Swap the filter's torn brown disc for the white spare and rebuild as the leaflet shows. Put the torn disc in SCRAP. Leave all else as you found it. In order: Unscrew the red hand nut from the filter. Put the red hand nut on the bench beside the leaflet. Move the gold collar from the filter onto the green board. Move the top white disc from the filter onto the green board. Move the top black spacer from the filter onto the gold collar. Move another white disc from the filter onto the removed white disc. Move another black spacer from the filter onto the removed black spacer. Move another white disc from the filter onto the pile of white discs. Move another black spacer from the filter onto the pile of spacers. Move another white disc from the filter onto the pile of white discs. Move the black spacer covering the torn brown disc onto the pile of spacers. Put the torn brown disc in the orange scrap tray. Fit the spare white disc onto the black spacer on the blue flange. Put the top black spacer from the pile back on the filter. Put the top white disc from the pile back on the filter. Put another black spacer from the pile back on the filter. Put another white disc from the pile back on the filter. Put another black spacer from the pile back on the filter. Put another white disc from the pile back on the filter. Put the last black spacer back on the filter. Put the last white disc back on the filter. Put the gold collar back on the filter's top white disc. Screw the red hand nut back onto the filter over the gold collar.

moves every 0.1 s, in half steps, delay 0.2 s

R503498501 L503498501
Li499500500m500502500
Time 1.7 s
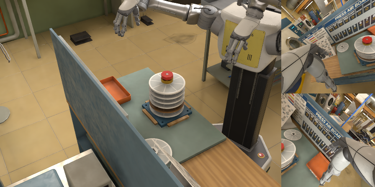C538 R485673593500600500432500427103t509490633i525612635m507613635r489613631e496676680 L593672531500600500568500574104t509510633i525388635m506387635r489387631e680643503

Li497500500m499521498r499511501
Li494500500m498547484r499545493
Li493500500m500558458r500563468
Lm501542454r501554444
Li497500500m502518467r502525450
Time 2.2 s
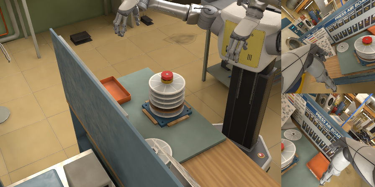C538 R485673593500600500432500427103t509490633i525612635m507613635r489613631e496676679 L593672531500600500568500574088t509510633i520388635m505423627r487417629e680643503

Lr501505472
Lm500501493
Lm500500495r500500497
Ri499500500m500498500 Lm500500496
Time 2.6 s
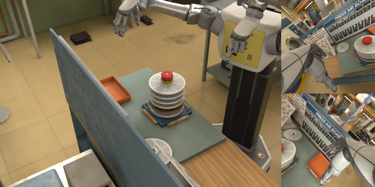C538 R485673593500600500432500427103t509490633i525612635m507613635r489613631e496676679 L593672531500600500568500574073t509510633i516388634m507453585r489457573e680643503

Ri497500500m499479498r500489501
Ri494500500m498453484r499455493
Ri493500499m500441458r499437468
Rm501458454r500446443
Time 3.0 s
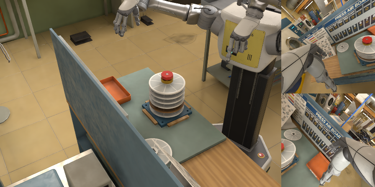C538 R485673593500600500432500427099t509490633i523612635m506600635r489606632e496676679 L593672531500600500568500574073t509510633i516388634m507453580r489457571e680643503

Rm502482467r501475449
Rm501496487r501494476
Rm500499493r501499493
Rm500500495r501500497
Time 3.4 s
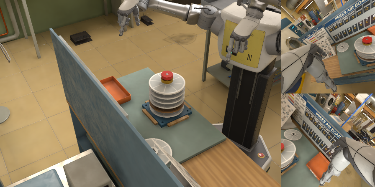C538 R485673593500600500432500427073t509490633i517612634m506547587r488543576e496676679 L593672531500600500568500574073t509510633i516388634m507453580r489457571e680643503

R502508504496500497500t501505501i500491502 L496504505500502500500t501495501i500507501
R499526507490502490500t501508501i499488502r500501498 L478512510500508500500t501492501i500511501
R493544513485502481500t502511500i500486501 L454520521500516500500t502489501i500512501
R489556517480502477500t502511500i500489500 L431528529500524500500t502489500i500510500
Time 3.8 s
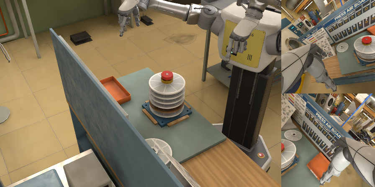C538 R485675594502600498432500427068t509493634i517607635m507547581r490543572e496676680 L591673531500600500569500573068t509507634i516392635m507453580r489457571e679643502

R487562518478502476500t502510500i500491500 L420536533500528500500t502491500i500505500
R489562517477504474500t501505500i500497500 L416538535501528502500t500498500i500504500
R491562516477504474500t501504500i500498500 L416538535499530503500t501497500i500503500
R493562516477502474500i500498500 L418538534499530503500t500498500i500504500
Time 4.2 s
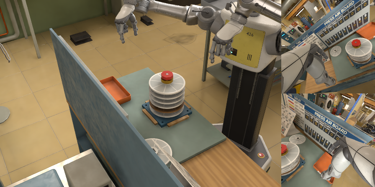C538 R483687596518597483431501428048t511506634i516593636m507547581r489543571e498686692 L576679537501600500580499559050t511494634i516404635m507453580r489457571e667646501

R493558516479502475500t500511500i500488500m500500498r500500498 L420538533502530504500t501487500i501512500m500500497r500500498e429528503
R493552513482502480500t500502500i499499500m500500499r500500501 L417538532502530504500t500501500i500499500m501500500r501500500
R498536508488502486500t500506500i500496500r500501500 L417538532499528503500t500501500i500497500m500500501
R502516504t500497500i500506500m500500501r500500501 L415538533499528503500r500500501
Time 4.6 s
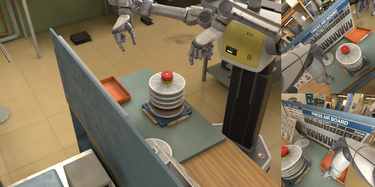C538 R481700599535588468430502429038t512513634i516586636m507547580r489543570e502696705 L557688544501600500592499540039t512488634i517412636m507453579r489457570e651651501

R503502501499500498500 L418538534501530502500
L422538529502528504500
Rt500498500 L432532526502524504500
R505496502 L448524522499518503500
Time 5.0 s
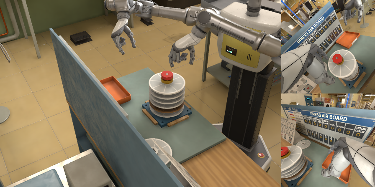C538 R480703599539585464429502429041t512511634i516591636m507547580r489543571e503701708 L539696552502600500598499519046t512492634i516407636m507453581r489457571e634658504

L469514515499512503500
L489504506
hold
hold
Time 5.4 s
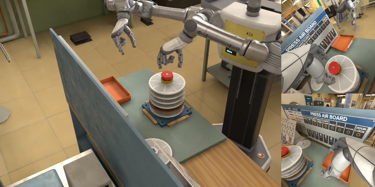C538 R480703599539585464429503429043t512510634i516591636m507547580r489543571e503701708 L528701556501600500600499507046t512492634i516407636m507453581r489457571e624664508

hold
hold
hold
hold
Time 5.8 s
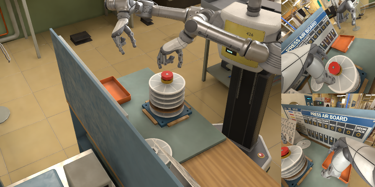C538 R481703599539585464429503429043t512510634i516591636m507547580r489543571e503701708 L528701555500600500600500508046t512492634i516407636m507453581r489457571e624664507

hold
R509496500 L507496501
L507496501
hold
hold
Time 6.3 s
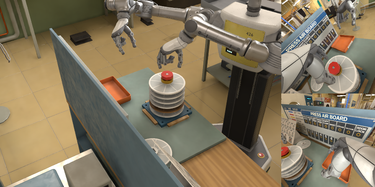C538 R481703599539585464429503429043t512510634i516591636m507547580r489543571e503701708 L528701555500600500600500508046t512492634i516407636m507453581r489457571e624664507

L496514500500496500500t500502500i500501500
L489530501500492500500i499500500
L489538501500492500500t500496500i500506500m500500499r500500499
L493538499501494502500t500501500i500501500r500500501
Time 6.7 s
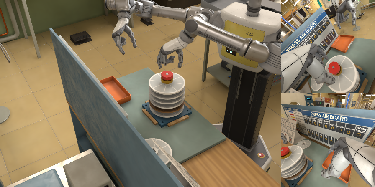C538 R481703599539585464429503429043t512510634i516591636m507547580r489543571e503701708 L528702555500600500600500509046t512492634i516407636m507453581r489457571e624664508

L498534501t500498500r500500501
L502528499i500497500
L504516500m500500501
Lr500500499
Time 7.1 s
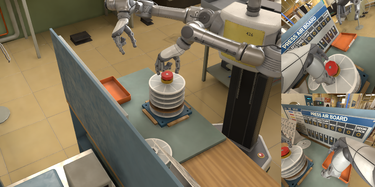C538 R481703599539585464429503429043t512510634i516591636m507547580r489543571e503701708 L526710555500600500599500513045t512492634i516409636m507453580r489457572e622668508

hold
Lt500501500i500501500
Lt500498500i500505500
Lt501495500i500508500
Lt501491500i500510500
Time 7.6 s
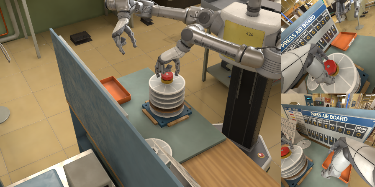C538 R481703599539585464429503429043t512510634i516591636m507547580r489543571e503701708 L526712555500600500599500513045t512491634i516407636m507453581r489457571e622669507

Lt501492500i500511500
Lt501492500i500505500
Lt501493500i500499500
Lt499503499i500503499
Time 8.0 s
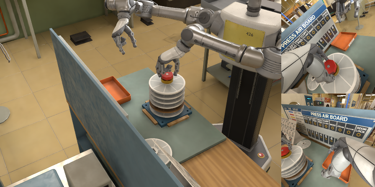C538 R481703599539585464429503429043t512510634i516591636m507547580r489543571e503701708 L526712555500600500599500513033t513484634i516416636m507453581r489457571e622669507

Lt500493498i502515497m500500498r500500499
L503498501t501481496i503528494m500500496r500500497
L503498501500496500500t502472493i504534490
L505496502500482500500t502472493i504532491m500500497r500500497
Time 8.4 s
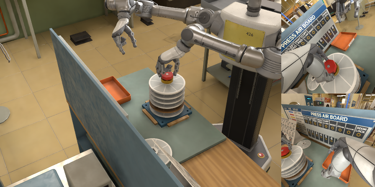C538 R481703599539585464429503429043t512510634i516591636m507547580r489543571e503701708 L526712555500600500599500513031t513482634i516417635m507453580r489457571e622669507

L505498502500464500500t502469492i504533490m500500497r500500497
L505498502499432498500t502470492m500500497r500500497
L505498502499404498500t503470492m500500497r500500497
L505498502497390499500t502470492m500500497r500499497
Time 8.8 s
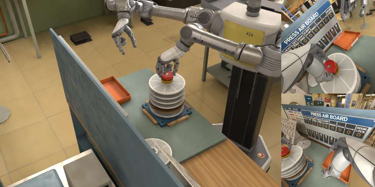C538 R481703599539585464429503429043t512510634i516591636m507547580r489543571e503701708 L525712555500600501597500526028t513481634i518420635m507453576r489457567e621666509

L505498502497386499500t502470492m500500497r500499497
L507498501497386499500t502471492m500500497r500499497
L507498501499396498500t502471492m500500497r500499498e438470598
L507498501499434498500t502471493m500499497
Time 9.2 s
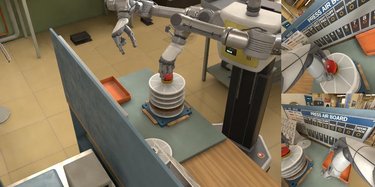C538 R481703600539585464429503429043t512510634i516591636m507547580r489543571e503701708 L525712555500600501553499585028t514480634i515419635m507453572r489456563e609656524

L508498502497474499500t502471493r500498499
Lt502471493
Lt502471493
Lt502471493i505532491
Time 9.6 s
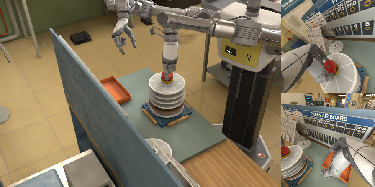C538 R481703599539585464429503429043t512510634i516591636m507547580r489543571e503701708 L525712555499600500506500600029t513481634i515419635m507452568r489454561e602652536

Lt502471493
Lt501478495i503525494
L506498503t500493499i499509499e496496509
L507498505t500501500i498500500e498490513
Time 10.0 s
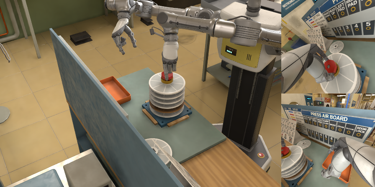C538 R481703599539585464429503429043t512510634i516591636m507547580r489543571e503701708 L525712555500600500505500600029t514481634i517419635m507452568r489453560e601652536

L508498507i499500500e498490513
L512498509500502500500t500501500i500501500e500490509
L529498516500512500500t500502500i500502500e512486493
L548498524502520499500t500504500i500501499
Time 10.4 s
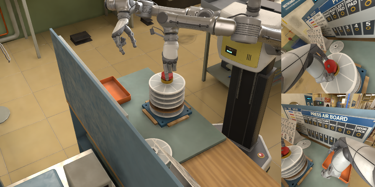C538 R481703599539585464429503429043t512510634i516591636m507547580r489543571e503701708 L526712555500600499506501600032t513481634i516415636m507452568r489453560e602650538

L550496532502526499500t499506500i500500499m500501504r500501503
L540496540500528500500t499506500i501500499m500501507r500501506
L525496546500526500500m500502508r500501506
L512498546502526499500m500500507r500501506
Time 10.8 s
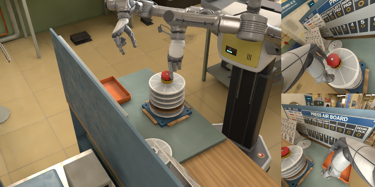C538 R481703599539585464429503429043t512510634i516591636m507547580r489543571e503701708 L533712559500600499518501598038t513485634i515409635m507452569r489454561e607646534

L495498541502528499500i502504501m500500505r500502505
L481498531502528499500t500499500i503503501
L469500515500528500500m500500502r500501502
L465500499501528502500i503497501
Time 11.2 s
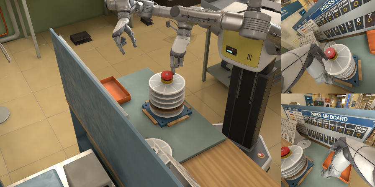C538 R481703599539585464429502429043t512510634i516591636m507547580r489543571e503701708 L536712568500600499537501593040t512489634i514412635m507453578r489456569e608644535

L470500482501528502500i502495501r500500501
L476500470503528501500i501492500
L487498459501528502500i499490500e517528456
L498498451501526502500i499489500e524530448
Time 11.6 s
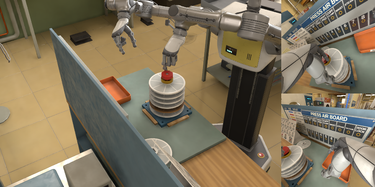C538 R481703600539585464429503429043t512510634i516591636m507547580r489543571e503701708 L529712570500600499555501584037t512488634i518417636m507453580r489457571e607646534

L512498448500526500500i499490500
L527498449500526500500i497494499
L538498456500526500500
R505496502 L543498467500524500500i497504500
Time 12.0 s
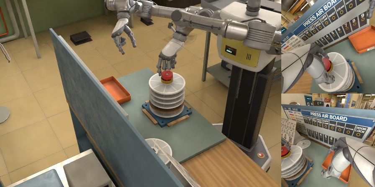C538 R481703599539585464429503429043t512510634i516591636m507547580r489543571e503701708 L526712561500600500571500570043t512488634i520404636m507453580r489457571e613650524

L548496483500524500500i497507500
L548496496500526500500i496509500
L547498511502524499500i498511500
L543496524502522499500i500512501
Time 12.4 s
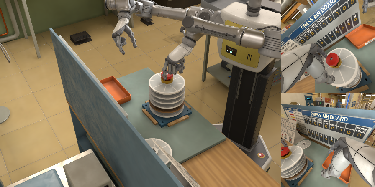C538 R481703599539585464429503429043t512510634i516591636m507547580r489543571e503701708 L534712554500600499583501555045t512488634i517400635m507453580r489457571e624652513

L525496541500514500500i502511501
L503498551i502508500
L480500550i502503500
L465500535i502499500
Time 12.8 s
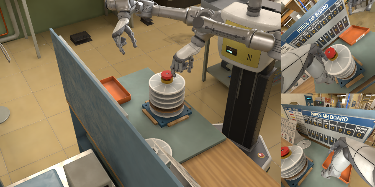C538 R482703599539585464429503429043t512510634i516591636m507547580r489543571e504701708 L542711558500600500590501543039t512488634i514412635m507453580r489457571e629653510

L459500513i501496500
L459500495i500492501
L463500479i499489501
L471500464i498486501
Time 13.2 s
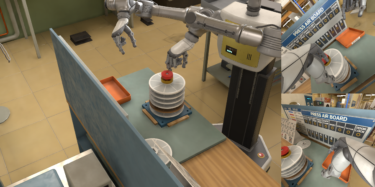C538 R481703600539585464429503429043t512510634i516591636m507547580r489543571e503701708 L536711566500600499591500542035t512488634i517420635m507453580r489457571e621652515

L486500450i497486500
L503500443i497489499
L523500451i497498499
L537498464i497503499
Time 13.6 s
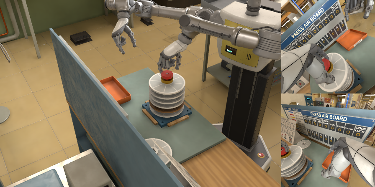C538 R481703600539585464429503429043t512510634i516591636m507547580r489543571e503701708 L528711561500600500591500541042t512488634i519405636m507453580r489457571e620655515

L545496482i497506500
L547496499500500500500i499509500
L547496515i500511501
L542498531i502512501
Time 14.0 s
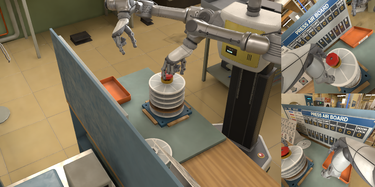C538 R481703599539585464429503429043t512510634i516591636m507547580r489543571e503701708 L534711553500600500591500542045t512488634i514400634m507453580r489457571e627655509

L526498547i503511501
L506498556i503508501
L480498550
L463498536i502499500
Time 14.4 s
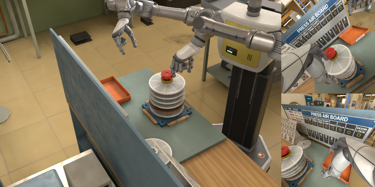C538 R482703599539585464429503429043t512510634i516591636m507547580r489543571e504701708 L542711557499600500590501543039t512488634i514412635m507453580r489457571e629653509

L458498514i501497500
L462500498i500493500
L477500492i499489500
Li498486500
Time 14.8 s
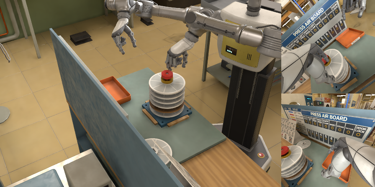C538 R481703600539585464429503429043t512510634i516591636m507547580r489543571e503701708 L535711566500600500591500542035t512488634i517420635m507453580r489457571e621653515

L501500493i497486500
Li497488500
Li497492500
Li496495499
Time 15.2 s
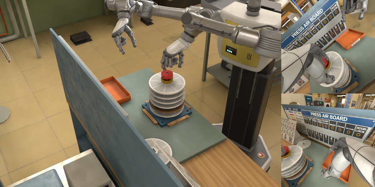C538 R481703600539585464429503429043t512510634i516591636m507547580r489543571e503701708 L532711566500600500591500541039t512488634i518411635m507453580r489457571e619654516

hold
L503500494i496498499
L495500482i496499500
L486498467i496500500
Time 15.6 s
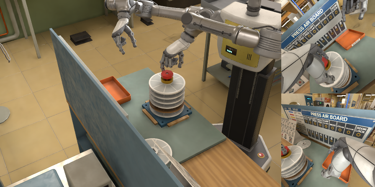C538 R481703599539585464429503429043t512510634i516591636m507547580r489543571e503701708 L532711566500600500591500541042t512488634i518406635m507453580r489457571e619654516

L489498456i496501500
L501500449i496504500
L518500454i497507500
L533498461i498509500
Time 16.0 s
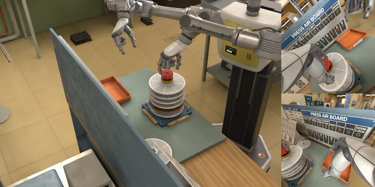C538 R481703600539585464429503429043t512510634i516591636m507547580r489543571e503701708 L529711561500600500591500541044t512488634i516402635m507453580r489457571e620655515

L543496479i500510500
L549496494i501511500
L551498513i502511500e524486494
L546498529i502511500
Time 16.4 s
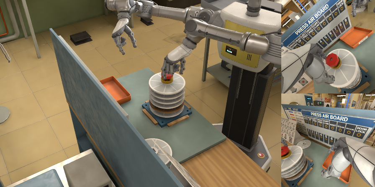C538 R481703599539585464429503429043t512510634i516591636m507547580r489543571e503701708 L534711553500600500591500542043t512488634i513404635m507453580r489457571e626656509

L530496545
L509496554i502505501
L486500549i502501501
L470500537i501497501
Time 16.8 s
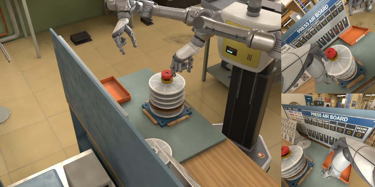C538 R482703599539585464429503429043t512510634i516591636m507547580r489543571e504701708 L542711557499600500591501542037t512488634i514415635m507453580r489457571e630652509

L462500519i501493500
L457500501i500490500
L461500483i499488500
L469500465i498486500
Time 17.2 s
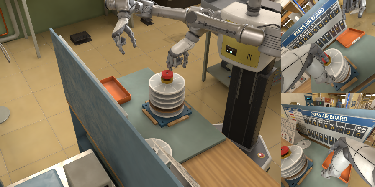C538 R481703600539585464429503429043t512510634i516591636m507547580r489543571e503701708 L536710566500600500591500542035t512488634i517419636m507453580r489457571e622652515

L486500453i497486499
L502500446i497490499
L520498453i497498499
L532496462i497503500
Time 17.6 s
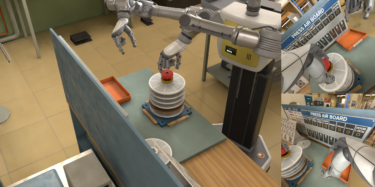C538 R481703600539585464429503429043t512510634i516591636m507547580r489543571e503701708 L528710561500600500591500541042t512488634i518405635m507453580r489457571e620654515

L543496479i497506500
L549496494i499509501
L550498511i500511501
L545498528i502512501
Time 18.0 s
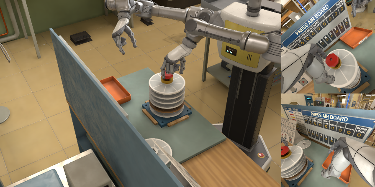C538 R481703599539585464429503429043t512510634i516591636m507547580r489543571e503701708 L534710553500600500591500542045t512488634i514400634m507453580r489457571e627655510

L529496544i503512501
L509498554i503509501
L485500552
L468500538i501500500
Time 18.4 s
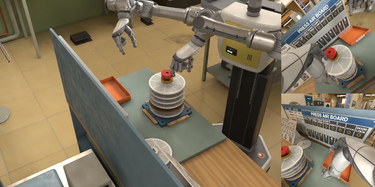C538 R482703599539585464429503429043t512510634i516591636m507547580r489543571e503701708 L542710557499600500591501543039t512488634i514412635m507453580r489457571e630653509

L461498517i501497500
L459498500i500495500
L463500482i500492500
L470500466i499491500
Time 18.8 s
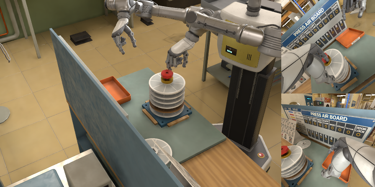C538 R481703600539585464429503429043t512510634i516591636m507547580r489543571e503701708 L536710566500600500591500542036t512488634i517418635m507453580r489457571e622652515

L487500455i498490500
L501500447i497493499
L499500457i497501500
L488498475i497505500
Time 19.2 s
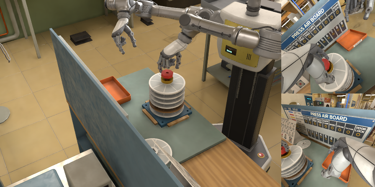C538 R481703600539585464429503429043t512510634i516591636m507547580r489543571e503701708 L528710562500600500591500541042t512488634i519405636m507453580r489457571e620655515

L487498493i498504500
L494498501i500504500
hold
L504498498
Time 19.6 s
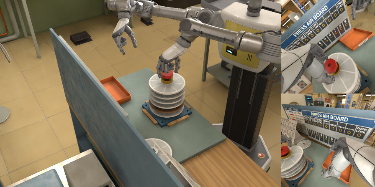C538 R482703599539585464429502429043t512510634i516591636m507547580r489543571e503701708 L527710555500600500591500542041t512488634i515407635m507453580r489457571e620656514

hold
hold
L503500501
L500500504500502500500
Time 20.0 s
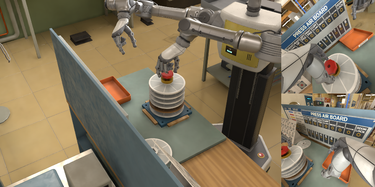C538 R481703599539585464429503429043t512510634i516591636m507547580r489543571e503701708 L526710555500600500591500542040t512488634i516410635m507453580r489457571e620656514

L501498502500518500500
L503498501500532500500
L505498497501524502500
L505498497501510502500
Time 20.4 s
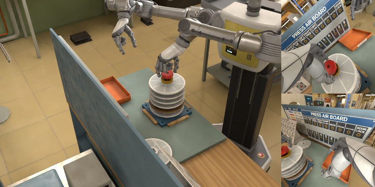C538 R481703599539585464429503429043t512510634i516591636m507547580r489543571e503701708 L525710555500600500593500537040t512488634i516410635m507453580r489457571e620657513

hold
Li500502500
Lt500496500i500506500
Lt501493500
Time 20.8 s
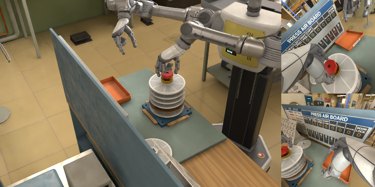C538 R481703599539585464429503429043t512510634i516591636m507547580r489543571e503701708 L526710555500600500597500526040t512488634i516410635m507453580r489457571e622660511

Lt501491500i500505500
Li500505500
Lt499504500i500505500
Lt499500500r500500499
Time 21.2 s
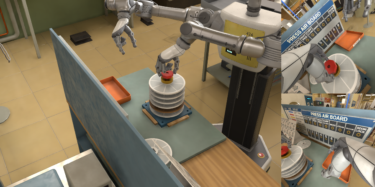C538 R481703599539585464429503429043t512510634i516591636m507547580r489543571e503701708 L526710555500600500596500526032t513482634i516416635m507453580r489457571e622660511

Lt500493499i501509499m500500497r500500497
L503498501500492500500t501487499i502513498
L505498502500456500500t500488499m500500496r500500497
L505498502500416500500t501486498i502515497m500500497r500500497
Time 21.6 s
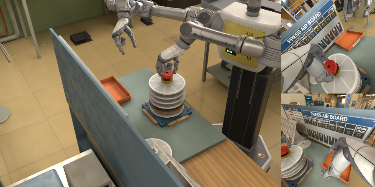C538 R481703599539585464429503429043t512510634i516591636m507547580r489543571e503701708 L525710555500600500596500527030t513482634i516418635m507453578r489456570e622660511

L504498503499396498500t501487498i501516497m500500497r500500497
L503498501497392499500t501487498m500500497r500500497
L503498501497392499500t501488498m500500497r500499497
L504498500497400499500t501487498m500500497r500499497
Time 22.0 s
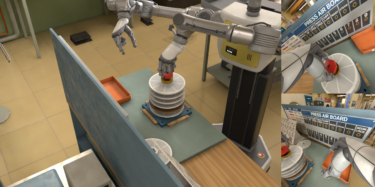C538 R481703599539585464429503429043t512510634i516591636m507547580r489543571e503701708 L526710555500600501564499577029t513481634i517418635m507453574r489456566e615652521

L504492500497436499500t501487498m500500497r500499497
L504486500t501487498m500500497
L504478500t501487498m500499497r500499498
L504472500500500500500t501486498
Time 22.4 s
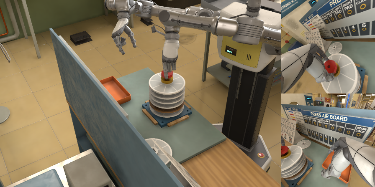C538 R481703599539585464429503429043t512510634i516591636m507547580r489543571e503701708 L525710555500600500511500599029t513481634i517419635m507453571r489455562e603650536

L504470500t501486498m500499499r500499499e502482515
L503474501t501486498m500499499r500499499e502480517
L503482501t501486498
Lt501486498
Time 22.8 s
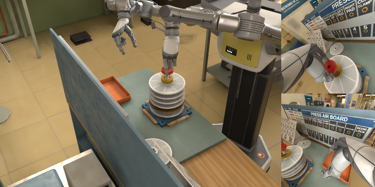C538 R481703599539585464429503429043t512510634i516591636m507547580r489543571e503701708 L526704555500600500510500599030t513482634i517419635m507452568r489454561e604647538

Lt501486498
Lt501486498
R505498497 L505496497t501483498i501518497
R521502484 L516494480t502479496i502521495
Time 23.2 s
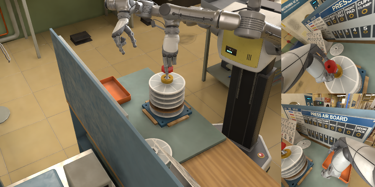C538 R481703599539585464429503429043t512510634i516591636m507547580r489543571e503701708 L526703555500600500511500599030t513482634i517419635m507451567r489454560e605645538

R539506467 L529494457t502478496i502522495
R557508446 L542500431500502500500t502480496i503520496
R571512431 L550506413500504500500t501481496i502518496
R578514425 L553518407500504500500t501482497i502517497
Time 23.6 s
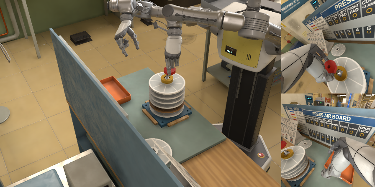C538 R486704594539585464429503429043t512510634i516591636m507547580r489543571e502701706 L529703549500600500511500599030t513482634i516420635m507451567r489454560e608645535

R577514428 L554530411500504500500t501483497
R576514431e477524426 L549540416500504500500t501483497
R576514431e479520420 L549544418500504500500t501483497
R575514429e481516417 L546552422499504498500t501484498i502516497
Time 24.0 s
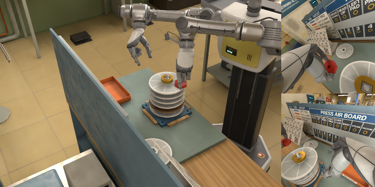C538 R502708578539585465429503429043t512510634i516591636m507547580r489543571e498703695 L540708529500600500514500599030t513482634i516419635m507451567r489454560e621646520

R572514433498498501500 L546562427500504500500t501484498
R562514443 L544570430500504500500t501485498
R550512454 L542572431500504500500t501485497i501515497
R541512463 L540572432500504500500t501485497
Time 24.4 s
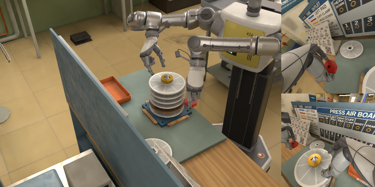C538 R517712563539585464430502429043t512510634i516591636m507547580r489543571e494706677 L549721512500600500517500598030t513482634i517419636m507451567r489454560e632652508

R536514471 L541570434t501485497
R526516481 L543572433498504501500t502484498i502516497
R514516492 L542572431498504501500t501483498i502517497
R504508500t501503500i500496500 L540570432500504500500t501483497
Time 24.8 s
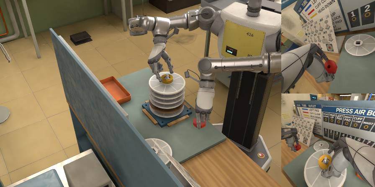C538 R525715556539585464430502429043t512510634i516591636m507547580r489543571e493708666 L557737497500600500520500598030t513482634i516420635m507451567r489454560e642661500

Rt501507500i500493500 L540572432500504500500t502483497
R501498502t502510500i500490500 L540570432499504503500t501483497
Rt500501500i500498500 L539568438t501484498i501516497e530538484
Rt500507499i501491499m500500498r500500498 L529560457500502500500t501485498e515530490
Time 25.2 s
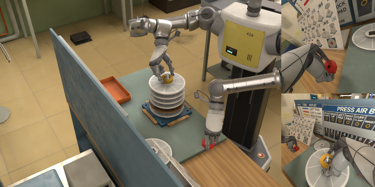C538 R526717555539585464430502429036t513514634i516586636m507547580r489543571e493709665 L565753482501600500523500597030t513482634i516419636m507451567r489454560e651670494

Rt501515498i502484497m500500496r500500497 L515550478t501485498i502515497
Rt501521497i502479496r500500497 L505534493t501485498
R501496502t501520497i502481496m500500497r500500497 L503520501499500503500t501489498i502511498
R501484502t502523496i502478496m500500497r500500497 L502510504t500496500i499504500
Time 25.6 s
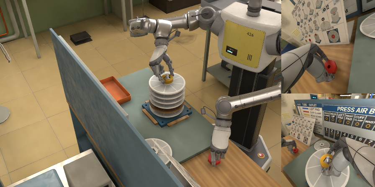C538 R526717555539585464430502429033t513516634i517583635m507547578r489543569e493709665 L570766474501600500525499597030t513482634i516420635m507451567r489454560e655677491

R504470503t502523496m500500497r500500497 Lt500501500i499500500
R504452503500500500500t502523496m500500497r500501497 Li499499500
R503440501t502522496m500500497r500501497 Li500499500
R503444501t502522496m500500497r500501497 Lt500501500i500499500
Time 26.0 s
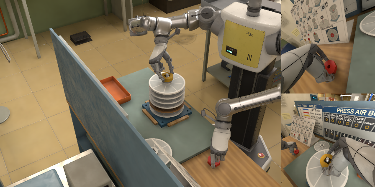C538 R526713555539585464430502429032t513517634i517583636m507547574r489543565e493707665 L570768474500600500525500597032t513484634i516418636m507451567r489454560e655678491

R503456501t502523496m500500497r500501497 L503496501t500502500i500498500
R501474502t502522496m500500497 L502474504t499505500i500494500m500501502r500501502
Rt502522496m500501498r500501498 L499450510501502502500t499504500m500501506r500501505
Rt502522496m500501498r500502499 L490434535505510509500t500501500i501497500r500502508
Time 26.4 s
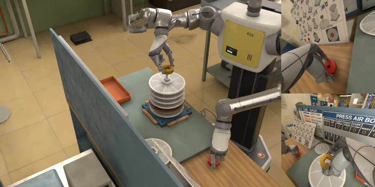C538 R526703555539585464430502429032t513517634i517583636m507547570r489545561e493701662 L570767474500600500525500597035t513485634i515416636m507451567r489454560e655678491

Rt502522496 L480426559510520515500m500500507r500502507
R504496503t502522496 L478426572512524518500t500498500m500500506r500501505
Rt502522496 L476426573513526520500m500500506r500501503
Rt502522496 L474428574515526519500r500500502
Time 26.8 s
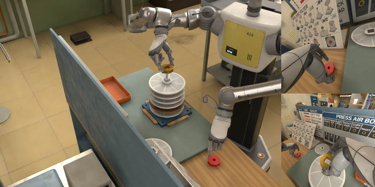C538 R525703555539585464430502429033t513517634i517583636m507548568r489547560e493701662 L567753483493600505534498594039t512487634i516412636m507453575r489456568e660672491

Rt502522496 L474428576516526521500
Rt502522496 L474426576516524521500r500500501
Rt502522496 L475426575516524521500e515486503
Rt502522496 L474428574516526521500
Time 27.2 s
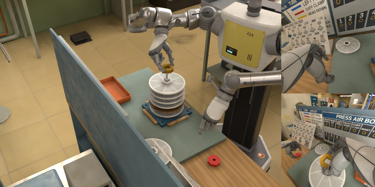C538 R525703555539585464430502429033t513517634i517583636m507548568r489547560e493701662 L560738499480596518552495586038t513486634i516412636m507453580r489456571e666668492

Rt502522496 L473428575513526520500
Rt502522496 L474430574513526520500
Rt502522496 L474434569515524519500
Rt502522496 L480446555513518516500
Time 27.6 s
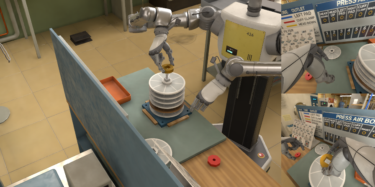C538 R526703555539585464430502429033t513517634i517583636m507548568r489547560e493701662 L554723515472591531567496574038t513486634i516412636m507452580r489457571e668665492

Rt502522496 L487462539509514511500
Rt502522496 L494480522
Rt502522496 L499494507504502503500
Rt502522496
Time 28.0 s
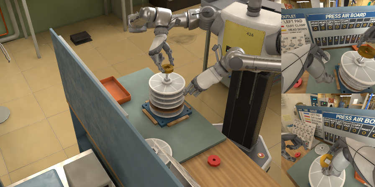C538 R525703555539585464430502429033t513517634i517583636m507548568r489547560e493701662 L550712526468585541576498565038t513486634i516412636m507452580r489457571e668665492

Rt502522496
Rt502522496
Rt502522496
Rt502522496
R502498504t502522496 L502498504
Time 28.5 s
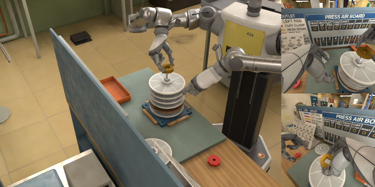C538 R525703555539585464430502429033t513517634i517583636m507548568r489547560e493701662 L549712526467585542576497565038t513486634i516412636m507452580r489457571e668666492

Rt502522496
Rt502522496
Rt502522496
Rt502522496
R496496514500502500500t502522496 L494500510
R486496533500506500500t502522496 L481502527
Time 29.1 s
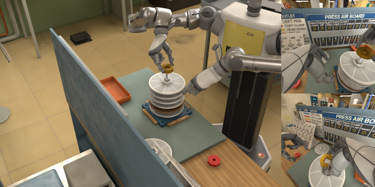C538 R525703555539585464430502429033t513517634i517583636m507548568r489547560e493701662 L549712526467585542576497565038t513486634i516412636m507452580r489457571e668666492

R473498558500510500500t502522496 L464506547
R463504582500512500500t502522496 L449508565e422490516
R458516594500514500500t502522496 L442508573498502501500e414486522
R456526595500516500500t502522496 L445510574e415492524
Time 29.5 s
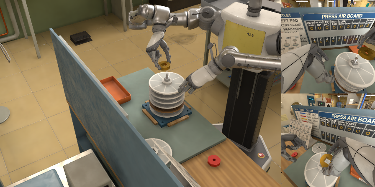C538 R521703564537585462426502433032t513517634i517583636m507548568r489547560e493700670 L544714533468584543576497564038t513486634i516412636m507452580r489457571e661665493

R460536588500516500500t502522496 L452510563
R467544580502514499500t502522496e537500608 L462512551
R475558566502514499500t502522496e537504592 L469512540
R481574552500516500500t502522496 L474514535
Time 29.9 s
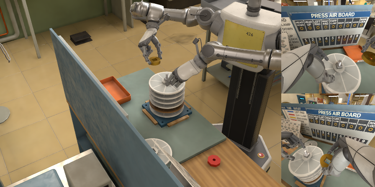C538 R511710583532585458419502442032t513517634i517583636m507548568r489547560e498699696 L531716548468585542577497564038t513486634i516412636m507452580r489457571e644663498

R485586543500516500500t502522496 L482514526
R486594537503516501500t502522496 L493516513
R489596534503516501500t502522496 L500512504t500499500i500503500
R491598533500516500500t502522496 Lt501495500i500507500
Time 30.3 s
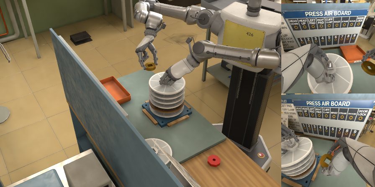C538 R506727594528584454413502451032t513517634i517583636m507548568r489547560e507699714 L526719554468585542577498564038t513486634i516412636m507452580r489457571e635664502

R491596533500516500500t502522496 Lt502492500i500510500
R489594534501516502500t502522496 Lt502491500i500505500
R491584525501512502500t502522496 Lt501496500
R497568515503508501500t502522496 Lt500497499i501508498m500501499r500500499
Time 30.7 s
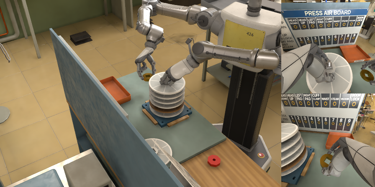C538 R503749601523584451408503462032t513517634i517583636m507548568r489547560e512703722 L526720555468585542577498564030t513482634i517418636m507452580r489457571e634664502

R499546507t502522496 Lt500489498i501517497m500500496r500500497
R502526504t502522496 L504502498t501482497i502522495
R503514501500500500500t501511499i501489499 L504492500t501482497i502519496m500500497r500500497
R504504500t500501500i500499500 L504478500t501478496i502522495m500500497r500500497
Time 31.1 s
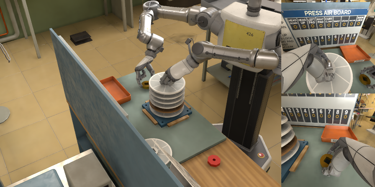C538 R502763604520585451406503466032t513517634i517583636m507548568r489547560e514712724 L526720555468585542577498564028t513481634i517421635m507453577r489457569e634664502

Rt500499500i500501500 L504452500t501478496m500500497r500500497
Ri500501500 L504430500t501478496m500500497r500500497
L505424502t502478495m500500497r500499497
R503498501t500499500i500501500 L505434502t501479496m500500497r500499497
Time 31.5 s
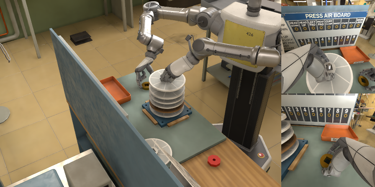C538 R502764604520585451406503466035t513515634i517585636m507548568r489547560e515713724 L526714554468585542577498564027t513481634i516422635m507453573r489457566e635662502

R503486501t499495500i500505500m500500501 L504454500t501480496i503520495m500500497r500499497
R502466499t499493500i500508500m500499506r500498505 L502478499t501481496m500500497r500499498
R500442488500496500500t500498500i500503500r500497506e489474488 Lt501481496i503519495m500499498r500499498
R500422470500484500500t500502500m500499507r500497507e481474478 L504498500t501480496m500499498r500499499
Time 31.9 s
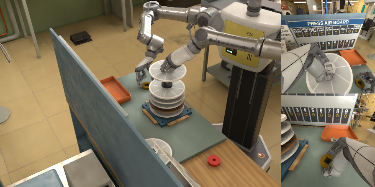C538 R502762604520585451406503466040t512512634i517588636m507548568r489547560e515712724 L526702555468585542577498564027t513481634i516422635m507453570r489455562e636657504

R497410458498476501500i500497500m500500506r500499505 Lt501479496i502520495r500498499
R494410453498472501500m500500505r500499504 Lt501478496i502521495
R495410450500472500500m500500504r500500503 Lt501478496
R497408449500472500500r500500502 Lt501478495
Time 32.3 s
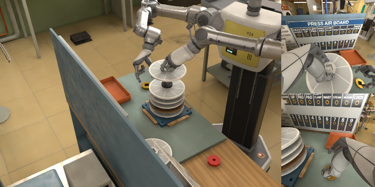C538 R501746597526585454411502455039t512512634i517589636m507547577r489544568e511706721 L526702554468585542577498564028t513481634i516422635m507452567r489454560e636657504

R498410451498472501500 Lt501480496
R498412451497474499500r500500501 Lt501480496i503520495
R497424458499478498500 Lt501481496i503519495
R500444470500482500500 Lt501481496
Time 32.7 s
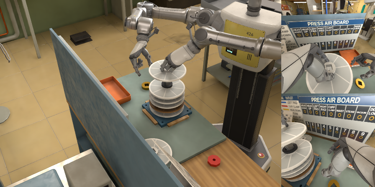C538 R500727587534585460422502438039t512513634i517589636m507547580r489544571e504705709 L526702554468585542577498564028t513481634i516422635m507452567r489453560e636657504

R502466483498490501500 Lt500480496
R503484494498496501500 Lt501478496i502520495
Lt501478495i502521495
Lt501477495
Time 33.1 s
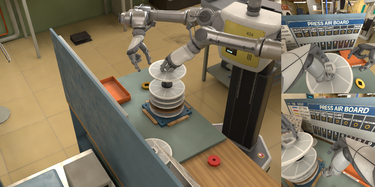C538 R499717581539585464429503429039t512513634i517589636m507547580r489544571e500705699 L526702554468585542577498564028t513481634i517423635m507452567r489453560e636656504

Lt501477495
Lt501479496
Lt500480496i503520495
R504498498 L504498498t500481496
Lt500481496i503519495
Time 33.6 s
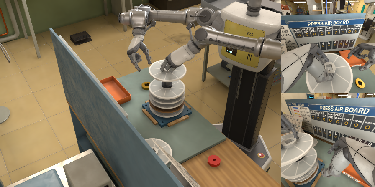C538 R499717581539585464430502429039t512513634i517589636m507547580r489544571e499705699 L526702554468585542577498564028t513481634i516422635m507452567r489453560e636657504

Lt500480496
Lt500479496i502520495
Lt500478496i502521495
R506498499 L507496496t500478496
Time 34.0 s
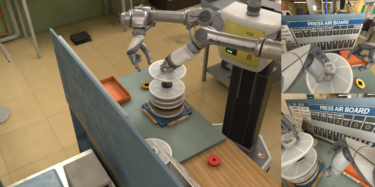C538 R499717581539585464429502429039t512513634i517589636m507547580r489544571e499706698 L526702554468585542577498564028t513481634i517422635m507452567r489453560e637657503

R519500485 L519496480500498500500t501478495
R535504469 L534496463500494500500t501479496
R554506449 L550494441500492500500t500480496i502520495
R566508438 L560494426500490500500t500481496e571504475
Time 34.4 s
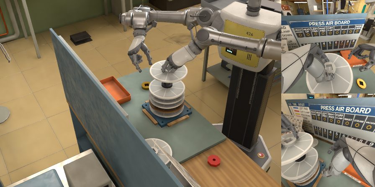C538 R501717579539585464429502429039t512513634i517589636m507547580r489544571e499706697 L528702552467585542576498565028t513481634i516422635m507452567r489453560e638657503

R569508435 L564498421500490500500t500481496i503519495e576506476
R564510442 L564506421500490500500t500481497e575512479
R555510451 L560522426500488500500t500481497i503518496
R546512459 L557538430500488500500t500478496i502520495
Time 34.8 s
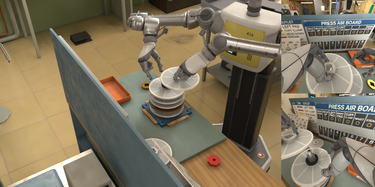C538 R515720565539585464430503429039t512513634i517589636m507547580r489544571e495708683 L540702535464585539571498570028t513481634i516423635m507452567r489453560e653657497

R538512465 L556548432499490498500t500477495
R533514473 L554554436499490498500t500477495i502521495
R523514483 L545564445502488499500t500478495
R511514494t500499500i500499500 L535572460500488500500t500478496
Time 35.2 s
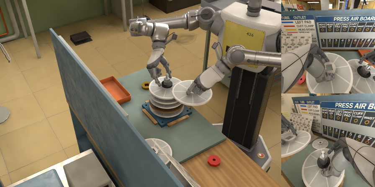C538 R524723557539585464429503429039t512513634i517589636m507547580r489544571e494711671 L551711520461585536565498576028t513481634i516423635m507452567r489453560e669662493

Rt500503500i499496500 L521586477499488498500t500480496i503520495e506530490
R500502504t501506500i499492500 L511594491499488498500t500481496i503519495e490532490
Rt502509500i500495500 L504598500499488498500t500482496e475544488
Rt501508500i500495500 L504602500500488500500t500481496e471554489
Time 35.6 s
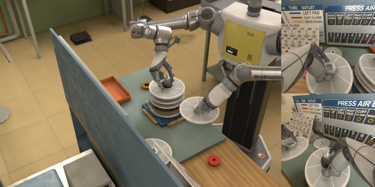C538 R526725555539585464429502429037t513514634i516586636m507547580r489544571e494712668 L558728512458585533558497581028t513481634i517422636m507452567r489453560e676669491

Rt499500500i501494499 L505600502500488500500t500478496i501520495e474554489
Rt500506499i502485498m500500497r500500497 L505594502498490501500t500477495
Rt500515497i502478495 L504576503497494499500t501477495
R501496502t501520496i502479495m500500496r500500497 L502556504499496498500t501477495
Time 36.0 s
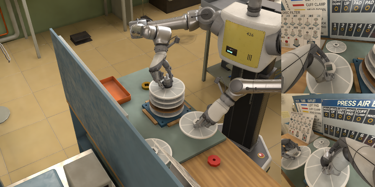C538 R525726555539585464429502429030t513518634i516581636m507547580r489544571e494712668 L558750511455585529551497586028t513481634i517423635m507452567r489453560e672679489

R504486503t502523495i502477494m500500497r500500497 L504534503t500478496
R504472503t502523496m500500497r500500497 L504520503t500484497i502516496
R504454503t502522496m500500497r500500497 L501508502499500503500t500495499i501505499
R501442502t502521496m500500497r500501497 Lt500501500i500499500
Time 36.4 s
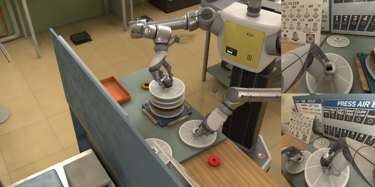C538 R525724555539585464429502429028t513519634i516579635m507547575r489544567e494712668 L558762511455585528549497587028t513481634i516423635m507452567r489453560e669688488

R501432502t502520496i503478495m500500497r500501497 L503498501
R504432503t501519496i502480495m500500497r500501497 Li500499500
R503444501t501518497i502481496m500500497r500501497 Lt500501500
R503458501t501518497m500501497 L501494502t500502500i500498500
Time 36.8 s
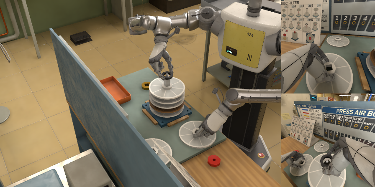C538 R525711555539585464429502429028t513518634i516579635m507547572r489545563e493706665 L558763511454585528549498587031t513483634i516421635m507452567r489453560e669689488

R503478501t501518497r500501498 L501474502t499506500i500491500m500501504r500502503
Rt501517497i503482496m500501499r500501499 L499448507500502500500t499505500m500501506r500503507
Rt501517497m500501499 L493422520500512500500t500502500i501494500m500500508r500503507
R502498504t501516497i503483496 L482406533500522500500t500499500m500500507r500502507e498438508
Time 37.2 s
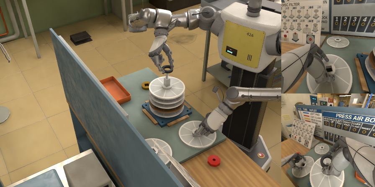C538 R525704555539585464429502429029t513518634i515579635m507548568r489546560e493701663 L558759511454585528549498587037t512487634i516415636m507452569r489454562e669688488

Rt501517497e501510493 L477398538500528500500t500498500m500500506
R501498502t501519497i502482496 L477396540500530500500i500501500r500500503
Rt502522496i502480496 L476398539500530500500m500500502
Rt502523495i502479495 L477404538502528499500m500500501
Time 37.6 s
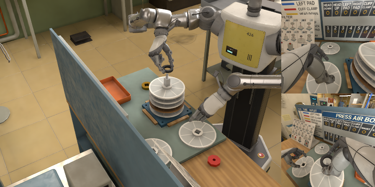C538 R525704555539585464429502429029t513518634i517579635m507549567r489546560e493701663 L554740518460585534562498578038t512487634i517412636m507453578r489457570e669676490

Rt502523496 L483422532503522501500r500500501
Rt502520496i502479495 L489444522501516502500m500500501
Rt502519497i502480496 L495470512
Rt501518497i501482496
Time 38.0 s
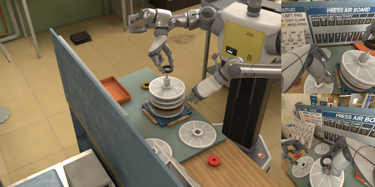C538 R525704555539585464429502429029t513518634i517579636m507549567r489546560e493702662 L550722525467585541575498566038t513486634i517412636m507453580r489457571e668668492

Rt501517497
Rt501516498i501484497
Rt501514498i502485497
Rt501513498i502486497
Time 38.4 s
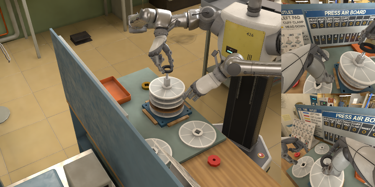C538 R525704555539585464429502429029t513518634i515579636m507549567r489546560e493702662 L549719526467585542576498564037t513486634i517412636m507453580r489457571e667667492

Rt501513498i502487497 L502498504
R502498504t501513498
Rt501516498i502486498
Rt501519497i502483497 L501498502
Rt502521496i503481496
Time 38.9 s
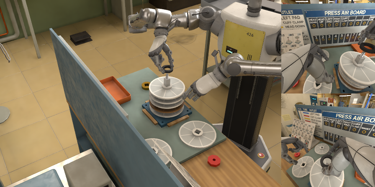C538 R525704555539585464429502429030t513517634i516579635m507549567r489546560e493702663 L549719526467585542577498564037t513486634i517412636m507453580r489457571e667667492

Rt501518497i502481496
R497498511500502500500t501515498i502484497 L494500510
R489496529500506500500t501514498i501485497 L482502526
R476502552500508500500t501513498i501486497 L464506547e443492509
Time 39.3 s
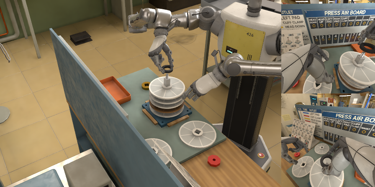C538 R525704555539585464429502429029t513518634i517579636m507549567r489546560e493702663 L549719527467585542577498564037t513486634i517412636m507453580r489457571e667667492

R464510572500512500500t501512498i501487497 L450508566e422488516
R461524583500516500500t501512498 L443510575500500500500
R463538582500516500500t501513498 L444510572
R467548577500514500500t501518497i502485497 L452510563
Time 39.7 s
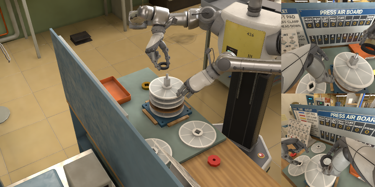C538 R520705565537585462425502434030t513518634i516579636m507549567r489546560e493701675 L542721535467585542577498564037t513486634i516412636m507453580r489457571e656665494

R470554574502516499500t502520496i503482496 L462512551
R471560568502516499500t502521496 L469512542
R475566562500516500500t501520497 L474512535
R480574555501516502500t502519497 L482514526
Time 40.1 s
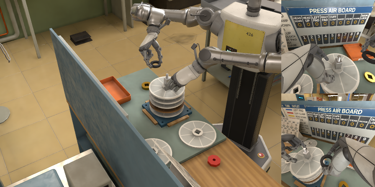C538 R512715582532584457418502443029t513518634i516578635m507549567r489546560e499700699 L531724549468585542577497564037t513486634i516412636m507453580r489457571e640665499

R484580545503516501500t502520497 L492516514
R486586540502516499500t502520497e526512543 L499514503t500499500i500503500e489510501
R485588538500516500500t502519497 Lt501495500i500507500e495500503
R486588540501516502500t502519497 Lt502492500i500510500
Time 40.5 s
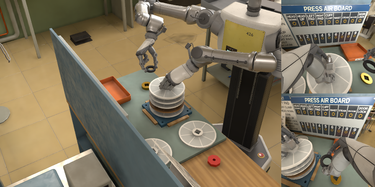C538 R506732594527585454412502453029t513518634i517579635m507549567r489546560e507698715 L526727555468585542577497564037t513486634i516412636m507453580r489457571e633667501

R486584537501516502500t502518497i501482496 Lt502490500i500505500
R490574528500512500500 Lt501491500
R495558516 Lt499498500i500508499m500500499r500500499
R499540507503502501500t502517497i502483496 Lt500490498i501516497m500500496r500500497
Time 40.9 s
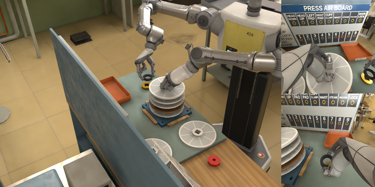C538 R502751602521584451407502464029t513518634i517578635m507549567r489546560e513701723 L526727555467585542577498564029t513481634i517419636m507453580r489457571e632666502

R503524501503502501500t502516498i502484497 Lt500483496i502522494
R504512500t501508499i501492499 L504494500t501482496i502520495m500500497r500500497
R503504501t500501500i500499500 L505480502t501478496i502522495m500500497r500500497
Rt500499500i500501500 L505456502t501478496m500500497r500500497
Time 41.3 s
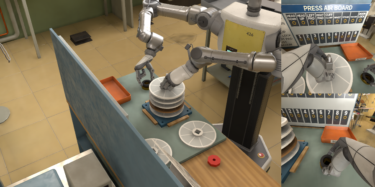C538 R501761604520585451406503467029t513518634i516579635m507549567r489546560e514707724 L526727554467585542577498564028t513481634i517422635m507453577r489457569e632666502

L505434502t501478496m500500497r500500497
Ri500501500 L505422502t501479496m500500497r500499497
Rt500499500i500501500 L503418501t501479496i503523494m500500497r500499497
R504486500t499496500i499505500m500500501 L503426501t501480496m500500497r500499497
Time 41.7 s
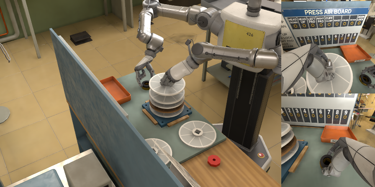C538 R501762604520585451406503467032t513516634i516580636m507549567r489546560e514708724 L526720554467585542577498564027t514480634i516421635m507453574r489457565e634663502

R504464498t499493500i500510500m500499506r500498505 L504438500t501479495m500500497
R500438484498492501500t499496500 L504460500t501480496i503522495m500499497r500499498
R498422460500478500500t500499500i501504500m500500506r500499506 L504480500t501480496i503521495
R496414443500468500500t500502500m500500506r500499506 Lt501479496r500499499
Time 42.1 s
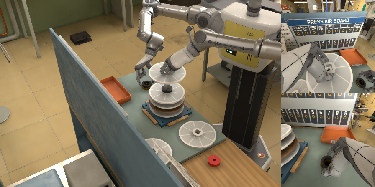C538 R501758604520585451406503467038t512512634i515585636m507548569r489546561e513705724 L526705555468585542577498564027t514480634i516422635m507453570r489455562e636656504

R495412437500464500500i500499500m500500506r500499506 Lt501480496r500499499
R495410437497464499500m500499505 Lt500480496
R496412438497466499500t500501500 Lt500480496
R498424446498470501500 Lt500480496
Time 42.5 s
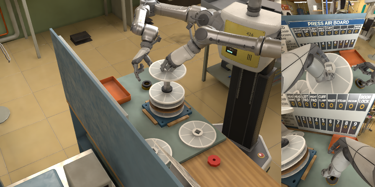C538 R500741593529585456414503449040t512512634i516589636m507548578r489544569e508702716 L526702555467585542577498564027t513481634i517422636m507452568r489454560e637656504

R500444459498478501500 Lt500480496i502520495
R503466476500486500500 Lt500480496
R504484491 Lt500480496
Lt500480496
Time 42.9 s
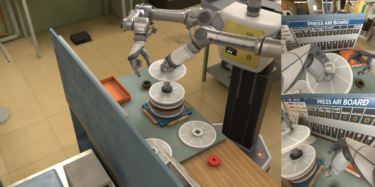C538 R499726582538585463427503431039t512513634i516589636m507547580r489543571e501706703 L526702555467585542577498564028t513481634i516422636m507452568r489454560e637655504

Lt500481496
Lt500481496
Lt500481496
L504498498t500480496
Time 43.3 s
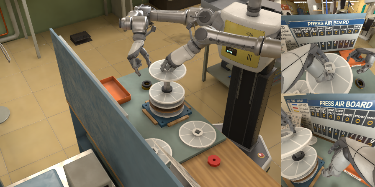C538 R500724581539585465429503429039t512513634i516589636m507547580r489543571e500706701 L526702555467585542577498564028t513481634i516422635m507452568r489454560e637655504

R504498498 L504498498t500480496
L504498498t500480496
R502498499 Lt500480496
Lt500480496
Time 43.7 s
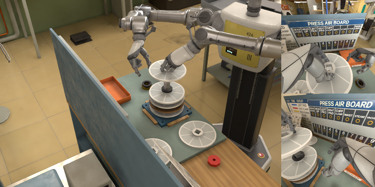C538 R500724581539585464429503429039t512513634i516589636m507547580r489543571e500706700 L526702554467585542577498564028t513481634i516422635m507452568r489454560e637656504

Lt500481496
R508498498 L507496496t500481496
R519500485 L519496480500498500500t500481496
R535502469498500501500 L535494460500494500500t499480496
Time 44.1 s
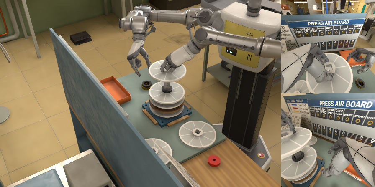C538 R499724581539585464429503429039t512513634i516589636m507547580r489543571e500706700 L526703554467585542577498564028t513481634i516422635m507452568r489454560e637656504

R554506449 L552494437500492500500t499480496e558500477
R566508438500500500500 L563494424500490500500t499480496
R570508436 L565502419500488500500t499480496
R566510441 L562514422500488500500t499480496
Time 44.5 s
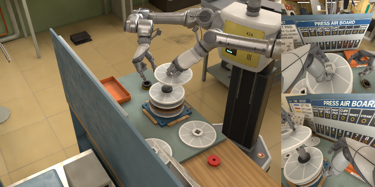C538 R507726573539585464429502429039t512513634i516589636m507547580r489543571e498708694 L533702544465585540573498568028t513481634i516422635m507452568r489454560e645656501

R555510451 L559534429500488500500t499480496
R544512460 L556552435500488500500t499480496
R538512465e498524446 L552564437499488498500t499480496e553528484
R533514473 L550570441499488498500t499480496e546528488
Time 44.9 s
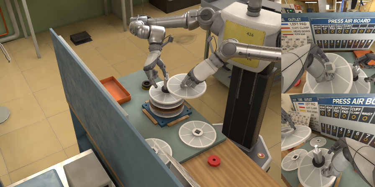C538 R520728560539585464429503429039t512513634i516589636m507547580r489543571e495712678 L546707527461584537567498574028t513481634i516422635m507452568r489454560e662659495

R523514483 L544578448499486498500t499480496e534534488
R511514494t500499500i500499500 L537582459500486500500t499480496e521538488
R503508501t500503500i500495500 L522588474500488500500t499480496e507538487
Rt501506500i500492500 L513598491500488500500t498480496e484546488
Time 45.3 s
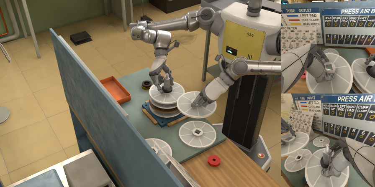C538 R525731555539585464429502429039t512513634i516589636m507547580r489543571e494716669 L555724514458585533559498580028t513481634i516422635m507452568r489454560e673665492

R499500503t501509500i500495500 L507602496499488498500t498480496e473554488
Rt501508500i500495500 L506598499499488498500t498480496e469558490
Rt499500500i500495500 L504580500500490500500t498480496e473552492
Rt500507499i502487498m500500497r500500498 L504562503t498480496e481540495
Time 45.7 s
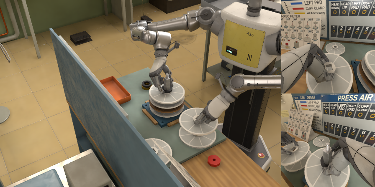C538 R525732555539585464429502429030t513518634i516583636m507547580r489543571e494716669 L558745511456585530552497585028t513481634i516422635m507452568r489454560e672675490

R504498503t500516497i502480496r500500497 L502538504t498480496
R504496503t501520496i502480495m500500496r500500497 L504520503t498485497i502515497
R504486503t502523495i502477494m500500497r500500497 L503508501t500495499i501505499
R503472501t502522495m500500497r500500497 Lt500501500i500499500
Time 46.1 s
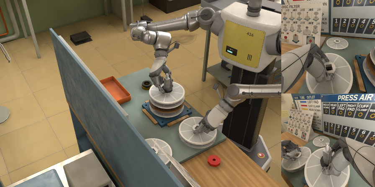C538 R525732555539585464429503429028t513519634i517580635m507547578r489543569e494716670 L558757511455585529550497587028t513481634i516422635m507452568r489454560e669683488

R501456502t502522496m500500497r500500497 L501500502
R501442502t501521496m500500497r500501497 Li500499500
R503434501t501521496m500500497r500501497 L504498503t500501500
R503430501t501520496i503478495m500500497r500501497 L504496503t500503500i500497500
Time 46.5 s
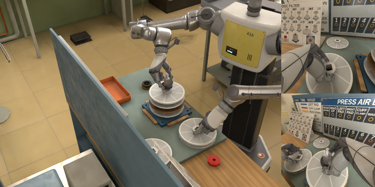C538 R525726555539585464429502429028t513519634i516579635m507547574r489543565e494713668 L558758511455585528550497587031t513483634i516420636m507452568r489454560e669684488

R504430503t501520496i503479495m500500497r500501497 L501480502t499506500i500492500m500501504r500501503
R504432503t501519497m500501497 L500460504t499504500i500492500m500501506r500501506
R503444501t501519497i502480496r500501499 L494440517500510500500t500501500i500495500m500500506r500501507
R501460502t501519497r500502499 L484428529500522500500m500500507r500501506
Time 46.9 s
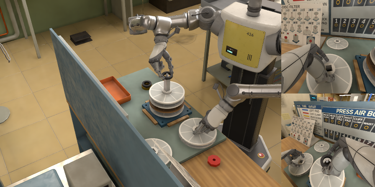C538 R525711555539585464429502429028t513519634i517579635m507547570r489545561e493705665 L558755511455585528549497587037t512487634i516415636m507452570r489454561e669683488

R501478502t501519497m500501499 L477422538500528500500m500500506r500501505
Rt501518497i502482496 L475422541500530500500m500501505r500501504
Rt501516497i502484496 L476426543500530500500e485462510
Rt501515498i502485497 L477432540501528502500m500500501e484470509
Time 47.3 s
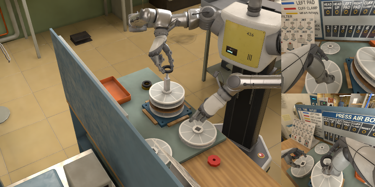C538 R525704555539585464429503429029t513518634i516579636m507549568r489547560e493700663 L554741518460585535562497578038t512487634i516412636m507453578r489456569e669675490

Rt501514498 L483446532501522502500
Rt501517497 L488462520501516502500
Rt501518497i501484497 L497480511
Rt501518497 L500492504
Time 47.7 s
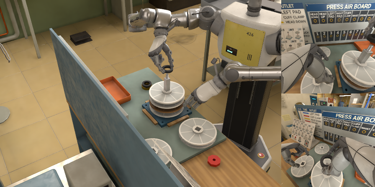C538 R525704555539585464429503429030t513518634i517579635m507549568r489547560e493700663 L550728526467585541575498566038t513487634i516412636m507453580r489456571e666668492

Rt501518497
Rt501516497
Rt501515498i502484497
Rt501514498i502485497
Rt501514498
R504498503t501514498i502486497 L502498504
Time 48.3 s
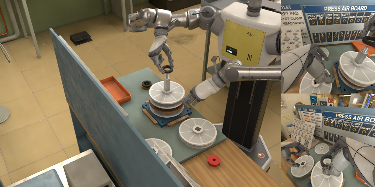C538 R525704555539585464429502429029t513518634i516579636m507549568r489547560e493700663 L549726527467585542577498564038t513487634i516412636m507453580r489456571e666668492

Rt501514498
Rt501515498i501485497
Rt501517497i501484496
Rt501518497i501483496
R496498514500502500500t501517497 L494500510
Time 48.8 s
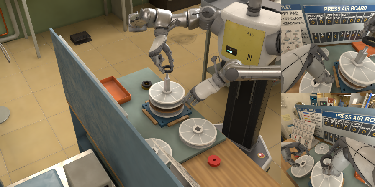C538 R525704555539585464429502429029t513518634i516579636m507549568r489547560e493700663 L549726527467585542577498564038t513487634i516412636m507453580r489456571e666668492

R484496534500506500500t501518497 L482504526
R473502558500510500500t501517497 L464506547
R465518577500514500500t501517497i503483497 L449508565
R463536582500516500500t501517497 L442510573
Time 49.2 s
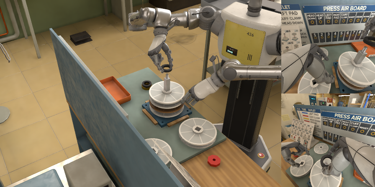C538 R524704558538585463428502431029t513518634i515579635m507549568r489547560e493700667 L547727529467584542577497564038t513487634i516412636m507453580r489456571e663668492

R466556578500518500500t501517497 L444510572e412498526
R469568572500518500500t501517497 L451510561500500500500
R471572571502518499500t501516498i502484497 L462512551
R473572567503516501500t501515498 L469512542
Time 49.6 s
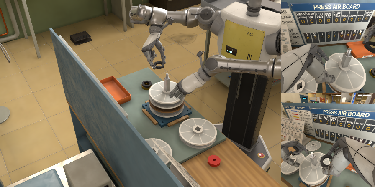C538 R515712574534584458420502440029t513518634i516579636m507549568r489547560e496700689 L535729543468585542577497564038t513487634i516412636m507453580r489456571e646667496

R476576564501516502500t501515498i502485497e538494582 L475512537
R477580561500518500500t500515498e539494575 L482514526
R477584558502520499500t501514498i501486497 L492516514
R480586555503518501500t501514498 L500512504t500499500i500503500
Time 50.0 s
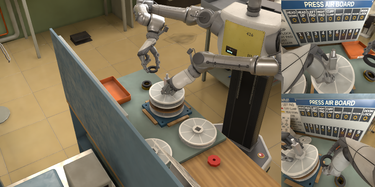C538 R509728589528585455413502450030t513518634i517579636m507549568r489547560e504699710 L527732553468585543577497564038t513487634i516412636m507453580r489456571e634669500

R480586550501518502500t501515498 L504506498t501495500i500507500
R484576541500514500500t501516498 Lt501492500i500510500
R492564527500508500500t501515498 Lt502491500i500506500
R498546513501504502500t501515498 Lt501492500i500505500
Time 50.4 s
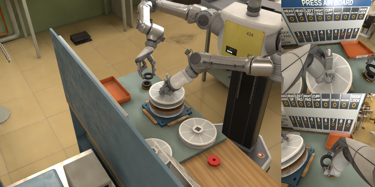C538 R503747601522585451407502463030t513518634i516579636m507549568r489547560e512696722 L526734555468585542577497564037t513486634i516413636m507453580r489456571e631670501

R500528504t501514498 Lt499501500i500505499
R502514499500502500500t501507499i501493499 Lt500493499i501513498m500500498r500500498
R502506499t500501500i500500501 Lt501484497i502520496m500500496r500500497
Rt500499500i500501500 L505496502t501480496i502521495r500500497
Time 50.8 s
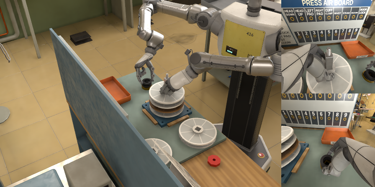C538 R501758604520585451406502466030t513518634i516579636m507549568r489547560e513700724 L526734555468585542577497564029t513481634i516419636m507453580r489456571e631670501

L505482502t501478496i502522495m500500497r500500497
Rt500499500i500501499 L503458501t501478496m500500497r500500497
Rt500499500 L504436500t502478496m500500497r500500497
R505484502t499496500i500505500m500500501 L505426502t502478495m500500497r500500497
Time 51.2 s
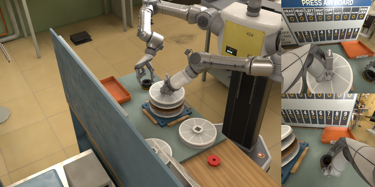C538 R501759604520584450406503467032t513516634i516581636m507549568r489547560e513701724 L526733555468585542577497564027t514480634i516421635m507453576r489456568e631669501

R504464500t499494500i500508500m500499506r500498505 L505422502t501478495m500500497r500499497
R501448486501492502500t499496500 L504420500t501480496m500500497r500499497e510462510
R498440463501480502500t500499500m500500506r500499506 L504420500t501481496i503521495m500500497r500499497
R495438446500470500500t500502500i500501500m500500506r500499506 L503430501t501482496m500499497r500499498
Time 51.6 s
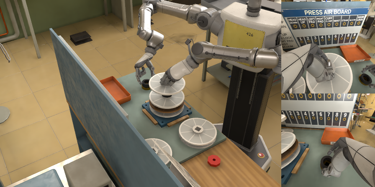C538 R501756604520584450406503467038t512513634i516585636m507548569r489547561e513699724 L526719555468585542577497564026t514480634i516421636m507453572r489456564e634662502

R494438439499466498500m500499506r500499505 L502444499t501482496i503520495
R495438437499464498500r500498504 L502462499t501482496r500499499
R496438436497464499500r500499502 L504480500t501480496i502520495
R499446444498470501500m500500501 L504494500t501478496i502521495
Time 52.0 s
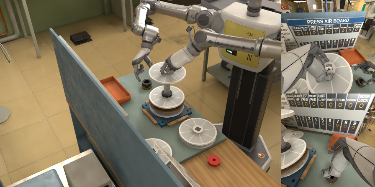C538 R500743594529585456414503450040t512512634i516589635m507548578r489544569e508700717 L526705555468585542577497564027t514480634i517422636m507452568r489454561e636656504

R499458457498476501500 Lt501478495
R502472474498484501500 Lt501478495
R503486489 Lt501478495
Lt501478495i503522494
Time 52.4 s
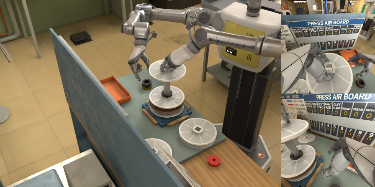C538 R499732582538585463428503431039t512513634i516589635m507547580r489543571e502707704 L526702554468585542577497564027t513480634i516422635m507452568r489454560e637655505

Lt501478495
Lt501478495
Lt501478495
Lt501478495
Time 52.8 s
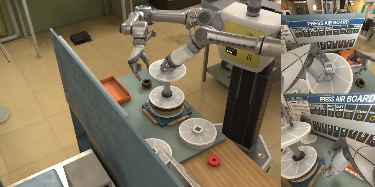C538 R500731581539585464430502429039t512513634i516589635m507547580r489543571e501707702 L526702555468585542577497564027t514480634i517422635m507452568r489454560e637655505

L504498498t501478495
Lt501478495
Lt501478495
Lt501478495
Lt501478495
R506498499 L507496496t501478495
R517500486 L518496483500498500500t501478495
R535502469 L533496464500494500500t501478495
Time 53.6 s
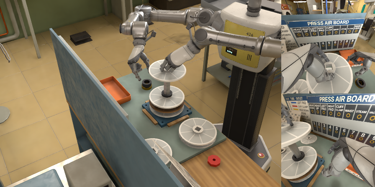C538 R499731581539585464429502429039t512513634i516589635m507547580r489543571e501707702 L526703554468585542577497564027t514480634i517422635m507452568r489454560e637655504

R554506449 L548494442500490500500t501478495
R565508436 L560494426500490500500t501478495
R569510435 L563500424500488500500t501478495e573504476
R565510439 L561512428500488500500t501478495e569506480
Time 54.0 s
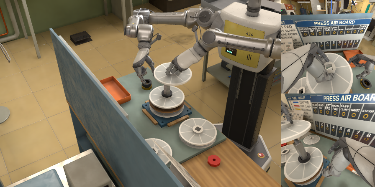C538 R507732573539585464430502429039t512513634i516589635m507547580r489543571e499710696 L533702545465585540573497568027t514480634i517422635m507452568r489454560e644655501

R555510451500500500500 L554530436500488500500t502478495
R544512460 L550550441499488498500t502478496
R538512465 L545564445499486498500t502478496
R534514470 L543572449500486500500t502478495
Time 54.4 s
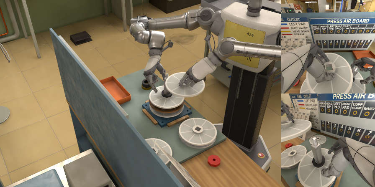C538 R520735561539585464429502429039t512513634i516589635m507547580r489543571e495714680 L545707529462584537567498574027t514480634i517422635m507452568r489454560e660657496

R523514483 L542576452500488500500t502478495
R511516494t500499500i500498500 L542578452500488500500t502478495i502521495
Rt500502500i500495500 L535580460500486500500t502478495e519532489
Rt501506500i500492500 L527586471499486498500t502478495
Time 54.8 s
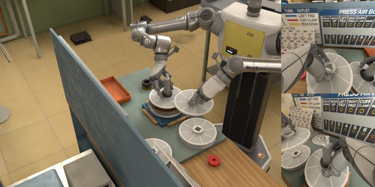C538 R525738555539585464430502429039t512513634i516589635m507547580r489543571e495717671 L553723518458584534560497580027t513480634i517422635m507452568r489454560e669664493

Rt501509500i500495500 L518588483499488498500t502478495
R499500503t501508500i500495500 L511588494499488498500t502478495
R501500502t499499500 L505572497t501478495
Rt499505499i501488498m500500498r500500498 L503554501498496501500t501479496
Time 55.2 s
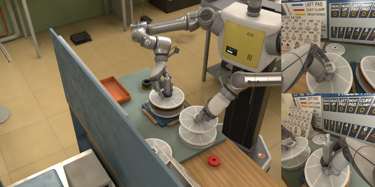C538 R525739555539585464430502429030t513518634i516583636m507547580r489543571e495718671 L558742512456585530552497585027t514480634i517422636m507452568r489454560e672672490

Rt500514497i502481496m500500496r500500497 L504534503t501479496
R504496503t501519496i502480495r500500497 L502520504t501484497i501516496
R504482503t501522496i502477495m500500497r500500497 L502508504t500494499i500506499
R501464502t501521496m500500497r500500497 Lt500501500i500499500
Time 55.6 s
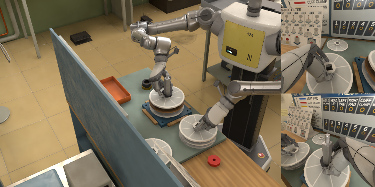C538 R525740555539585464429502429028t513518634i516580635m507547577r489543569e495718672 L558753511455585528549498587027t514480634i517422635m507452568r489454560e670680489

R501442502t501521496i503477495m500500497r500500497
R504426503t501521496m500500497r500501497 Li501499500
R504420503t501520496i503478495m500500497r500501497 Lt500501500
R503418501t501519496i502479495m500500497r500501497 L501496502t499503500i500498500
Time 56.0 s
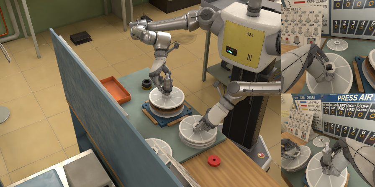C538 R525731555539585464429502429028t513519634i516579635m507547574r489543565e494715670 L558754511455585528549498587030t513482634i516420636m507452568r489454560e669681489

R501416502t501519496m500500497r500501497 L500476504t499506500i500492500m500501503r500501503
R502420504t501518497m500501497e496466477 L498454508500502500500m500500506r500502506
R504432503t501518497i503480496r500501499e498474476 L488444523500516500500t500502500i500495500m500500506r500503507e495462507
R503446501t501518497m500501498r500502499 L477444540500530500500m500500507r500502507
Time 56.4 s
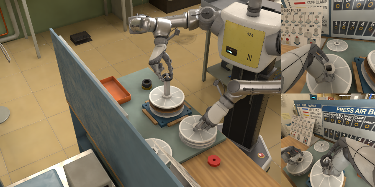C538 R525713555539585464429502429028t513519634i516579635m507547570r489545561e493705667 L558751512455585528549498587036t513486634i516415636m507452570r489454562e669680489

R500470500t501518497i503481496 L470444549500536500500t500499500m500501506r500501505
R501490502t501517497i502482496 L468448550500536500500m500501505
Rt500517497 L474456544501532502500
Rt501516497i501483496 L481466536501526502500r500500501
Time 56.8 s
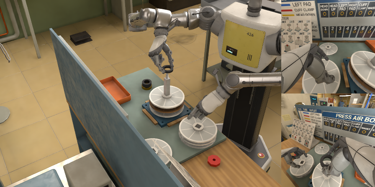C538 R525704555539585464430502429029t513518634i517579636m507548568r489547560e492700664 L553739520462585536566498575038t512487634i516412636m507453578r489457570e667672490

Rt501517497 L491480521
Rt501518497
Rt501519497i502482496 L503498501501502502500
Rt501519497 L503498501
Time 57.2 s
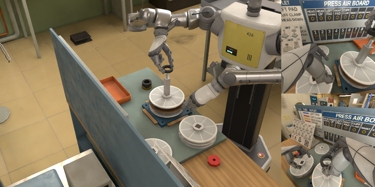C538 R525704555539585464430502429029t513518634i516579635m507548567r489547560e492700664 L549733526468585541576498564038t512487634i516412636m507453580r489457571e664669491

Rt501518497
Rt501517497
Rt501517497i502483496
R503498501t501518497 L502500504
Rt501518497
Rt501519497i501482496 L502500504
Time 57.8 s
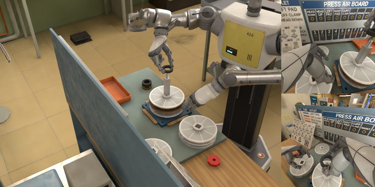C538 R525704555539585464430502429029t513518634i517579635m507548567r489547560e492700664 L549733526467585542577498564038t512487634i516412636m507453580r489457571e665670491

Rt501520497
Rt502520497i502481496
Rt501518497i502482496
R498498513500502500500t501517497i502483496 L494500510
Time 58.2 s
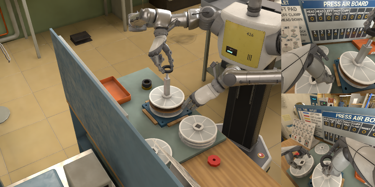C538 R525704555539585464430502429029t513518634i516579635m507548567r489547560e493700664 L549734527467585542577498564038t512487634i516412636m507453580r489457571e664670491

R486496533500506500500t501516497i502484496 L482502526
R474504556500510500500t501515498i502484497 L464504547e441498510
R466518571500514500500t501515498i502485497 L450506566e419500515
R465538577500518500500t501519497i502483496 L442508573499500498500e410502520
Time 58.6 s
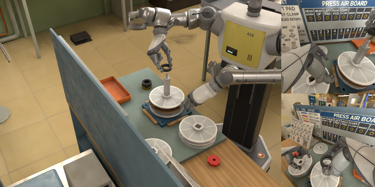C538 R523704559538585463427502431029t513518634i516578635m507548567r489547560e493700667 L546734530467585542577498564038t512487634i516412636m507453580r489457571e661670492

R468560570500518500500t501520497i502482496 L443510570e412506523
R474576565500518500500t501519497 L451512561e422510525
R477580561502518499500t501519497 L462512551e436512521
R478578560502518499500t501518497 L469510542e445510521
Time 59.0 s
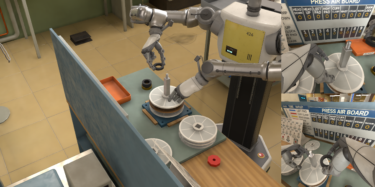C538 R515715575533584458419502441029t513518634i516579635m507548567r489547560e496700687 L534737545469585542577497564038t512487634i516412636m507453580r489457571e644670496

R477576561501518502500t501517497i502483496 L475512537
R476576564501518502500t501517497 L483514528
R474574565502518499500t501518497 L492516514
R472572566502518499500t501519497 L499512503t500499500i500503500
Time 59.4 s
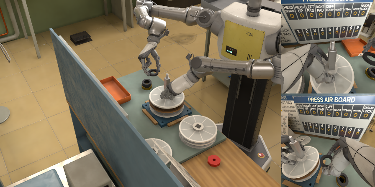C538 R509732588527584454412502453029t513518634i516579635m507548567r489547560e503700707 L527740554468585542577497564038t512487634i516412636m507453580r489457571e632671500

R474568565501518502500t501519497i502482496 L504506500t501496500i500507500
R481562552501514502500t501519497 Lt501492500i499510500
R488554532t501519497 Lt502491500i500505500
R494542515502504499500t501518497 Lt502491500i500500499
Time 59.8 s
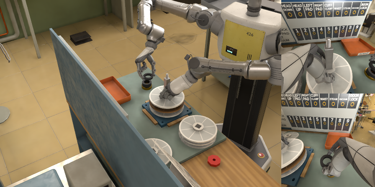C538 R503748601521584451407502464029t513518634i516578635m507548567r489547560e511693721 L526741555468585542577497564035t513486634i517415636m507453580r489457571e630673501

R500528504t501518497i502483496 Lt500498500i501508499m500500499r500499499
R502514499t501509499i501491499 Lt500490498i501516497m500500497r500500497
R502504499499500503500t500501500i500499500 Lt500484496i502522495m500500496
Rt500499500i500501500 L503494501t501483497i502520496r500500497
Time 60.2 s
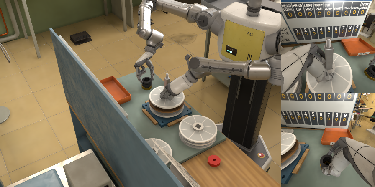C538 R501756604521585451406503467029t513518634i516579635m507548567r489547560e513694723 L526741555468585542577497564028t513480634i517419635m507453579r489457571e630673501

L504482500t501479496i502522495m500500497r500500497
Rt500499500i500501500 L504460500t501480496m500500497r500500497
Ri500501500 L505440502t501479496m500500497r500500497
R504486500t499496500i500505500m500500501 L505428502t502479496m500500497r500499497
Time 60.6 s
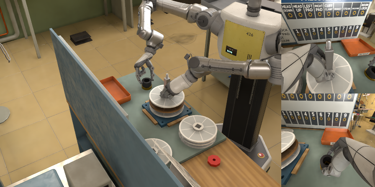C538 R501757604520585450406502467032t513516634i516580635m507548567r489547560e513695723 L526739554468585542577497564026t514480634i516421635m507453575r489457567e630673501

R504468500t499495500i500508500m500499506r500498505 L504422500t501479496m500500497r500499497
R502456487500494500500t500496500m500498508 L504422500t501480496i503522495m500500497r500499497
R500454466500482500500t500499500m500498508r500499506 L505422502t501480496m500500497r500499498
R497460449500472500500t500502500m500500506r500499506 L503424501t501480496m500499498
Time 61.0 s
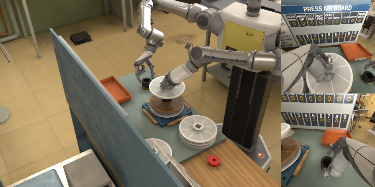C538 R501752604520585451406502466039t512512634i516587636m507547571r489546562e513693723 L526724554468585542577498564026t514479634i516421635m507453571r489456563e633665502

R495462441500466500500m500501505r500499505 L503424501t501481496m500499498r500498499e509468509
R496464438500464500500r500498504 L503430501t501480496m500499499e508470510
R497464437498466501500r500499502 L503444501t501480496m500499499e506480506
R499468444497470499500 L504464500t501480496e502492504
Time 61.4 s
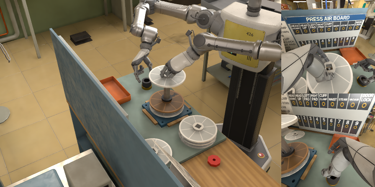C538 R500744593530585457415503447039t512513634i516589636m507547579r489544570e509698717 L526708555468585542577497564027t514479634i517421635m507452568r489454561e635658504

R499474453497474499500 Lt501480496e501496502
R500482468498482501500 L504494498t501480496
R502490487 Lt501480496
Lt501480496
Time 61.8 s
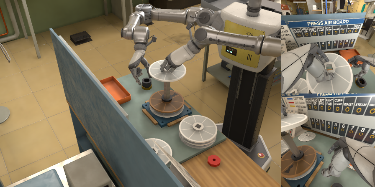C538 R500738582539585463429503430039t512513634i516589636m507547580r489543571e502707706 L526703554468585542577497564027t514480634i517421635m507451568r489453561e637654505

Lt501480496
R503498501 Lt501480496
Lt501480496
Lt501480496
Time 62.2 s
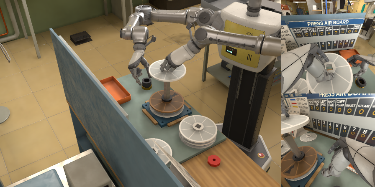C538 R500738581539585464430502429039t512513634i516589636m507547580r489543571e502708704 L526702555468585542577498564027t514480634i517421635m507451568r489453561e637654505

R502498499 L504498498t501480496
R502498499 Lt501480496
Lt501480496
Lt501480496
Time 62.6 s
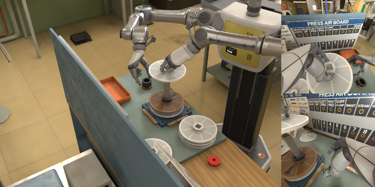C538 R499738581539585464430502429039t512513634i516589636m507547580r489543571e502708703 L526703554468585542577497564027t514480634i517421635m507451568r489453561e637654505

Lt501480496
R506498499 L505496497t501480496
R519500485 L519496480501496502500t501480496
R535502469 L535496460501492502500t501480496
R554506449 L552494437500490500500t501480496
R566508438 L563494424500488500500t501480496
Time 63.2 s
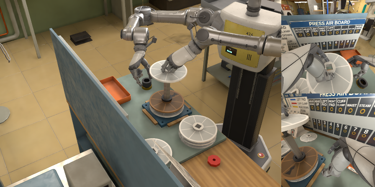C538 R501738579539584464430502429039t512513634i516589636m507547580r489543571e501709702 L528702552467585542576498565027t514480634i517421635m507451568r489453561e639654504

R570508436 L565504423500486500500t501479496
R566510441 L561518428500486500500t501479496
R554512449 L552542437499486498500t501479496
R546512459 L545564445501486497500t501479495e541524484
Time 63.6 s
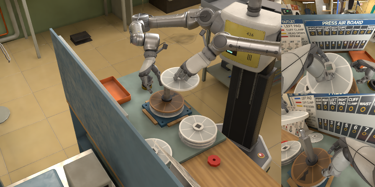C538 R515741566539585464430502429039t512513634i516589636m507547580r489543571e497714689 L540703535462584538569498572027t514480634i517421635m507451568r489453561e654655498

R539512467 L542578452502486499500t501479495e533526486
R533512473500500500500 L541584454500486500500t501479495i502521495e528534485
R523514483 L539586455498484501500t501479496
R511514491t500499500i500498500 L539586455500484500500t501479496
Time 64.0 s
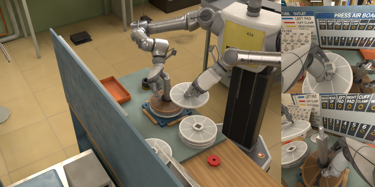C538 R523744557539585464429502429039t512513634i516589636m507547580r489543571e496719676 L549717523459584535561497579027t514480634i517421635m507451568r489453561e665660495

R503510501t501503500i500495500 L537586459499486498500t501479496
Rt501506500i500492500 L531586465499486498500t501479495
R501498502t502509500i500495500 L521574479t501479495
Rt501508500i500495500 L511558494500496500500t501479495
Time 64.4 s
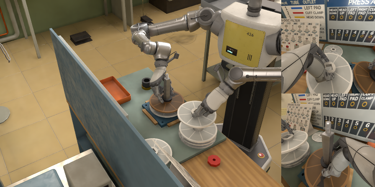C538 R525747555539585464429503429036t513514634i516585636m507547580r489543571e496721673 L557737513456584530552497585027t514480634i516421635m507451568r489453561e670669491

Rt499502499i500494499 L503536501t501479496e485518497
Rt500509498i501485497m500500497r500501497 L501520502t500484497i502516497
Rt501517496i503478495r500500497 L501508502t500495499i501506499
R504496503t501520497m500500496r500500497 L504504503t500501500i500499500
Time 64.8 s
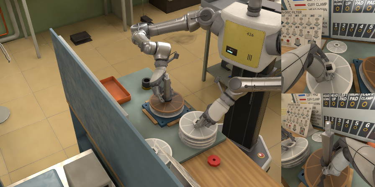C538 R525746555539585464429503429030t513518634i516581635m507547580r489543571e496721673 L558748511455584529550497587027t514480634i516421635m507451568r489453561e670676489

R504482503t501522496i502478495m500500497r500500497
R503466501t501522496m500500497r500500497 Li500499500
R503446501t501521496m500500497r500500497 L503498501t500501500i500499500
R501430502t501521496m500500497r500501497 L503494501t500502500i500497500
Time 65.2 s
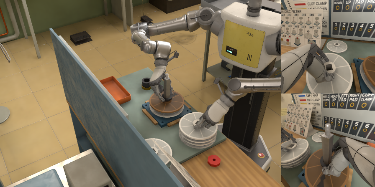C538 R525744555539585464429503429028t513519634i516579635m507547575r489544567e496721673 L558749512455584529549497587030t513482634i516420635m507451568r489453561e670676489

R501422502t501521496m500500497r500501497 L497476499t499506500i500492500m500501504r500501503
R503422501t501521496m500500497r500501497 L487460493i500493500m500501506r500502506
R504420503t501521496m500500497 L460474477498506501500t499502500i500496500m500500506r500503507
R504420503t501521496m500500497r500501498e495470478 L430498456498512501500m500500507r500502507
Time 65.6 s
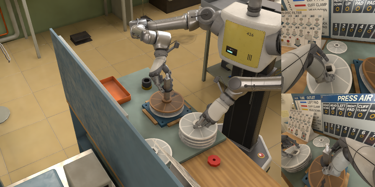C538 R525730555539585464429502429028t513519634i516579635m507547572r489545563e494713670 L557746511455584529549497587036t513486634i516414636m507452570r489454562e670675490

R501420502t501520496m500501498 L413514445500514500500m500500506
R501422502t500519496r500502499 L409516443500514500500m500501505r500500503
R501434502t500519496i503479495m500501499 L409514443499514503500
R503450501t500518497 L409514443499514503500
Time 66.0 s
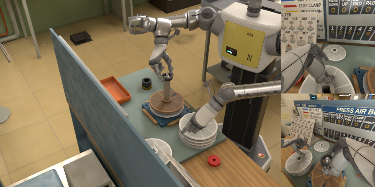C538 R525713555539585464429502429028t513519634i515580635m507548568r489546560e493705666 L542746502458585532557497582038t513486634i516412635m507452578r489457570e661676490

R504470500t500519497i503480496 L409516443499512503500
Rt500519497 L413516445499512503500
Rt500520497 L430514456500510504500
Rt500519497i503482496 L454510471
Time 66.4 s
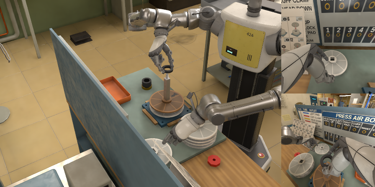C538 R525704555539585464429502429029t513518634i516579635m507549568r489547560e492699664 L522749490463585537565496576038t513486634i516412635m507453580r489457571e646687492

Rt500517497i502483496 L479504487497502504500
Rt500516497i502484496
R504498503t499515498i501485497 L503498501
Rt500516498
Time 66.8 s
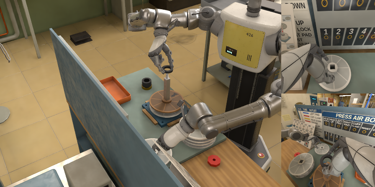C538 R525704555539585464429502429029t513518634i517579635m507549568r489547560e492699664 L513751484464585539569497572038t513486634i516412635m507453580r489457571e636698495

Rt500519497i502484497
Rt500519496
Rt500518497
Rt500516497
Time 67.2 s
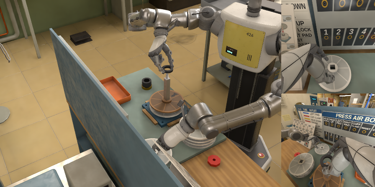C538 R525704555539585464429502429029t513518634i517579636m507549568r489547560e492699664 L513751484463585538569497573038t513486634i516412635m507453580r489457571e636698495

R505496502t499515497 L504496503
Rt500515497i501484496 L505494504
R504498503t500516497
R504498503t500517497
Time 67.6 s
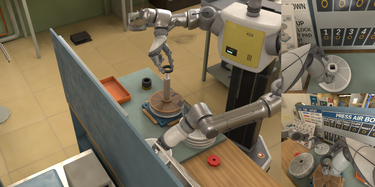C538 R525704555539585464429502429029t513518634i517579636m507549568r489547560e492699664 L513751484463585538569497573038t513486634i516412635m507453580r489457571e636698495

Rt500520497i502483496
Rt500522496i502481495
R498498513500502500500t500522496i502480495 L494508501
R488498532500506500500t500522496 L479522503
R474506553500510500500t501522496 L471536505
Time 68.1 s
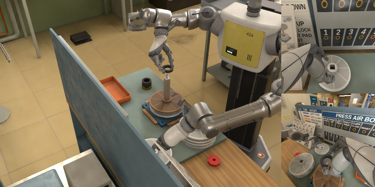C538 R525704555539585464429502429029t513518634i517578635m507549568r489547560e492699664 L513751485463585538569497573038t513486634i516412635m507453580r489457571e636698495

R465520569500514500500t501521496 L471542505
R467542573500516500500t500520496 L480542504
R474566565500518500500t500520497i503481496 L492534502
R478582555503518501500t500520497 L502520499t500499500i500504500
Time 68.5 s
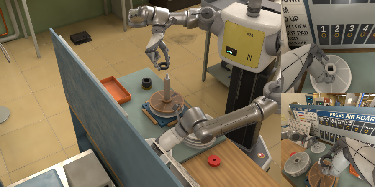C538 R520706565537585461425502434029t513518634i516578635m507549568r489547560e493699677 L507758485463585539569497572038t513486634i516412635m507453580r489457571e629704499

R481586552503518501500t500520497 Lt501495500i501507500
R481586552500518500500t500521496 Lt501492500i500510500
R478584555500518500500t500519497i501482496 Lt502491500i500505500
R476578559503518501500t500518497 Lt502491500i500501500
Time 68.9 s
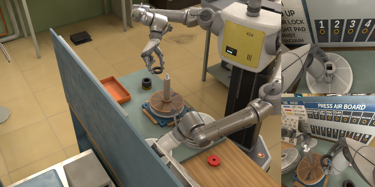C538 R514723578531585457416503445029t513518634i517579635m507549567r489547560e498701696 L506763485463585538569497573036t513486634i516415636m507453580r489457571e627707500

R472572566503518501500t500518497 L504504503t500498500i501507499
R469560572500518500500t500518497i502483496 Lt500490498i502516497m500500497r500500497
R468544575500518500500t500517497 Lt500483497i502523495
R473538563501514502500t500517497i502484496 L504490503t501483497i502521495m500500496r500500497
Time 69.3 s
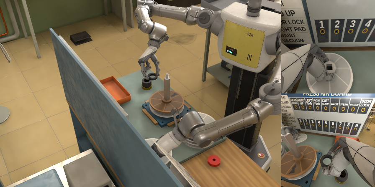C538 R508740591525585453410503457029t513518634i516579635m507549567r489547560e505699712 L506763485463585538569497573029t513481634i517419636m507453580r489457571e627707500

R485538538503508501500t500517497 L504468503t501480496i502524494m500500497r500500497
R495534519t500518497 L503448501t501479496m500500497r500500497
R499524507t500520496i502482496 L503444501t501479496m500500497r500500497
R504512503498500501500t500510499i501491499 L505456502t501478496i503522495m500500497r500499497
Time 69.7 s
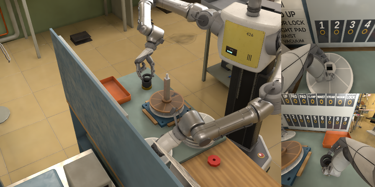C538 R502750603520585451406503466029t513518634i516579635m507549567r489547560e513688722 L506760485463585538569497573027t513481634i516422635m507453575r489456567e627706500

R505504502t500499500i500499500 L505478502t501478496m500500497r500499497
Ri500501500 Lt501478496m500500497r500499497
R503500501t500499500 L503496501t501478495m500500497
Ri500501500 Lt501480496i503521495m500499498r500499498
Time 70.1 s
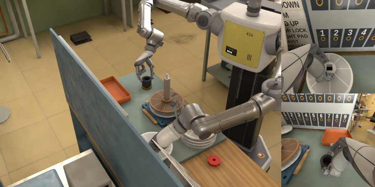C538 R501754604520584450406503466030t513517634i516579635m507549567r489547560e513690723 L506752485463585538569498573027t513481634i516422635m507453572r489456563e628701499

R503498501t500499500i500501500 Lt501480496i503520495m500499498
R503486501t499496500i500505500m500500501 Lt501481496m500499499r500498499
R504468498t499494500i500508500m500499506r500498505 Lt501480496i502520495m500499499
R502460487500494500500t500498500i500504500m500498507r500497507 Lt501480496
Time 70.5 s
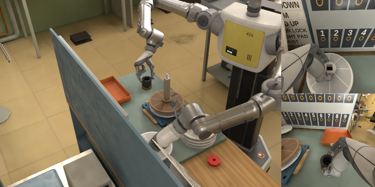C538 R501754604520585450406503466033t513516634i516581635m507549567r489547560e513690723 L506752485463585538569497573028t513481634i517422636m507452569r489455561e628701499

R500462468500482500500i500503500m500498508r500497507 Lt501479495i502521494
R495468450500472500500t500502500m500500506r500499505 Lt501479495
R495476441500468500500t500502500m500500505r500499504 Lt501479496
R496478438500466500500r500500503 Lt501478496
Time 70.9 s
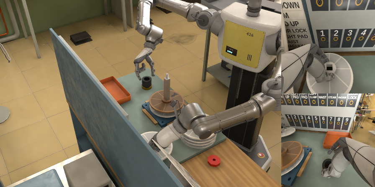C538 R501747601523585452408503461038t512512634i516587635m507547575r489544567e512689721 L506752485463585538569498573028t513481634i517422636m507451568r489453560e628701499

R497478437498466501500m500500502 Lt501478496
R499478444498470501500r500500501 Lt501478496
R499482453498474501500 Lt501477496
R500486468498482501500 Lt501477496
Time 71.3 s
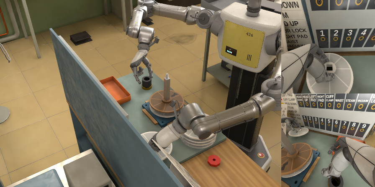C538 R500743588534585460421503439037t513514634i516588635m507547580r489544571e505702711 L506752485463585538569497573028t513482634i517423635m507451568r489453560e628701499

R502494487498492501500 Lt501477496
Lt501478496
Lt501478496i502521495
R503496501 Lt501478496
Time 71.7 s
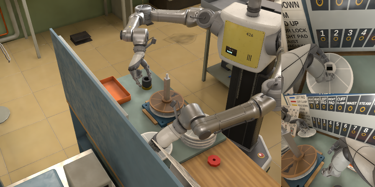C538 R500740581539585465430503429037t513514634i516588635m507547580r489543571e502708704 L506752485463585538569497573028t513481634i517422635m507451568r489453560e628701499

Lt501478496
Lt502478495
R502498499 L504498500t501479496
L504498500t501479496i503521495
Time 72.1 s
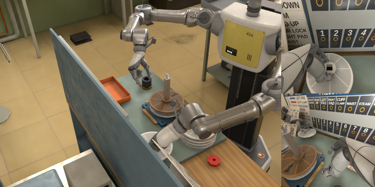C538 R500740581539585464430502429037t513514634i516588635m507547580r489543571e502708704 L506752485463585538569498573028t513481634i516422635m507451568r489453560e628701499

Lt501480496
Lt501480496
Lt501480496
R505498497 Lt501479496
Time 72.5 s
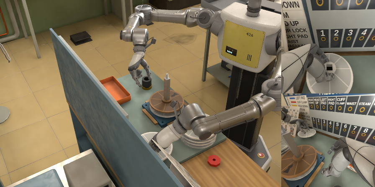C538 R499740581539585464430502429037t513514634i516588635m507547580r489543571e502708704 L506752485463585538569497573028t513481634i516422636m507451568r489453560e628701499

R517500486 Lt501479496
R534502470 Lt501479496
R553506450 Lt501479496
R566508438 Lt501479496
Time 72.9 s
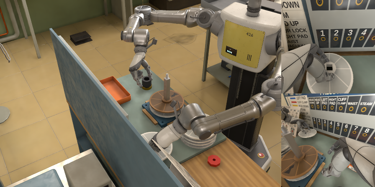C538 R501741579539585464430502429037t513514634i516588635m507547580r489543571e501708703 L506752485463585538569498573028t513481634i516422636m507451568r489453560e628701499

R570510436500500500500 Lt501479496
R564510442 Lt501479496
R554510449 Lt501479496
R546510459 Lt501480496
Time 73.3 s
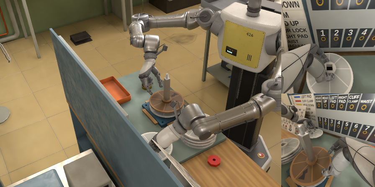C538 R514743566539585464430503429037t513514634i516588635m507547580r489543571e497714689 L506752484463585538569497573028t513481634i516422636m507451568r489453560e628701499

R541512466 Lt501480496
R535512472 Lt501479496
R523514483 Lt501479496
R511514494 Lt501479496
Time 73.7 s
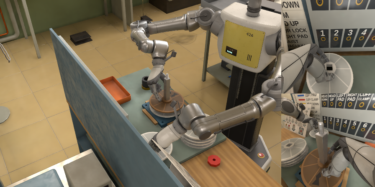C538 R523746557539585464430503429037t513514634i516588635m507547580r489543571e496719676 L506752485463585538569497573028t513481634i517422636m507451568r489453560e628701499

R504510500 Lt501479496
Lt501479496
Rt500502500i501495500 Lt501479496
Rt500510499i501487499m500500497r500500498 Lt501479496
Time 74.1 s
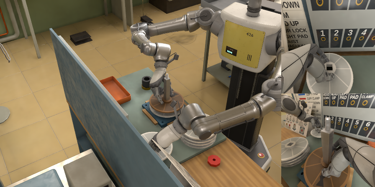C538 R525748555539585464430502429037t513514634i516588635m507547580r489543571e496721673 L506752485463585538569498573028t513481634i516422636m507451568r489453560e628701499

Rt501518498i502480497r500500497 Lt501479496
Rt501522496i501480496m500500496r500500497 Lt501480496
R501498502t501520497i501481496m500500497r500500497 Lt501480496
R501486502t501520496i501481496m500500497r500500497 Lt501479496
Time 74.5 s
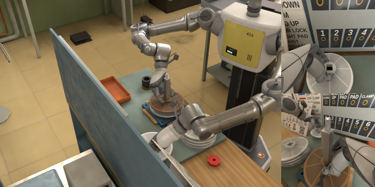C538 R525748555539585464430503429027t514520634i517579635m507547577r489543569e496721673 L506752485463585538569497573028t513481634i516422636m507451568r489453560e628701499

R503472501t501519496i502480496m500500497r500500497 L503496501t501479496
R503450501t501520496m500500497r500500497 Lt501479496
R503434501t501520496m500500497r500501497 Lt501479496
R503426501t501520496m500500497r500501497 Lt501479496
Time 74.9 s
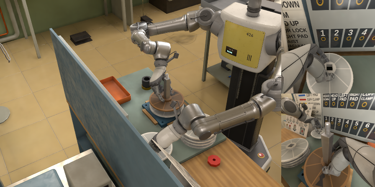C538 R525745555539585464430503429026t514521634i516579635m507547574r489543565e495720673 L506752484463585538569497573028t513481634i516422636m507451568r489453560e628701499

R503424501t501520496m500500497 Lt501479496
R503424501t501520496m500501497r500501498 Lt501479496
R503424501t501520496 Lt501479496
R503426501t500520496r500501499 Lt501480496
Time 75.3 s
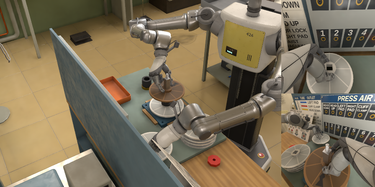C538 R525730555539585464429502429026t514520634i516579635m507547570r489544562e494712670 L506752485463585538569497573028t513481634i516422636m507451568r489453560e628701499

R503424501t500520496m500501499r500502499 Lt501480496
R503424501t500520496 Lt501479496
R503428501t500520496 Lt501479496
R503438501t500520496 Lt501479496
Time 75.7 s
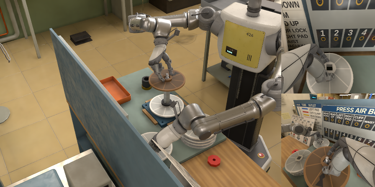C538 R525714555539585464430503429027t514520634i516579635m507549568r489546560e493704667 L506752485463585538569497573028t513481634i517422636m507451568r489453560e628701499

R503452501t500520496 Lt501479496
R505474502t500520496 Lt501479496
Rt500520496 Lt501479496
R503498501t500520496 Lt501479496
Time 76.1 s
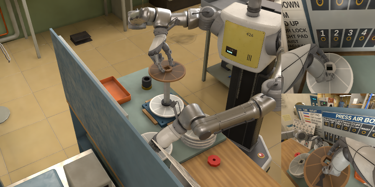C538 R525702555539585464430503429027t514520634i516579635m507549568r489547560e492697665 L506752485463585538569497573028t513481634i516422636m507451568r489453560e628701499

Rt500520496 Lt501479496
Rt500520495 Lt501480496
Rt500520495 Lt501480496
R505498502t499520496 Lt501479496
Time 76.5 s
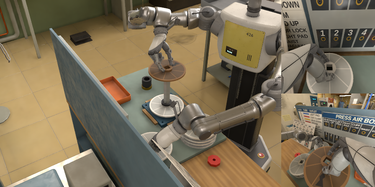C538 R525702555539585464430503429027t514520634i516579635m507549568r489547560e492696664 L506752485463585538569497573028t513481634i516422636m507451568r489453560e628701499

Rt499520496i503480495 Lt501479496
Rt499520496 Lt501479496
R504498503t499520496 Lt501479496
Rt499520496 Lt501479496
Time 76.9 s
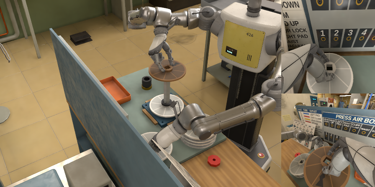C538 R525702555539585464430503429027t514520634i517579635m507549568r489547560e492696664 L506752485463585538569497573028t513481634i516422636m507451568r489453560e628701499

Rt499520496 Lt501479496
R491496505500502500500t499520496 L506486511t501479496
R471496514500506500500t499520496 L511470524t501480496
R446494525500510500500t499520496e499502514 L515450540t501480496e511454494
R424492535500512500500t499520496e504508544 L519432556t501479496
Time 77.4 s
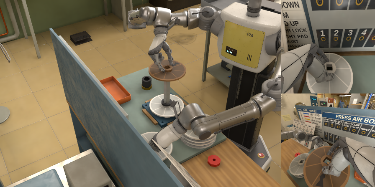C538 R524702556539585464429503429027t514520634i517579635m507549568r489547560e492696665 L506752485463585538569497573028t513481634i516422636m507451568r489453560e628700499

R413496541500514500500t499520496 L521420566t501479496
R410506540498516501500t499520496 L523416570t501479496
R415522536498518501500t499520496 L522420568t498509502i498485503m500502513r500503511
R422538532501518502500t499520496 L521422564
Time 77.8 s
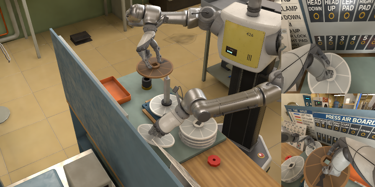C538 R509702562536585461423503436027t514520634i517579635m507549568r489547560e493697675 L509739496462584538568498573005t516466632i518439632m507451568r489453560e633686497

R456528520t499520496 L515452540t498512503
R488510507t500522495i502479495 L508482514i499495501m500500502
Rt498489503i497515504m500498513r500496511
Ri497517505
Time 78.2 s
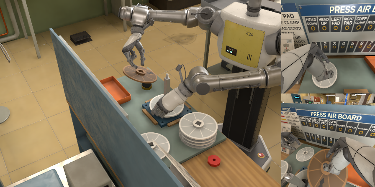C538 R492708569532585457417503444004t516535631i519562631m507549568r489547560e495698685 L513724508462585537568498573019t515474634i517425635m507453580r489456571e636673498

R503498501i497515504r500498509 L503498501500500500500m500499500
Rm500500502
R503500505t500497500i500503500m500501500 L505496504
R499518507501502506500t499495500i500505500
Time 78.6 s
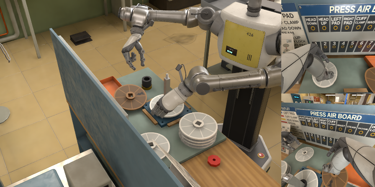C538 R492708568531585457417503444019t514525634i516576635m507547580r489543571e495699685 L513724508463585538568498573021t514475634i516423635m507453580r489456571e636673498

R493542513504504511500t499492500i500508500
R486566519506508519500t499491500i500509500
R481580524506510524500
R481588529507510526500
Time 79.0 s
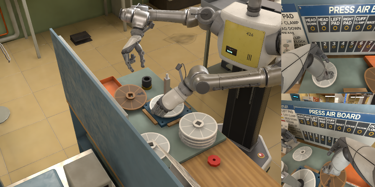C538 R491713570527587458416500446028t514520634i516582636m507547580r489544571e496699688 L513724508463585538568498573021t514475634i516423635m507453580r489456571e636673498

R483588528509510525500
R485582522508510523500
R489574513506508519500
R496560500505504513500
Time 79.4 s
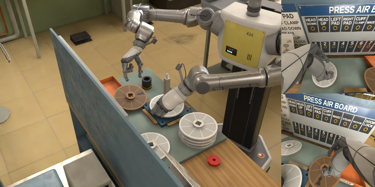C538 R485732576508592462413487451037t513514634i516588636m507547580r489544571e498702694 L513724508463585538568498573021t514475634i516423635m507453580r489456571e636673498

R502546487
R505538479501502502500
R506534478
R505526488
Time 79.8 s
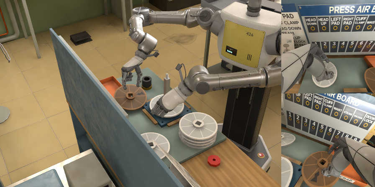C538 R483746576498593465413481454037t513514634i516588636m507547580r489544571e498707694 L513724508463585538568498573021t514475634i516423635m507453580r489456571e636673498

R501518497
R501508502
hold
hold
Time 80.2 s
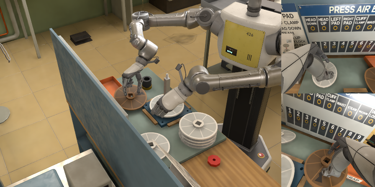C538 R483752573498594465413481455037t513514634i516588636m507547580r489544571e497712691 L513724508463585538568498573021t514475634i516423635m507453580r489456571e636673498

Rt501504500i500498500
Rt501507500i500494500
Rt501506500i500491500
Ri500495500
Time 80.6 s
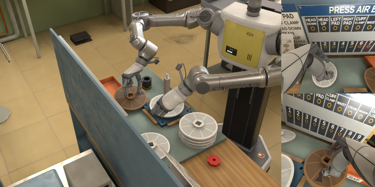C538 R483753573498593465413481455037t513514634i516588636m507547580r489544571e497712691 L513724508463585538568498573021t514475634i516423635m507453580r489456571e636673498

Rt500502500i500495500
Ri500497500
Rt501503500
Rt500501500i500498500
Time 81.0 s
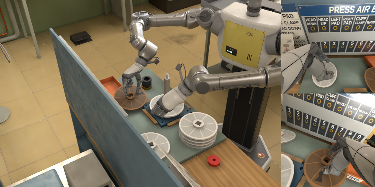C538 R483753573498593465413481455027t514520634i516580636m507547580r489544571e497712691 L513724508463585538568498573021t514475634i516423635m507453580r489456571e636673498

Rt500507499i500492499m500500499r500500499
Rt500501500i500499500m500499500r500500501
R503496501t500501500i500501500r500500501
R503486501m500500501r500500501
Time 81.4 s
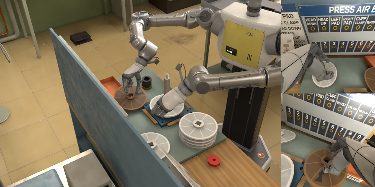C538 R483753573498593465413481455019t514525634i516574635m507547579r489544571e497712691 L513724508463585538568498573021t514475634i516423635m507453580r489456571e636673498

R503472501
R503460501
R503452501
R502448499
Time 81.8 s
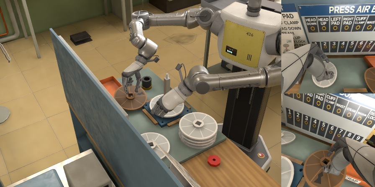C538 R483749574497593464413480455021t514524634i517577635m507547580r489544572e497711691 L513724508463585538568498573021t514475634i516423635m507453580r489456571e636673498

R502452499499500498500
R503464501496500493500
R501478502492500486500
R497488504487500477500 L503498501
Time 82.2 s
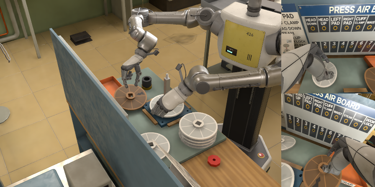C538 R483739573498593464413481455021t514524634i517577635m507547580r489544572e497706690 L513724508463585538568498573021t514475634i516423635m507453580r489456571e636673498

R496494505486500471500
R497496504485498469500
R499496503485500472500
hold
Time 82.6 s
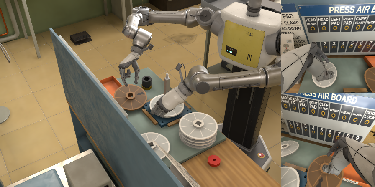C538 R483737574515589456411493456021t514524634i517577636m507547580r489544572e498705694 L513724508463585538568498573021t514475634i516423635m507453580r489456571e636673498

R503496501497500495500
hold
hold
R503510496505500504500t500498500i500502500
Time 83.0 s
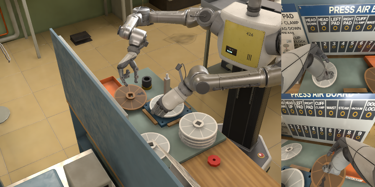C538 R482736574524584451410500456021t514524634i517577635m507547580r489544572e499707696 L513724508463585538568498573021t514475634i516423635m507453580r489456571e636673498

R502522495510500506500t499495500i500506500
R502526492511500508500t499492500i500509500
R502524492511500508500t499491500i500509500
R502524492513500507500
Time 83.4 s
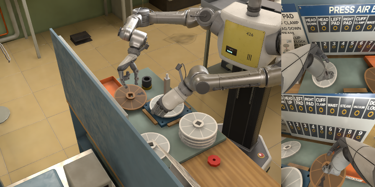C538 R482740573522587455410500456026t514521634i517581636m507547580r489544572e498708695 L513724508463585538568498573021t514475634i516423635m507453580r489456571e636673498

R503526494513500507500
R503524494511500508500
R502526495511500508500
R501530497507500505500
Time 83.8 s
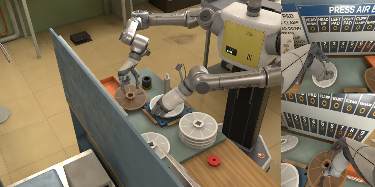C538 R482746572517591463410499456037t513514634i517588636m507547580r489544572e497709690 L513724508463585538568498573021t514475634i516423635m507453580r489456571e636673498

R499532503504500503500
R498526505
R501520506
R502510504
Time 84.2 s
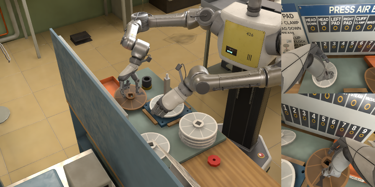C538 R481753572515593467410499456037t513514634i517588636m507547580r489544572e496711687 L513724508463585538568498573021t514475634i516423635m507453580r489456571e636673498

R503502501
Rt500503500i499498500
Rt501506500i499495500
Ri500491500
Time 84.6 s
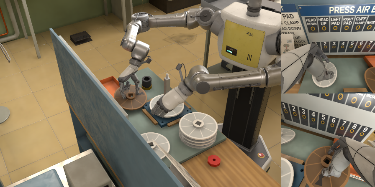C538 R481755572515593467410499456037t513514634i517588636m507547580r489544572e497712688 L513724508463585538568498573021t514475634i516423635m507453580r489456571e636673498

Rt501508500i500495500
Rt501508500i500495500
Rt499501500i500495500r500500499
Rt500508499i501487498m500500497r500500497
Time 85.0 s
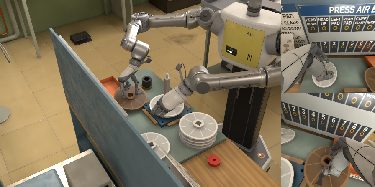C538 R481755572515593467410499456030t513519634i516582636m507547580r489544572e497712688 L513724508463585538568498573021t514475634i516423635m507453580r489456571e636673498

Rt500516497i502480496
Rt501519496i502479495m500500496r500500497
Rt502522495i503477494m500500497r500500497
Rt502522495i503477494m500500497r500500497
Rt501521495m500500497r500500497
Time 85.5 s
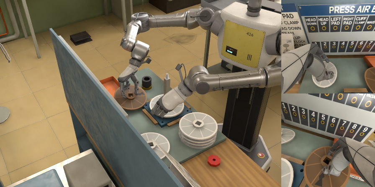C538 R481755572515593467410499456026t514521634i516579635m507547577r489544569e497712688 L513724508463585538568498573021t514475634i516423635m507453580r489456571e636673498

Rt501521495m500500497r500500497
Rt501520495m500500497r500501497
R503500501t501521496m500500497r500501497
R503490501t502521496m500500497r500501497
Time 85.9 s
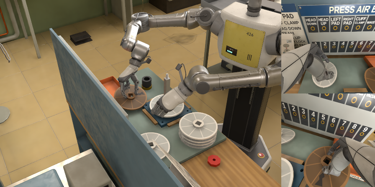C538 R481755572515593467410499456026t514521634i517579635m507547573r489544565e497712688 L513724508463585538568498573021t514475634i516423635m507453580r489456571e636673498

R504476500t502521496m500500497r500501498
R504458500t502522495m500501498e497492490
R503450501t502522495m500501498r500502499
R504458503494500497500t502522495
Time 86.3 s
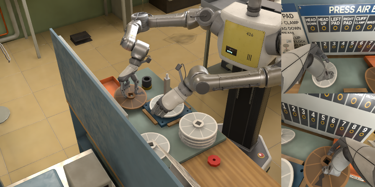C538 R481753572515593467410499456026t514520634i517579635m507547569r489545561e497712688 L512724508463585538568498573021t514475634i516423635m507453580r489456571e636673498

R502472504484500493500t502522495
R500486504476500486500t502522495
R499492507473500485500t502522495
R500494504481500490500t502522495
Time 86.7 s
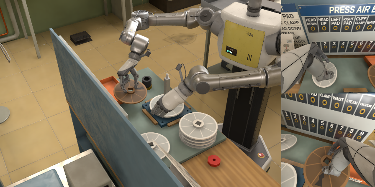C538 R481745572517591463410499456027t514520634i517579635m507548567r489547560e497709690 L513724508463585538568498573021t514475634i516423635m507453580r489456571e636673498

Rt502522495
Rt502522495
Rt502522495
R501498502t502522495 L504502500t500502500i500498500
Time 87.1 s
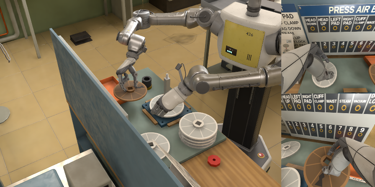C538 R481744573524584451410500456027t514520634i517579635m507548567r489547560e499711695 L513724508463585538568498573021t514475634i516423635m507453580r489456571e636673498

R485500510500504500500t502522495 L503516494500494500500t499505500i500495500
R467502518502508499500t502522495 L503536485500486500500t499508500i500492500
R447506525502510499500t503522495 L501560477500478500500t499509500i500491500
R432508531502514499500t503522495 L501578470500474500500
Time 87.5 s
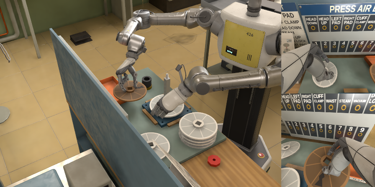C538 R479744573523584451410500457027t514520634i517579635m507548567r489547560e499711696 L513726507462585537567498574024t514477634i516421635m507453580r489456571e636673498

R421510535502516499500t503522495 L501584465500470500500
R421510535502516499500t503522495 L502578467498472501500
R425508534502514499500t503522495 L502560474498478501500
R432508533503514501500t503522495 L502540483498484501500
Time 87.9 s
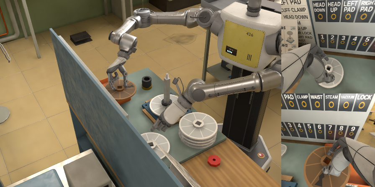C538 R465746579520584450406502465027t514521634i517579635m507548567r489547560e500710698 L512742501456585530553497585037t513486634i516413635m507453580r489456571e632676499

R447504525501512502500t503522495 L503518494
R466502517501508502500t503522495 L504504498
R486498508t503522495 L504498500
hold
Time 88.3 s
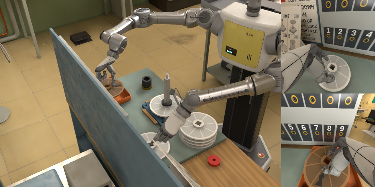C538 R449749586516585449403503475027t514521634i517579635m507548567r489547560e500710699 L511751496452584524542498591037t513486634i516412635m507453580r489456571e629679500

hold
R503498501
R503500501 L501500502
R503518501 L489514497
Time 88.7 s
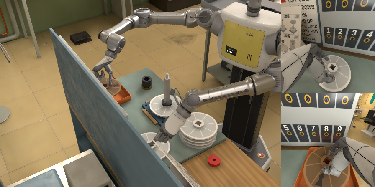C538 R447749587515585450403503476027t514521634i517579635m507548567r489547560e500710699 L512751496452585524542498591037t513486634i516412635m507453580r489456571e629679500

R503536501 L476530493
R503548501 L472540490
R503546501 L475542491500500500500
R504532500 L488536495
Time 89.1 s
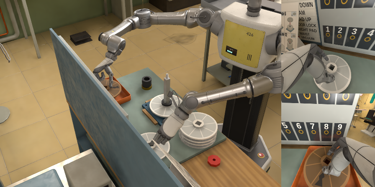C538 R447753587515585450403503476027t514521634i517579635m507548567r489547560e500712699 L509755495453585524542498591037t513486634i516412635m507453580r489456571e626683501

R504516500t502517497i501483496 L500524500t501496500i500502500
R505506502t501506499i500494499 L505512502t501493500i500505500
Rt500499500i500501500 Lt501494500i500509500
Lt501494500i500505500
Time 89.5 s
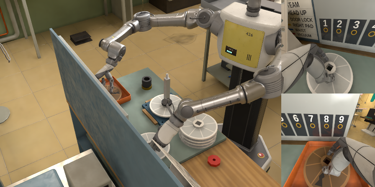C538 R447761587515585450403503476027t514521634i517579635m507548567r489547560e501716698 L505763494453585524542497591037t513486634i516413635m507453580r489456571e622689503

Rt500499500i501501500 Lt501498500i500501500
R502498499 Lt500498500i500499500
R502494499t500498500i501503500 Lt501497500
R502474499t499494500i500506500m500499504r500499503 Lt501496500
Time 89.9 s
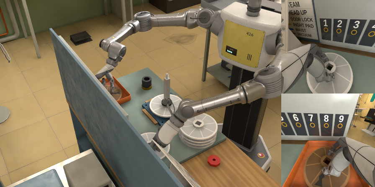C538 R447762587515585449403502476030t513518634i517581635m507548567r489547560e501716698 L505763494453585525542497591030t513482634i516418636m507453580r489456571e621689503

R503448501t500498500i500502500m500499506r500498505 L504500500t501495500
R508426502t499497500i499504500m500499507r500499506 L504482500
R517416506t500498500i499503500m500500507r500499506 L502458499t500499500
R546436518500498500500i499504500m500500506r500499505e506470524 L503444501t500493499i500509499m500500499r500500499
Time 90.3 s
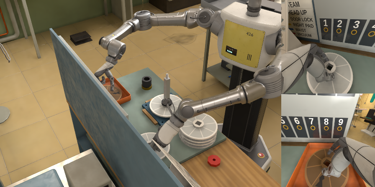C538 R447757587515585449403502476035t513514634i517585635m507547571r489546563e500714699 L505763494453585525542497591029t513480634i517417636m507453580r489456571e622689503

R577466533500496500500t500499500r500498504 L506448503t501485497i502517497m500500496r500500497
R595486539500494500500m500500503 L505466502t502478495i503523495
R601494542499494498500 Lt499503501i499497501m499500502r500501501
R603498541501494497500r500500501 Li498490502
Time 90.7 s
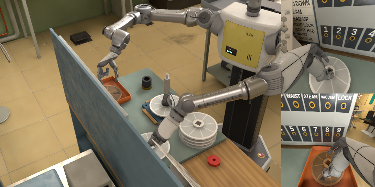C538 R456744590515585450403502475039t512513634i516589635m507547579r489544570e502705705 L505754494453585524542498591018t515473633i517425635m507453578r489456570e623684503

R602498540501494497500 Li498488503m500500502
R602498540501494497500 Lm500500501
R603496541500494500500 L504498503
R601496542500494500500
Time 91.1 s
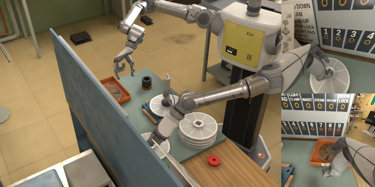C538 R477743599516585450404502472039t512513634i516589635m507547580r489543571e509693718 L505752494453585524542498591020t514474634i517424635m506453580r489457571e623683503

R597496540501494497500
R579498532501494497500
R554498523
R528498514
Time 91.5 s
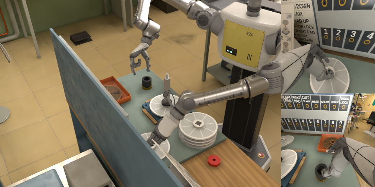C538 R498743608518585450405502469039t512513634i516589635m507547580r489543571e518672723 L505752494453585524542498591022t514476634i517423636m507453580r489457571e623683503

hold
R504500503
hold
hold
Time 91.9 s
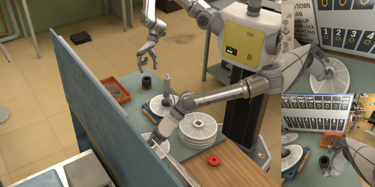C538 R505743611519585450406502467039t512513634i516589635m507547580r489543571e522663723 L505752494453585524542498591022t514476634i517423636m507453580r489457571e623684503

hold
hold
R497512486 L511498499500512500500
R490526474 L516496496500526500500t500504500i500496500
R489538472 L517496493500534500500t499507500i500493500
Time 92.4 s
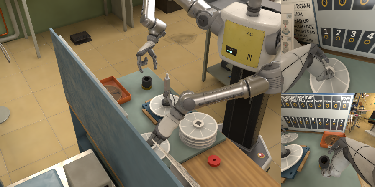C538 R504743610519585451406502467039t512513634i516589635m507547580r489543571e522663723 L505752494453585525543498590022t514476634i517423636m507453580r489457571e623683503

R491540475 L517496493501534502500t499510500i500490500
R498534485 L517496493501534502500
R504524495i500498500 L519494494501532502500
R505512502t501503500i500495500 L519494494501532502500
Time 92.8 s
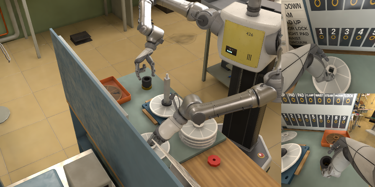C538 R501751605520585451406503467039t512513634i516589635m507547580r489543571e514685723 L508752494461585535563497578033t513483634i517415636m507453580r489457571e629690499

Rt501507500i500492500 L516496496501532502500
R503498501500498500500t502510500i500495500 L511498499501520502500
R501498502i500495500
Rt499500500i500495500
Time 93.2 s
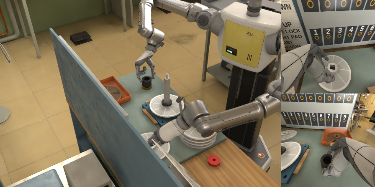C538 R502754604520585451406503467032t513517634i516583636m507547580r489543571e513689722 L511751493470585543579497561037t513486634i517412636m507453580r489457571e633701497

Rt500507499i502486498m500500497r500500497
Rt500516497i502479495
R504494500t501520496i502480495m500500496r500500497
R504474500t502523495i502479495m500500497r500500497
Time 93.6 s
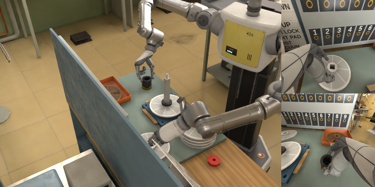C538 R502754605520585451406503466029t513518634i517580636m507547579r489544570e513689723 L511751493470585543580498561037t513486634i517412636m507453580r489457571e633702496

R503454501t502524495m500500497r500500497
R503446501t502523495m500500497r500500497
R503450501t501522496m500500497r500500497
R503468501t501522496m500500497r500501497
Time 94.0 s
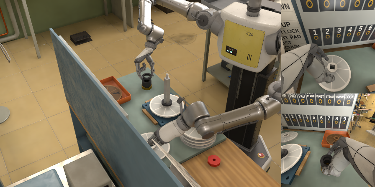C538 R502748605520585451406503466028t513519634i516579635m507547575r489544566e514684723 L511751493470585543580498561037t513486634i517412636m507453580r489457571e633702496

Rt501522496m500500497r500501497
Rt501521496m500500497
Rt501520496i502480495m500500497r500501498
Rt501520497i502481496m500501498 L501500502
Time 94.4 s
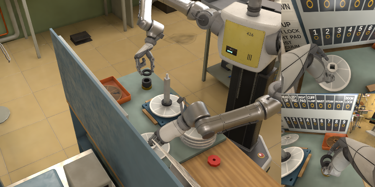C538 R502743604520585451406503466028t513519634i516579635m507547571r489545562e516679723 L511751493470585543580498561037t513486634i517412636m507453580r489457571e633702496

Rt501519497m500501498r500501499 L489512504
Rt501519497m500501499r499501499 L473528506500502500500
Rt501519496i502482496 L469540506
Rt501518497 L473546506
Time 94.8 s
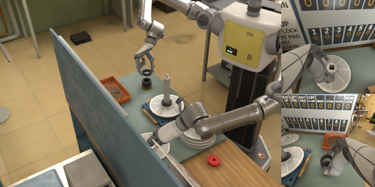C538 R502743604520585451406503466029t513518634i516579635m507548568r489546561e516679723 L509753493470585543580498560037t513486634i517412636m507453580r489457571e632703497

Rt501518497i502483497 L487536505
Rt501517497 L499526503501498502500
Rt501517497 L504512500
Rt501517497
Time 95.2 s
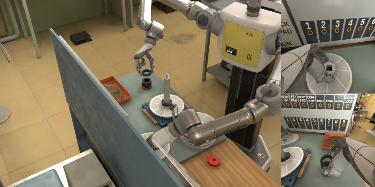C538 R502743604520585451406503466029t513518634i516579635m507548568r488546560e516679723 L504762494470585544580497560037t513486634i517412636m507453580r489457571e625710502

Rt501515498i502484497 Li499500500
Rt501514498i502485497 Lt501496500i500501500
Rt500514498i501486497 Lt501494500i499505500
Rt500513498i501487497 Lt501491500i499508500
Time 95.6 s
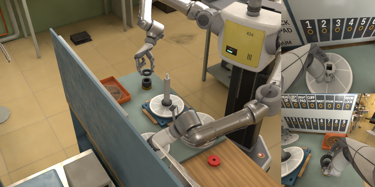C538 R502743605520585451406503466029t513518634i516579636m507548568r488546560e515679723 L504763494470584544580497560037t513486634i517413636m507453580r489457571e625711502

Rt500513498 Lt500501500i500501500
Rt501514498 Lt500493499i501510499m500500498r500499499
Rt501517497i502485497 Lt501485497i502516497m500500496r500500497
Rt501519497i503483497 L505500502t501479496i502521496
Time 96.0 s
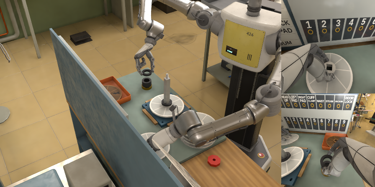C538 R502743604520585451406503466029t513518634i516579635m507548568r488546560e515679723 L504763494470584544580497560031t513482634i516417636m507453580r489457571e625711502

Rt501519496 L504480500t501481496m500500497r500500497
Rt501519496i502482496 L503456501t502479496i502521495m500500497r500500497
Rt501519497 L503442501t502479496i502521495m500500497r500500497
Rt501518497 L505446502t501479496m500500497r500500497
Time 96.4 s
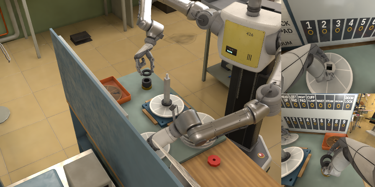C538 R502743604520585451406503466029t513519634i517579636m507548568r488546560e515679723 L504761494470585544580497560026t514479634i517421635m507453576r489457567e625711502

Rt501517497 L505466502t502479495m500500497r500499497
Rt501517497i502483496 Lt501479495m500500497r500499497
Rt501517497 L503496501t501479495m500500497
Rt501517497 Lt501479496m500500497r500499498
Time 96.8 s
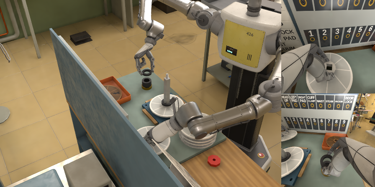C538 R502743605520585451406503466029t513518634i516579635m507548568r488546560e516678723 L504752494470585544580497560026t514479634i517421635m507453572r489456563e626705501

Rt501519497i502482496 Lt501479496m500499497
Rt501520497 Lt501479496r500499499
Rt501520497 Lt501479495r500498499
Rt501520496 Lt501479495
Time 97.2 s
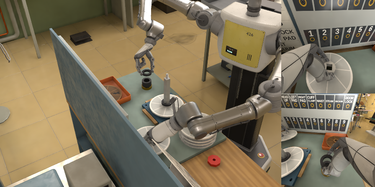C538 R502743604520585451406503466029t513518634i517579635m507548568r488546560e516679723 L504752494470585544580497560026t514479634i517421635m507452568r489455561e626704501

Rt501518497 Lt501479495
Rt501518497i501483496 Lt501479495
Rt501517497 L505496502t501479496
Rt501517497 Lt501479496
Rt501517497i502484497 L507484508t501479495
Rt501517497 L510466522500498500500t501479495
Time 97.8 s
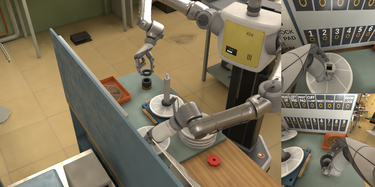C538 R502743604520585451406503466029t513518634i516579635m507548568r488546560e516679723 L504752494470585544580497560027t514479634i517421635m507452568r489453560e626704501

Rt501517497 L517444539500494500500t501479495
Rt501516497 L524424551500492500500t501479495e521420488
Rt501517497 L526410559500490500500t501479495
Rt501517497 L527406561500490500500t501479496
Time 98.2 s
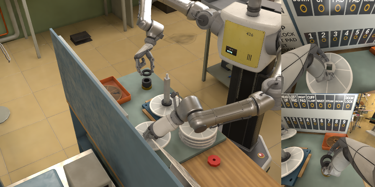C538 R502743604520585451406503466029t513518634i516579635m507548568r488546560e516678723 L506746498469585543578497562027t514479634i517421635m507452568r489453560e629698499

Rt501518497 L526408563499490498500t501479496
Rt501518497 L526408563501492497500t501479496
Rt501518497 L526408563501492497500t501479495
Rt501518497 L527408561501490497500t501479495
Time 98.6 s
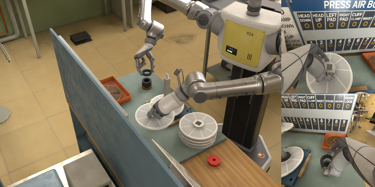C538 R502743605520585451406503466029t513518634i516579636m507548568r488546560e515679723 L510727511465584540573498568027t514479634i517421635m507452568r489453560e634677498

Rt501518497 L527412565500490500500t501479495
Rt501518497 L530424570500490500500t501479495e505428529
Rt501517497 L533442580501490497500t501479495e502432533
Rt501517497 L537464592501490497500t501479495e496440534
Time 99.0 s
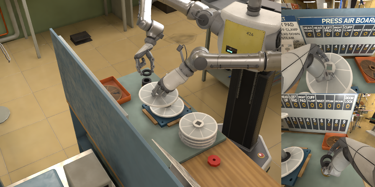C538 R502743604520585451406503466029t513518634i516579636m507548568r488546560e515679723 L515709524462584538568498573027t514479634i517421635m507452568r489453560e637660502

Rt501517497 L537482596499492498500t501479495e492448534
Rt501518497 L538490593499492498500t501479496e486454537
Rt501518497 L531500577499492498500t501479496e485468531
Rt501518497 L523514549t501479495e484484520
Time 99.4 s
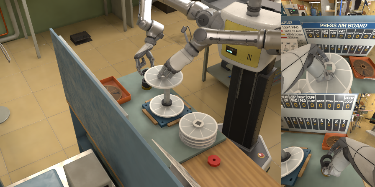C538 R502743605520585451406503466029t513518634i516579636m507548568r488546560e515679723 L522700543459584535562498578027t514479634i517421635m507452568r489453560e637645509

Rt501518497 L514528525502498499500t501479495
Rt501517497 L507536508t501479495
Rt501517497 L504540503t501479495
Rt501517497 L504538503t501479495
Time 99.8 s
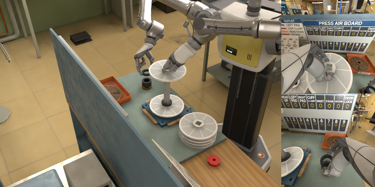C538 R502743605520585451406503466029t513518634i516579636m507548568r488546560e515679723 L526703554458585533559498581027t514479634i517421635m507452568r489453560e635641514

Rt501518497 L505532502t500479495
Rt501518497 L505524502t500479496
Rt501518497 L504514500t500479496
Rt501518497 Lt500479495
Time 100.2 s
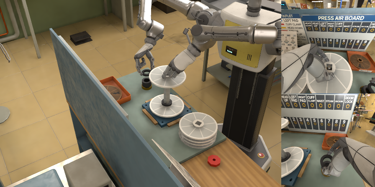C538 R502743604520585451406503466029t513518634i516579636m507548568r488546560e515679723 L526712555458585533559497581027t514479634i517421635m507452568r489453560e632644513

Rt501518497 Lt501479495
Rt501517497 Lt501479495
Rt501517497 Lt501479495
Rt501517497 L502504499t501479495
Rt501518497 L501502497t501479495
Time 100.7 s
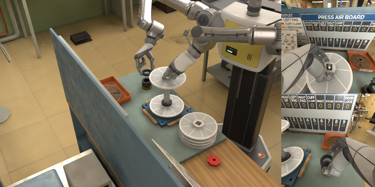C538 R502743605520585451406503466029t513518634i516579636m507548568r488546560e515679723 L527713555458584533559498581027t514479634i517421635m507452568r489453560e632645513

Rt501518497 L501500497499498498500t501479495
Rt501518497 L505500497499494498500t501478495
Rt501518497 L506500499500498500500t501478495
Rt501518497 L507498501500510500500t501478495
Rt501517497 Lt501478495
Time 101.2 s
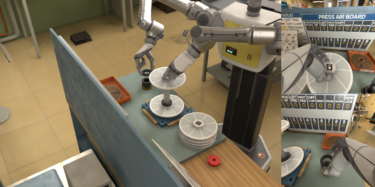C538 R502743604520585451406503466029t513518634i516579636m507548568r488546560e515679723 L526713554458585532557498582027t514479634i517421635m507452568r489453560e631644513

Rt501517497 L506498503500500500500t501479496
Rt501517497 L504498507500492500500t501479496
Rt501518497 L502498508500490500500t501479496
Rt501518497 L500498504500498500500t501479496
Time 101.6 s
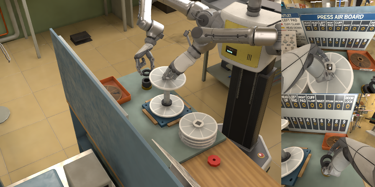C538 R502743604520585451406503466029t513518634i516579636m507548568r488546560e515679723 L527713554459585533560498580027t514479634i517421635m507452568r489453560e632645513

Rt501518497 L500498500500510500500t501479496
Rt501518497 L502498495502512499500t501479495
Rt501518497 L503498494502502499500t501479495
Rt501517497 L504500500501494502500t501479495
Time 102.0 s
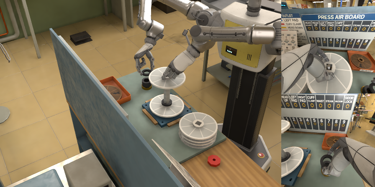C538 R502743605520585451406503466029t513518634i516579636m507548568r488546560e515679723 L526713555459585533559498580027t514479634i517421635m507452568r489453560e632645513

Rt501517497 L506502503t501479495
Rt501517497 L506502503t500479495
Rt501518497 Lt500479496
Rt501518497 Lt500479496
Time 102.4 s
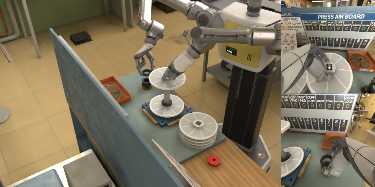C538 R502743605520585451406503466029t513518634i516579636m507548568r488546560e515679723 L526714555458585533559497581026t514479634i517421635m507452568r489453560e632645513

Rt501518497 Lt500479496
Rt501518497 Lt500479495
Rt501517497 L505508502t500479495
Rt501517497 L505528502t500479495e487510501
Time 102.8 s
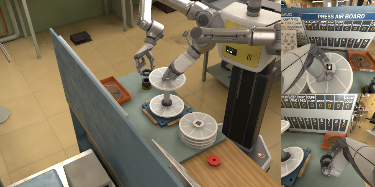C538 R502743604520585451406503466029t513518634i516579636m507548568r488546560e515679723 L526714554458585533559498581027t514479634i517421635m507452568r489453560e632645513

Rt501517497 L504548500t500479495e479518500
Rt501518497 L505558502t500480496
Rt501518497 L505562502t500480496
Rt501518497 L504562500t500480495
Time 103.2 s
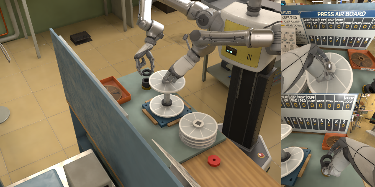C538 R502743605520585451406503466029t513518634i516579636m507548568r488546560e515679723 L526720554458585533559498581026t514479634i517420635m507452568r489453560e630647513

Rt501518497 L505564502t500480495
Rt501518497 L505564502t500479495
Rt501517497 L505560502t500480496
Rt501517497 L505556502t500480496
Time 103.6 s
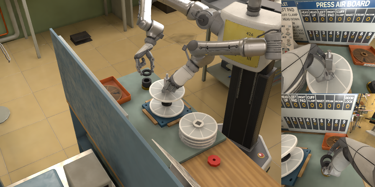C538 R502743604520585451406503466029t513518634i516579636m507548568r488546560e515679723 L526733555458585533559498581026t514479634i517420635m507452568r489453560e625654511

R508490493500498500500t501517497 L505546502t500480496
R513474479500494500500t501518497 L505530502t500480496e488518502
R522456461500490500500t501518497 L505516502t500490498i501511498
R529442445500486500500t501518497 L505508502t500500499i500501500
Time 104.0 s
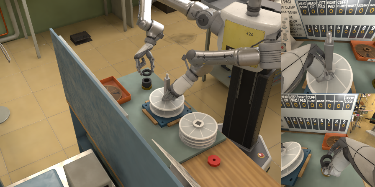C538 R502742604521585451406503466029t513518634i516579636m507548568r488546560e515680722 L526745554458585533559497581026t514479634i517420635m507452568r489453560e621662510

R533432436498482501500t501518497 Lt500501500i500499500
R535430431498480501500t501518497 Lt500501500
R535428431500480500500t501517497 Lt500501501
R535430431500482500500t501517497 Lt500501500i500500499
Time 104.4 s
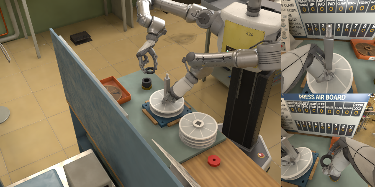C538 R507731593525585453410503457029t513518634i516579636m507548568r488546560e508691715 L526748555458585533559498581029t514480634i517418636m507452568r489453560e621663510

R535428431498482501500t501517497 L507488496t499505500i500496500m500500501
R536428432498482501500t501518497 L516474491t499506500i500494500m500501506r500502505
R536434432498482501500t501518497 L532466480m500502508
R537442427498480501500t501518497 L554470466i500498500m500502508r500501506
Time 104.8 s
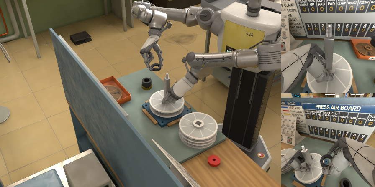C538 R514716578531585457417503444029t513518634i516579636m507548568r488546560e498698695 L527747554458585533559497581031t513482634i517417635m507452568r489453560e621663510

R539458426498482501500t501518497 L569476451m500500506r500501506
R537478430500484500500t501518497 L575482441500498500500m500499504r500501505e582482466
R527498446500490500500t501517497 L572486435500496500500i499500500m500499503r500501504e582484471
R516516471497494499500t501517497 L565488432499492498500
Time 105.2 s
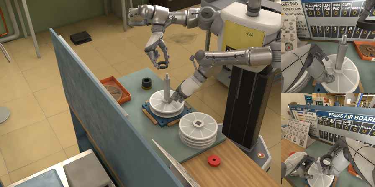C538 R522704563537585462426502433029t513518634i516579636m507548568r488546560e493698673 L536741547458584533559498581037t512487634i517412635m507454577r489455567e633658505

R509530491t501517497 L563490428501490497500
R504536500t501518497 L562492429500490500500
R503536501t501518497 L562492429500492500500e581498485
R503536501t501518497 L561494428499492498500e576494492
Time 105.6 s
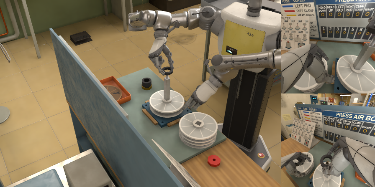C538 R525707555539585464430503429029t513518634i516579636m507548568r488546560e493700665 L550739532456585531554498584038t512487634i516412635m507453580r489456571e652655499

R502530499t501518497 L551494440500492500500
R503522501t501517497 L538496456500494500500
R501512502t501517497 L522496474
R501506502t501517497 L509498491499498498500
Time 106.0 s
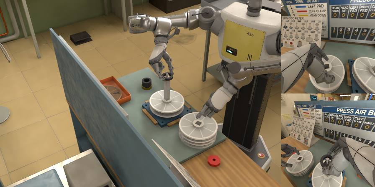C538 R525715555539584464430502429029t513518634i516579636m507548568r488546560e493705667 L563738517454584528549498587038t512487634i516412635m507453580r489456571e669655496

Rt501518497
Rt501518497
Rt502518497i502483496
Rt502518497
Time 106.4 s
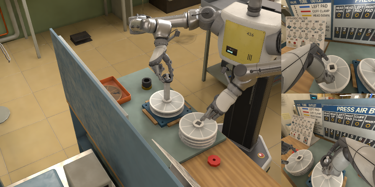C538 R525717555539584464430502429029t513518634i516579636m507548568r488546560e493706667 L565737514454585527548498588038t512487634i516412635m507453580r489456571e673655496

R504496503501500502500t501517497
Rt502518497
Rt502519497i502481496
Rt502520496
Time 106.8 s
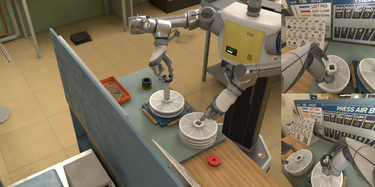C538 R525717555539585464430502429029t513518634i517579635m507548568r488546560e493705667 L565737514454585527547498588038t512487634i516412635m507453580r489456571e673655496

Rt502520496
Rt502520497 L501500502
Rt502518497
Rt502518497i502481496
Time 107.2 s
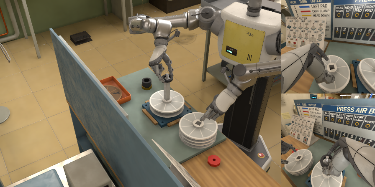C538 R525717555539585464430502429029t513519634i517579635m507548568r488546560e493705667 L565737514454585527548498588038t512487634i516412635m507453580r489456571e673655496

Rt502517497i502482496
Rt501517497
R503502501t501516497i501483496 L500502500
R503520501t501517497 L489514497
R503542501t502517497 L476530493
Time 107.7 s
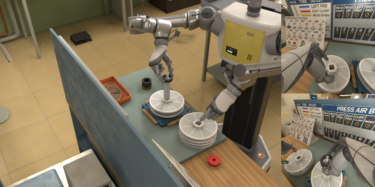C538 R525717555539585464430502429029t513519634i517579636m507548568r488546560e493705667 L565738514454585527548498588038t512487634i516412635m507453580r489456571e672655496

R503560501t501518497 L470540491
R503566501t501518497 L476544493
R504568503t501518497i503483497 L488536495501500502500e474524494
R504566503t501518497 L499526498t500501500i500502500
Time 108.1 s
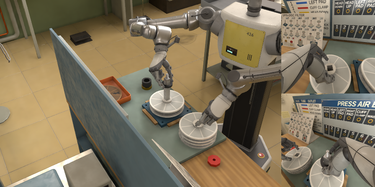C538 R525727555539585464430502429029t513519634i515579635m507548568r488546560e493710668 L559745512455585527548497588038t512487634i516412635m507453580r489456571e667659495

R504562503t501518497 L504512503t500497500i500505500
R503556501t501517497i502482496 Lt501494500i500509500
R503542501t501517497 Lt501491500i500510500
R503526501t500513498i501486497 Lt501491500i500505500
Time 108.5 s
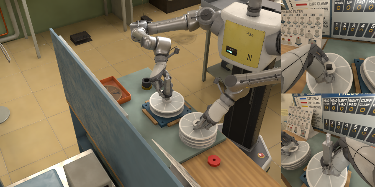C538 R525741555539585464430502429029t513519634i516580636m507548568r488546560e495717671 L558749512454584528548497588036t513486634i516414635m507453580r489456571e664663494

R503512501t500504500i500496500 Lt499501500i500503500
R503504501t500499500i500501500 L503504501t500494499i501511498m500500498r500500498
Lt500486497i502519496m500500496r500500497
Ri501501500 L503500501t501482496i502521495r500500497
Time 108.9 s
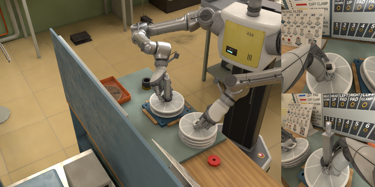C538 R525746555539585464430502429030t513518634i516580636m507548568r488546560e496721673 L558749512454584528548497588029t513481634i516419636m507453580r489456571e663663494

Rt500499500 L503480501t501479496i502523495m500500497r500500497
R501496502t499497500i500503500 L503456501t501479496m500500497r500500497
R494480510t499494500i500508500m500499504r500499503 L504444503t502478496m500500497r500500497
R482464521m500499506r501498506 L504448503t501478496i503521495m500500497r500500497
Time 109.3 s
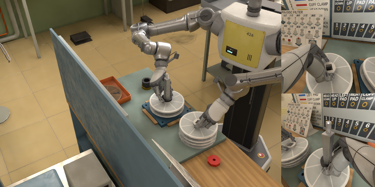C538 R525747555539585464430502429032t513517634i517582636m507548568r488546560e496721673 L558747511454584528547497588027t513481634i516422635m507453575r489456567e664662494

R461464542t500498500i500504500m500500506r501497507 L501468502t501478496m500500497r500499497
R445474562500502500500m500500507r501498507 L501488502t501479496m500500497r500499497
R450482580499508498500t500501500m500500506r500500505 Lt501480496i503520495m500500497r500499497
R467486589499514498500m499499505 Lt501480496m500499497
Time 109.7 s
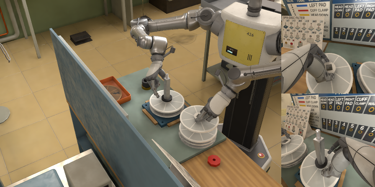C538 R519741561538585464429502429040t512512634i516589636m507548574r489543567e495716678 L558739512454585527548497588027t513481634i516422635m507453572r489456563e667656496

R486494599500522500500r500500502 Lt501479496r499499498
R498500604502528499500m500500501 Lt501479496r499498499
R495508603502530499500 Lt501478496
R484516600500530500500 Lt501479496
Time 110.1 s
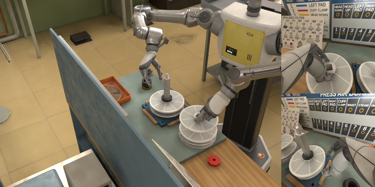C538 R512739581534584459421502439039t512512634i516589636m506547580r489543571e500706701 L558739512454585528548497588028t513481634i517422635m507452568r489454560e667656496

R478522597500528500500 Lt501479496
R475524591503528501500 Lt501479496
R480518571503522501500 Lt502479496
R488512548502514499500 Lt502479496
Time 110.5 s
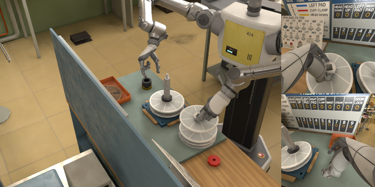C538 R508743602524584452409502458039t512512634i516589636m507547580r490543571e513685721 L558739512454584528548497588028t513481634i517422635m507452568r488453560e667656496

R494504526502508499500 Lt502479496
R499500510 Lt502479496
Lt502479496
Lt502479496
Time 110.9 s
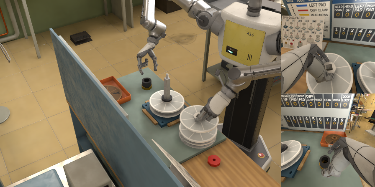C538 R505745611520585450406503467039t512512634i516589636m507547580r490543571e521666723 L558739512454584528548497588028t513481634i517422635m507452568r488453560e667656496

R504498503 Lt502479496
Lt502479496
Lt502479496
Lt502479496
Lt502479496
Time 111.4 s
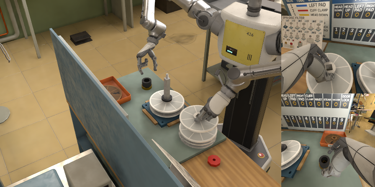C538 R505745611520585451406503467039t512512634i516589636m507547580r490543571e521666723 L558739512454585528548497588028t513481634i517422635m507452568r488453560e667656496

L504498498t502479496
Lt502479496
L504498500t502479496
Lt502479496
Lt502479496
R499506494 L498488505500502500500t502479496
R491518480 L491470516500506500500t502479496e490478510
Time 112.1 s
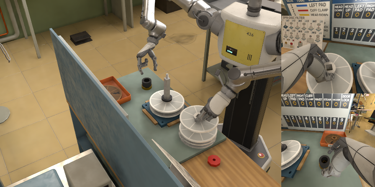C538 R505745611520585451406503467039t512512634i516589636m507547580r490543571e521666723 L558739511454585528548497588028t513481634i517422635m507452568r488453560e667656496

R487532473 L480446529500510500500t502479496
R488542475 L469428540500512500500t502479496
R493538483 L467416543500514500500t502479496
R501530493 L469412547500516500500t502479496
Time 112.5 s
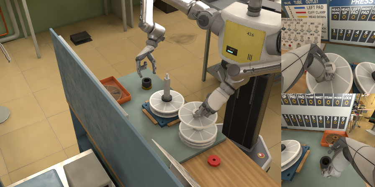C538 R503749607520585451406503467039t512512634i516589636m507547580r490543571e516679723 L556733515455585529551497586028t513481634i517422635m507452568r488453560e666652498

R504516498499500503500t500501500i500497500 L469412547500516500500t503479496
R504506500t501505500i500494500 L467412548501516502500t503479496e479472521
Rt501508500i500491500 L462422551501516502500t503479496e471478518
Rt502509500i500495500 L457438558501516502500t503479496e459486516
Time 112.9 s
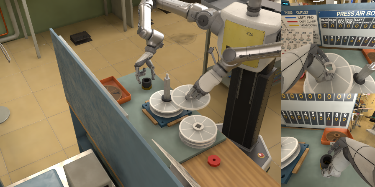C538 R501756604520585451406503467039t512513634i516589636m507547580r490543571e513691722 L548715525459585534560497580028t513481634i517422635m507452568r488453560e663644502

Rt500502500 L452458566501516502500e445492517
Rt500504499i501491498m500500499r500500499 L445476574501516502500e432496522
Rt500511498i502483497m500500496r500500497 L444490577501516502500
Rt501519496i502478495 L450496571501514502500
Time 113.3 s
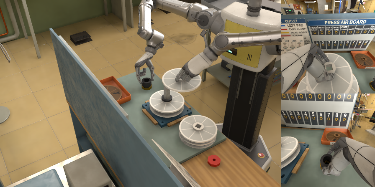C538 R502756604519585451406502467030t513519634i516583636m507547580r490543571e513691722 L539702537463585538569497572028t513481634i517422635m507452568r488453560e654640507

R504484500t501520497i502481496m500500497r500500497 L464504554501510502500
R504462500t502523496i502479495m500500497r500500497 L481516531499506503500
R504448500t501522496m500500497r500500497 L495526512
R506446499t501522495m500500497r500500497 L502534504
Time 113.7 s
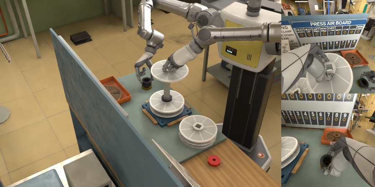C538 R501756605520585451406502467028t513518634i516579635m507547576r490543568e513691722 L527701552468585542576497565028t513481634i517422635m507452568r488453560e641640511

R504458500t501522495m500500497r500501497 L504538500500500500500
Rt501522495m500500497r500501497 L504536500e486512499
R501494502t501522496m500500497r500501497 L503530501e487508501
Rt501522496m500500497 L503522501e489506501
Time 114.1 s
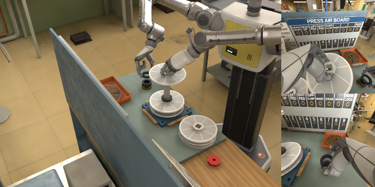C538 R502746604519585451406502467028t513519634i516579635m507547572r490543564e514682722 L526708554468585542577498564028t513481634i517422635m507452568r488453560e637643511

Rt501522496m500501498r500501498 L504514500
Rt501522496m500501498
Rt501522496m500501499r499502499
Rt501522496
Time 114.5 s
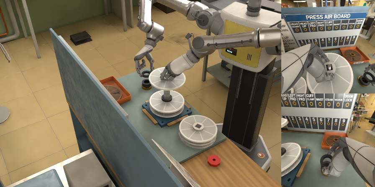C538 R501745605520585451406502467028t513519634i516579635m507548569r489545561e515681723 L526714554468585542577497564028t513481634i517422635m507452568r488453560e636643512

Rt501522496
Rt501522496 L504508500
Rt501522496 L504528500
Rt501522496 L503546501
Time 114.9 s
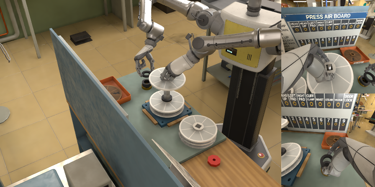C538 R502745605520585451406502467029t513519634i516579635m507548568r489547560e515681723 L526714554468585542577498564028t513481634i517422635m507452568r488453560e635643512

Rt501522496 L504558500
Rt501522496 L504562500
Rt501522496 L504562500
R509490491500498500500t501522496 L504560500e476530497
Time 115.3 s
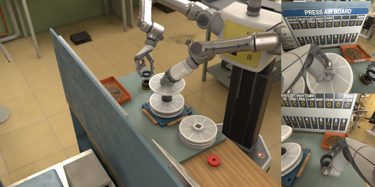C538 R502745605520585451406502467029t513519634i516579635m507548568r489547560e515681723 L526723554468585542577497564028t513481634i517422636m507452568r488453560e632647511

R515478473500494500500t501522496 L504554500e476530497
R523464455500488500500t501522496 L504542500e482528496
R533452436500484500500t501522496 L504528500e487520498
R537442427500482500500t501522496 L504516500t502489498i501510498
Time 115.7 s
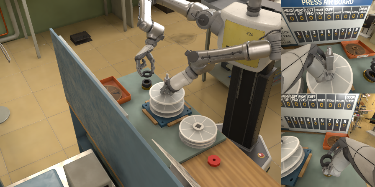C538 R503743602521585451406502465029t513519634i516579635m507548568r489547560e513685721 L526737554468585542577497564028t513481634i517422636m507452568r488453560e628653510

R536432428500482500500t501522496 L504506500t500501500i500501500
R536426432498482501500t501522496 Li500499500
R534422438498480501500t501522496
R532418439498480501500t501522496 Lt500501500i500499500
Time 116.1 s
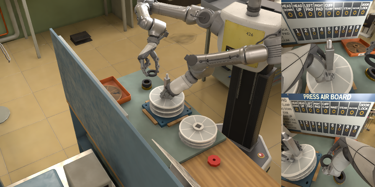C538 R509732588527585454411503454029t513519634i516579635m507548568r489547560e503697708 L526741554468585542577498564029t513482634i517422636m507452568r488453560e626656509

R531418440500482500500t501522496
R531422437500482500500t501522496 L507490496t499505500i500495500m500500501
R534430433497482499500t501521496 L513474491t499505500i500491500m500501506r500502505
R535446431497482499500t501521496 L527466474t500503500r500501505
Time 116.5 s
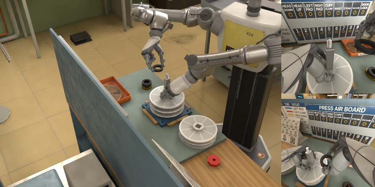C538 R516715574533585458419502442029t513519634i516579635m507548568r489547560e496699690 L526741554468585542577498564031t513483634i517420636m507452568r488453560e626656509

R536470432498484501500t501521496 L545470450i500497500m500500507r500501506
R532494441498488501500t501522495 L560478435500498500500t500499500m500500506r501501506e573486471
R521514463500494500500t501522495 L569482430500494500500i499501500m500500505e579486473
R510528485500498500500t501522496 L572488435502488499500m500500503r500502504e578492475
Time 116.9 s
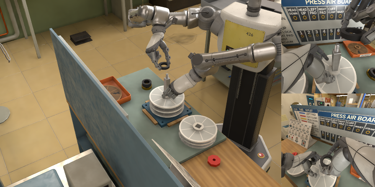C538 R523704560538585463427502431029t513519634i516579635m507548568r489547560e493698669 L531736548468585542577498564039t512487634i517411636m507453574r489454565e634652507

R504536500t501522496 L574496439502480499500m500500502r500501502e574498477
R502538504t501522496 L575508441500476500500e571504479
R501536502t501522496 L573520437499474498500
R502530499t501521496 L568530437499474498500
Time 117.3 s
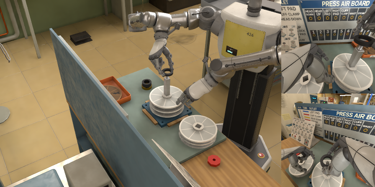C538 R525709555539585464430503429029t513519634i516579635m507548568r489547560e493701665 L545733533464584539570497571038t513486634i516412636m507453580r489457571e652650501

R504524500t501521496 L565534439499474498500
R503514501t501521496 L556530448499478498500
R503504501t501521496 L541522462500484500500
R502500504t501522496 L524514478500490500500
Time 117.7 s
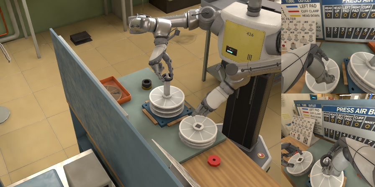C538 R525716555539585464430502429029t513519634i516579635m507548568r489547560e493705667 L559739519457584532556497583038t513486634i516412636m507453580r489456571e666654497

Rt501521496
Rt501521496 L503500501499498498500
Rt501521496
Rt501521496
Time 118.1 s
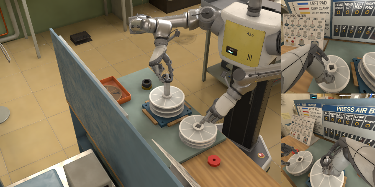C538 R525717555539585464429502429029t513519634i516579635m507548568r489547560e493705667 L565742513454584528549497587038t513486634i516412636m507453580r489456571e671657495

Rt501521496
Rt501521496
R503510501t501521496 L495508498
R503532501t501521496 L481522495e469512497
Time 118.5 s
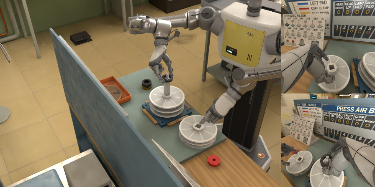C538 R525717555539585464430502429029t513519634i516579635m507548568r489547560e493705667 L565742514455585528549497587038t513486634i516412636m507453580r489456571e671657495

R503552501t501521496 L473536492500498500500e456524495
R503564501t501521496 L473544492e457532492
R504566500t501521496 L481542495e467532491
R503562501t501521496 L495532498e482526492
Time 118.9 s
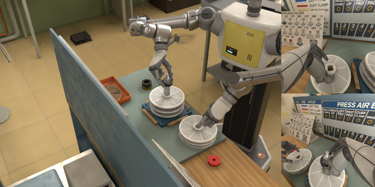C538 R525725555539585464430502429029t513519634i516579635m507548568r489547560e493709668 L560748512455585528548497588038t513486634i516412636m507453580r489456571e666659495

R504550503t501521496 L503518501t500499500i500503500e490520494
R505534502t501521496 L504506503t501495500i501507500e492512498
R503520501t500511498i501489498 Lt501492500i500510500e493506499
Rt500499500i500499500 Lt502491500i500506500
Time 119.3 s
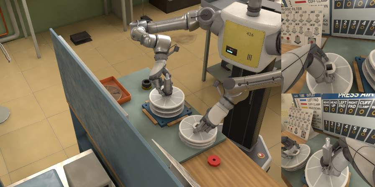C538 R525738555539585464430502429029t513519634i516579635m507548568r489547560e494716671 L559754511454585527548497588037t513486634i516412636m507453580r489456571e662664493

R502502499i500501500 Lt501491500i499505499
Rt500499500 Lt499500500i500506499
Ri500501500 Lt500492498i501514497m500500497r500500498
Rt500499500 Lt500484496i502521495r500500497
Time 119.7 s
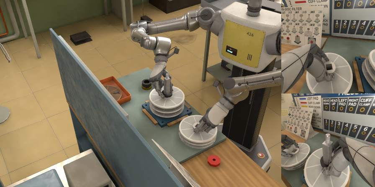C538 R525740555539585464430502429032t513517634i516581635m507548568r489547560e495717671 L559754512454585527548497588029t513481634i516419636m507453580r489456571e662665493

R498490505t499496500i500505500m500500501 L503492501t501481496i502521495m500500496r500500497
R488472516t499494500i500508500m500499506r500498505 L504468503t501479496i502522495m500500497r500500497
R471462534t499496500i500506500m500498508r501497507 L502448504t501479496m500500497r500500497
R450466558t500499500m500498508r501498508 L502442504t501478496m500500497r500500497
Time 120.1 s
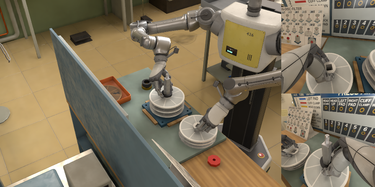C538 R524738555539585464429502429035t513514634i516584635m507548568r489547560e495717672 L559753511455585528548497588027t513481634i516422635m507453577r489456568e662664493

R446476580500504500500t500501500m500500506r500499506 L502456504t501478496m500500497r500499497e506472511
R460484593500512500500m500501504r500500504 L501478502t501478496m500500497r500499497e497488506
R480494600500520500500m500501503 Lt501478496m500500497r500499497e496498502
R495504603500526500500r500500501 Lt501478496m500500497r500499497
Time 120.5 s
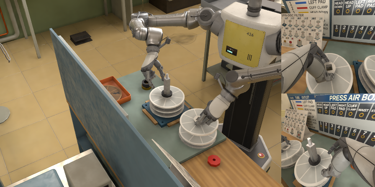C538 R514732569538585463428502431039t512512634i516588635m507547578r489544570e496710686 L558743512455585527548498588027t513481634i516422635m507453573r489456564e665658495

R497520602500528500500 Lt501478496m500500497
R488536598502528499500 Lt501478496m500499498r500499499
R479548594502528499500 Lt501478496m500499498r500499499
R476554589502528499500 Lt500478496
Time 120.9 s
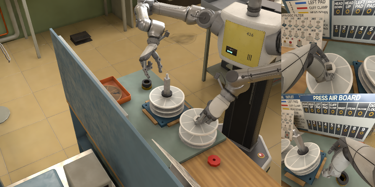C538 R511735591530584456416502446039t512512634i516588635m507547580r489544571e505697711 L558743512455585527548497588027t513481634i516422635m507453569r489455561e665657496

R478550576502526499500 Lt500478495
R484536557503520501500 Lt500478495
R492520534501512502500 Lt500478495
R497506515 Lt500479496
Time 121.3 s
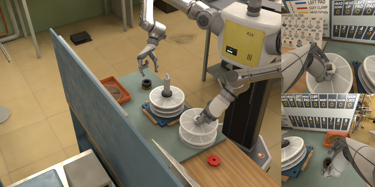C538 R506746608522584451407503464039t512512634i516588635m507547580r489544571e517675723 L558743512455585527548497588028t513481634i516422635m507452567r489454560e665657496

R501500506 Lt500479496
Lt500479496
Lt500479495
Lt500479495
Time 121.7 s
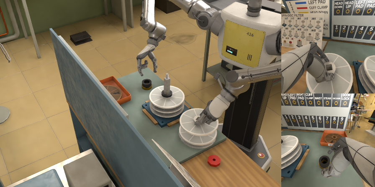C538 R504748611519584450406502467039t512512634i516588635m507547580r489544571e520669723 L558743512455585527548497588028t513481634i516422635m507452567r489454560e665657496

Lt500479495
R501506493 L503484501t500479496
R494520481 L501462502501504502500t499479496
R488532475e465624503 L492436511498510501500t499479496
R488540475 L485416522500514500500t499478496
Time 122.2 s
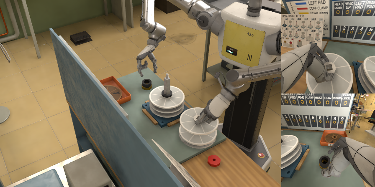C538 R504749609519585451406502467039t512512634i516588635m507547580r489544571e519671723 L558741512455585528548497588028t513481634i516422635m507452567r489454560e665657496

R493538483500500500500 L475408537500516500500t499478496e498448526
R500528491 L466408546500516500500t499478495
R504518498t500502500i500496500 L461412554500516500500t499478495
Rt501505500i500495500 L461414554501518502500t499478495
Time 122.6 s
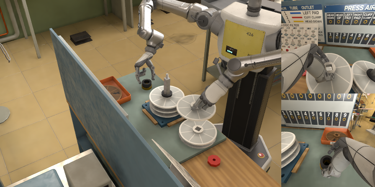C538 R501757605520585451406503466039t512513634i516588635m507547580r489544571e513693723 L554724518458585531557498582028t513481634i516422635m507452567r489454560e667647500

Rt501508500i500495500 L458420557501518502500t499478495
Rt501509500i500495500 L455430559501516502500t499478495
Ri500495500 L450448566501516502500t499478495e447486520
Rt499499500i500497500 L444468577501516502500t499479495e433490523
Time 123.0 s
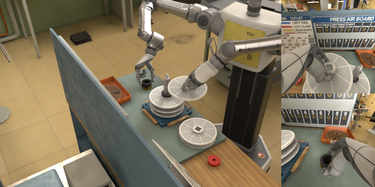C538 R502759604520585451406503467031t513518634i516584635m507547580r489544571e513696723 L544706530462585536566498575028t513481634i516422635m507452567r489454560e662641505

Rt500506499i502489499m500500498r500500498 L442484580501516502500t499479495e426498523
Rt500515497i502481496m500500496r500500497 L442492578501514502500t499478495e426504523
R504486500t501520496i502480496r500500497 L454500562501512502500t498478496e437508519
R504462500t502523495i502478495m500500497r500500497 L474512540501508502500t498478496
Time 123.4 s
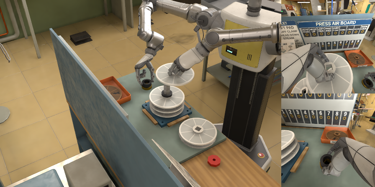C538 R501759605520585451406502467029t513519634i517581635m507547579r489544570e513696723 L532701546467585541575498566028t513481634i516422635m507452567r489454560e648638510

R504446500t502523495m500500497r500500497 L490526519t498478496
R505446502t502522495m500500497r500500497 L501536506t498478495
R504460500t502522496m500500497r500501497 L505540502t498478495
R503480501t502522496m500500497r500501497 L504538500t498478495
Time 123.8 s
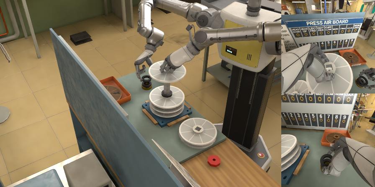C538 R502751605520585451406502467028t514520634i516580635m507547574r489544566e513690723 L526705554469585543578497562028t513481634i516422635m507452567r489454560e639639513

Rt502522496m500500497r500501497 L503532501t498478495
Rt501521496m500500497r500501497 L503524501t498478495
Rt501520496i502479495m500500497 L504514500t498478495
Rt501519496i502480495m500501498r500501499 L504504500t498478495
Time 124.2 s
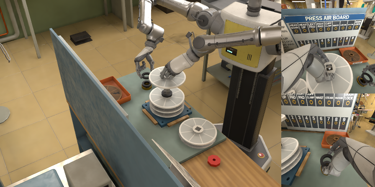C538 R502748605520585451406503467028t514520634i516580635m507547571r489545562e514685723 L526713554468585543578498563028t513481634i516422635m507452567r489454560e636642513

Rt501519496i502481496m500501498r500501499 Lt498478495i504521495
Rt501519496 L504498500t498478495
Rt501520496i503481496 Lt497478495i503521495
Rt501520496 L503508501t498479495
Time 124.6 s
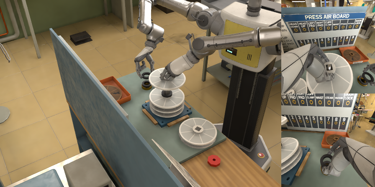C538 R502748605520585451406502467028t513519634i516580635m507548568r489546560e514685723 L526714554468585543578498563028t513481634i517422635m507452567r489454560e635642513

Rt501520496i503480496 L503528501t497479495e486508503
Rt501521496 L504546500t498479495e480514502
Rt501521495i502479495 L504556500t498478496e477520499
Rt501521496 L504558500t498478496e474524498
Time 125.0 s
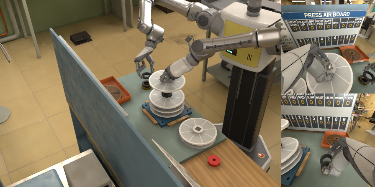C538 R502748605520585451406503467028t513519634i517580635m507548567r489546560e514685723 L526719554468585543578498563028t513481634i517422635m507452567r489454560e634643513

Rt502521496 L505554502t498478496
R508488493500498500500t501521496 L505544502t498478495
R514470481500494500500t501520496 L503528501t498478495
R519450464500488500500t501520496 L503514501t499489498i501511498
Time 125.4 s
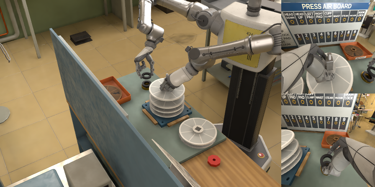C538 R502748605520585451406503467028t514520634i516580635m507548567r489546560e514685723 L526731554468585543578498562027t513481634i517422635m507452567r489454560e630647512

R526432452500484500500t501520496i502480495 L504506500t500501500i500501500
R530422442500482500500t501520496 Li500499500
R531418437500482500500t501520497i502480496
R532420434500482500500t501520496 Lt500501500i500499500
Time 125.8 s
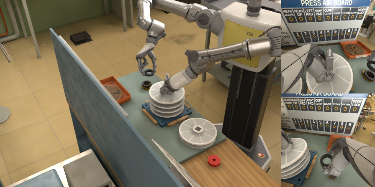C538 R506736596524585453409503458028t513520634i516580635m507548567r489546560e510690719 L526734554468585543578498563029t513482634i517421636m507452567r489454560e628650512

R533424432498482501500t502521496
R535426431498480501500t501520496 L509490495t499505500i500495500m500500501r500500501
R537426430498480501500t501519497i502481496 L516474487t499507500i500493500m500501506r500502505
R538428429499482498500t501518497i502482496 L532464466t499504500m500502508r500501506
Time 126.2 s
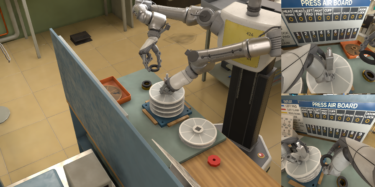C538 R512720582530585457416502446028t513519634i516580635m507548567r489546560e501698703 L526734554468585543578498563031t513483634i517419636m507452567r489454560e628650512

R540434428499482498500t501517497i502483497 L551468444t500501500i499497500m500502508r500501506e567488472
R539450426498482501500t501517497 L567476427500498500500t500498500m500500506r500501506e581492469
R539472426498484501500t501516497i502484497 L575484424500492500500m500499504e585494471
R532494439498488501500t501516497 L578494430500484500500m500499503r500501503e580494476
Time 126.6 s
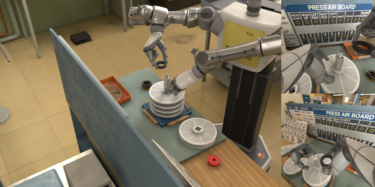C538 R520706567537585461424503435029t513519634i516580635m507548567r489546560e494698680 L533728545468585542578498563038t512488634i517413636m507454576r489455567e638646509

R519512464498494501500t501515497 L579510436500478500500r500500502
R508526486498498501500t501516497 L574530443502474499500r500500501
R504538498t501517497 L567550447501472497500
R503540501t501518497i502483496 L560564447499472498500
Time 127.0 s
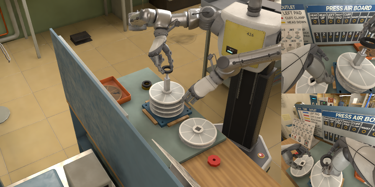C538 R525706555539585464430503429029t513519634i516580636m507548567r489546560e493699665 L549728529462584538569498572037t512487634i516413636m507453580r489456571e656645503

R501536502t501518497 L555570447499474498500
R501530502t501518497 L548562455499476498500
R503524501t501519496i503482496 L539546467500482500500e513530486
R504514503t501521496i503480496 L524526482498488501500e503516494
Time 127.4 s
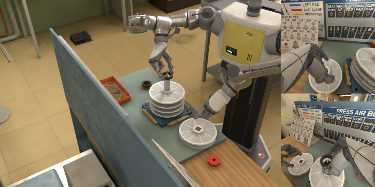C538 R525714555539585464430502429029t513519634i516580635m507548567r489546560e493704666 L561742517456584531554497584038t512487634i516413636m507453580r489456571e666653497

Rt501521496 L511510494e496510497
Rt501522495i502479495 Le495506498
Rt501521496
Rt501521496
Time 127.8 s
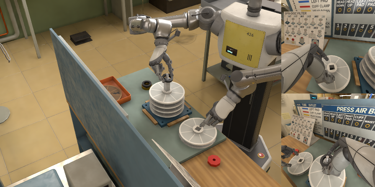C538 R525717555539585464430502429028t514520634i517580636m507548567r489546560e493706667 L565747513453584527547498588038t512487634i516413636m507453580r489456571e668658495

Rt501520496i502479495
Rt501519496i502480495 L501498502
Rt501519496
Rt501519497i502480496
Rt501521496 L499498503
Rt501522496i502479495
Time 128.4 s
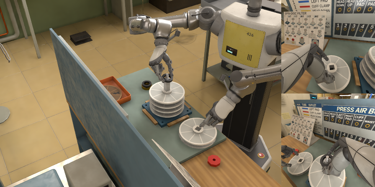C538 R525717555539585464430502429028t514520634i517580635m507548567r489546560e493706667 L565747513454584527547498588038t512487634i516413636m507453580r489456571e668658495

Rt501521496
Rt501520496i502479495
Rt501519496i502480495
R503502501t501518497i502481496 L501502502
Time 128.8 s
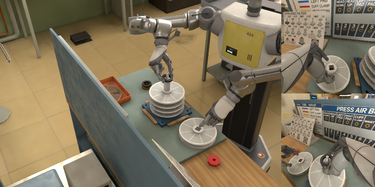C538 R525717555539585464430502429028t514520634i516580635m507548567r489546560e493706667 L565747514454584527547498588038t512487634i516413636m507453580r489456571e668658495

R503522501t501518497 L489514497
R503544501t501519496 L476530493
R503558501t501519496 L471542493
R503560501t501519496 L477544495500502500500
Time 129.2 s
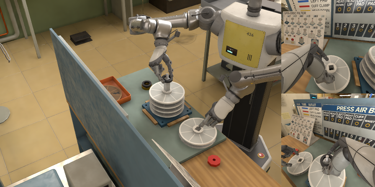C538 R525719555539585464429502429028t514520634i516580635m507548567r489546560e493707668 L564748513454584527547498588038t512487634i516413636m507453580r489456571e666659495

R503544501t501519496 L489536497
R505526502t501515497i501485497 L500526500500500500500i500502500
R505512502500500500500t500505499i500495499 L504512500t500497500i500505500
Rt500499500i500501500 Lt501493500i500508500
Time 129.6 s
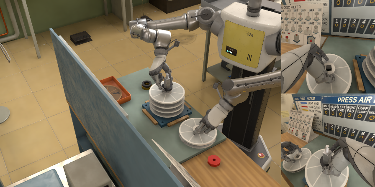C538 R525731555539585464430502429028t513520634i516580635m507548567r489546560e494713670 L558757512454585528548497587038t512487634i516413636m507453580r489456571e660666493

Lt502490500i500505500
Rt500499500i501500500 Li500506499
Rt500499500 Lt499500500i500505499
R501496502t499497500i500502500 Lt500493499i501513498m500500498r500500498
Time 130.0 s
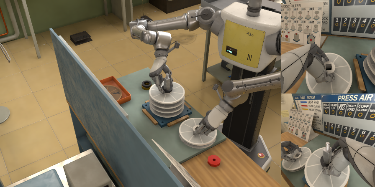C538 R526733555539585464430502429031t513518634i516583635m507548567r489546560e494714670 L558758512454584528548497588031t513483634i517418636m507453580r489456571e660667493

R493482508t499493500i500507500m500499504r500499503 Lt501485497i502520496m500500496r500500497
R483466519t499495500i500507500m500499506r500499506 L503500501t501480496i502521495r500500497
R463464541i500504500m500500508r500499507 L504480503t501478496i502522495m500500497r500500497
R447472561m500500507r500499506 L504458503t501478496m500500497r500500497e501468511
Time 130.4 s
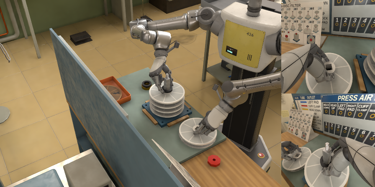C538 R525731556539585464430502429035t513515634i516585635m507548568r489546561e494713671 L558758512454584528548497588028t513481634i517421635m507453578r489456569e660667493

R449480578500504500500m500500506r500499505 L502444504t501478496m500500497r500500497
R465486590500510500500t500501500m500499504r500499504 L502448504t502478495m500500497r500500497
R486496595500518500500 L503468501t502478496m500500497r500499497
R499506594500522500500 Lt502478496m500500497r500499497
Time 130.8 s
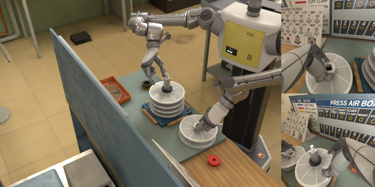C538 R515725568538585464429502430040t512512634i516589635m507547578r489544569e496707686 L558752512454585527548497588027t513481634i516422635m507453574r489456566e661661494

R498526588502524499500 Lt501478496m500500497r500499497
R493546582502524499500m500500501 Lt501478495m500499497r500499498
R485560577502524499500 L503498501t501479496
R481568572500524500500 Lt501479496r500498499
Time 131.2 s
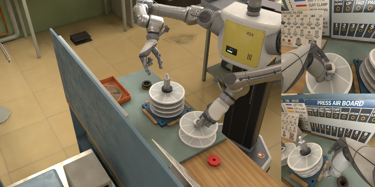C538 R512727587532585458419502442039t512513634i516589635m507547580r489544571e504696709 L558748512454585528548497588027t513480634i516422635m507453570r489455562e662659495

R479570569500524500500 Lt501479496
R483566564503522501500 Lt501479496
R487552551503518501500 Lt501479496i502520495
R492534534501512502500 Lt501479496
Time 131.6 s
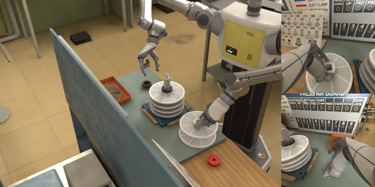C538 R507742603525584452410502457039t512513634i516589635m507547580r489544571e515681723 L558748512454585528548497588027t513480634i516422635m507452568r489453560e662659495

R497516520501506502500 Lt501479495
Lt501480496
Lt501480496i503520495
Lt501479496
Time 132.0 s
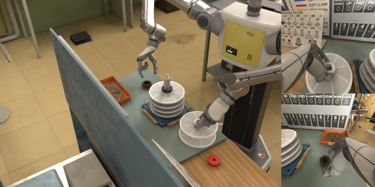C538 R505750610520585450406502466039t512513634i516589635m507547580r489544571e519673724 L558748512454585528548497588027t513480634i516422635m507452568r489453560e662659495

Lt500479495i503521495
Lt500479495
Lt500479496i503521495
Lt500479496
L504498498t500478496
Lt500478496
L504498500t500478496
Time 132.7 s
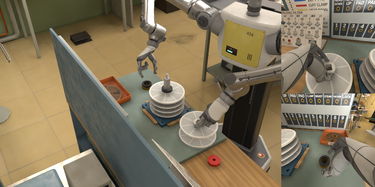C538 R505750611520585451406502466039t512513634i516589635m507547580r489544571e519673724 L558748512454585527548497588027t513481634i516422635m507452568r489453560e662659495

Lt500478495
Lt500479495
Lt500479495
R497504495500502500500 L503486501t500479496
R489518481 L503462501500504500500t500479496
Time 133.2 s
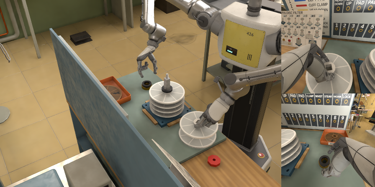C538 R505750611520585451406502466039t512513634i516589635m507547580r489544571e518673724 L558748512454585527548497588027t513480634i516422635m507452568r489453560e662659495

R488532475e471624502 L500436504500508500500t500478496
R491542475e476616493 L497414506500512500500t500478495e522442527
R493538483 L492402514500514500500t500478495e518440529
R500528491 L485402522500516500500t500478495e512450525
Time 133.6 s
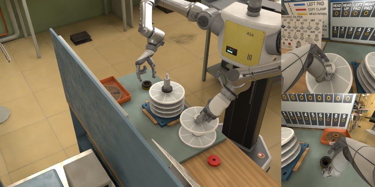C538 R502756606520585451406503467039t512513634i516589635m507547580r489544571e515687724 L558738512456585529551497586027t513481634i516422635m507452568r489453560e665654497

R504518498t500502500i500497500 L475410534500516500500t500478495e498462522
Rt501505500i500493500 L466418546501516502500t500478495e484472520
Rt501508500i500490500 L458424557501516502500t500478495
Rt501508500i500495500 L456428561500514500500t500478495
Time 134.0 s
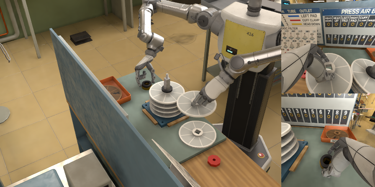C538 R502761605520585451406502467037t513514634i516588635m507547580r489544571e513699723 L554719518459585533560498580027t514480634i516422635m507452568r489453560e668642503

R503498501t499497500i500499500 L453436565500514500500t499478495
Rt500503500i501492499m500500498r500500499 L451448568501514502500t499479495
Rt500505499i501490498m500500497r500500497 L447464573501514502500t499479495e439492518
Rt500508499m500500496 L444478577501516502500t499478495e428494524
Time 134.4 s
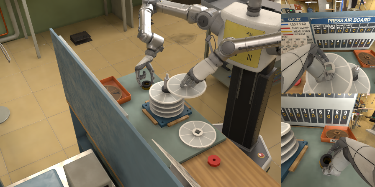C538 R501762605519585451406502467031t513517634i516583636m507547580r489544571e513699723 L543704532463585537568497573027t514480634i516422635m507452568r489453560e661638507

R503486501t500510499i500490499m500500496r500500497 L444488577501514502500t499478496i503522495
R503464501t501511499i501490499m500500497r500500497 L448494572501512502500t499478496
R504448500t501512499i501489499m500500497 L462504555501510502500t499478495
R504444500t501514498i502486498m500501497r500501497 L479516532501506502500t499480496i503521495
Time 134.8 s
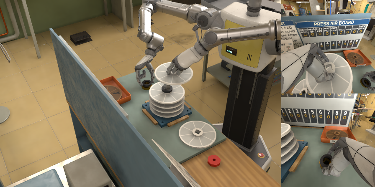C538 R501760605519585451406502467029t513518634i516580635m507547576r489544568e513698723 L531701548468585541576497565027t513481634i516422635m507452568r489453560e647636512

R506458499t501515498i501485497 L493526513t499481496i502519495
R504478500t501517497i501483496m500501498r500501498 L502536504t499482496
Rt501518497i501482496m500500498r500501498 L503540501t499482496i502518495e483508502
Rt501519496i502482496m500500498 L503536501t499480496i502518496e484506504
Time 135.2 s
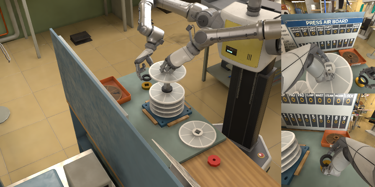C538 R502750605519585451406502467029t513518634i516579636m507548572r489545564e513690723 L526705555469585543578497562028t513481634i517422636m507452568r489453560e638637515

R503500501t501521496i503481496m500500498r500501498 L504528503t499478495i502519495e486508503
Rt501521496i503480495m500501498 L504524500t499477495e488508500
Rt501520497i503480496r500501498 L506514499t500477495i503520495
Rt501519497i502481496m500500498 L506506499t499478496
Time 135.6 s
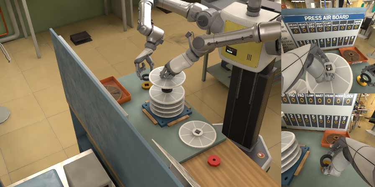C538 R501750605519585451406502467029t513518634i516579635m507548570r489546562e514689723 L525713555469585543578497562028t513481634i516423635m507452568r489453560e636638516

Rt501519497m500500499 Lt499478496
Rt501519497i502482496 Lt499478496
Rt501517497i502483496 Lt499478495
Rt501516498i502484497 L503508501t499478495
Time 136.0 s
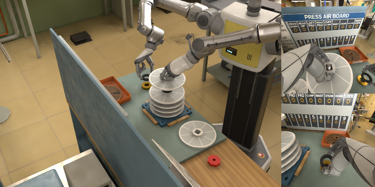C538 R501750604519585451406502467029t513518634i516579635m507548568r489547561e514689723 L526714554469585543578497562027t513481634i517422636m507452568r489453560e635639516

Rt501516498i502485497 L503528501t500478495
Rt501516497 L504544500t500478495
Rt501516497 L505550502t500478495
R506486494500498500500t500516497 L504542503t500478495
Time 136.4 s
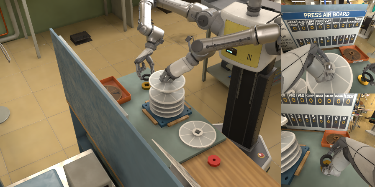C538 R502750605519585451406502467029t513518634i517579635m507549568r489547561e514689723 L526719554469585543578497562027t513481634i517422636m507452568r489453560e634639516

R510466485500494500500t501517497i502484496 L505528502t500478495
R517442472500488500500t501519497i502482496 L505514502t500489498i501511498
R522420461500484500500t501520497 L504506500t500501500i500501500
R523408455500484500500t501521496i501480495 Li500499500e493500504
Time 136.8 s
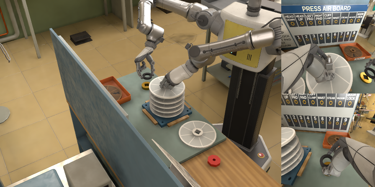C538 R502746602521585452407503464029t513518634i517579635m507549568r489547560e513689722 L526727555469585543578497562027t514480634i517422636m507452568r489453560e630642515

R526404452499482498500t501521496 Lt500501500
R527410446499480498500t501520496
R530418438498482501500t501520496i503481496 Lt500501500i500499500
R534424429498482501500t501519496i503482496 L507490496t499505500i500496500m500500501r500500501
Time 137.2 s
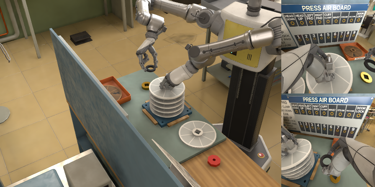C538 R507727593527585455412503453029t513518634i516579635m507549568r489547560e508691716 L526727555469585543578497562030t513482634i517420636m507452568r489453560e630642516

R539432421500482500500t501518497 L514474488t499507500i500491500m500501506r500502505
R541438418500482500500t501518497i502483496 L530464467t499505500i499493500
R545444416497482499500t501520497i502482496 L550468445t500501500m500500507r500501506
R545454416497482499500t501520496i502481496 L564478430500498500500t500498500i499500499m500500506r500501506e578506459
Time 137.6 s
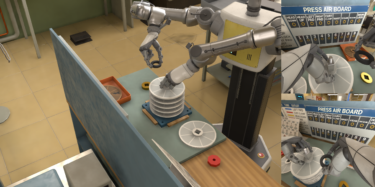C538 R514712577533585459419503441029t513518634i516579635m507549568r489547560e498697695 L527724553469585543578497562038t512487634i517413636m507453571r489454563e632641515

R541470418498484501500t501520496 L572484428500494500500m500500505r500501505e584504465
R534492433498488501500t501519497 L574494432500488500500m500500503r500502504e580502474
R523510460498492501500t500519497 L574508439500482500500m500500502r500501502e570500482
R511524483498496501500t500518497i502482496 L567528447500480500500e551504485
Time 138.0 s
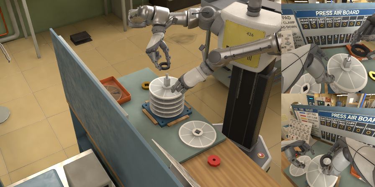C538 R523704559538585463428503431029t513518634i516579635m507549568r489547560e493698671 L540720537467585541576498565038t513486634i516412635m507453579r489456570e649640508

R505536497t500518497 L559552454499478498500
R501540502t500518497i502483496 L550574459499478498500
R500540500t500517497 L546584459499476498500
R500534500t500517497 L544586460499476498500
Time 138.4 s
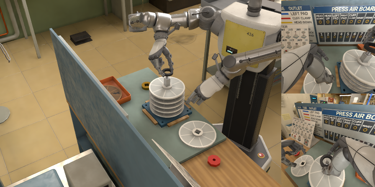C538 R525710555539585464430502429029t513518634i516579635m507549568r489547560e493702665 L554728526461585536565498576037t513486634i516412635m507453580r489457571e661641505

R503524501t500518497 L544582460500478500500
R504514503t500519496i502482496 L539570467500482500500
Rt500519496 L529552477500486500500
Rt500519497 L518530488499490498500
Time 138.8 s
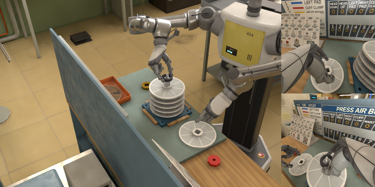C538 R525717555539585464430502429029t513518634i516579635m507549568r489547560e493705667 L562746516455584530552497585037t513486634i516412635m507453580r489457571e665654497

Rt500520497 L507512496
Rt500521497i502481496 Le489498501
Rt500521496
Rt500519497
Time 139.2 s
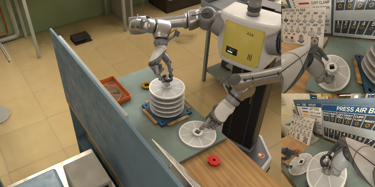C538 R525717555539585464429502429029t513518634i516579635m507549568r489547560e493706667 L565752514454585527547497588037t513486634i516412635m507453580r489457571e666660494

Rt500518497i502482496
Rt500516497i502484496
Rt500516497i502485497
Rt500515497
Rt500518497i502484497 L501498502
Rt500520496i502482496
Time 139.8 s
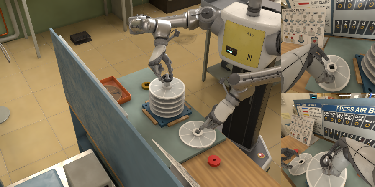C538 R525717555539585464429502429029t513518634i517579635m507549568r489547560e493706667 L565751514455585527547497588037t513486634i516412635m507453580r489457571e665659495

Rt500521496i502480495
Rt500521496
Rt500521496
R503500501t500520496 L500500500
R503512501t500520497 L487514498
R503526501t500520497i502481496 L474530494
R501532502t500520496 L470542491501498502500
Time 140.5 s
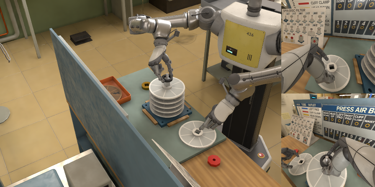C538 R525717555539585464429502429029t513518634i517579635m507549568r489547560e493706667 L565752514455585527547497588037t513486634i516412635m507453580r489457571e665659495

R501528502t500520497 L476544493
R504520503t500519497i502482496 L489538497498498501500
R505512502t500514498i501486498 L500526500t500501500i500502500e480522497
R504506503t500505499i500495499 L503512501t500497500i500505500
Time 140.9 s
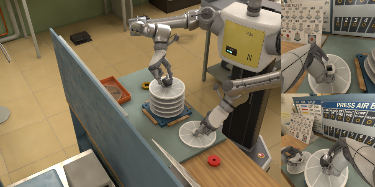C538 R525724555539585464429503429029t513518634i517579635m507549568r489547560e493709669 L559760512454585527547497588037t513486634i516412635m507453580r489457571e658666493

R503502501t500499500i500501500 Lt501494500i500509500
Lt501491500i500505500
Rt500499500 Lt501491500i500504500
Rt500499500i501500500 Lt500500501i500500501
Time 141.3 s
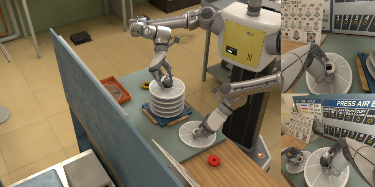C538 R525725555539585464429502429030t513518634i516581636m507549568r489547560e493710669 L558763512454585527546497589034t513485634i516417635m507453580r489457571e657668493

R501496502t499497500i500502500 Lt500496499i501508499m500500499r500500499
R495482507t499494500i500508500m500499503r500499503 Lt500489498i502516497m500500496r500500497
R485468518i499508500m500499506r500499506 L503502501t501482496i502521495
R465466540t500498500i500505500m500500506 L504480503t501482497i502518496m500500497r500500497
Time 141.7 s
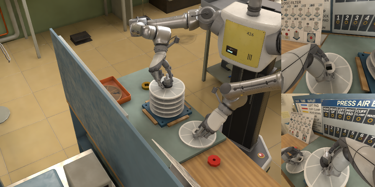C538 R525725555539585464429502429033t513516634i517582636m507549568r489547560e493710669 L558763512454585527546497589029t513482634i516419635m507453580r489457571e657668493

R450474558t500501500m500500507r500499506 L504458503t501479496i502521495m500500497r500500497
R452480574500504500500t500499500i500503500m500500506r500498505 L502444504t501479496m500500497r500500497
R464484584500508500500m500499505r500498504 L502448504t501478496m500500497r500500497
R485494588500512500500 L504468503t502478496m500500497r500499497
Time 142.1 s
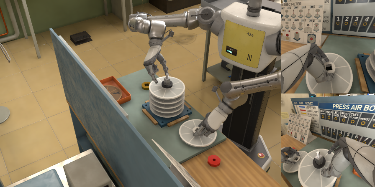C538 R517720563539585464429502429040t512512634i516589636m507548575r489545567e494706679 L558759511454585527546497589027t513481634i517422635m507453576r489457567e658665493

R500504591502516499500 L503488501t502478496m500500497r500499497
R503522585502518499500 L504498498t502478495m500500497r500499497
R497542577500520500500e547464589 Lt502479495m500500497
R491560567500520500500e544466576 Lt502479495m500499497r500499498e495496503
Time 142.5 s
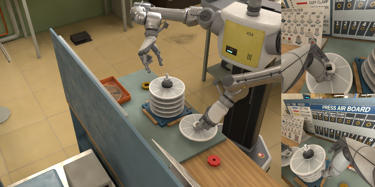C538 R512718581536585460423502436043t512510634i516592636m507547580r489543571e500698701 L558752512454585526546498589027t513480634i516422635m507453572r489456563e660661495

R485572561502518499500 Lt502479496i503521495
R484578557502518499500 Lt502479496r500498499
R483580555500520500500 Lt501479496
R484576554500520500500 Lt501479496
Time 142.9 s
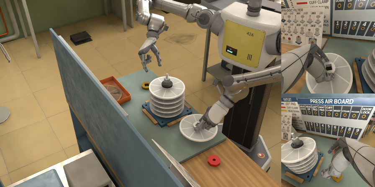C538 R510731596530584455415502448043t512510634i516592636m507547580r489543571e511689719 L558752512454585526546498589027t514480634i516422635m507452568r489455561e659660495

R488570552501518502500 Lt502479496
R491556542503514501500 Lt502479496
R493536529503510501500 Lt502478496
R498518517 Lt502478496
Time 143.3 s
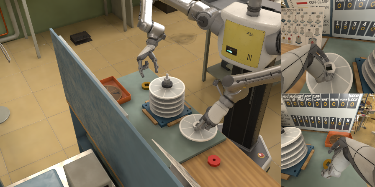C538 R506748607524584451408502460043t512510634i516592636m507547580r489543571e517678725 L558752512454585526546498589028t513481634i517422635m507452568r489453560e659660495

R502504508 Lt502478496
R504498503500502500500 Lt502479496i502521495
Lt502479496
Lt502479496
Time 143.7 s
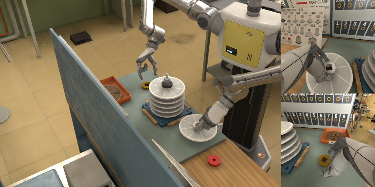C538 R504753611521585451407503464043t512510634i516592636m507547580r489543571e518677725 L558752512454585526546498589027t514480634i517422635m507452568r489453560e659660495

Lt502479496
Lt502479496
Lt502479496
Lt502479496
L504498500t502479496
Lt502479496
Lt502479496
Lt502479496
Lt502479496
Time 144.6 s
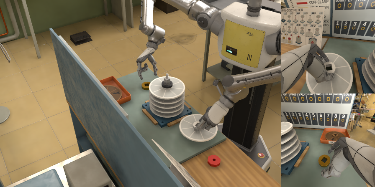C538 R505753611521584451407503465043t512510634i516592636m507547580r489543571e518677725 L558752512454585526546498589027t514480634i517422635m507452568r489453560e659660495

R499504494 L503484501500502500500t502479496
R492518482501502502500 L503460501500504500500t502479496
R488532475 L501430502500508500500t502479496
R490540474500502500500 L499408503500512500500t502479496e527434528
R496538480 L497392504500514500500t502479496e528426535
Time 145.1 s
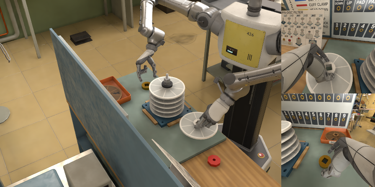C538 R503756608521585451406503465043t512510634i516592636m507547580r489543571e516686726 L559747512454585527548498588027t514480634i517422635m507452568r489453560e661657496

R500530491 L498388505500516500500t502479496e533434534
R504516498499502503500t500501500i500498500 L492394514501516502500t502479496e523452529
R505506502t501505500i500494500 L480404529501514502500t502479496
Rt501508500i500491500 L464418547500514500500t502479496
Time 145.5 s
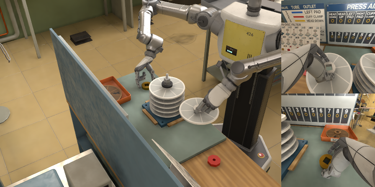C538 R501764604521585451406503466043t512510634i516592636m507547580r489543571e513702724 L557725513458585531557498582027t513480634i517422635m507452568r489453560e668643503

Rt502509500i500496500 L452430563500516500500t502479496
Rt499498500 L446440571503516501500t502479496
Rt499502499i500494499m500500499 L446448576503514501500t503479496e444484519
Rt500511499i501485498m500500497r500500497 L443460579501514502500t503479496e436484524
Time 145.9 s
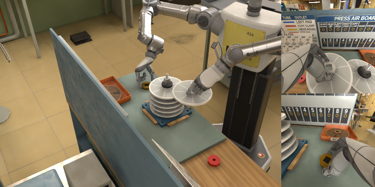C538 R502764604520585451406502466034t513516634i516586636m507547580r489543571e513704724 L549708524461585536565498576027t513480634i517422635m507452568r489453560e666637507

R503498501t501519497i502479496m500500496 L441472583499514503500t503479496e428490526
R503484501t501518497r500500497 L439484584501514502500e423498526
R503462501t501522496i502477495m500500497r500500497 L442490580501512502500
R504446500t501522496i502478496m500500497r500500497 L453500565501510502500
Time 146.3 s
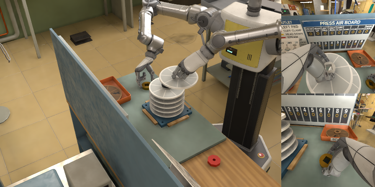C538 R501764605520585451406502467032t513516634i516583635m507547576r489544568e513704724 L535701542465585540573498568027t513480634i517422635m507452568r489453560e653633512

R504442500t501522497m500500497r500500497 L471512543501508502500
R504456500t501522496m500500497r500501497 L491526521
R504478500t501522496m500500497r500501497 L499536507
Rt501522496m500500497r500501497 L503540501
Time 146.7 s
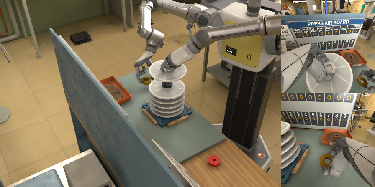C538 R501754605519585451406502467032t513516634i516583635m507547573r489544565e513696724 L526703554469585543578497563027t514480634i517422635m507452568r489453560e640634517

Rt501522496m500500497r500501498 L503538501
Rt501522496m500501498 L503532501e483504507
R503496501t501522496m500501498r500502499 L504526500
Rt501522496m500501499 L507514501
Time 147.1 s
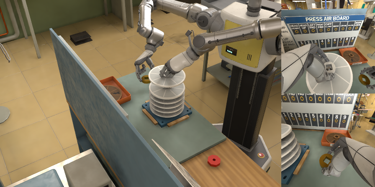C538 R501753605520585451406502467032t513516634i516583635m507547569r489545561e514694724 L525711555468585543578497563027t513480634i517422635m507452568r489453560e636635518

Rt501522496m500501499
Rt501522496
Rt501522496 L503498501
Rt501522496
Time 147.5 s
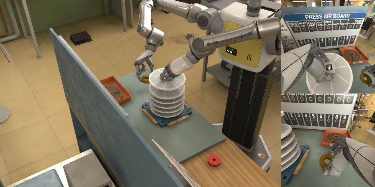C538 R501753604520585451406502466033t513516634i516583635m507549568r489547560e514694724 L526714554468584543577497563027t513480634i517422635m507452568r489453560e635635519

R505484497500498500500t501522496 L503506501
R509464491500494500500t501522496 L504520500
R512440480500490500500t501522496 L504526500
R516418471500488500500t501522496 L504522500
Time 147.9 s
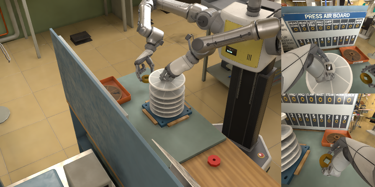C538 R502751604520585451406502465033t513516634i516583635m507549567r489547560e513693724 L525716555468585543577497563027t513480634i517422635m507452568r489453560e634635519

R518404467500486500500t501522496 L505514502t502489498i501511498
R520400466500484500500t501522496 L505506502t500499500i500500501
R519400464500482500500t500522496 Lt500501500i500499500
R520402462499482498500t500522496 L504500500
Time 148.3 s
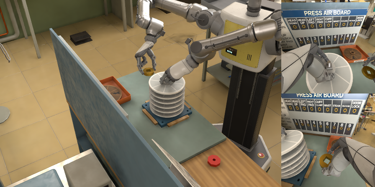C538 R505734598525585453410502457033t513516634i516583635m507549567r489547560e512689720 L525720554468584543577497563028t513481634i517422635m507452568r489453560e632636519

R523412455499484498500t500522496 Lt500501500i500500499
R528424443498484501500t500522496 Lt500501500
R535436431498484501500t500522496 L507490496t499505500i500495500m500500501
R541450420500484500500t500522496 L516474487t499507500i500492500m500501506r500502505
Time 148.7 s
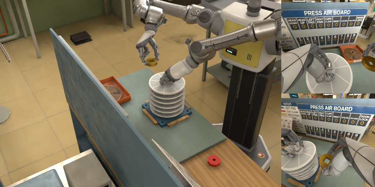C538 R509715589530585457416503446033t513516634i516583635m507549567r489547560e505692711 L525720554468585543577497563031t513482634i516420635m507452568r489453560e632636519

R546460413500484500500t500522496 L531466469t499504500m500502508r500503507
R548464409498484501500t500522496 L550468445t500501500i500497500m500502508r500503507e563508461
R546472413498484501500t500522496 L559476429499498498500i500498500m500500506r500501506
R541482420498486501500t500522496 L558482420497494495500t500502500i500497500m500499504
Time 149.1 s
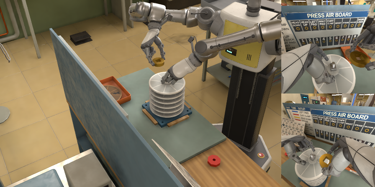C538 R517705572536585461423503436033t513516634i516583635m507549567r489547560e495696686 L529716550468585543577497563039t512488634i516412635m507453574r489456566e637636517

R529498441498490501500t500522496 L550492417493490492500m500499503r500500503
R518514467t500522496 L540502416491484487500
R508526489t500522496 L538518420489482483500e518498495
R504534500497500499500t500522496 L538536429489480483500
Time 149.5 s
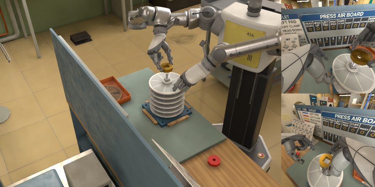C538 R525703556539585465429503429033t513516634i516583635m507549567r489547560e493698666 L541713531469587538573497568042t512489634i516409635m507453580r489457571e653638509

R502538504t500522496 L540550432487480484500
R501536502t500522496 L540558432487480484500
R503528501t500522496 L540560432489478483500
R503522501t500522496 L541562434489478483500e474506503
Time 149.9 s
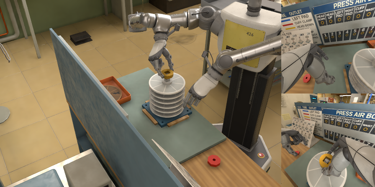C538 R525711555539585464430502429033t513516634i516583635m507549567r489547560e493702666 L549722515475593527562494578042t512490634i516409635m507453580r489457571e656637508

R503514501t499522496 L542562436486480483500
Rt499522496 L540560437486480483500e476524490
Rt499522496 L539562435487480484500e479540479
Rt499522496 L540564432487480484500
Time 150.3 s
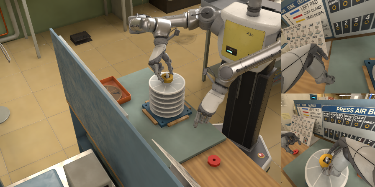C538 R525716555539585464430502429033t513516634i516583635m507549567r489547560e493705667 L558736500484597515549494587042t512490634i516409635m507453580r489457571e653638508

Rt499522496 L540562432487480484500e474542482
Rt499522496 L539560438487480484500e478550478
Rt499522496 L532552446489482488500
Rt499522496 L523538460492486490500
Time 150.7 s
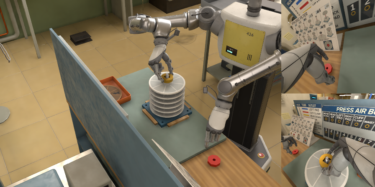C538 R525716555539585464429502429033t513516634i516583635m507549567r489547560e493705667 L566749485494600506535497594042t512490634i516409635m507453580r489457571e650646504

Rt499522496 L515522478494492494500
Rt499522496 L508508493
Rt499522496
Rt499522496
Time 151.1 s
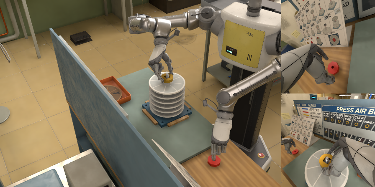C538 R525716555539585464429502429033t513516634i516583635m507549567r489547560e493705667 L571757477500600501527499596042t512490634i516409635m507453580r489457571e647652502

Rt499522496 L503498501
Rt499522496
Rt499522496
R504500503t499522496 L501506497
R504504503t499522496 L499522489
R503506501t499511499i501489499 L499536487
R502504499t500499500i500499500 L500542488
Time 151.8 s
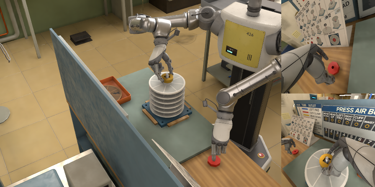C538 R525716555539585464430502429033t513516634i516583635m507549567r489547560e493705667 L571757477500600500527500596042t512490634i516409635m507453580r489457571e646652502

R503500501i500501500 L501538493
L502528499
Rt500500499i500501500 L503514501
Rt500499500i500501500
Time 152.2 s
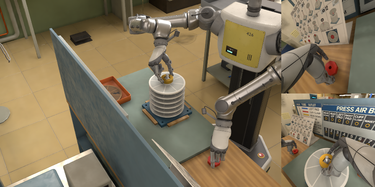C538 R525717555539585464429502429036t513514634i516584636m507549567r489547560e493706667 L570766474500600500527500596042t512490634i516409635m507453580r489457571e643658500

Rt499495500i500505500m500500501 L503500501
Rt499494500i500508500m500499506r500498505
Rt499497500i500506500r500497507 L503500501499500498500t500498500i500504500
Ri500502500m500500506r500497507 Lt501495500i500508500
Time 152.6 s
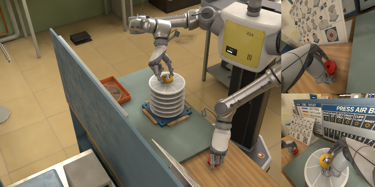C538 R525717555539585464429502429038t512513634i516586636m507549568r489547560e493706667 L570768474500600500527500596042t512490634i516409635m507453580r489457571e643659500

Rt500501500m500500506r500499506 L503498501500500500500t502492500i500506500
Rm500499506 Lt502491500i500505500
R503498501 Lt501493500i500505500
Rr500500501 Lt499500500i500506500
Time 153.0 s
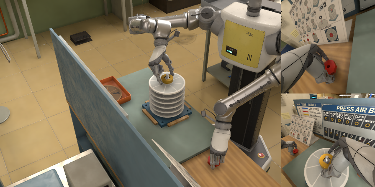C538 R525717555539585464429502429044t512510634i516592636m507548575r489543568e493706667 L570768474500600500527500596035t513485634i516416635m507453580r489457571e642660500

Rm500500501 Lt500492499i501514498m500500497r500500497
Lt500483497i502521496
R498490505 Lt501481496m500500496r500500497
R490472515 Lt502477495i503521495m500500497r500500497
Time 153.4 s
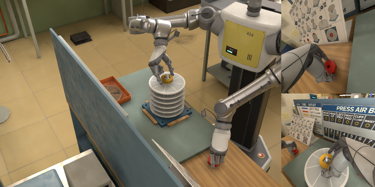C538 R525717555539585464429502429043t512510634i516592636m507547580r489544571e493706667 L570768474500600500527500596031t513483634i516420635m507453579r489457570e642660500

R473464531 Lt502477495m500500497r500500497
R453468551 Lt501477496i502522495m500500497r500500497
R436476567 L502498504t501478496m500500497r500499497
R430478573 Lt502478496m500500497r500499497
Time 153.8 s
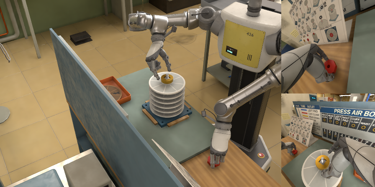C538 R520712560539585464429502429043t512510634i516592636m507547580r489544571e493703671 L570768474500600500527500596029t513482634i517420635m507453574r489457566e642660500

R430480573 L501486502t501479496i502521495m500500497r500499497
R430484573 L503464501t501480497i502520496m500500497
R431484574 L504448500t501481497i503519496m500500497r500499498
R431484574e521496559 L503444501t501481497m500499498
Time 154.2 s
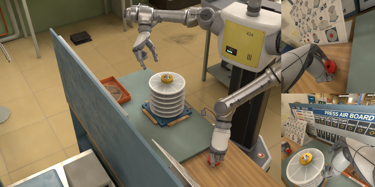C538 R505708575539585464429502429043t512510634i516592636m507547580r489544571e496700689 L570766474500600500527500596030t513482634i516420635m507453571r489455562e643659500

R432484572 L503460501t501482497i503518496r500499499
R431486570 L503480501t501482497m500499499r499499499
R442488560 Lt501481497
R459492546 Lt501480497
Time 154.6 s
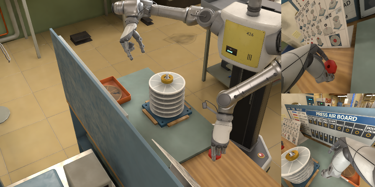C538 R489705591539585463429502429043t512510634i516592636m507547580r489544571e502698704 L570757474500600500527500596030t513482634i517420635m507452568r489454561e647654501

R478494526 Lt501480496
R492496511 Lt501480496
Lt501481496
Lt501481497i501519496
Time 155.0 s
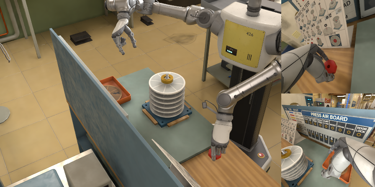C538 R481703599539584464430502429043t512510634i516592636m507547580r489544571e505697711 L570757474500600500527500596030t513482634i517420635m507451568r488454560e647653501

Lt501480497
L498490508t502480497
L490476524500496500500t501481497
L480458543500492500500t501482497e474474523
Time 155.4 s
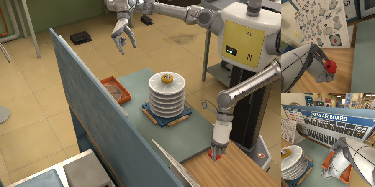C538 R481704600539585464429502429043t512510634i516592636m507547580r489544571e505697711 L570757474500600500527500596030t513482634i516420635m507451568r488454560e647653501

L470442558500490500500t501482497i502518496e466464533
L464434568500490500500t501483497i502517497
L464430572500488500500t501483497
L466430571500488500500t501483497
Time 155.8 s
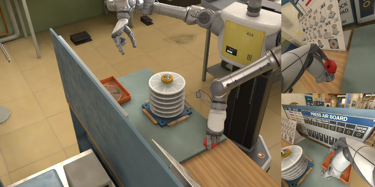C538 R481704600539585464429502429043t512510634i516592636m507547580r489544571e505697711 L564747484500600500522500598030t513482634i516420635m507451568r488454560e643648506

L465432569502488499500t501484498
L463432570502488499500t500484498i502516497
L463430570500490500500t500485498
L462430571500490500500t500485498i502515497
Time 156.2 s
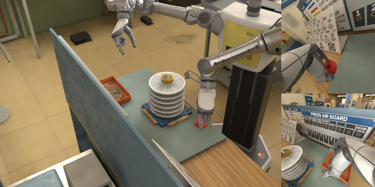C538 R481704600539585464430502429043t512510634i516592636m507547580r489544571e505697711 L556733499500600500513500599031t513483634i516420635m507451568r488454560e636640514

L464430572502488499500t500485498e458474553
L464434572502488499500t500486498i502514498
L463438573500488500500t500485498
L460446577500490500500t501484497i502515497
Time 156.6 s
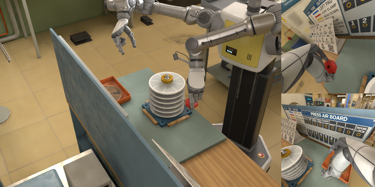C538 R481704600539585464429502429043t512510634i516592636m507547580r489544571e505697711 L548718515500600500504500600031t513483634i516420635m507451568r488454560e629633524

L458454581500490500500t500485498
L457460583500488500500t500486498i501514497
L456466586500488500500t500487498
L456472586500490500500t500485498e443510570
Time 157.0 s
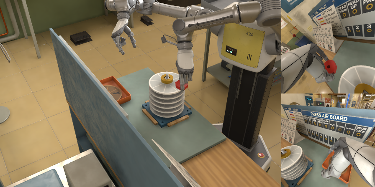C538 R481704600539585464429502429043t512510634i516592636m507547580r489544571e505697711 L538707532500600500495500600031t513483634i517420636m507451568r488454560e620630536

L458478585500490500500t501484497e444514572
L468492570501492502500t501483497i502514497e452520558
L479506546501494502500t501484497
L490520524t500484498i502516497
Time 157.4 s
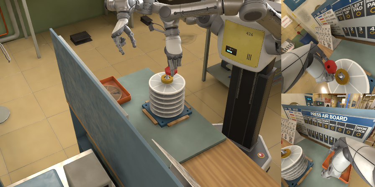C538 R481704600539585464429502429043t512510634i516592636m507547580r489544571e505696711 L528702550501600500487500599031t513483634i516420635m507451568r488454560e608631551

L498528508t501482497i502517496
L503528501t501481497i502518496
L504522500t501481497
L505514502t501480497i502519496
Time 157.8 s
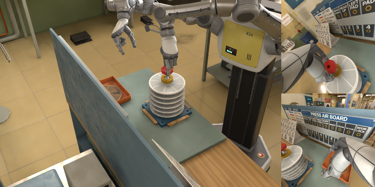C538 R481704599539585464429502429043t512510634i516592636m507547580r489544571e505697710 L525707555500600500485500599030t513483634i517420635m507451568r488454560e603634556

Lt501480497
Lt501480497
Lt500482497
Lt500483497i501519496
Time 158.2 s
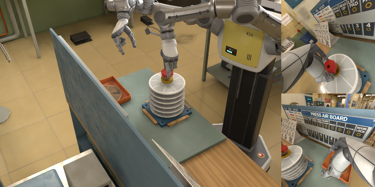C538 R481704600539585464429502429043t512510634i516592636m507547580r489544571e505697710 L526709555500600500485500599030t513482634i517420635m507451568r488454560e602636556

L504502500t500484497i501517496
L504510500t500485498i501517497
L503512501t500485498i502516497
Lt500484498
L505502502500524500500t500485498
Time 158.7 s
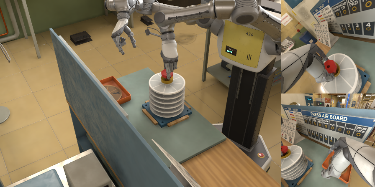C538 R481704600539585464429502429043t512510634i516592636m507547580r489544571e505697710 L525711554500600500485500599030t513482634i516420635m507451568r488454560e602636555

L504502503500566500500t500485498
L504502503501596502500t500485498
L505502502501606502500t500485498e559484424
L505500502500610500500t500485498i502517497
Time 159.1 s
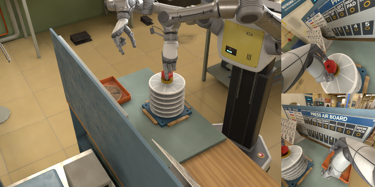C538 R481704600539585464430502429043t512510634i516592636m507547580r489544571e505697710 L525711555500600500516500599030t513481634i516419635m507451568r488454560e606634552

L504502503500610500500t500485498i502518497
L504502503503608501500t500485497
L505500502503608501500t500485497e547570390
L505500502502584504500t500485498i502517497
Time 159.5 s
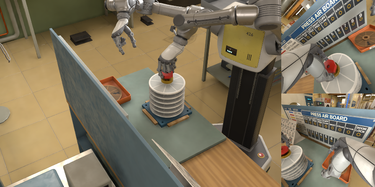C538 R481704600539585464429502429043t512510634i516592636m507547580r489544571e505697710 L525711555501600499582500557030t513481634i516419635m507451568r488454560e619633534

L504500500502542504500t500486498
Lt500486498
Lt500486498
Lt500486498
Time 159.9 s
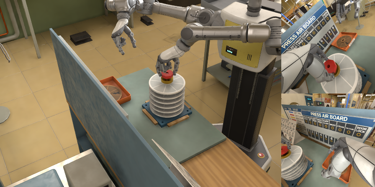C538 R481704599539585464429502429043t512510634i516592636m507547580r489544571e505697711 L525711555500600499599501512030t513482634i516419636m507451568r488454560e626644517

Lt500486498e493518492
L505500502t500486498i502516497e489542481
Lt500486498e486560471
Lt499486498e485566472
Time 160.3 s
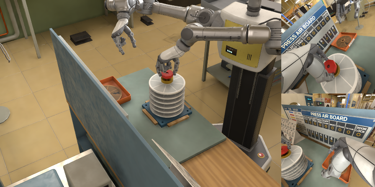C538 R481704600539585464429502429043t512510634i516592636m507547580r489544571e505696711 L525711555500600500599500512030t513482634i516419636m507451568r488454560e626645516

Lt499486498e484568475
Lt499491499i501511499e484566479
L507498501t500498500i500503500
L507496501t500501500i500499500
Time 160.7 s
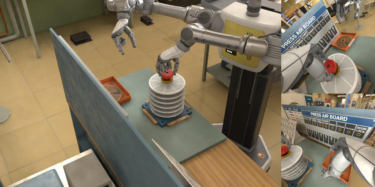C538 R481704600539585464429502429043t512510634i516592636m507547580r489544571e505697711 L525711555499600500599501512030t513482634i516419636m507451568r488454560e624657510

L510496501
L513496507499498498500t500501500
L519498526500488500500t500502500i501501500
L527498545500478500500t499504500i501500500
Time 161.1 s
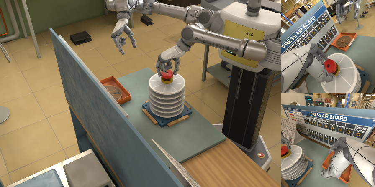C538 R481704600539585464429502429043t512510634i516592636m507547580r489544571e505696711 L526711555500600500599500513033t513482634i516415636m507451568r488454560e624661509

L535498547500474500500t499507500i501499500m500501505r500502504
L541498537499472498500t499505500m500501506r500501506
L546498521499472498500t500502500i500505500m500500506r500500507
L544498505500472500500i499507499m500500507r501501506
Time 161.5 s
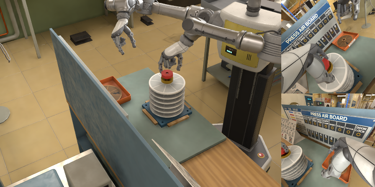C538 R480704600539585464429502429043t512510634i516592636m507547580r489544571e505696711 L531711564499600500596501528043t512488634i517405636m507452570r488455562e622656512

L543500490500472500500i498507499m500500506r501501505
L537500475499470498500i498504499m500501505r501502504
L522500465499470498500i497499500
L507500462499472498500i497496500
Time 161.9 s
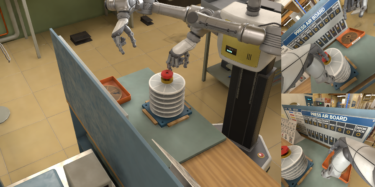C538 R481703600539585464430502429043t512510634i516592636m507547580r489544571e505697710 L539711565499600500589501546038t512488634i518415635m507453578r489456570e624650514

L487500464499472498500i497493500
L470500471499472498500i498491500
L458502482500472500500i499489501
L451502495500472500500i500488501
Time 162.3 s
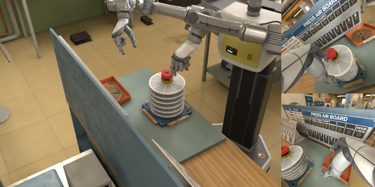C538 R481703599539585464430502429043t512510634i516592636m507547580r489544571e505697710 L540711557500600500578500563036t512488634i515418634m507453580r490457571e625648515

L452500513500474500500i501492500
L457498526498474501500i503498500
L466498534498474501500i503502500
L476496539498474501500i503506501
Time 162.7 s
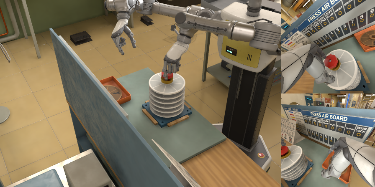C538 R480704599539585464429502429043t512510634i516592636m507547580r489544571e505697711 L529711557501600501563499578044t512488634i513403635m507453580r490457571e616649522

L486498542499474503500i502508501
L497498545501474502500i502511501
L513498543500474500500i501513501
R505496502 L526498538500474500500i499515500
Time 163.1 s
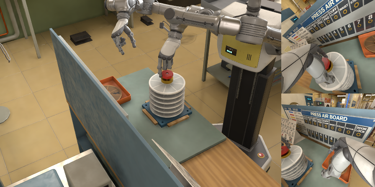C538 R481704599539585464429502429043t512510634i516592636m507547580r489544571e505696711 L524711565500600500546500589045t512488634i518400635m507453580r490457571e606648533

L537498525500472500500i498513500
L542498509500470500500i498506499
L540500489499472498500i498501500
L530500476499472498500i497497500e504488507
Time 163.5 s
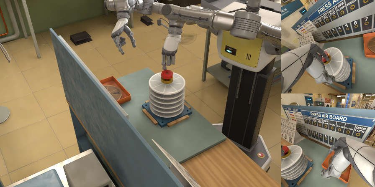C538 R481703600539585464429502429043t512510634i516592636m507547580r489544571e505696711 L528711572500600500529500596037t512488634i519417635m507453580r490457571e602647540

L516500466500472500500i498494500e506482511
L500498459500472500500i498489500e499496507
L485498456500472500500i499487500e487516505
L471500456500474500500i500486500e474530507
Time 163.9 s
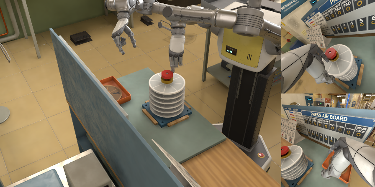C538 R481703600539585464430502429043t512510634i516592636m507547580r489544571e505697710 L534711567500600500509500600035t512488634i516420635m507453580r490457571e604644541

L458502466500474500500i502490500
L452502483500478500500
L455500502i503500501
L462496514498498501500i503504501
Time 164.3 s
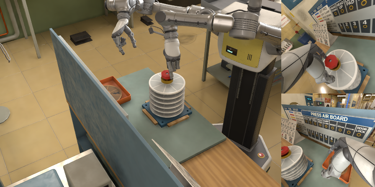C538 R481704599539585464429502429043t512510634i516592636m507547580r489544571e505697710 L527712559501600500488500599044t512488634i514403635m507453580r490457571e600648543

L472496527i502507501
L479498537i501511501
L494498547i500513501
L512498551i499515501
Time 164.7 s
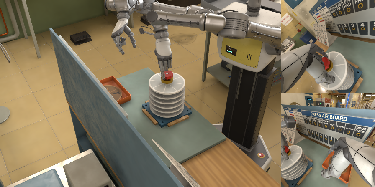C538 R481703600539585464429502429043t512510634i516592636m507547580r489544571e505696711 L519712562501600500485500599046t512488634i518399635m507453580r490457571e594652551

L534498545i498515500
L550498532i496510499e511482499
L558496509i497502499e522468490
L554498486i497498500e527466483
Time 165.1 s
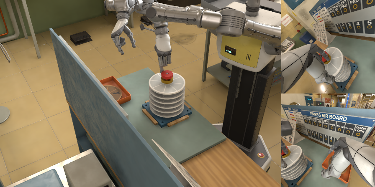C538 R480704600539585464429502429043t512510634i516592636m507547580r489544571e505696711 L521712571500600499486501599037t512488634i519417636m507453580r490457571e592651555

L539500467i498494500e526470481
L524500461i499490500e522478486
L511500474i500486501e510490492
L502500487i501486501
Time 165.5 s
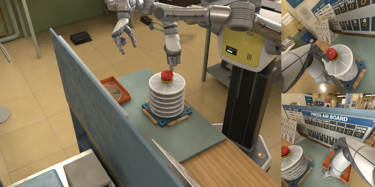C538 R481703600539585464429502429043t512510634i516592636m507547580r489544571e505696710 L531712568500600499485501599035t512488634i516421635m507453580r490457571e599643551

Li501489500
hold
Li503496500
hold
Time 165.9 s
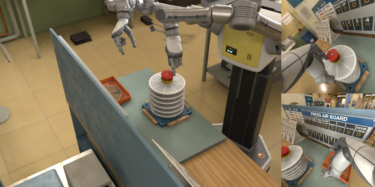C538 R481704599539585464430502429043t512510634i516592636m507547580r489544571e505697710 L531712566500600500485500599042t512488634i514407635m507453580r490457571e600641550

L501498497i503500500
L496498480501512502500i503501500
L490498462501522502500i503502500
L479498461501528502500i504503501
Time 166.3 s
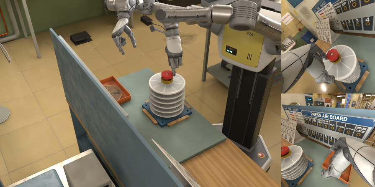C538 R481703600539585464429502429043t512510634i516592636m507547580r489544571e505696710 L531712565501600500485500599043t512488634i515406635m507453580r490457571e600641550

L466498475500528500500i504505501
L461498499498524501500i504507501
L463498520499518503500i502508500
L474498535501512502500i501510500
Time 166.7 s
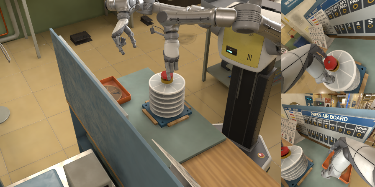C538 R481704599539585464429502429043t512510634i516592636m507547580r489544571e505697710 L526712558501600500503500600044t512488634i517404635m507453580r490457571e602642545

L485498543i500512500
L501498547i500514500
L520498548i499514500
L537498539i498510500
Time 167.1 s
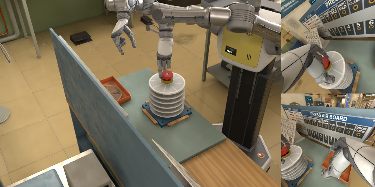C538 R480704600539585464429502429043t512510634i516592636m507547580r489544571e505696711 L520712565501600500510500600043t512488634i520405635m507453580r490457571e599644550

L549498523i498504500
L553498501i498499500
L550498484i497495500
L536500466i497492500
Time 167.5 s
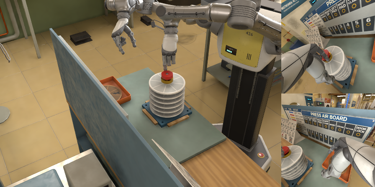C538 R481703600539585464429502429043t512510634i516592636m507547580r489544571e505696711 L527712572500600500510500599036t512488634i519418635m507453580r490457571e600641551

L518500454i497489500
L499500448i498487500
L479502450i500485500
L463502466i501488500
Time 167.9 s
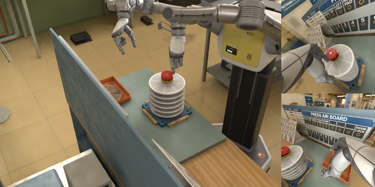C538 R481703600539585464429502429043t512510634i516592636m507547580r489544571e505696710 L534712565500600500510500600036t512488634i515418635m507453580r490457571e605639544

L455500484i503495500
L457498505i503500500
L465496519i503503501
L474496532i502507501
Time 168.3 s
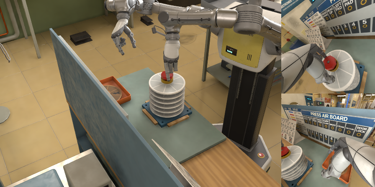C538 R480704599539585464429502429043t512510634i516592636m507547580r489544571e505697710 L526713558501600501509499600045t512488634i515401635m507453580r490457571e604642543

L484496541i501510501
L491498555i500513501
L503498567i499515501
L532498558i499515500
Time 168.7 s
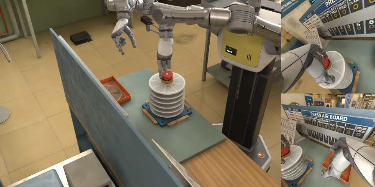C538 R481704599539585464429502429043t512510634i516592636m507547580r489544571e505696711 L520713565501600500510500600046t512488634i519399635m507453580r490457571e598644550

L562496534i499505500
L573496501i499498500e531472474
L571498472i499495500
L553498448
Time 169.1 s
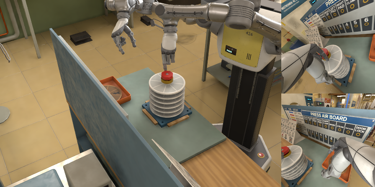C538 R481703600539585464429502429043t512510634i516592636m507547580r489544571e505696711 L528712576500600500510500599038t512488634i517415636m507453580r490457571e599642553

L530498435
L495500441
L463500454
L452498472
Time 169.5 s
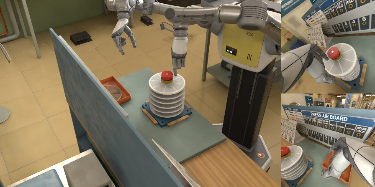C538 R481703599539585464429502429043t512510634i516592636m507547580r489544571e505697710 L536713564500600501510499599040t512488634i516410636m507453580r490457571e607638543

L451498486498500501500
L454498503i503504500
L456498520i504507501
L467498536i504510501
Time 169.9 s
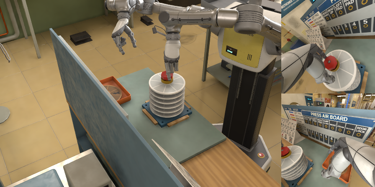C538 R481703599539585464429502429043t512510634i516592636m507547580r489544571e505697711 L527713558501600500509500600043t512488634i513404635m507453580r490457571e604642543

L479498546i502511501
L479498537i501514500
L473496517i500514500
L490498478i499505500
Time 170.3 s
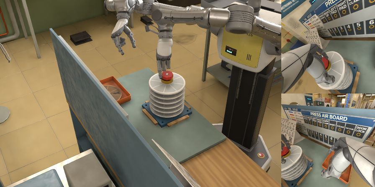C538 R480704599539585464429502429043t512510634i516592636m507547580r489544571e505696711 L519713565501600500509500600042t512488634i518407636m507453580r490457571e598645550

L517500445i499497500
L545498441i499494500
L563496461i499495500
L549496485
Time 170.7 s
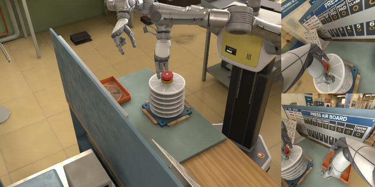C538 R481704600539585464429502429043t512510634i516592636m507547580r489544571e505696710 L518713559500600500510500600038t512488634i517414636m507453580r490457571e598646549

hold
L502498504
hold
L504500498
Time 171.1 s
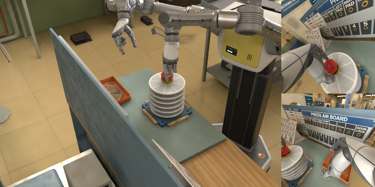C538 R481703600539585464429502429043t512510634i516592636m507547580r489544571e505696711 L526712555500600500510500600040t512488634i516411636m507453580r490457571e604643542

hold
L508498498
L509498500
hold
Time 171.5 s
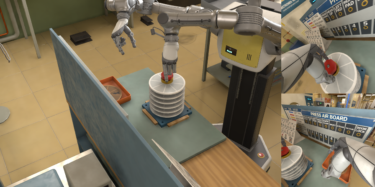C538 R481704599539585464430502429043t512510634i516592636m507547580r489544571e505696710 L526713555500600500510500600040t512488634i516411636m507453580r490457571e604643542

L503498501
hold
hold
L504498498
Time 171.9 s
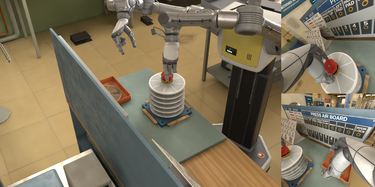C538 R481704600539585464429502429043t512510634i516592636m507547580r489544571e505696711 L526713555500600500510500600040t512488634i516411636m507453580r490457571e604643542

L504498498500494500500
L504498498500462500500
L502500499500436500500
L501500502500452500500
L503500501500482500500
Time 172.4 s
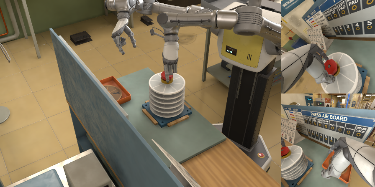C538 R481703599539585464429502429043t512510634i516592636m507547580r489544571e505696711 L526713554500600500498500600040t512488634i516411636m507453580r490457571e602644544

L506498499
Li500501500
Lt501496500i500505500
Lt501493500i500508500
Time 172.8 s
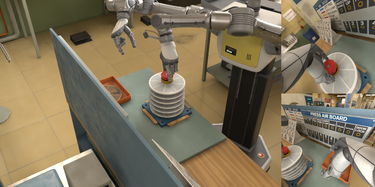C538 R481704600539585464429502429043t512510634i516592636m507547580r489544571e505696711 L526713555500600500477500597040t512488634i516411636m507453580r490457571e599646547

Lt502490500i500505500
Li500505500
Lt499501500i500504500
Lt499495499i501511498m500500498r500499498
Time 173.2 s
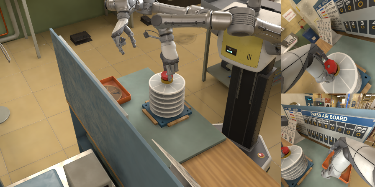C538 R481704600539585464429502429043t512510634i516592636m507547580r489544571e505696711 L526713555500600500477500597032t513483634i516417636m507453580r490457571e599646547

Lt500487498i502518497m500500496r500500497
L503498501500504500500t501483497i502518496r500500497
L503498501500526500500t501480496i502519496m500500497r500500497
L503498501500550500500t501480496i502519496m500500497r500500497
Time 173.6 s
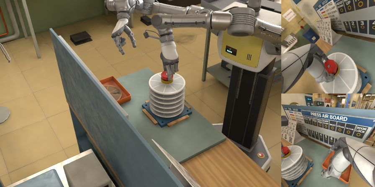C538 R481704599539585464429502429043t512510634i516592636m507547580r489544571e505696710 L526713554500600500477500597030t513483634i516420635m507453578r490456570e599646547

L504496500500562500500t501481497i503520496m500500497r500500497
L504496500501566502500t501482497m500500497r500500497e535480465
L503496501501566502500t501482497m500500497r500499497
L504496503501560502500t501482497m500500497r500499497
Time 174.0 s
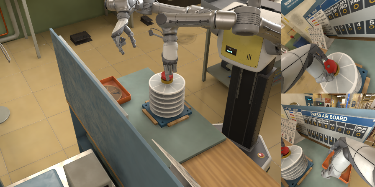C538 R481703600539585464429502429043t512510634i516592636m507547580r489544571e505696711 L526713555501600500507500600029t513482634i515420635m507453574r490457566e603643542

L505496502501538502500t501481497m500500497r500499497
L504496500501516502500t501482497m500499497
Lt500482497r499499498
Lt500482497m500499499r499498499
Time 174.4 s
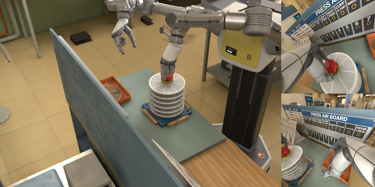C538 R481703599539585464429502429043t512510634i516592636m507547580r489544571e505697711 L526713555500600500545500589029t513482634i515419635m507453570r490455562e610641535

Lt500482497m500499499
L504496500500502500500t500482497
L504496500500506500500t500482497
L504496503500528500500t500482497
L505496502500554500500t500482497
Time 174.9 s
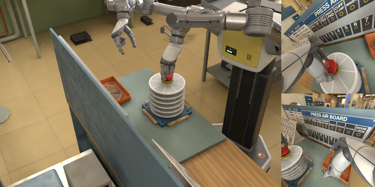C538 R481704600539585464429502429043t512510634i516592636m507547580r489544571e505696711 L526713555500600500546500589030t513482634i515419635m507451568r489453560e611641534

L504496500501566502500t499482497i504522496
L504496500501566502500t499482497
L504496503500566500500t499482497i504522495
L503496501500564500500t499483497
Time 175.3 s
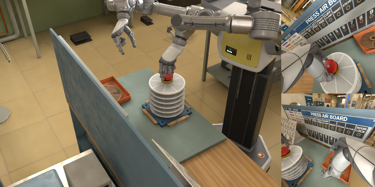C538 R481703599539585464430502429043t512510634i516592636m507547580r489544571e505697711 L526713555500600500571500571030t513481634i515419636m507451567r489453560e616642527

L503498501503542501500t499483497i504522495
Lt499483497
Lt498482497
Lt498482496i504522495
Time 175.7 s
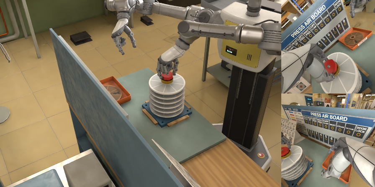C538 R481704599539585464429502429043t512510634i516592636m507547580r489544571e505697711 L526713555500600499592500538031t513482634i515419636m507451567r489453560e622648517

Lt498482496
Lt498482496
Lt498486498i503517497
L504496503t499495500i501506500
L505494502t500500501i500499500
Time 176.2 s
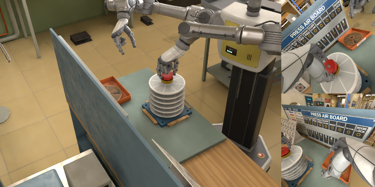C538 R481704599539585464429502429043t512510634i516592636m507547580r489544571e505697711 L526713555500600500593500538031t513482634i515419636m507451567r489453560e622648517

L505494502500504500500t500501500
Li500500499
L503498501t500501500i501500500
Lt499503500i500498500
Lt499507500i501493500m500501504r500501503
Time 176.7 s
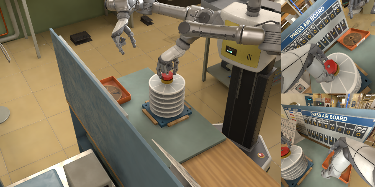C538 R481704600539585464429502429043t512510634i516592636m507547580r489544571e505697711 L526712555500600500593500536034t513484634i514416635m507451567r489453560e622648517

L504494500i501492500m500502507r500501506
L507474501t499503500i501495500m500501509
L513452502i501499500m500501508r500501506
L543442511t500499500m500500505r500502505
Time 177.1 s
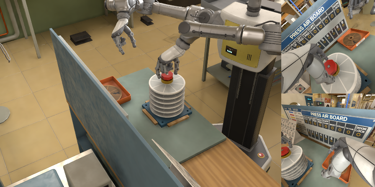C538 R481704600539585464429502429043t512510634i516592636m507547580r489544571e505697711 L526712555500600500593500536043t512490634i515409636m507453573r489454565e622648517

L574442518m500500503
L591444525r501501502e561456494
L591450525
L575462520r500500501
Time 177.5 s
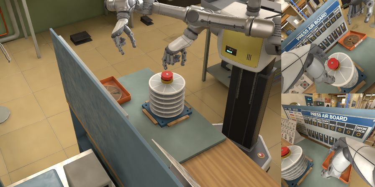C538 R481704600539585464430502429043t512510634i516592636m507547580r489544571e505697711 L536700558500600500593500536042t512490634i516409636m507453579r489456570e629642516

L551474513
L526486506
hold
hold
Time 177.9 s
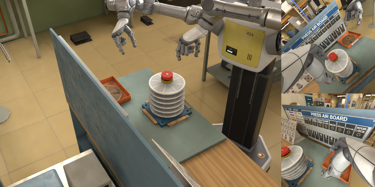C538 R481703600539585464429502429043t512510634i516592636m507547580r489544571e505697711 L549693562499600500593501536042t512490634i516409636m507453580r489456571e641635515

hold
L505498502
hold
L504498503
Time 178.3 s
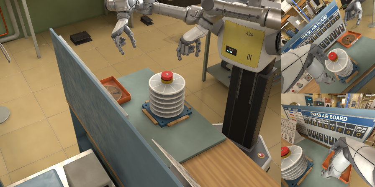C538 R481704600539585464429502429043t512510634i516592636m507547580r489544571e505697711 L550693562500600500593500536042t512490634i516409636m507453580r489456571e641635515

L502498504
hold
hold
hold
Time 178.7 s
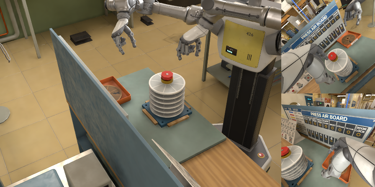C538 R481704600539585464429502429043t512510634i516592636m507547580r489544571e505697711 L550693562500600500593500536042t512490634i516409636m507453580r489456571e641635515

L485508494500496500500t500501500i500499500
L466518489500490500500
L451524486500484500500
L444528485499482503500
L441530484499482503500
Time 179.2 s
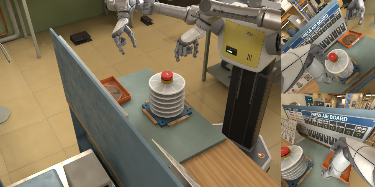C538 R481703600539585464429502429043t512510634i516592636m507547580r489544571e505697711 L546695561501600500592499539043t512490634i516408636m507453580r489456571e637636516

L443528484498482501500
L449530482498482501500
L456530486499484503500
L472532490499490503500
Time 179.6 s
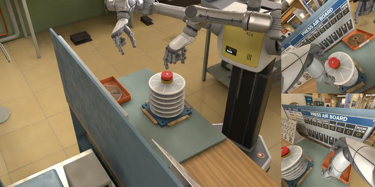C538 R481704600539585464429502429043t512510634i516592636m507547580r489544571e505697711 L533701557501600500586499551043t512490634i516408636m507453580r489456571e626639521

L488532495e481514506
L500532500e488512502
L505528502e490512499
L505518502
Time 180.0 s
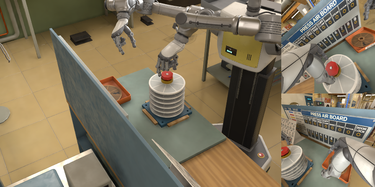C538 R481704600539585464429502429043t512510634i516592636m507547580r489544571e505697711 L525709555501600500582500558044t512490634i516408636m507453580r489456571e619643524

hold
hold
Li500501500
Lt500497500i500505500
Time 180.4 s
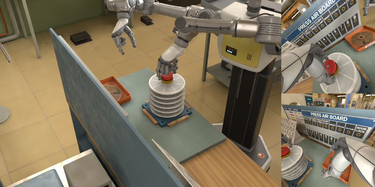C538 R481703600539585464429502429043t512510634i516592636m507547580r489544571e505697711 L525713555500600500582500558044t512490634i516408636m507453580r489456571e619644523

Lt501494500i500508500
Lt502491500i500510500
Lt501491500i500505500
Lt501492500i500505500
Lt499501500i500505500
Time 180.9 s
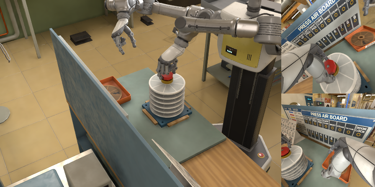C538 R481704600539585464429502429043t512510634i516592636m507547580r489544571e505697711 L525713555500600500582500558035t513485634i516415636m507453580r489456571e619644523

Lt499495499i501512498m500500497r500500497
Lt500487497i502519496
L504498500t500486497m500500496r500500497
L505498502500504500500t501482497i502521496m500500497r500500497
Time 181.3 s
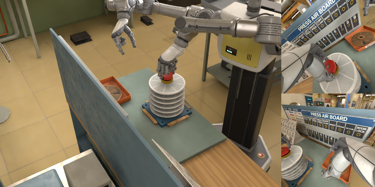C538 R481704600539585464429502429043t512510634i516592636m507547580r489544571e505697711 L525713555500600500582500558030t513482634i516418635m507453578r489456570e619644523

L505496502500522500500t501482497m500500497r500500497
L505496502500542500500t501482497m500500497r500500497
L506496499501552502500t501483497m500500497r500499497
L504498500503554501500t501483497m500500497r500499497
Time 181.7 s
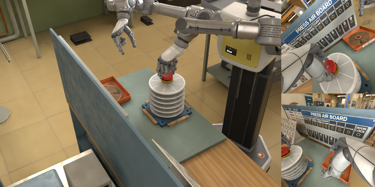C538 R481704600539585464429502429043t512510634i516592636m507547580r489544571e505696711 L525713555500600499587500549029t513481634i515418635m507453574r489456566e619645522

L503498501503556501500t500483497i504523495m500500497r500499497
L503498501501554502500t500483497m500500497r500499497
L503498501501536502500t500483497m500499498
Lt500483497m500499498r500499499
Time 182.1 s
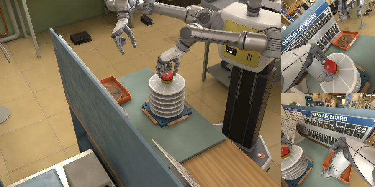C538 R481703600539585464429502429043t512510634i516592636m507547580r489544571e505697711 L526713555500600500599500513030t513481634i515417636m507453570r489455562e624653513

Lt500483497m500499499r500499499
L502498499500506500500t500482497m500499499
Lt499482497
Lt499482497
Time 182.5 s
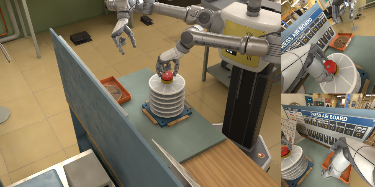C538 R481703600539585464429502429043t512510634i516592636m507547580r489544571e505697711 L525713556500600500600500504031t513482634i515418636m507452568r489454560e625656510

Lt499486498i503517497
L504496500t500495500i501506500
Lt500501500i500499500
hold
Lt500501500
Li500499500
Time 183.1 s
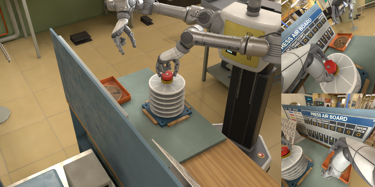C538 R481704600539585464429502429043t512510634i516592636m507547580r489544571e505697711 L525713556500600500600500503034t513484634i514416636m507451568r489454560e625657510

Lt500502500i500498500
Lt499506500i501493500m500501504r500501503
L504494500t499508500i502493500m500502507r500501506
L505474502t499504500i501495500m500502508r500501507
L513452502t500499500i501499500m500501507r500501506
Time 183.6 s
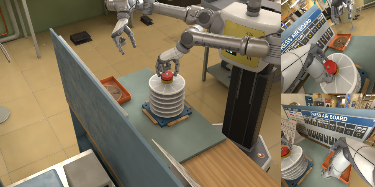C538 R481703600539585464429502429043t512510634i516592636m507547580r489544571e505697711 L525712556500600500600500502038t512487634i514413636m507452568r489454561e625657510

L543440511t500498500m500500505r500501505
L573442521m500499504r500501504e547458494
L591446525e558456493
L591450525e558464493
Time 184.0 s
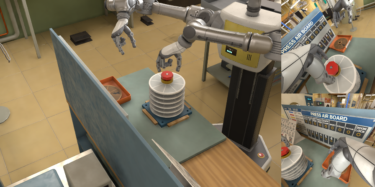C538 R480704600539585464430502429043t512510634i516592636m507547580r489544571e505697711 L529704556500600500600500502042t512490634i516408636m507454578r489456569e628653510

L575462520e544474496
L552474515
L527486508
hold
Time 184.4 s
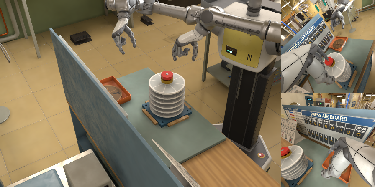C538 R481703600539585464430502429043t512510634i516592636m507547580r489544571e505697711 L547694561499600500600501502043t512490634i516408636m507453580r489456571e642644508

hold
hold
hold
hold
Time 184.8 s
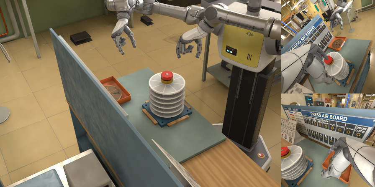C538 R481704600539585464429502429043t512510634i516592636m507547580r489544571e505697711 L549693562500600500600500502043t512490634i516408636m507453580r489456571e644643508

hold
hold
hold
hold
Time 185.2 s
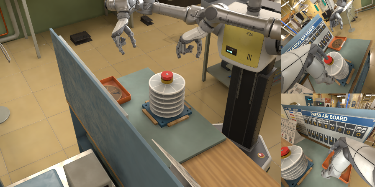C538 R481703600539585464429502429043t512510634i516592636m507547580r489544571e505697711 L550693562500600500600500502043t512490634i516408636m507453580r489456571e644643508

hold
hold
hold
hold
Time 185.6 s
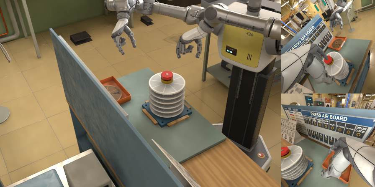C538 R481704600539585464429502429043t512510634i516592636m507547580r489544571e505697711 L550693562500600500600500502043t512490634i516408636m507453580r489456571e644643508

hold
hold
hold
hold
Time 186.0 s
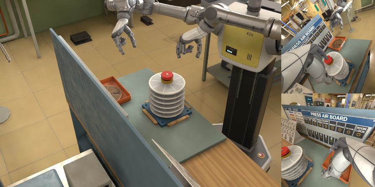C538 R481703600539585464429502429043t512510634i516592636m507547580r489544571e505697711 L550693562500600500600500502043t512490634i516408636m507453580r489456571e644643508

done
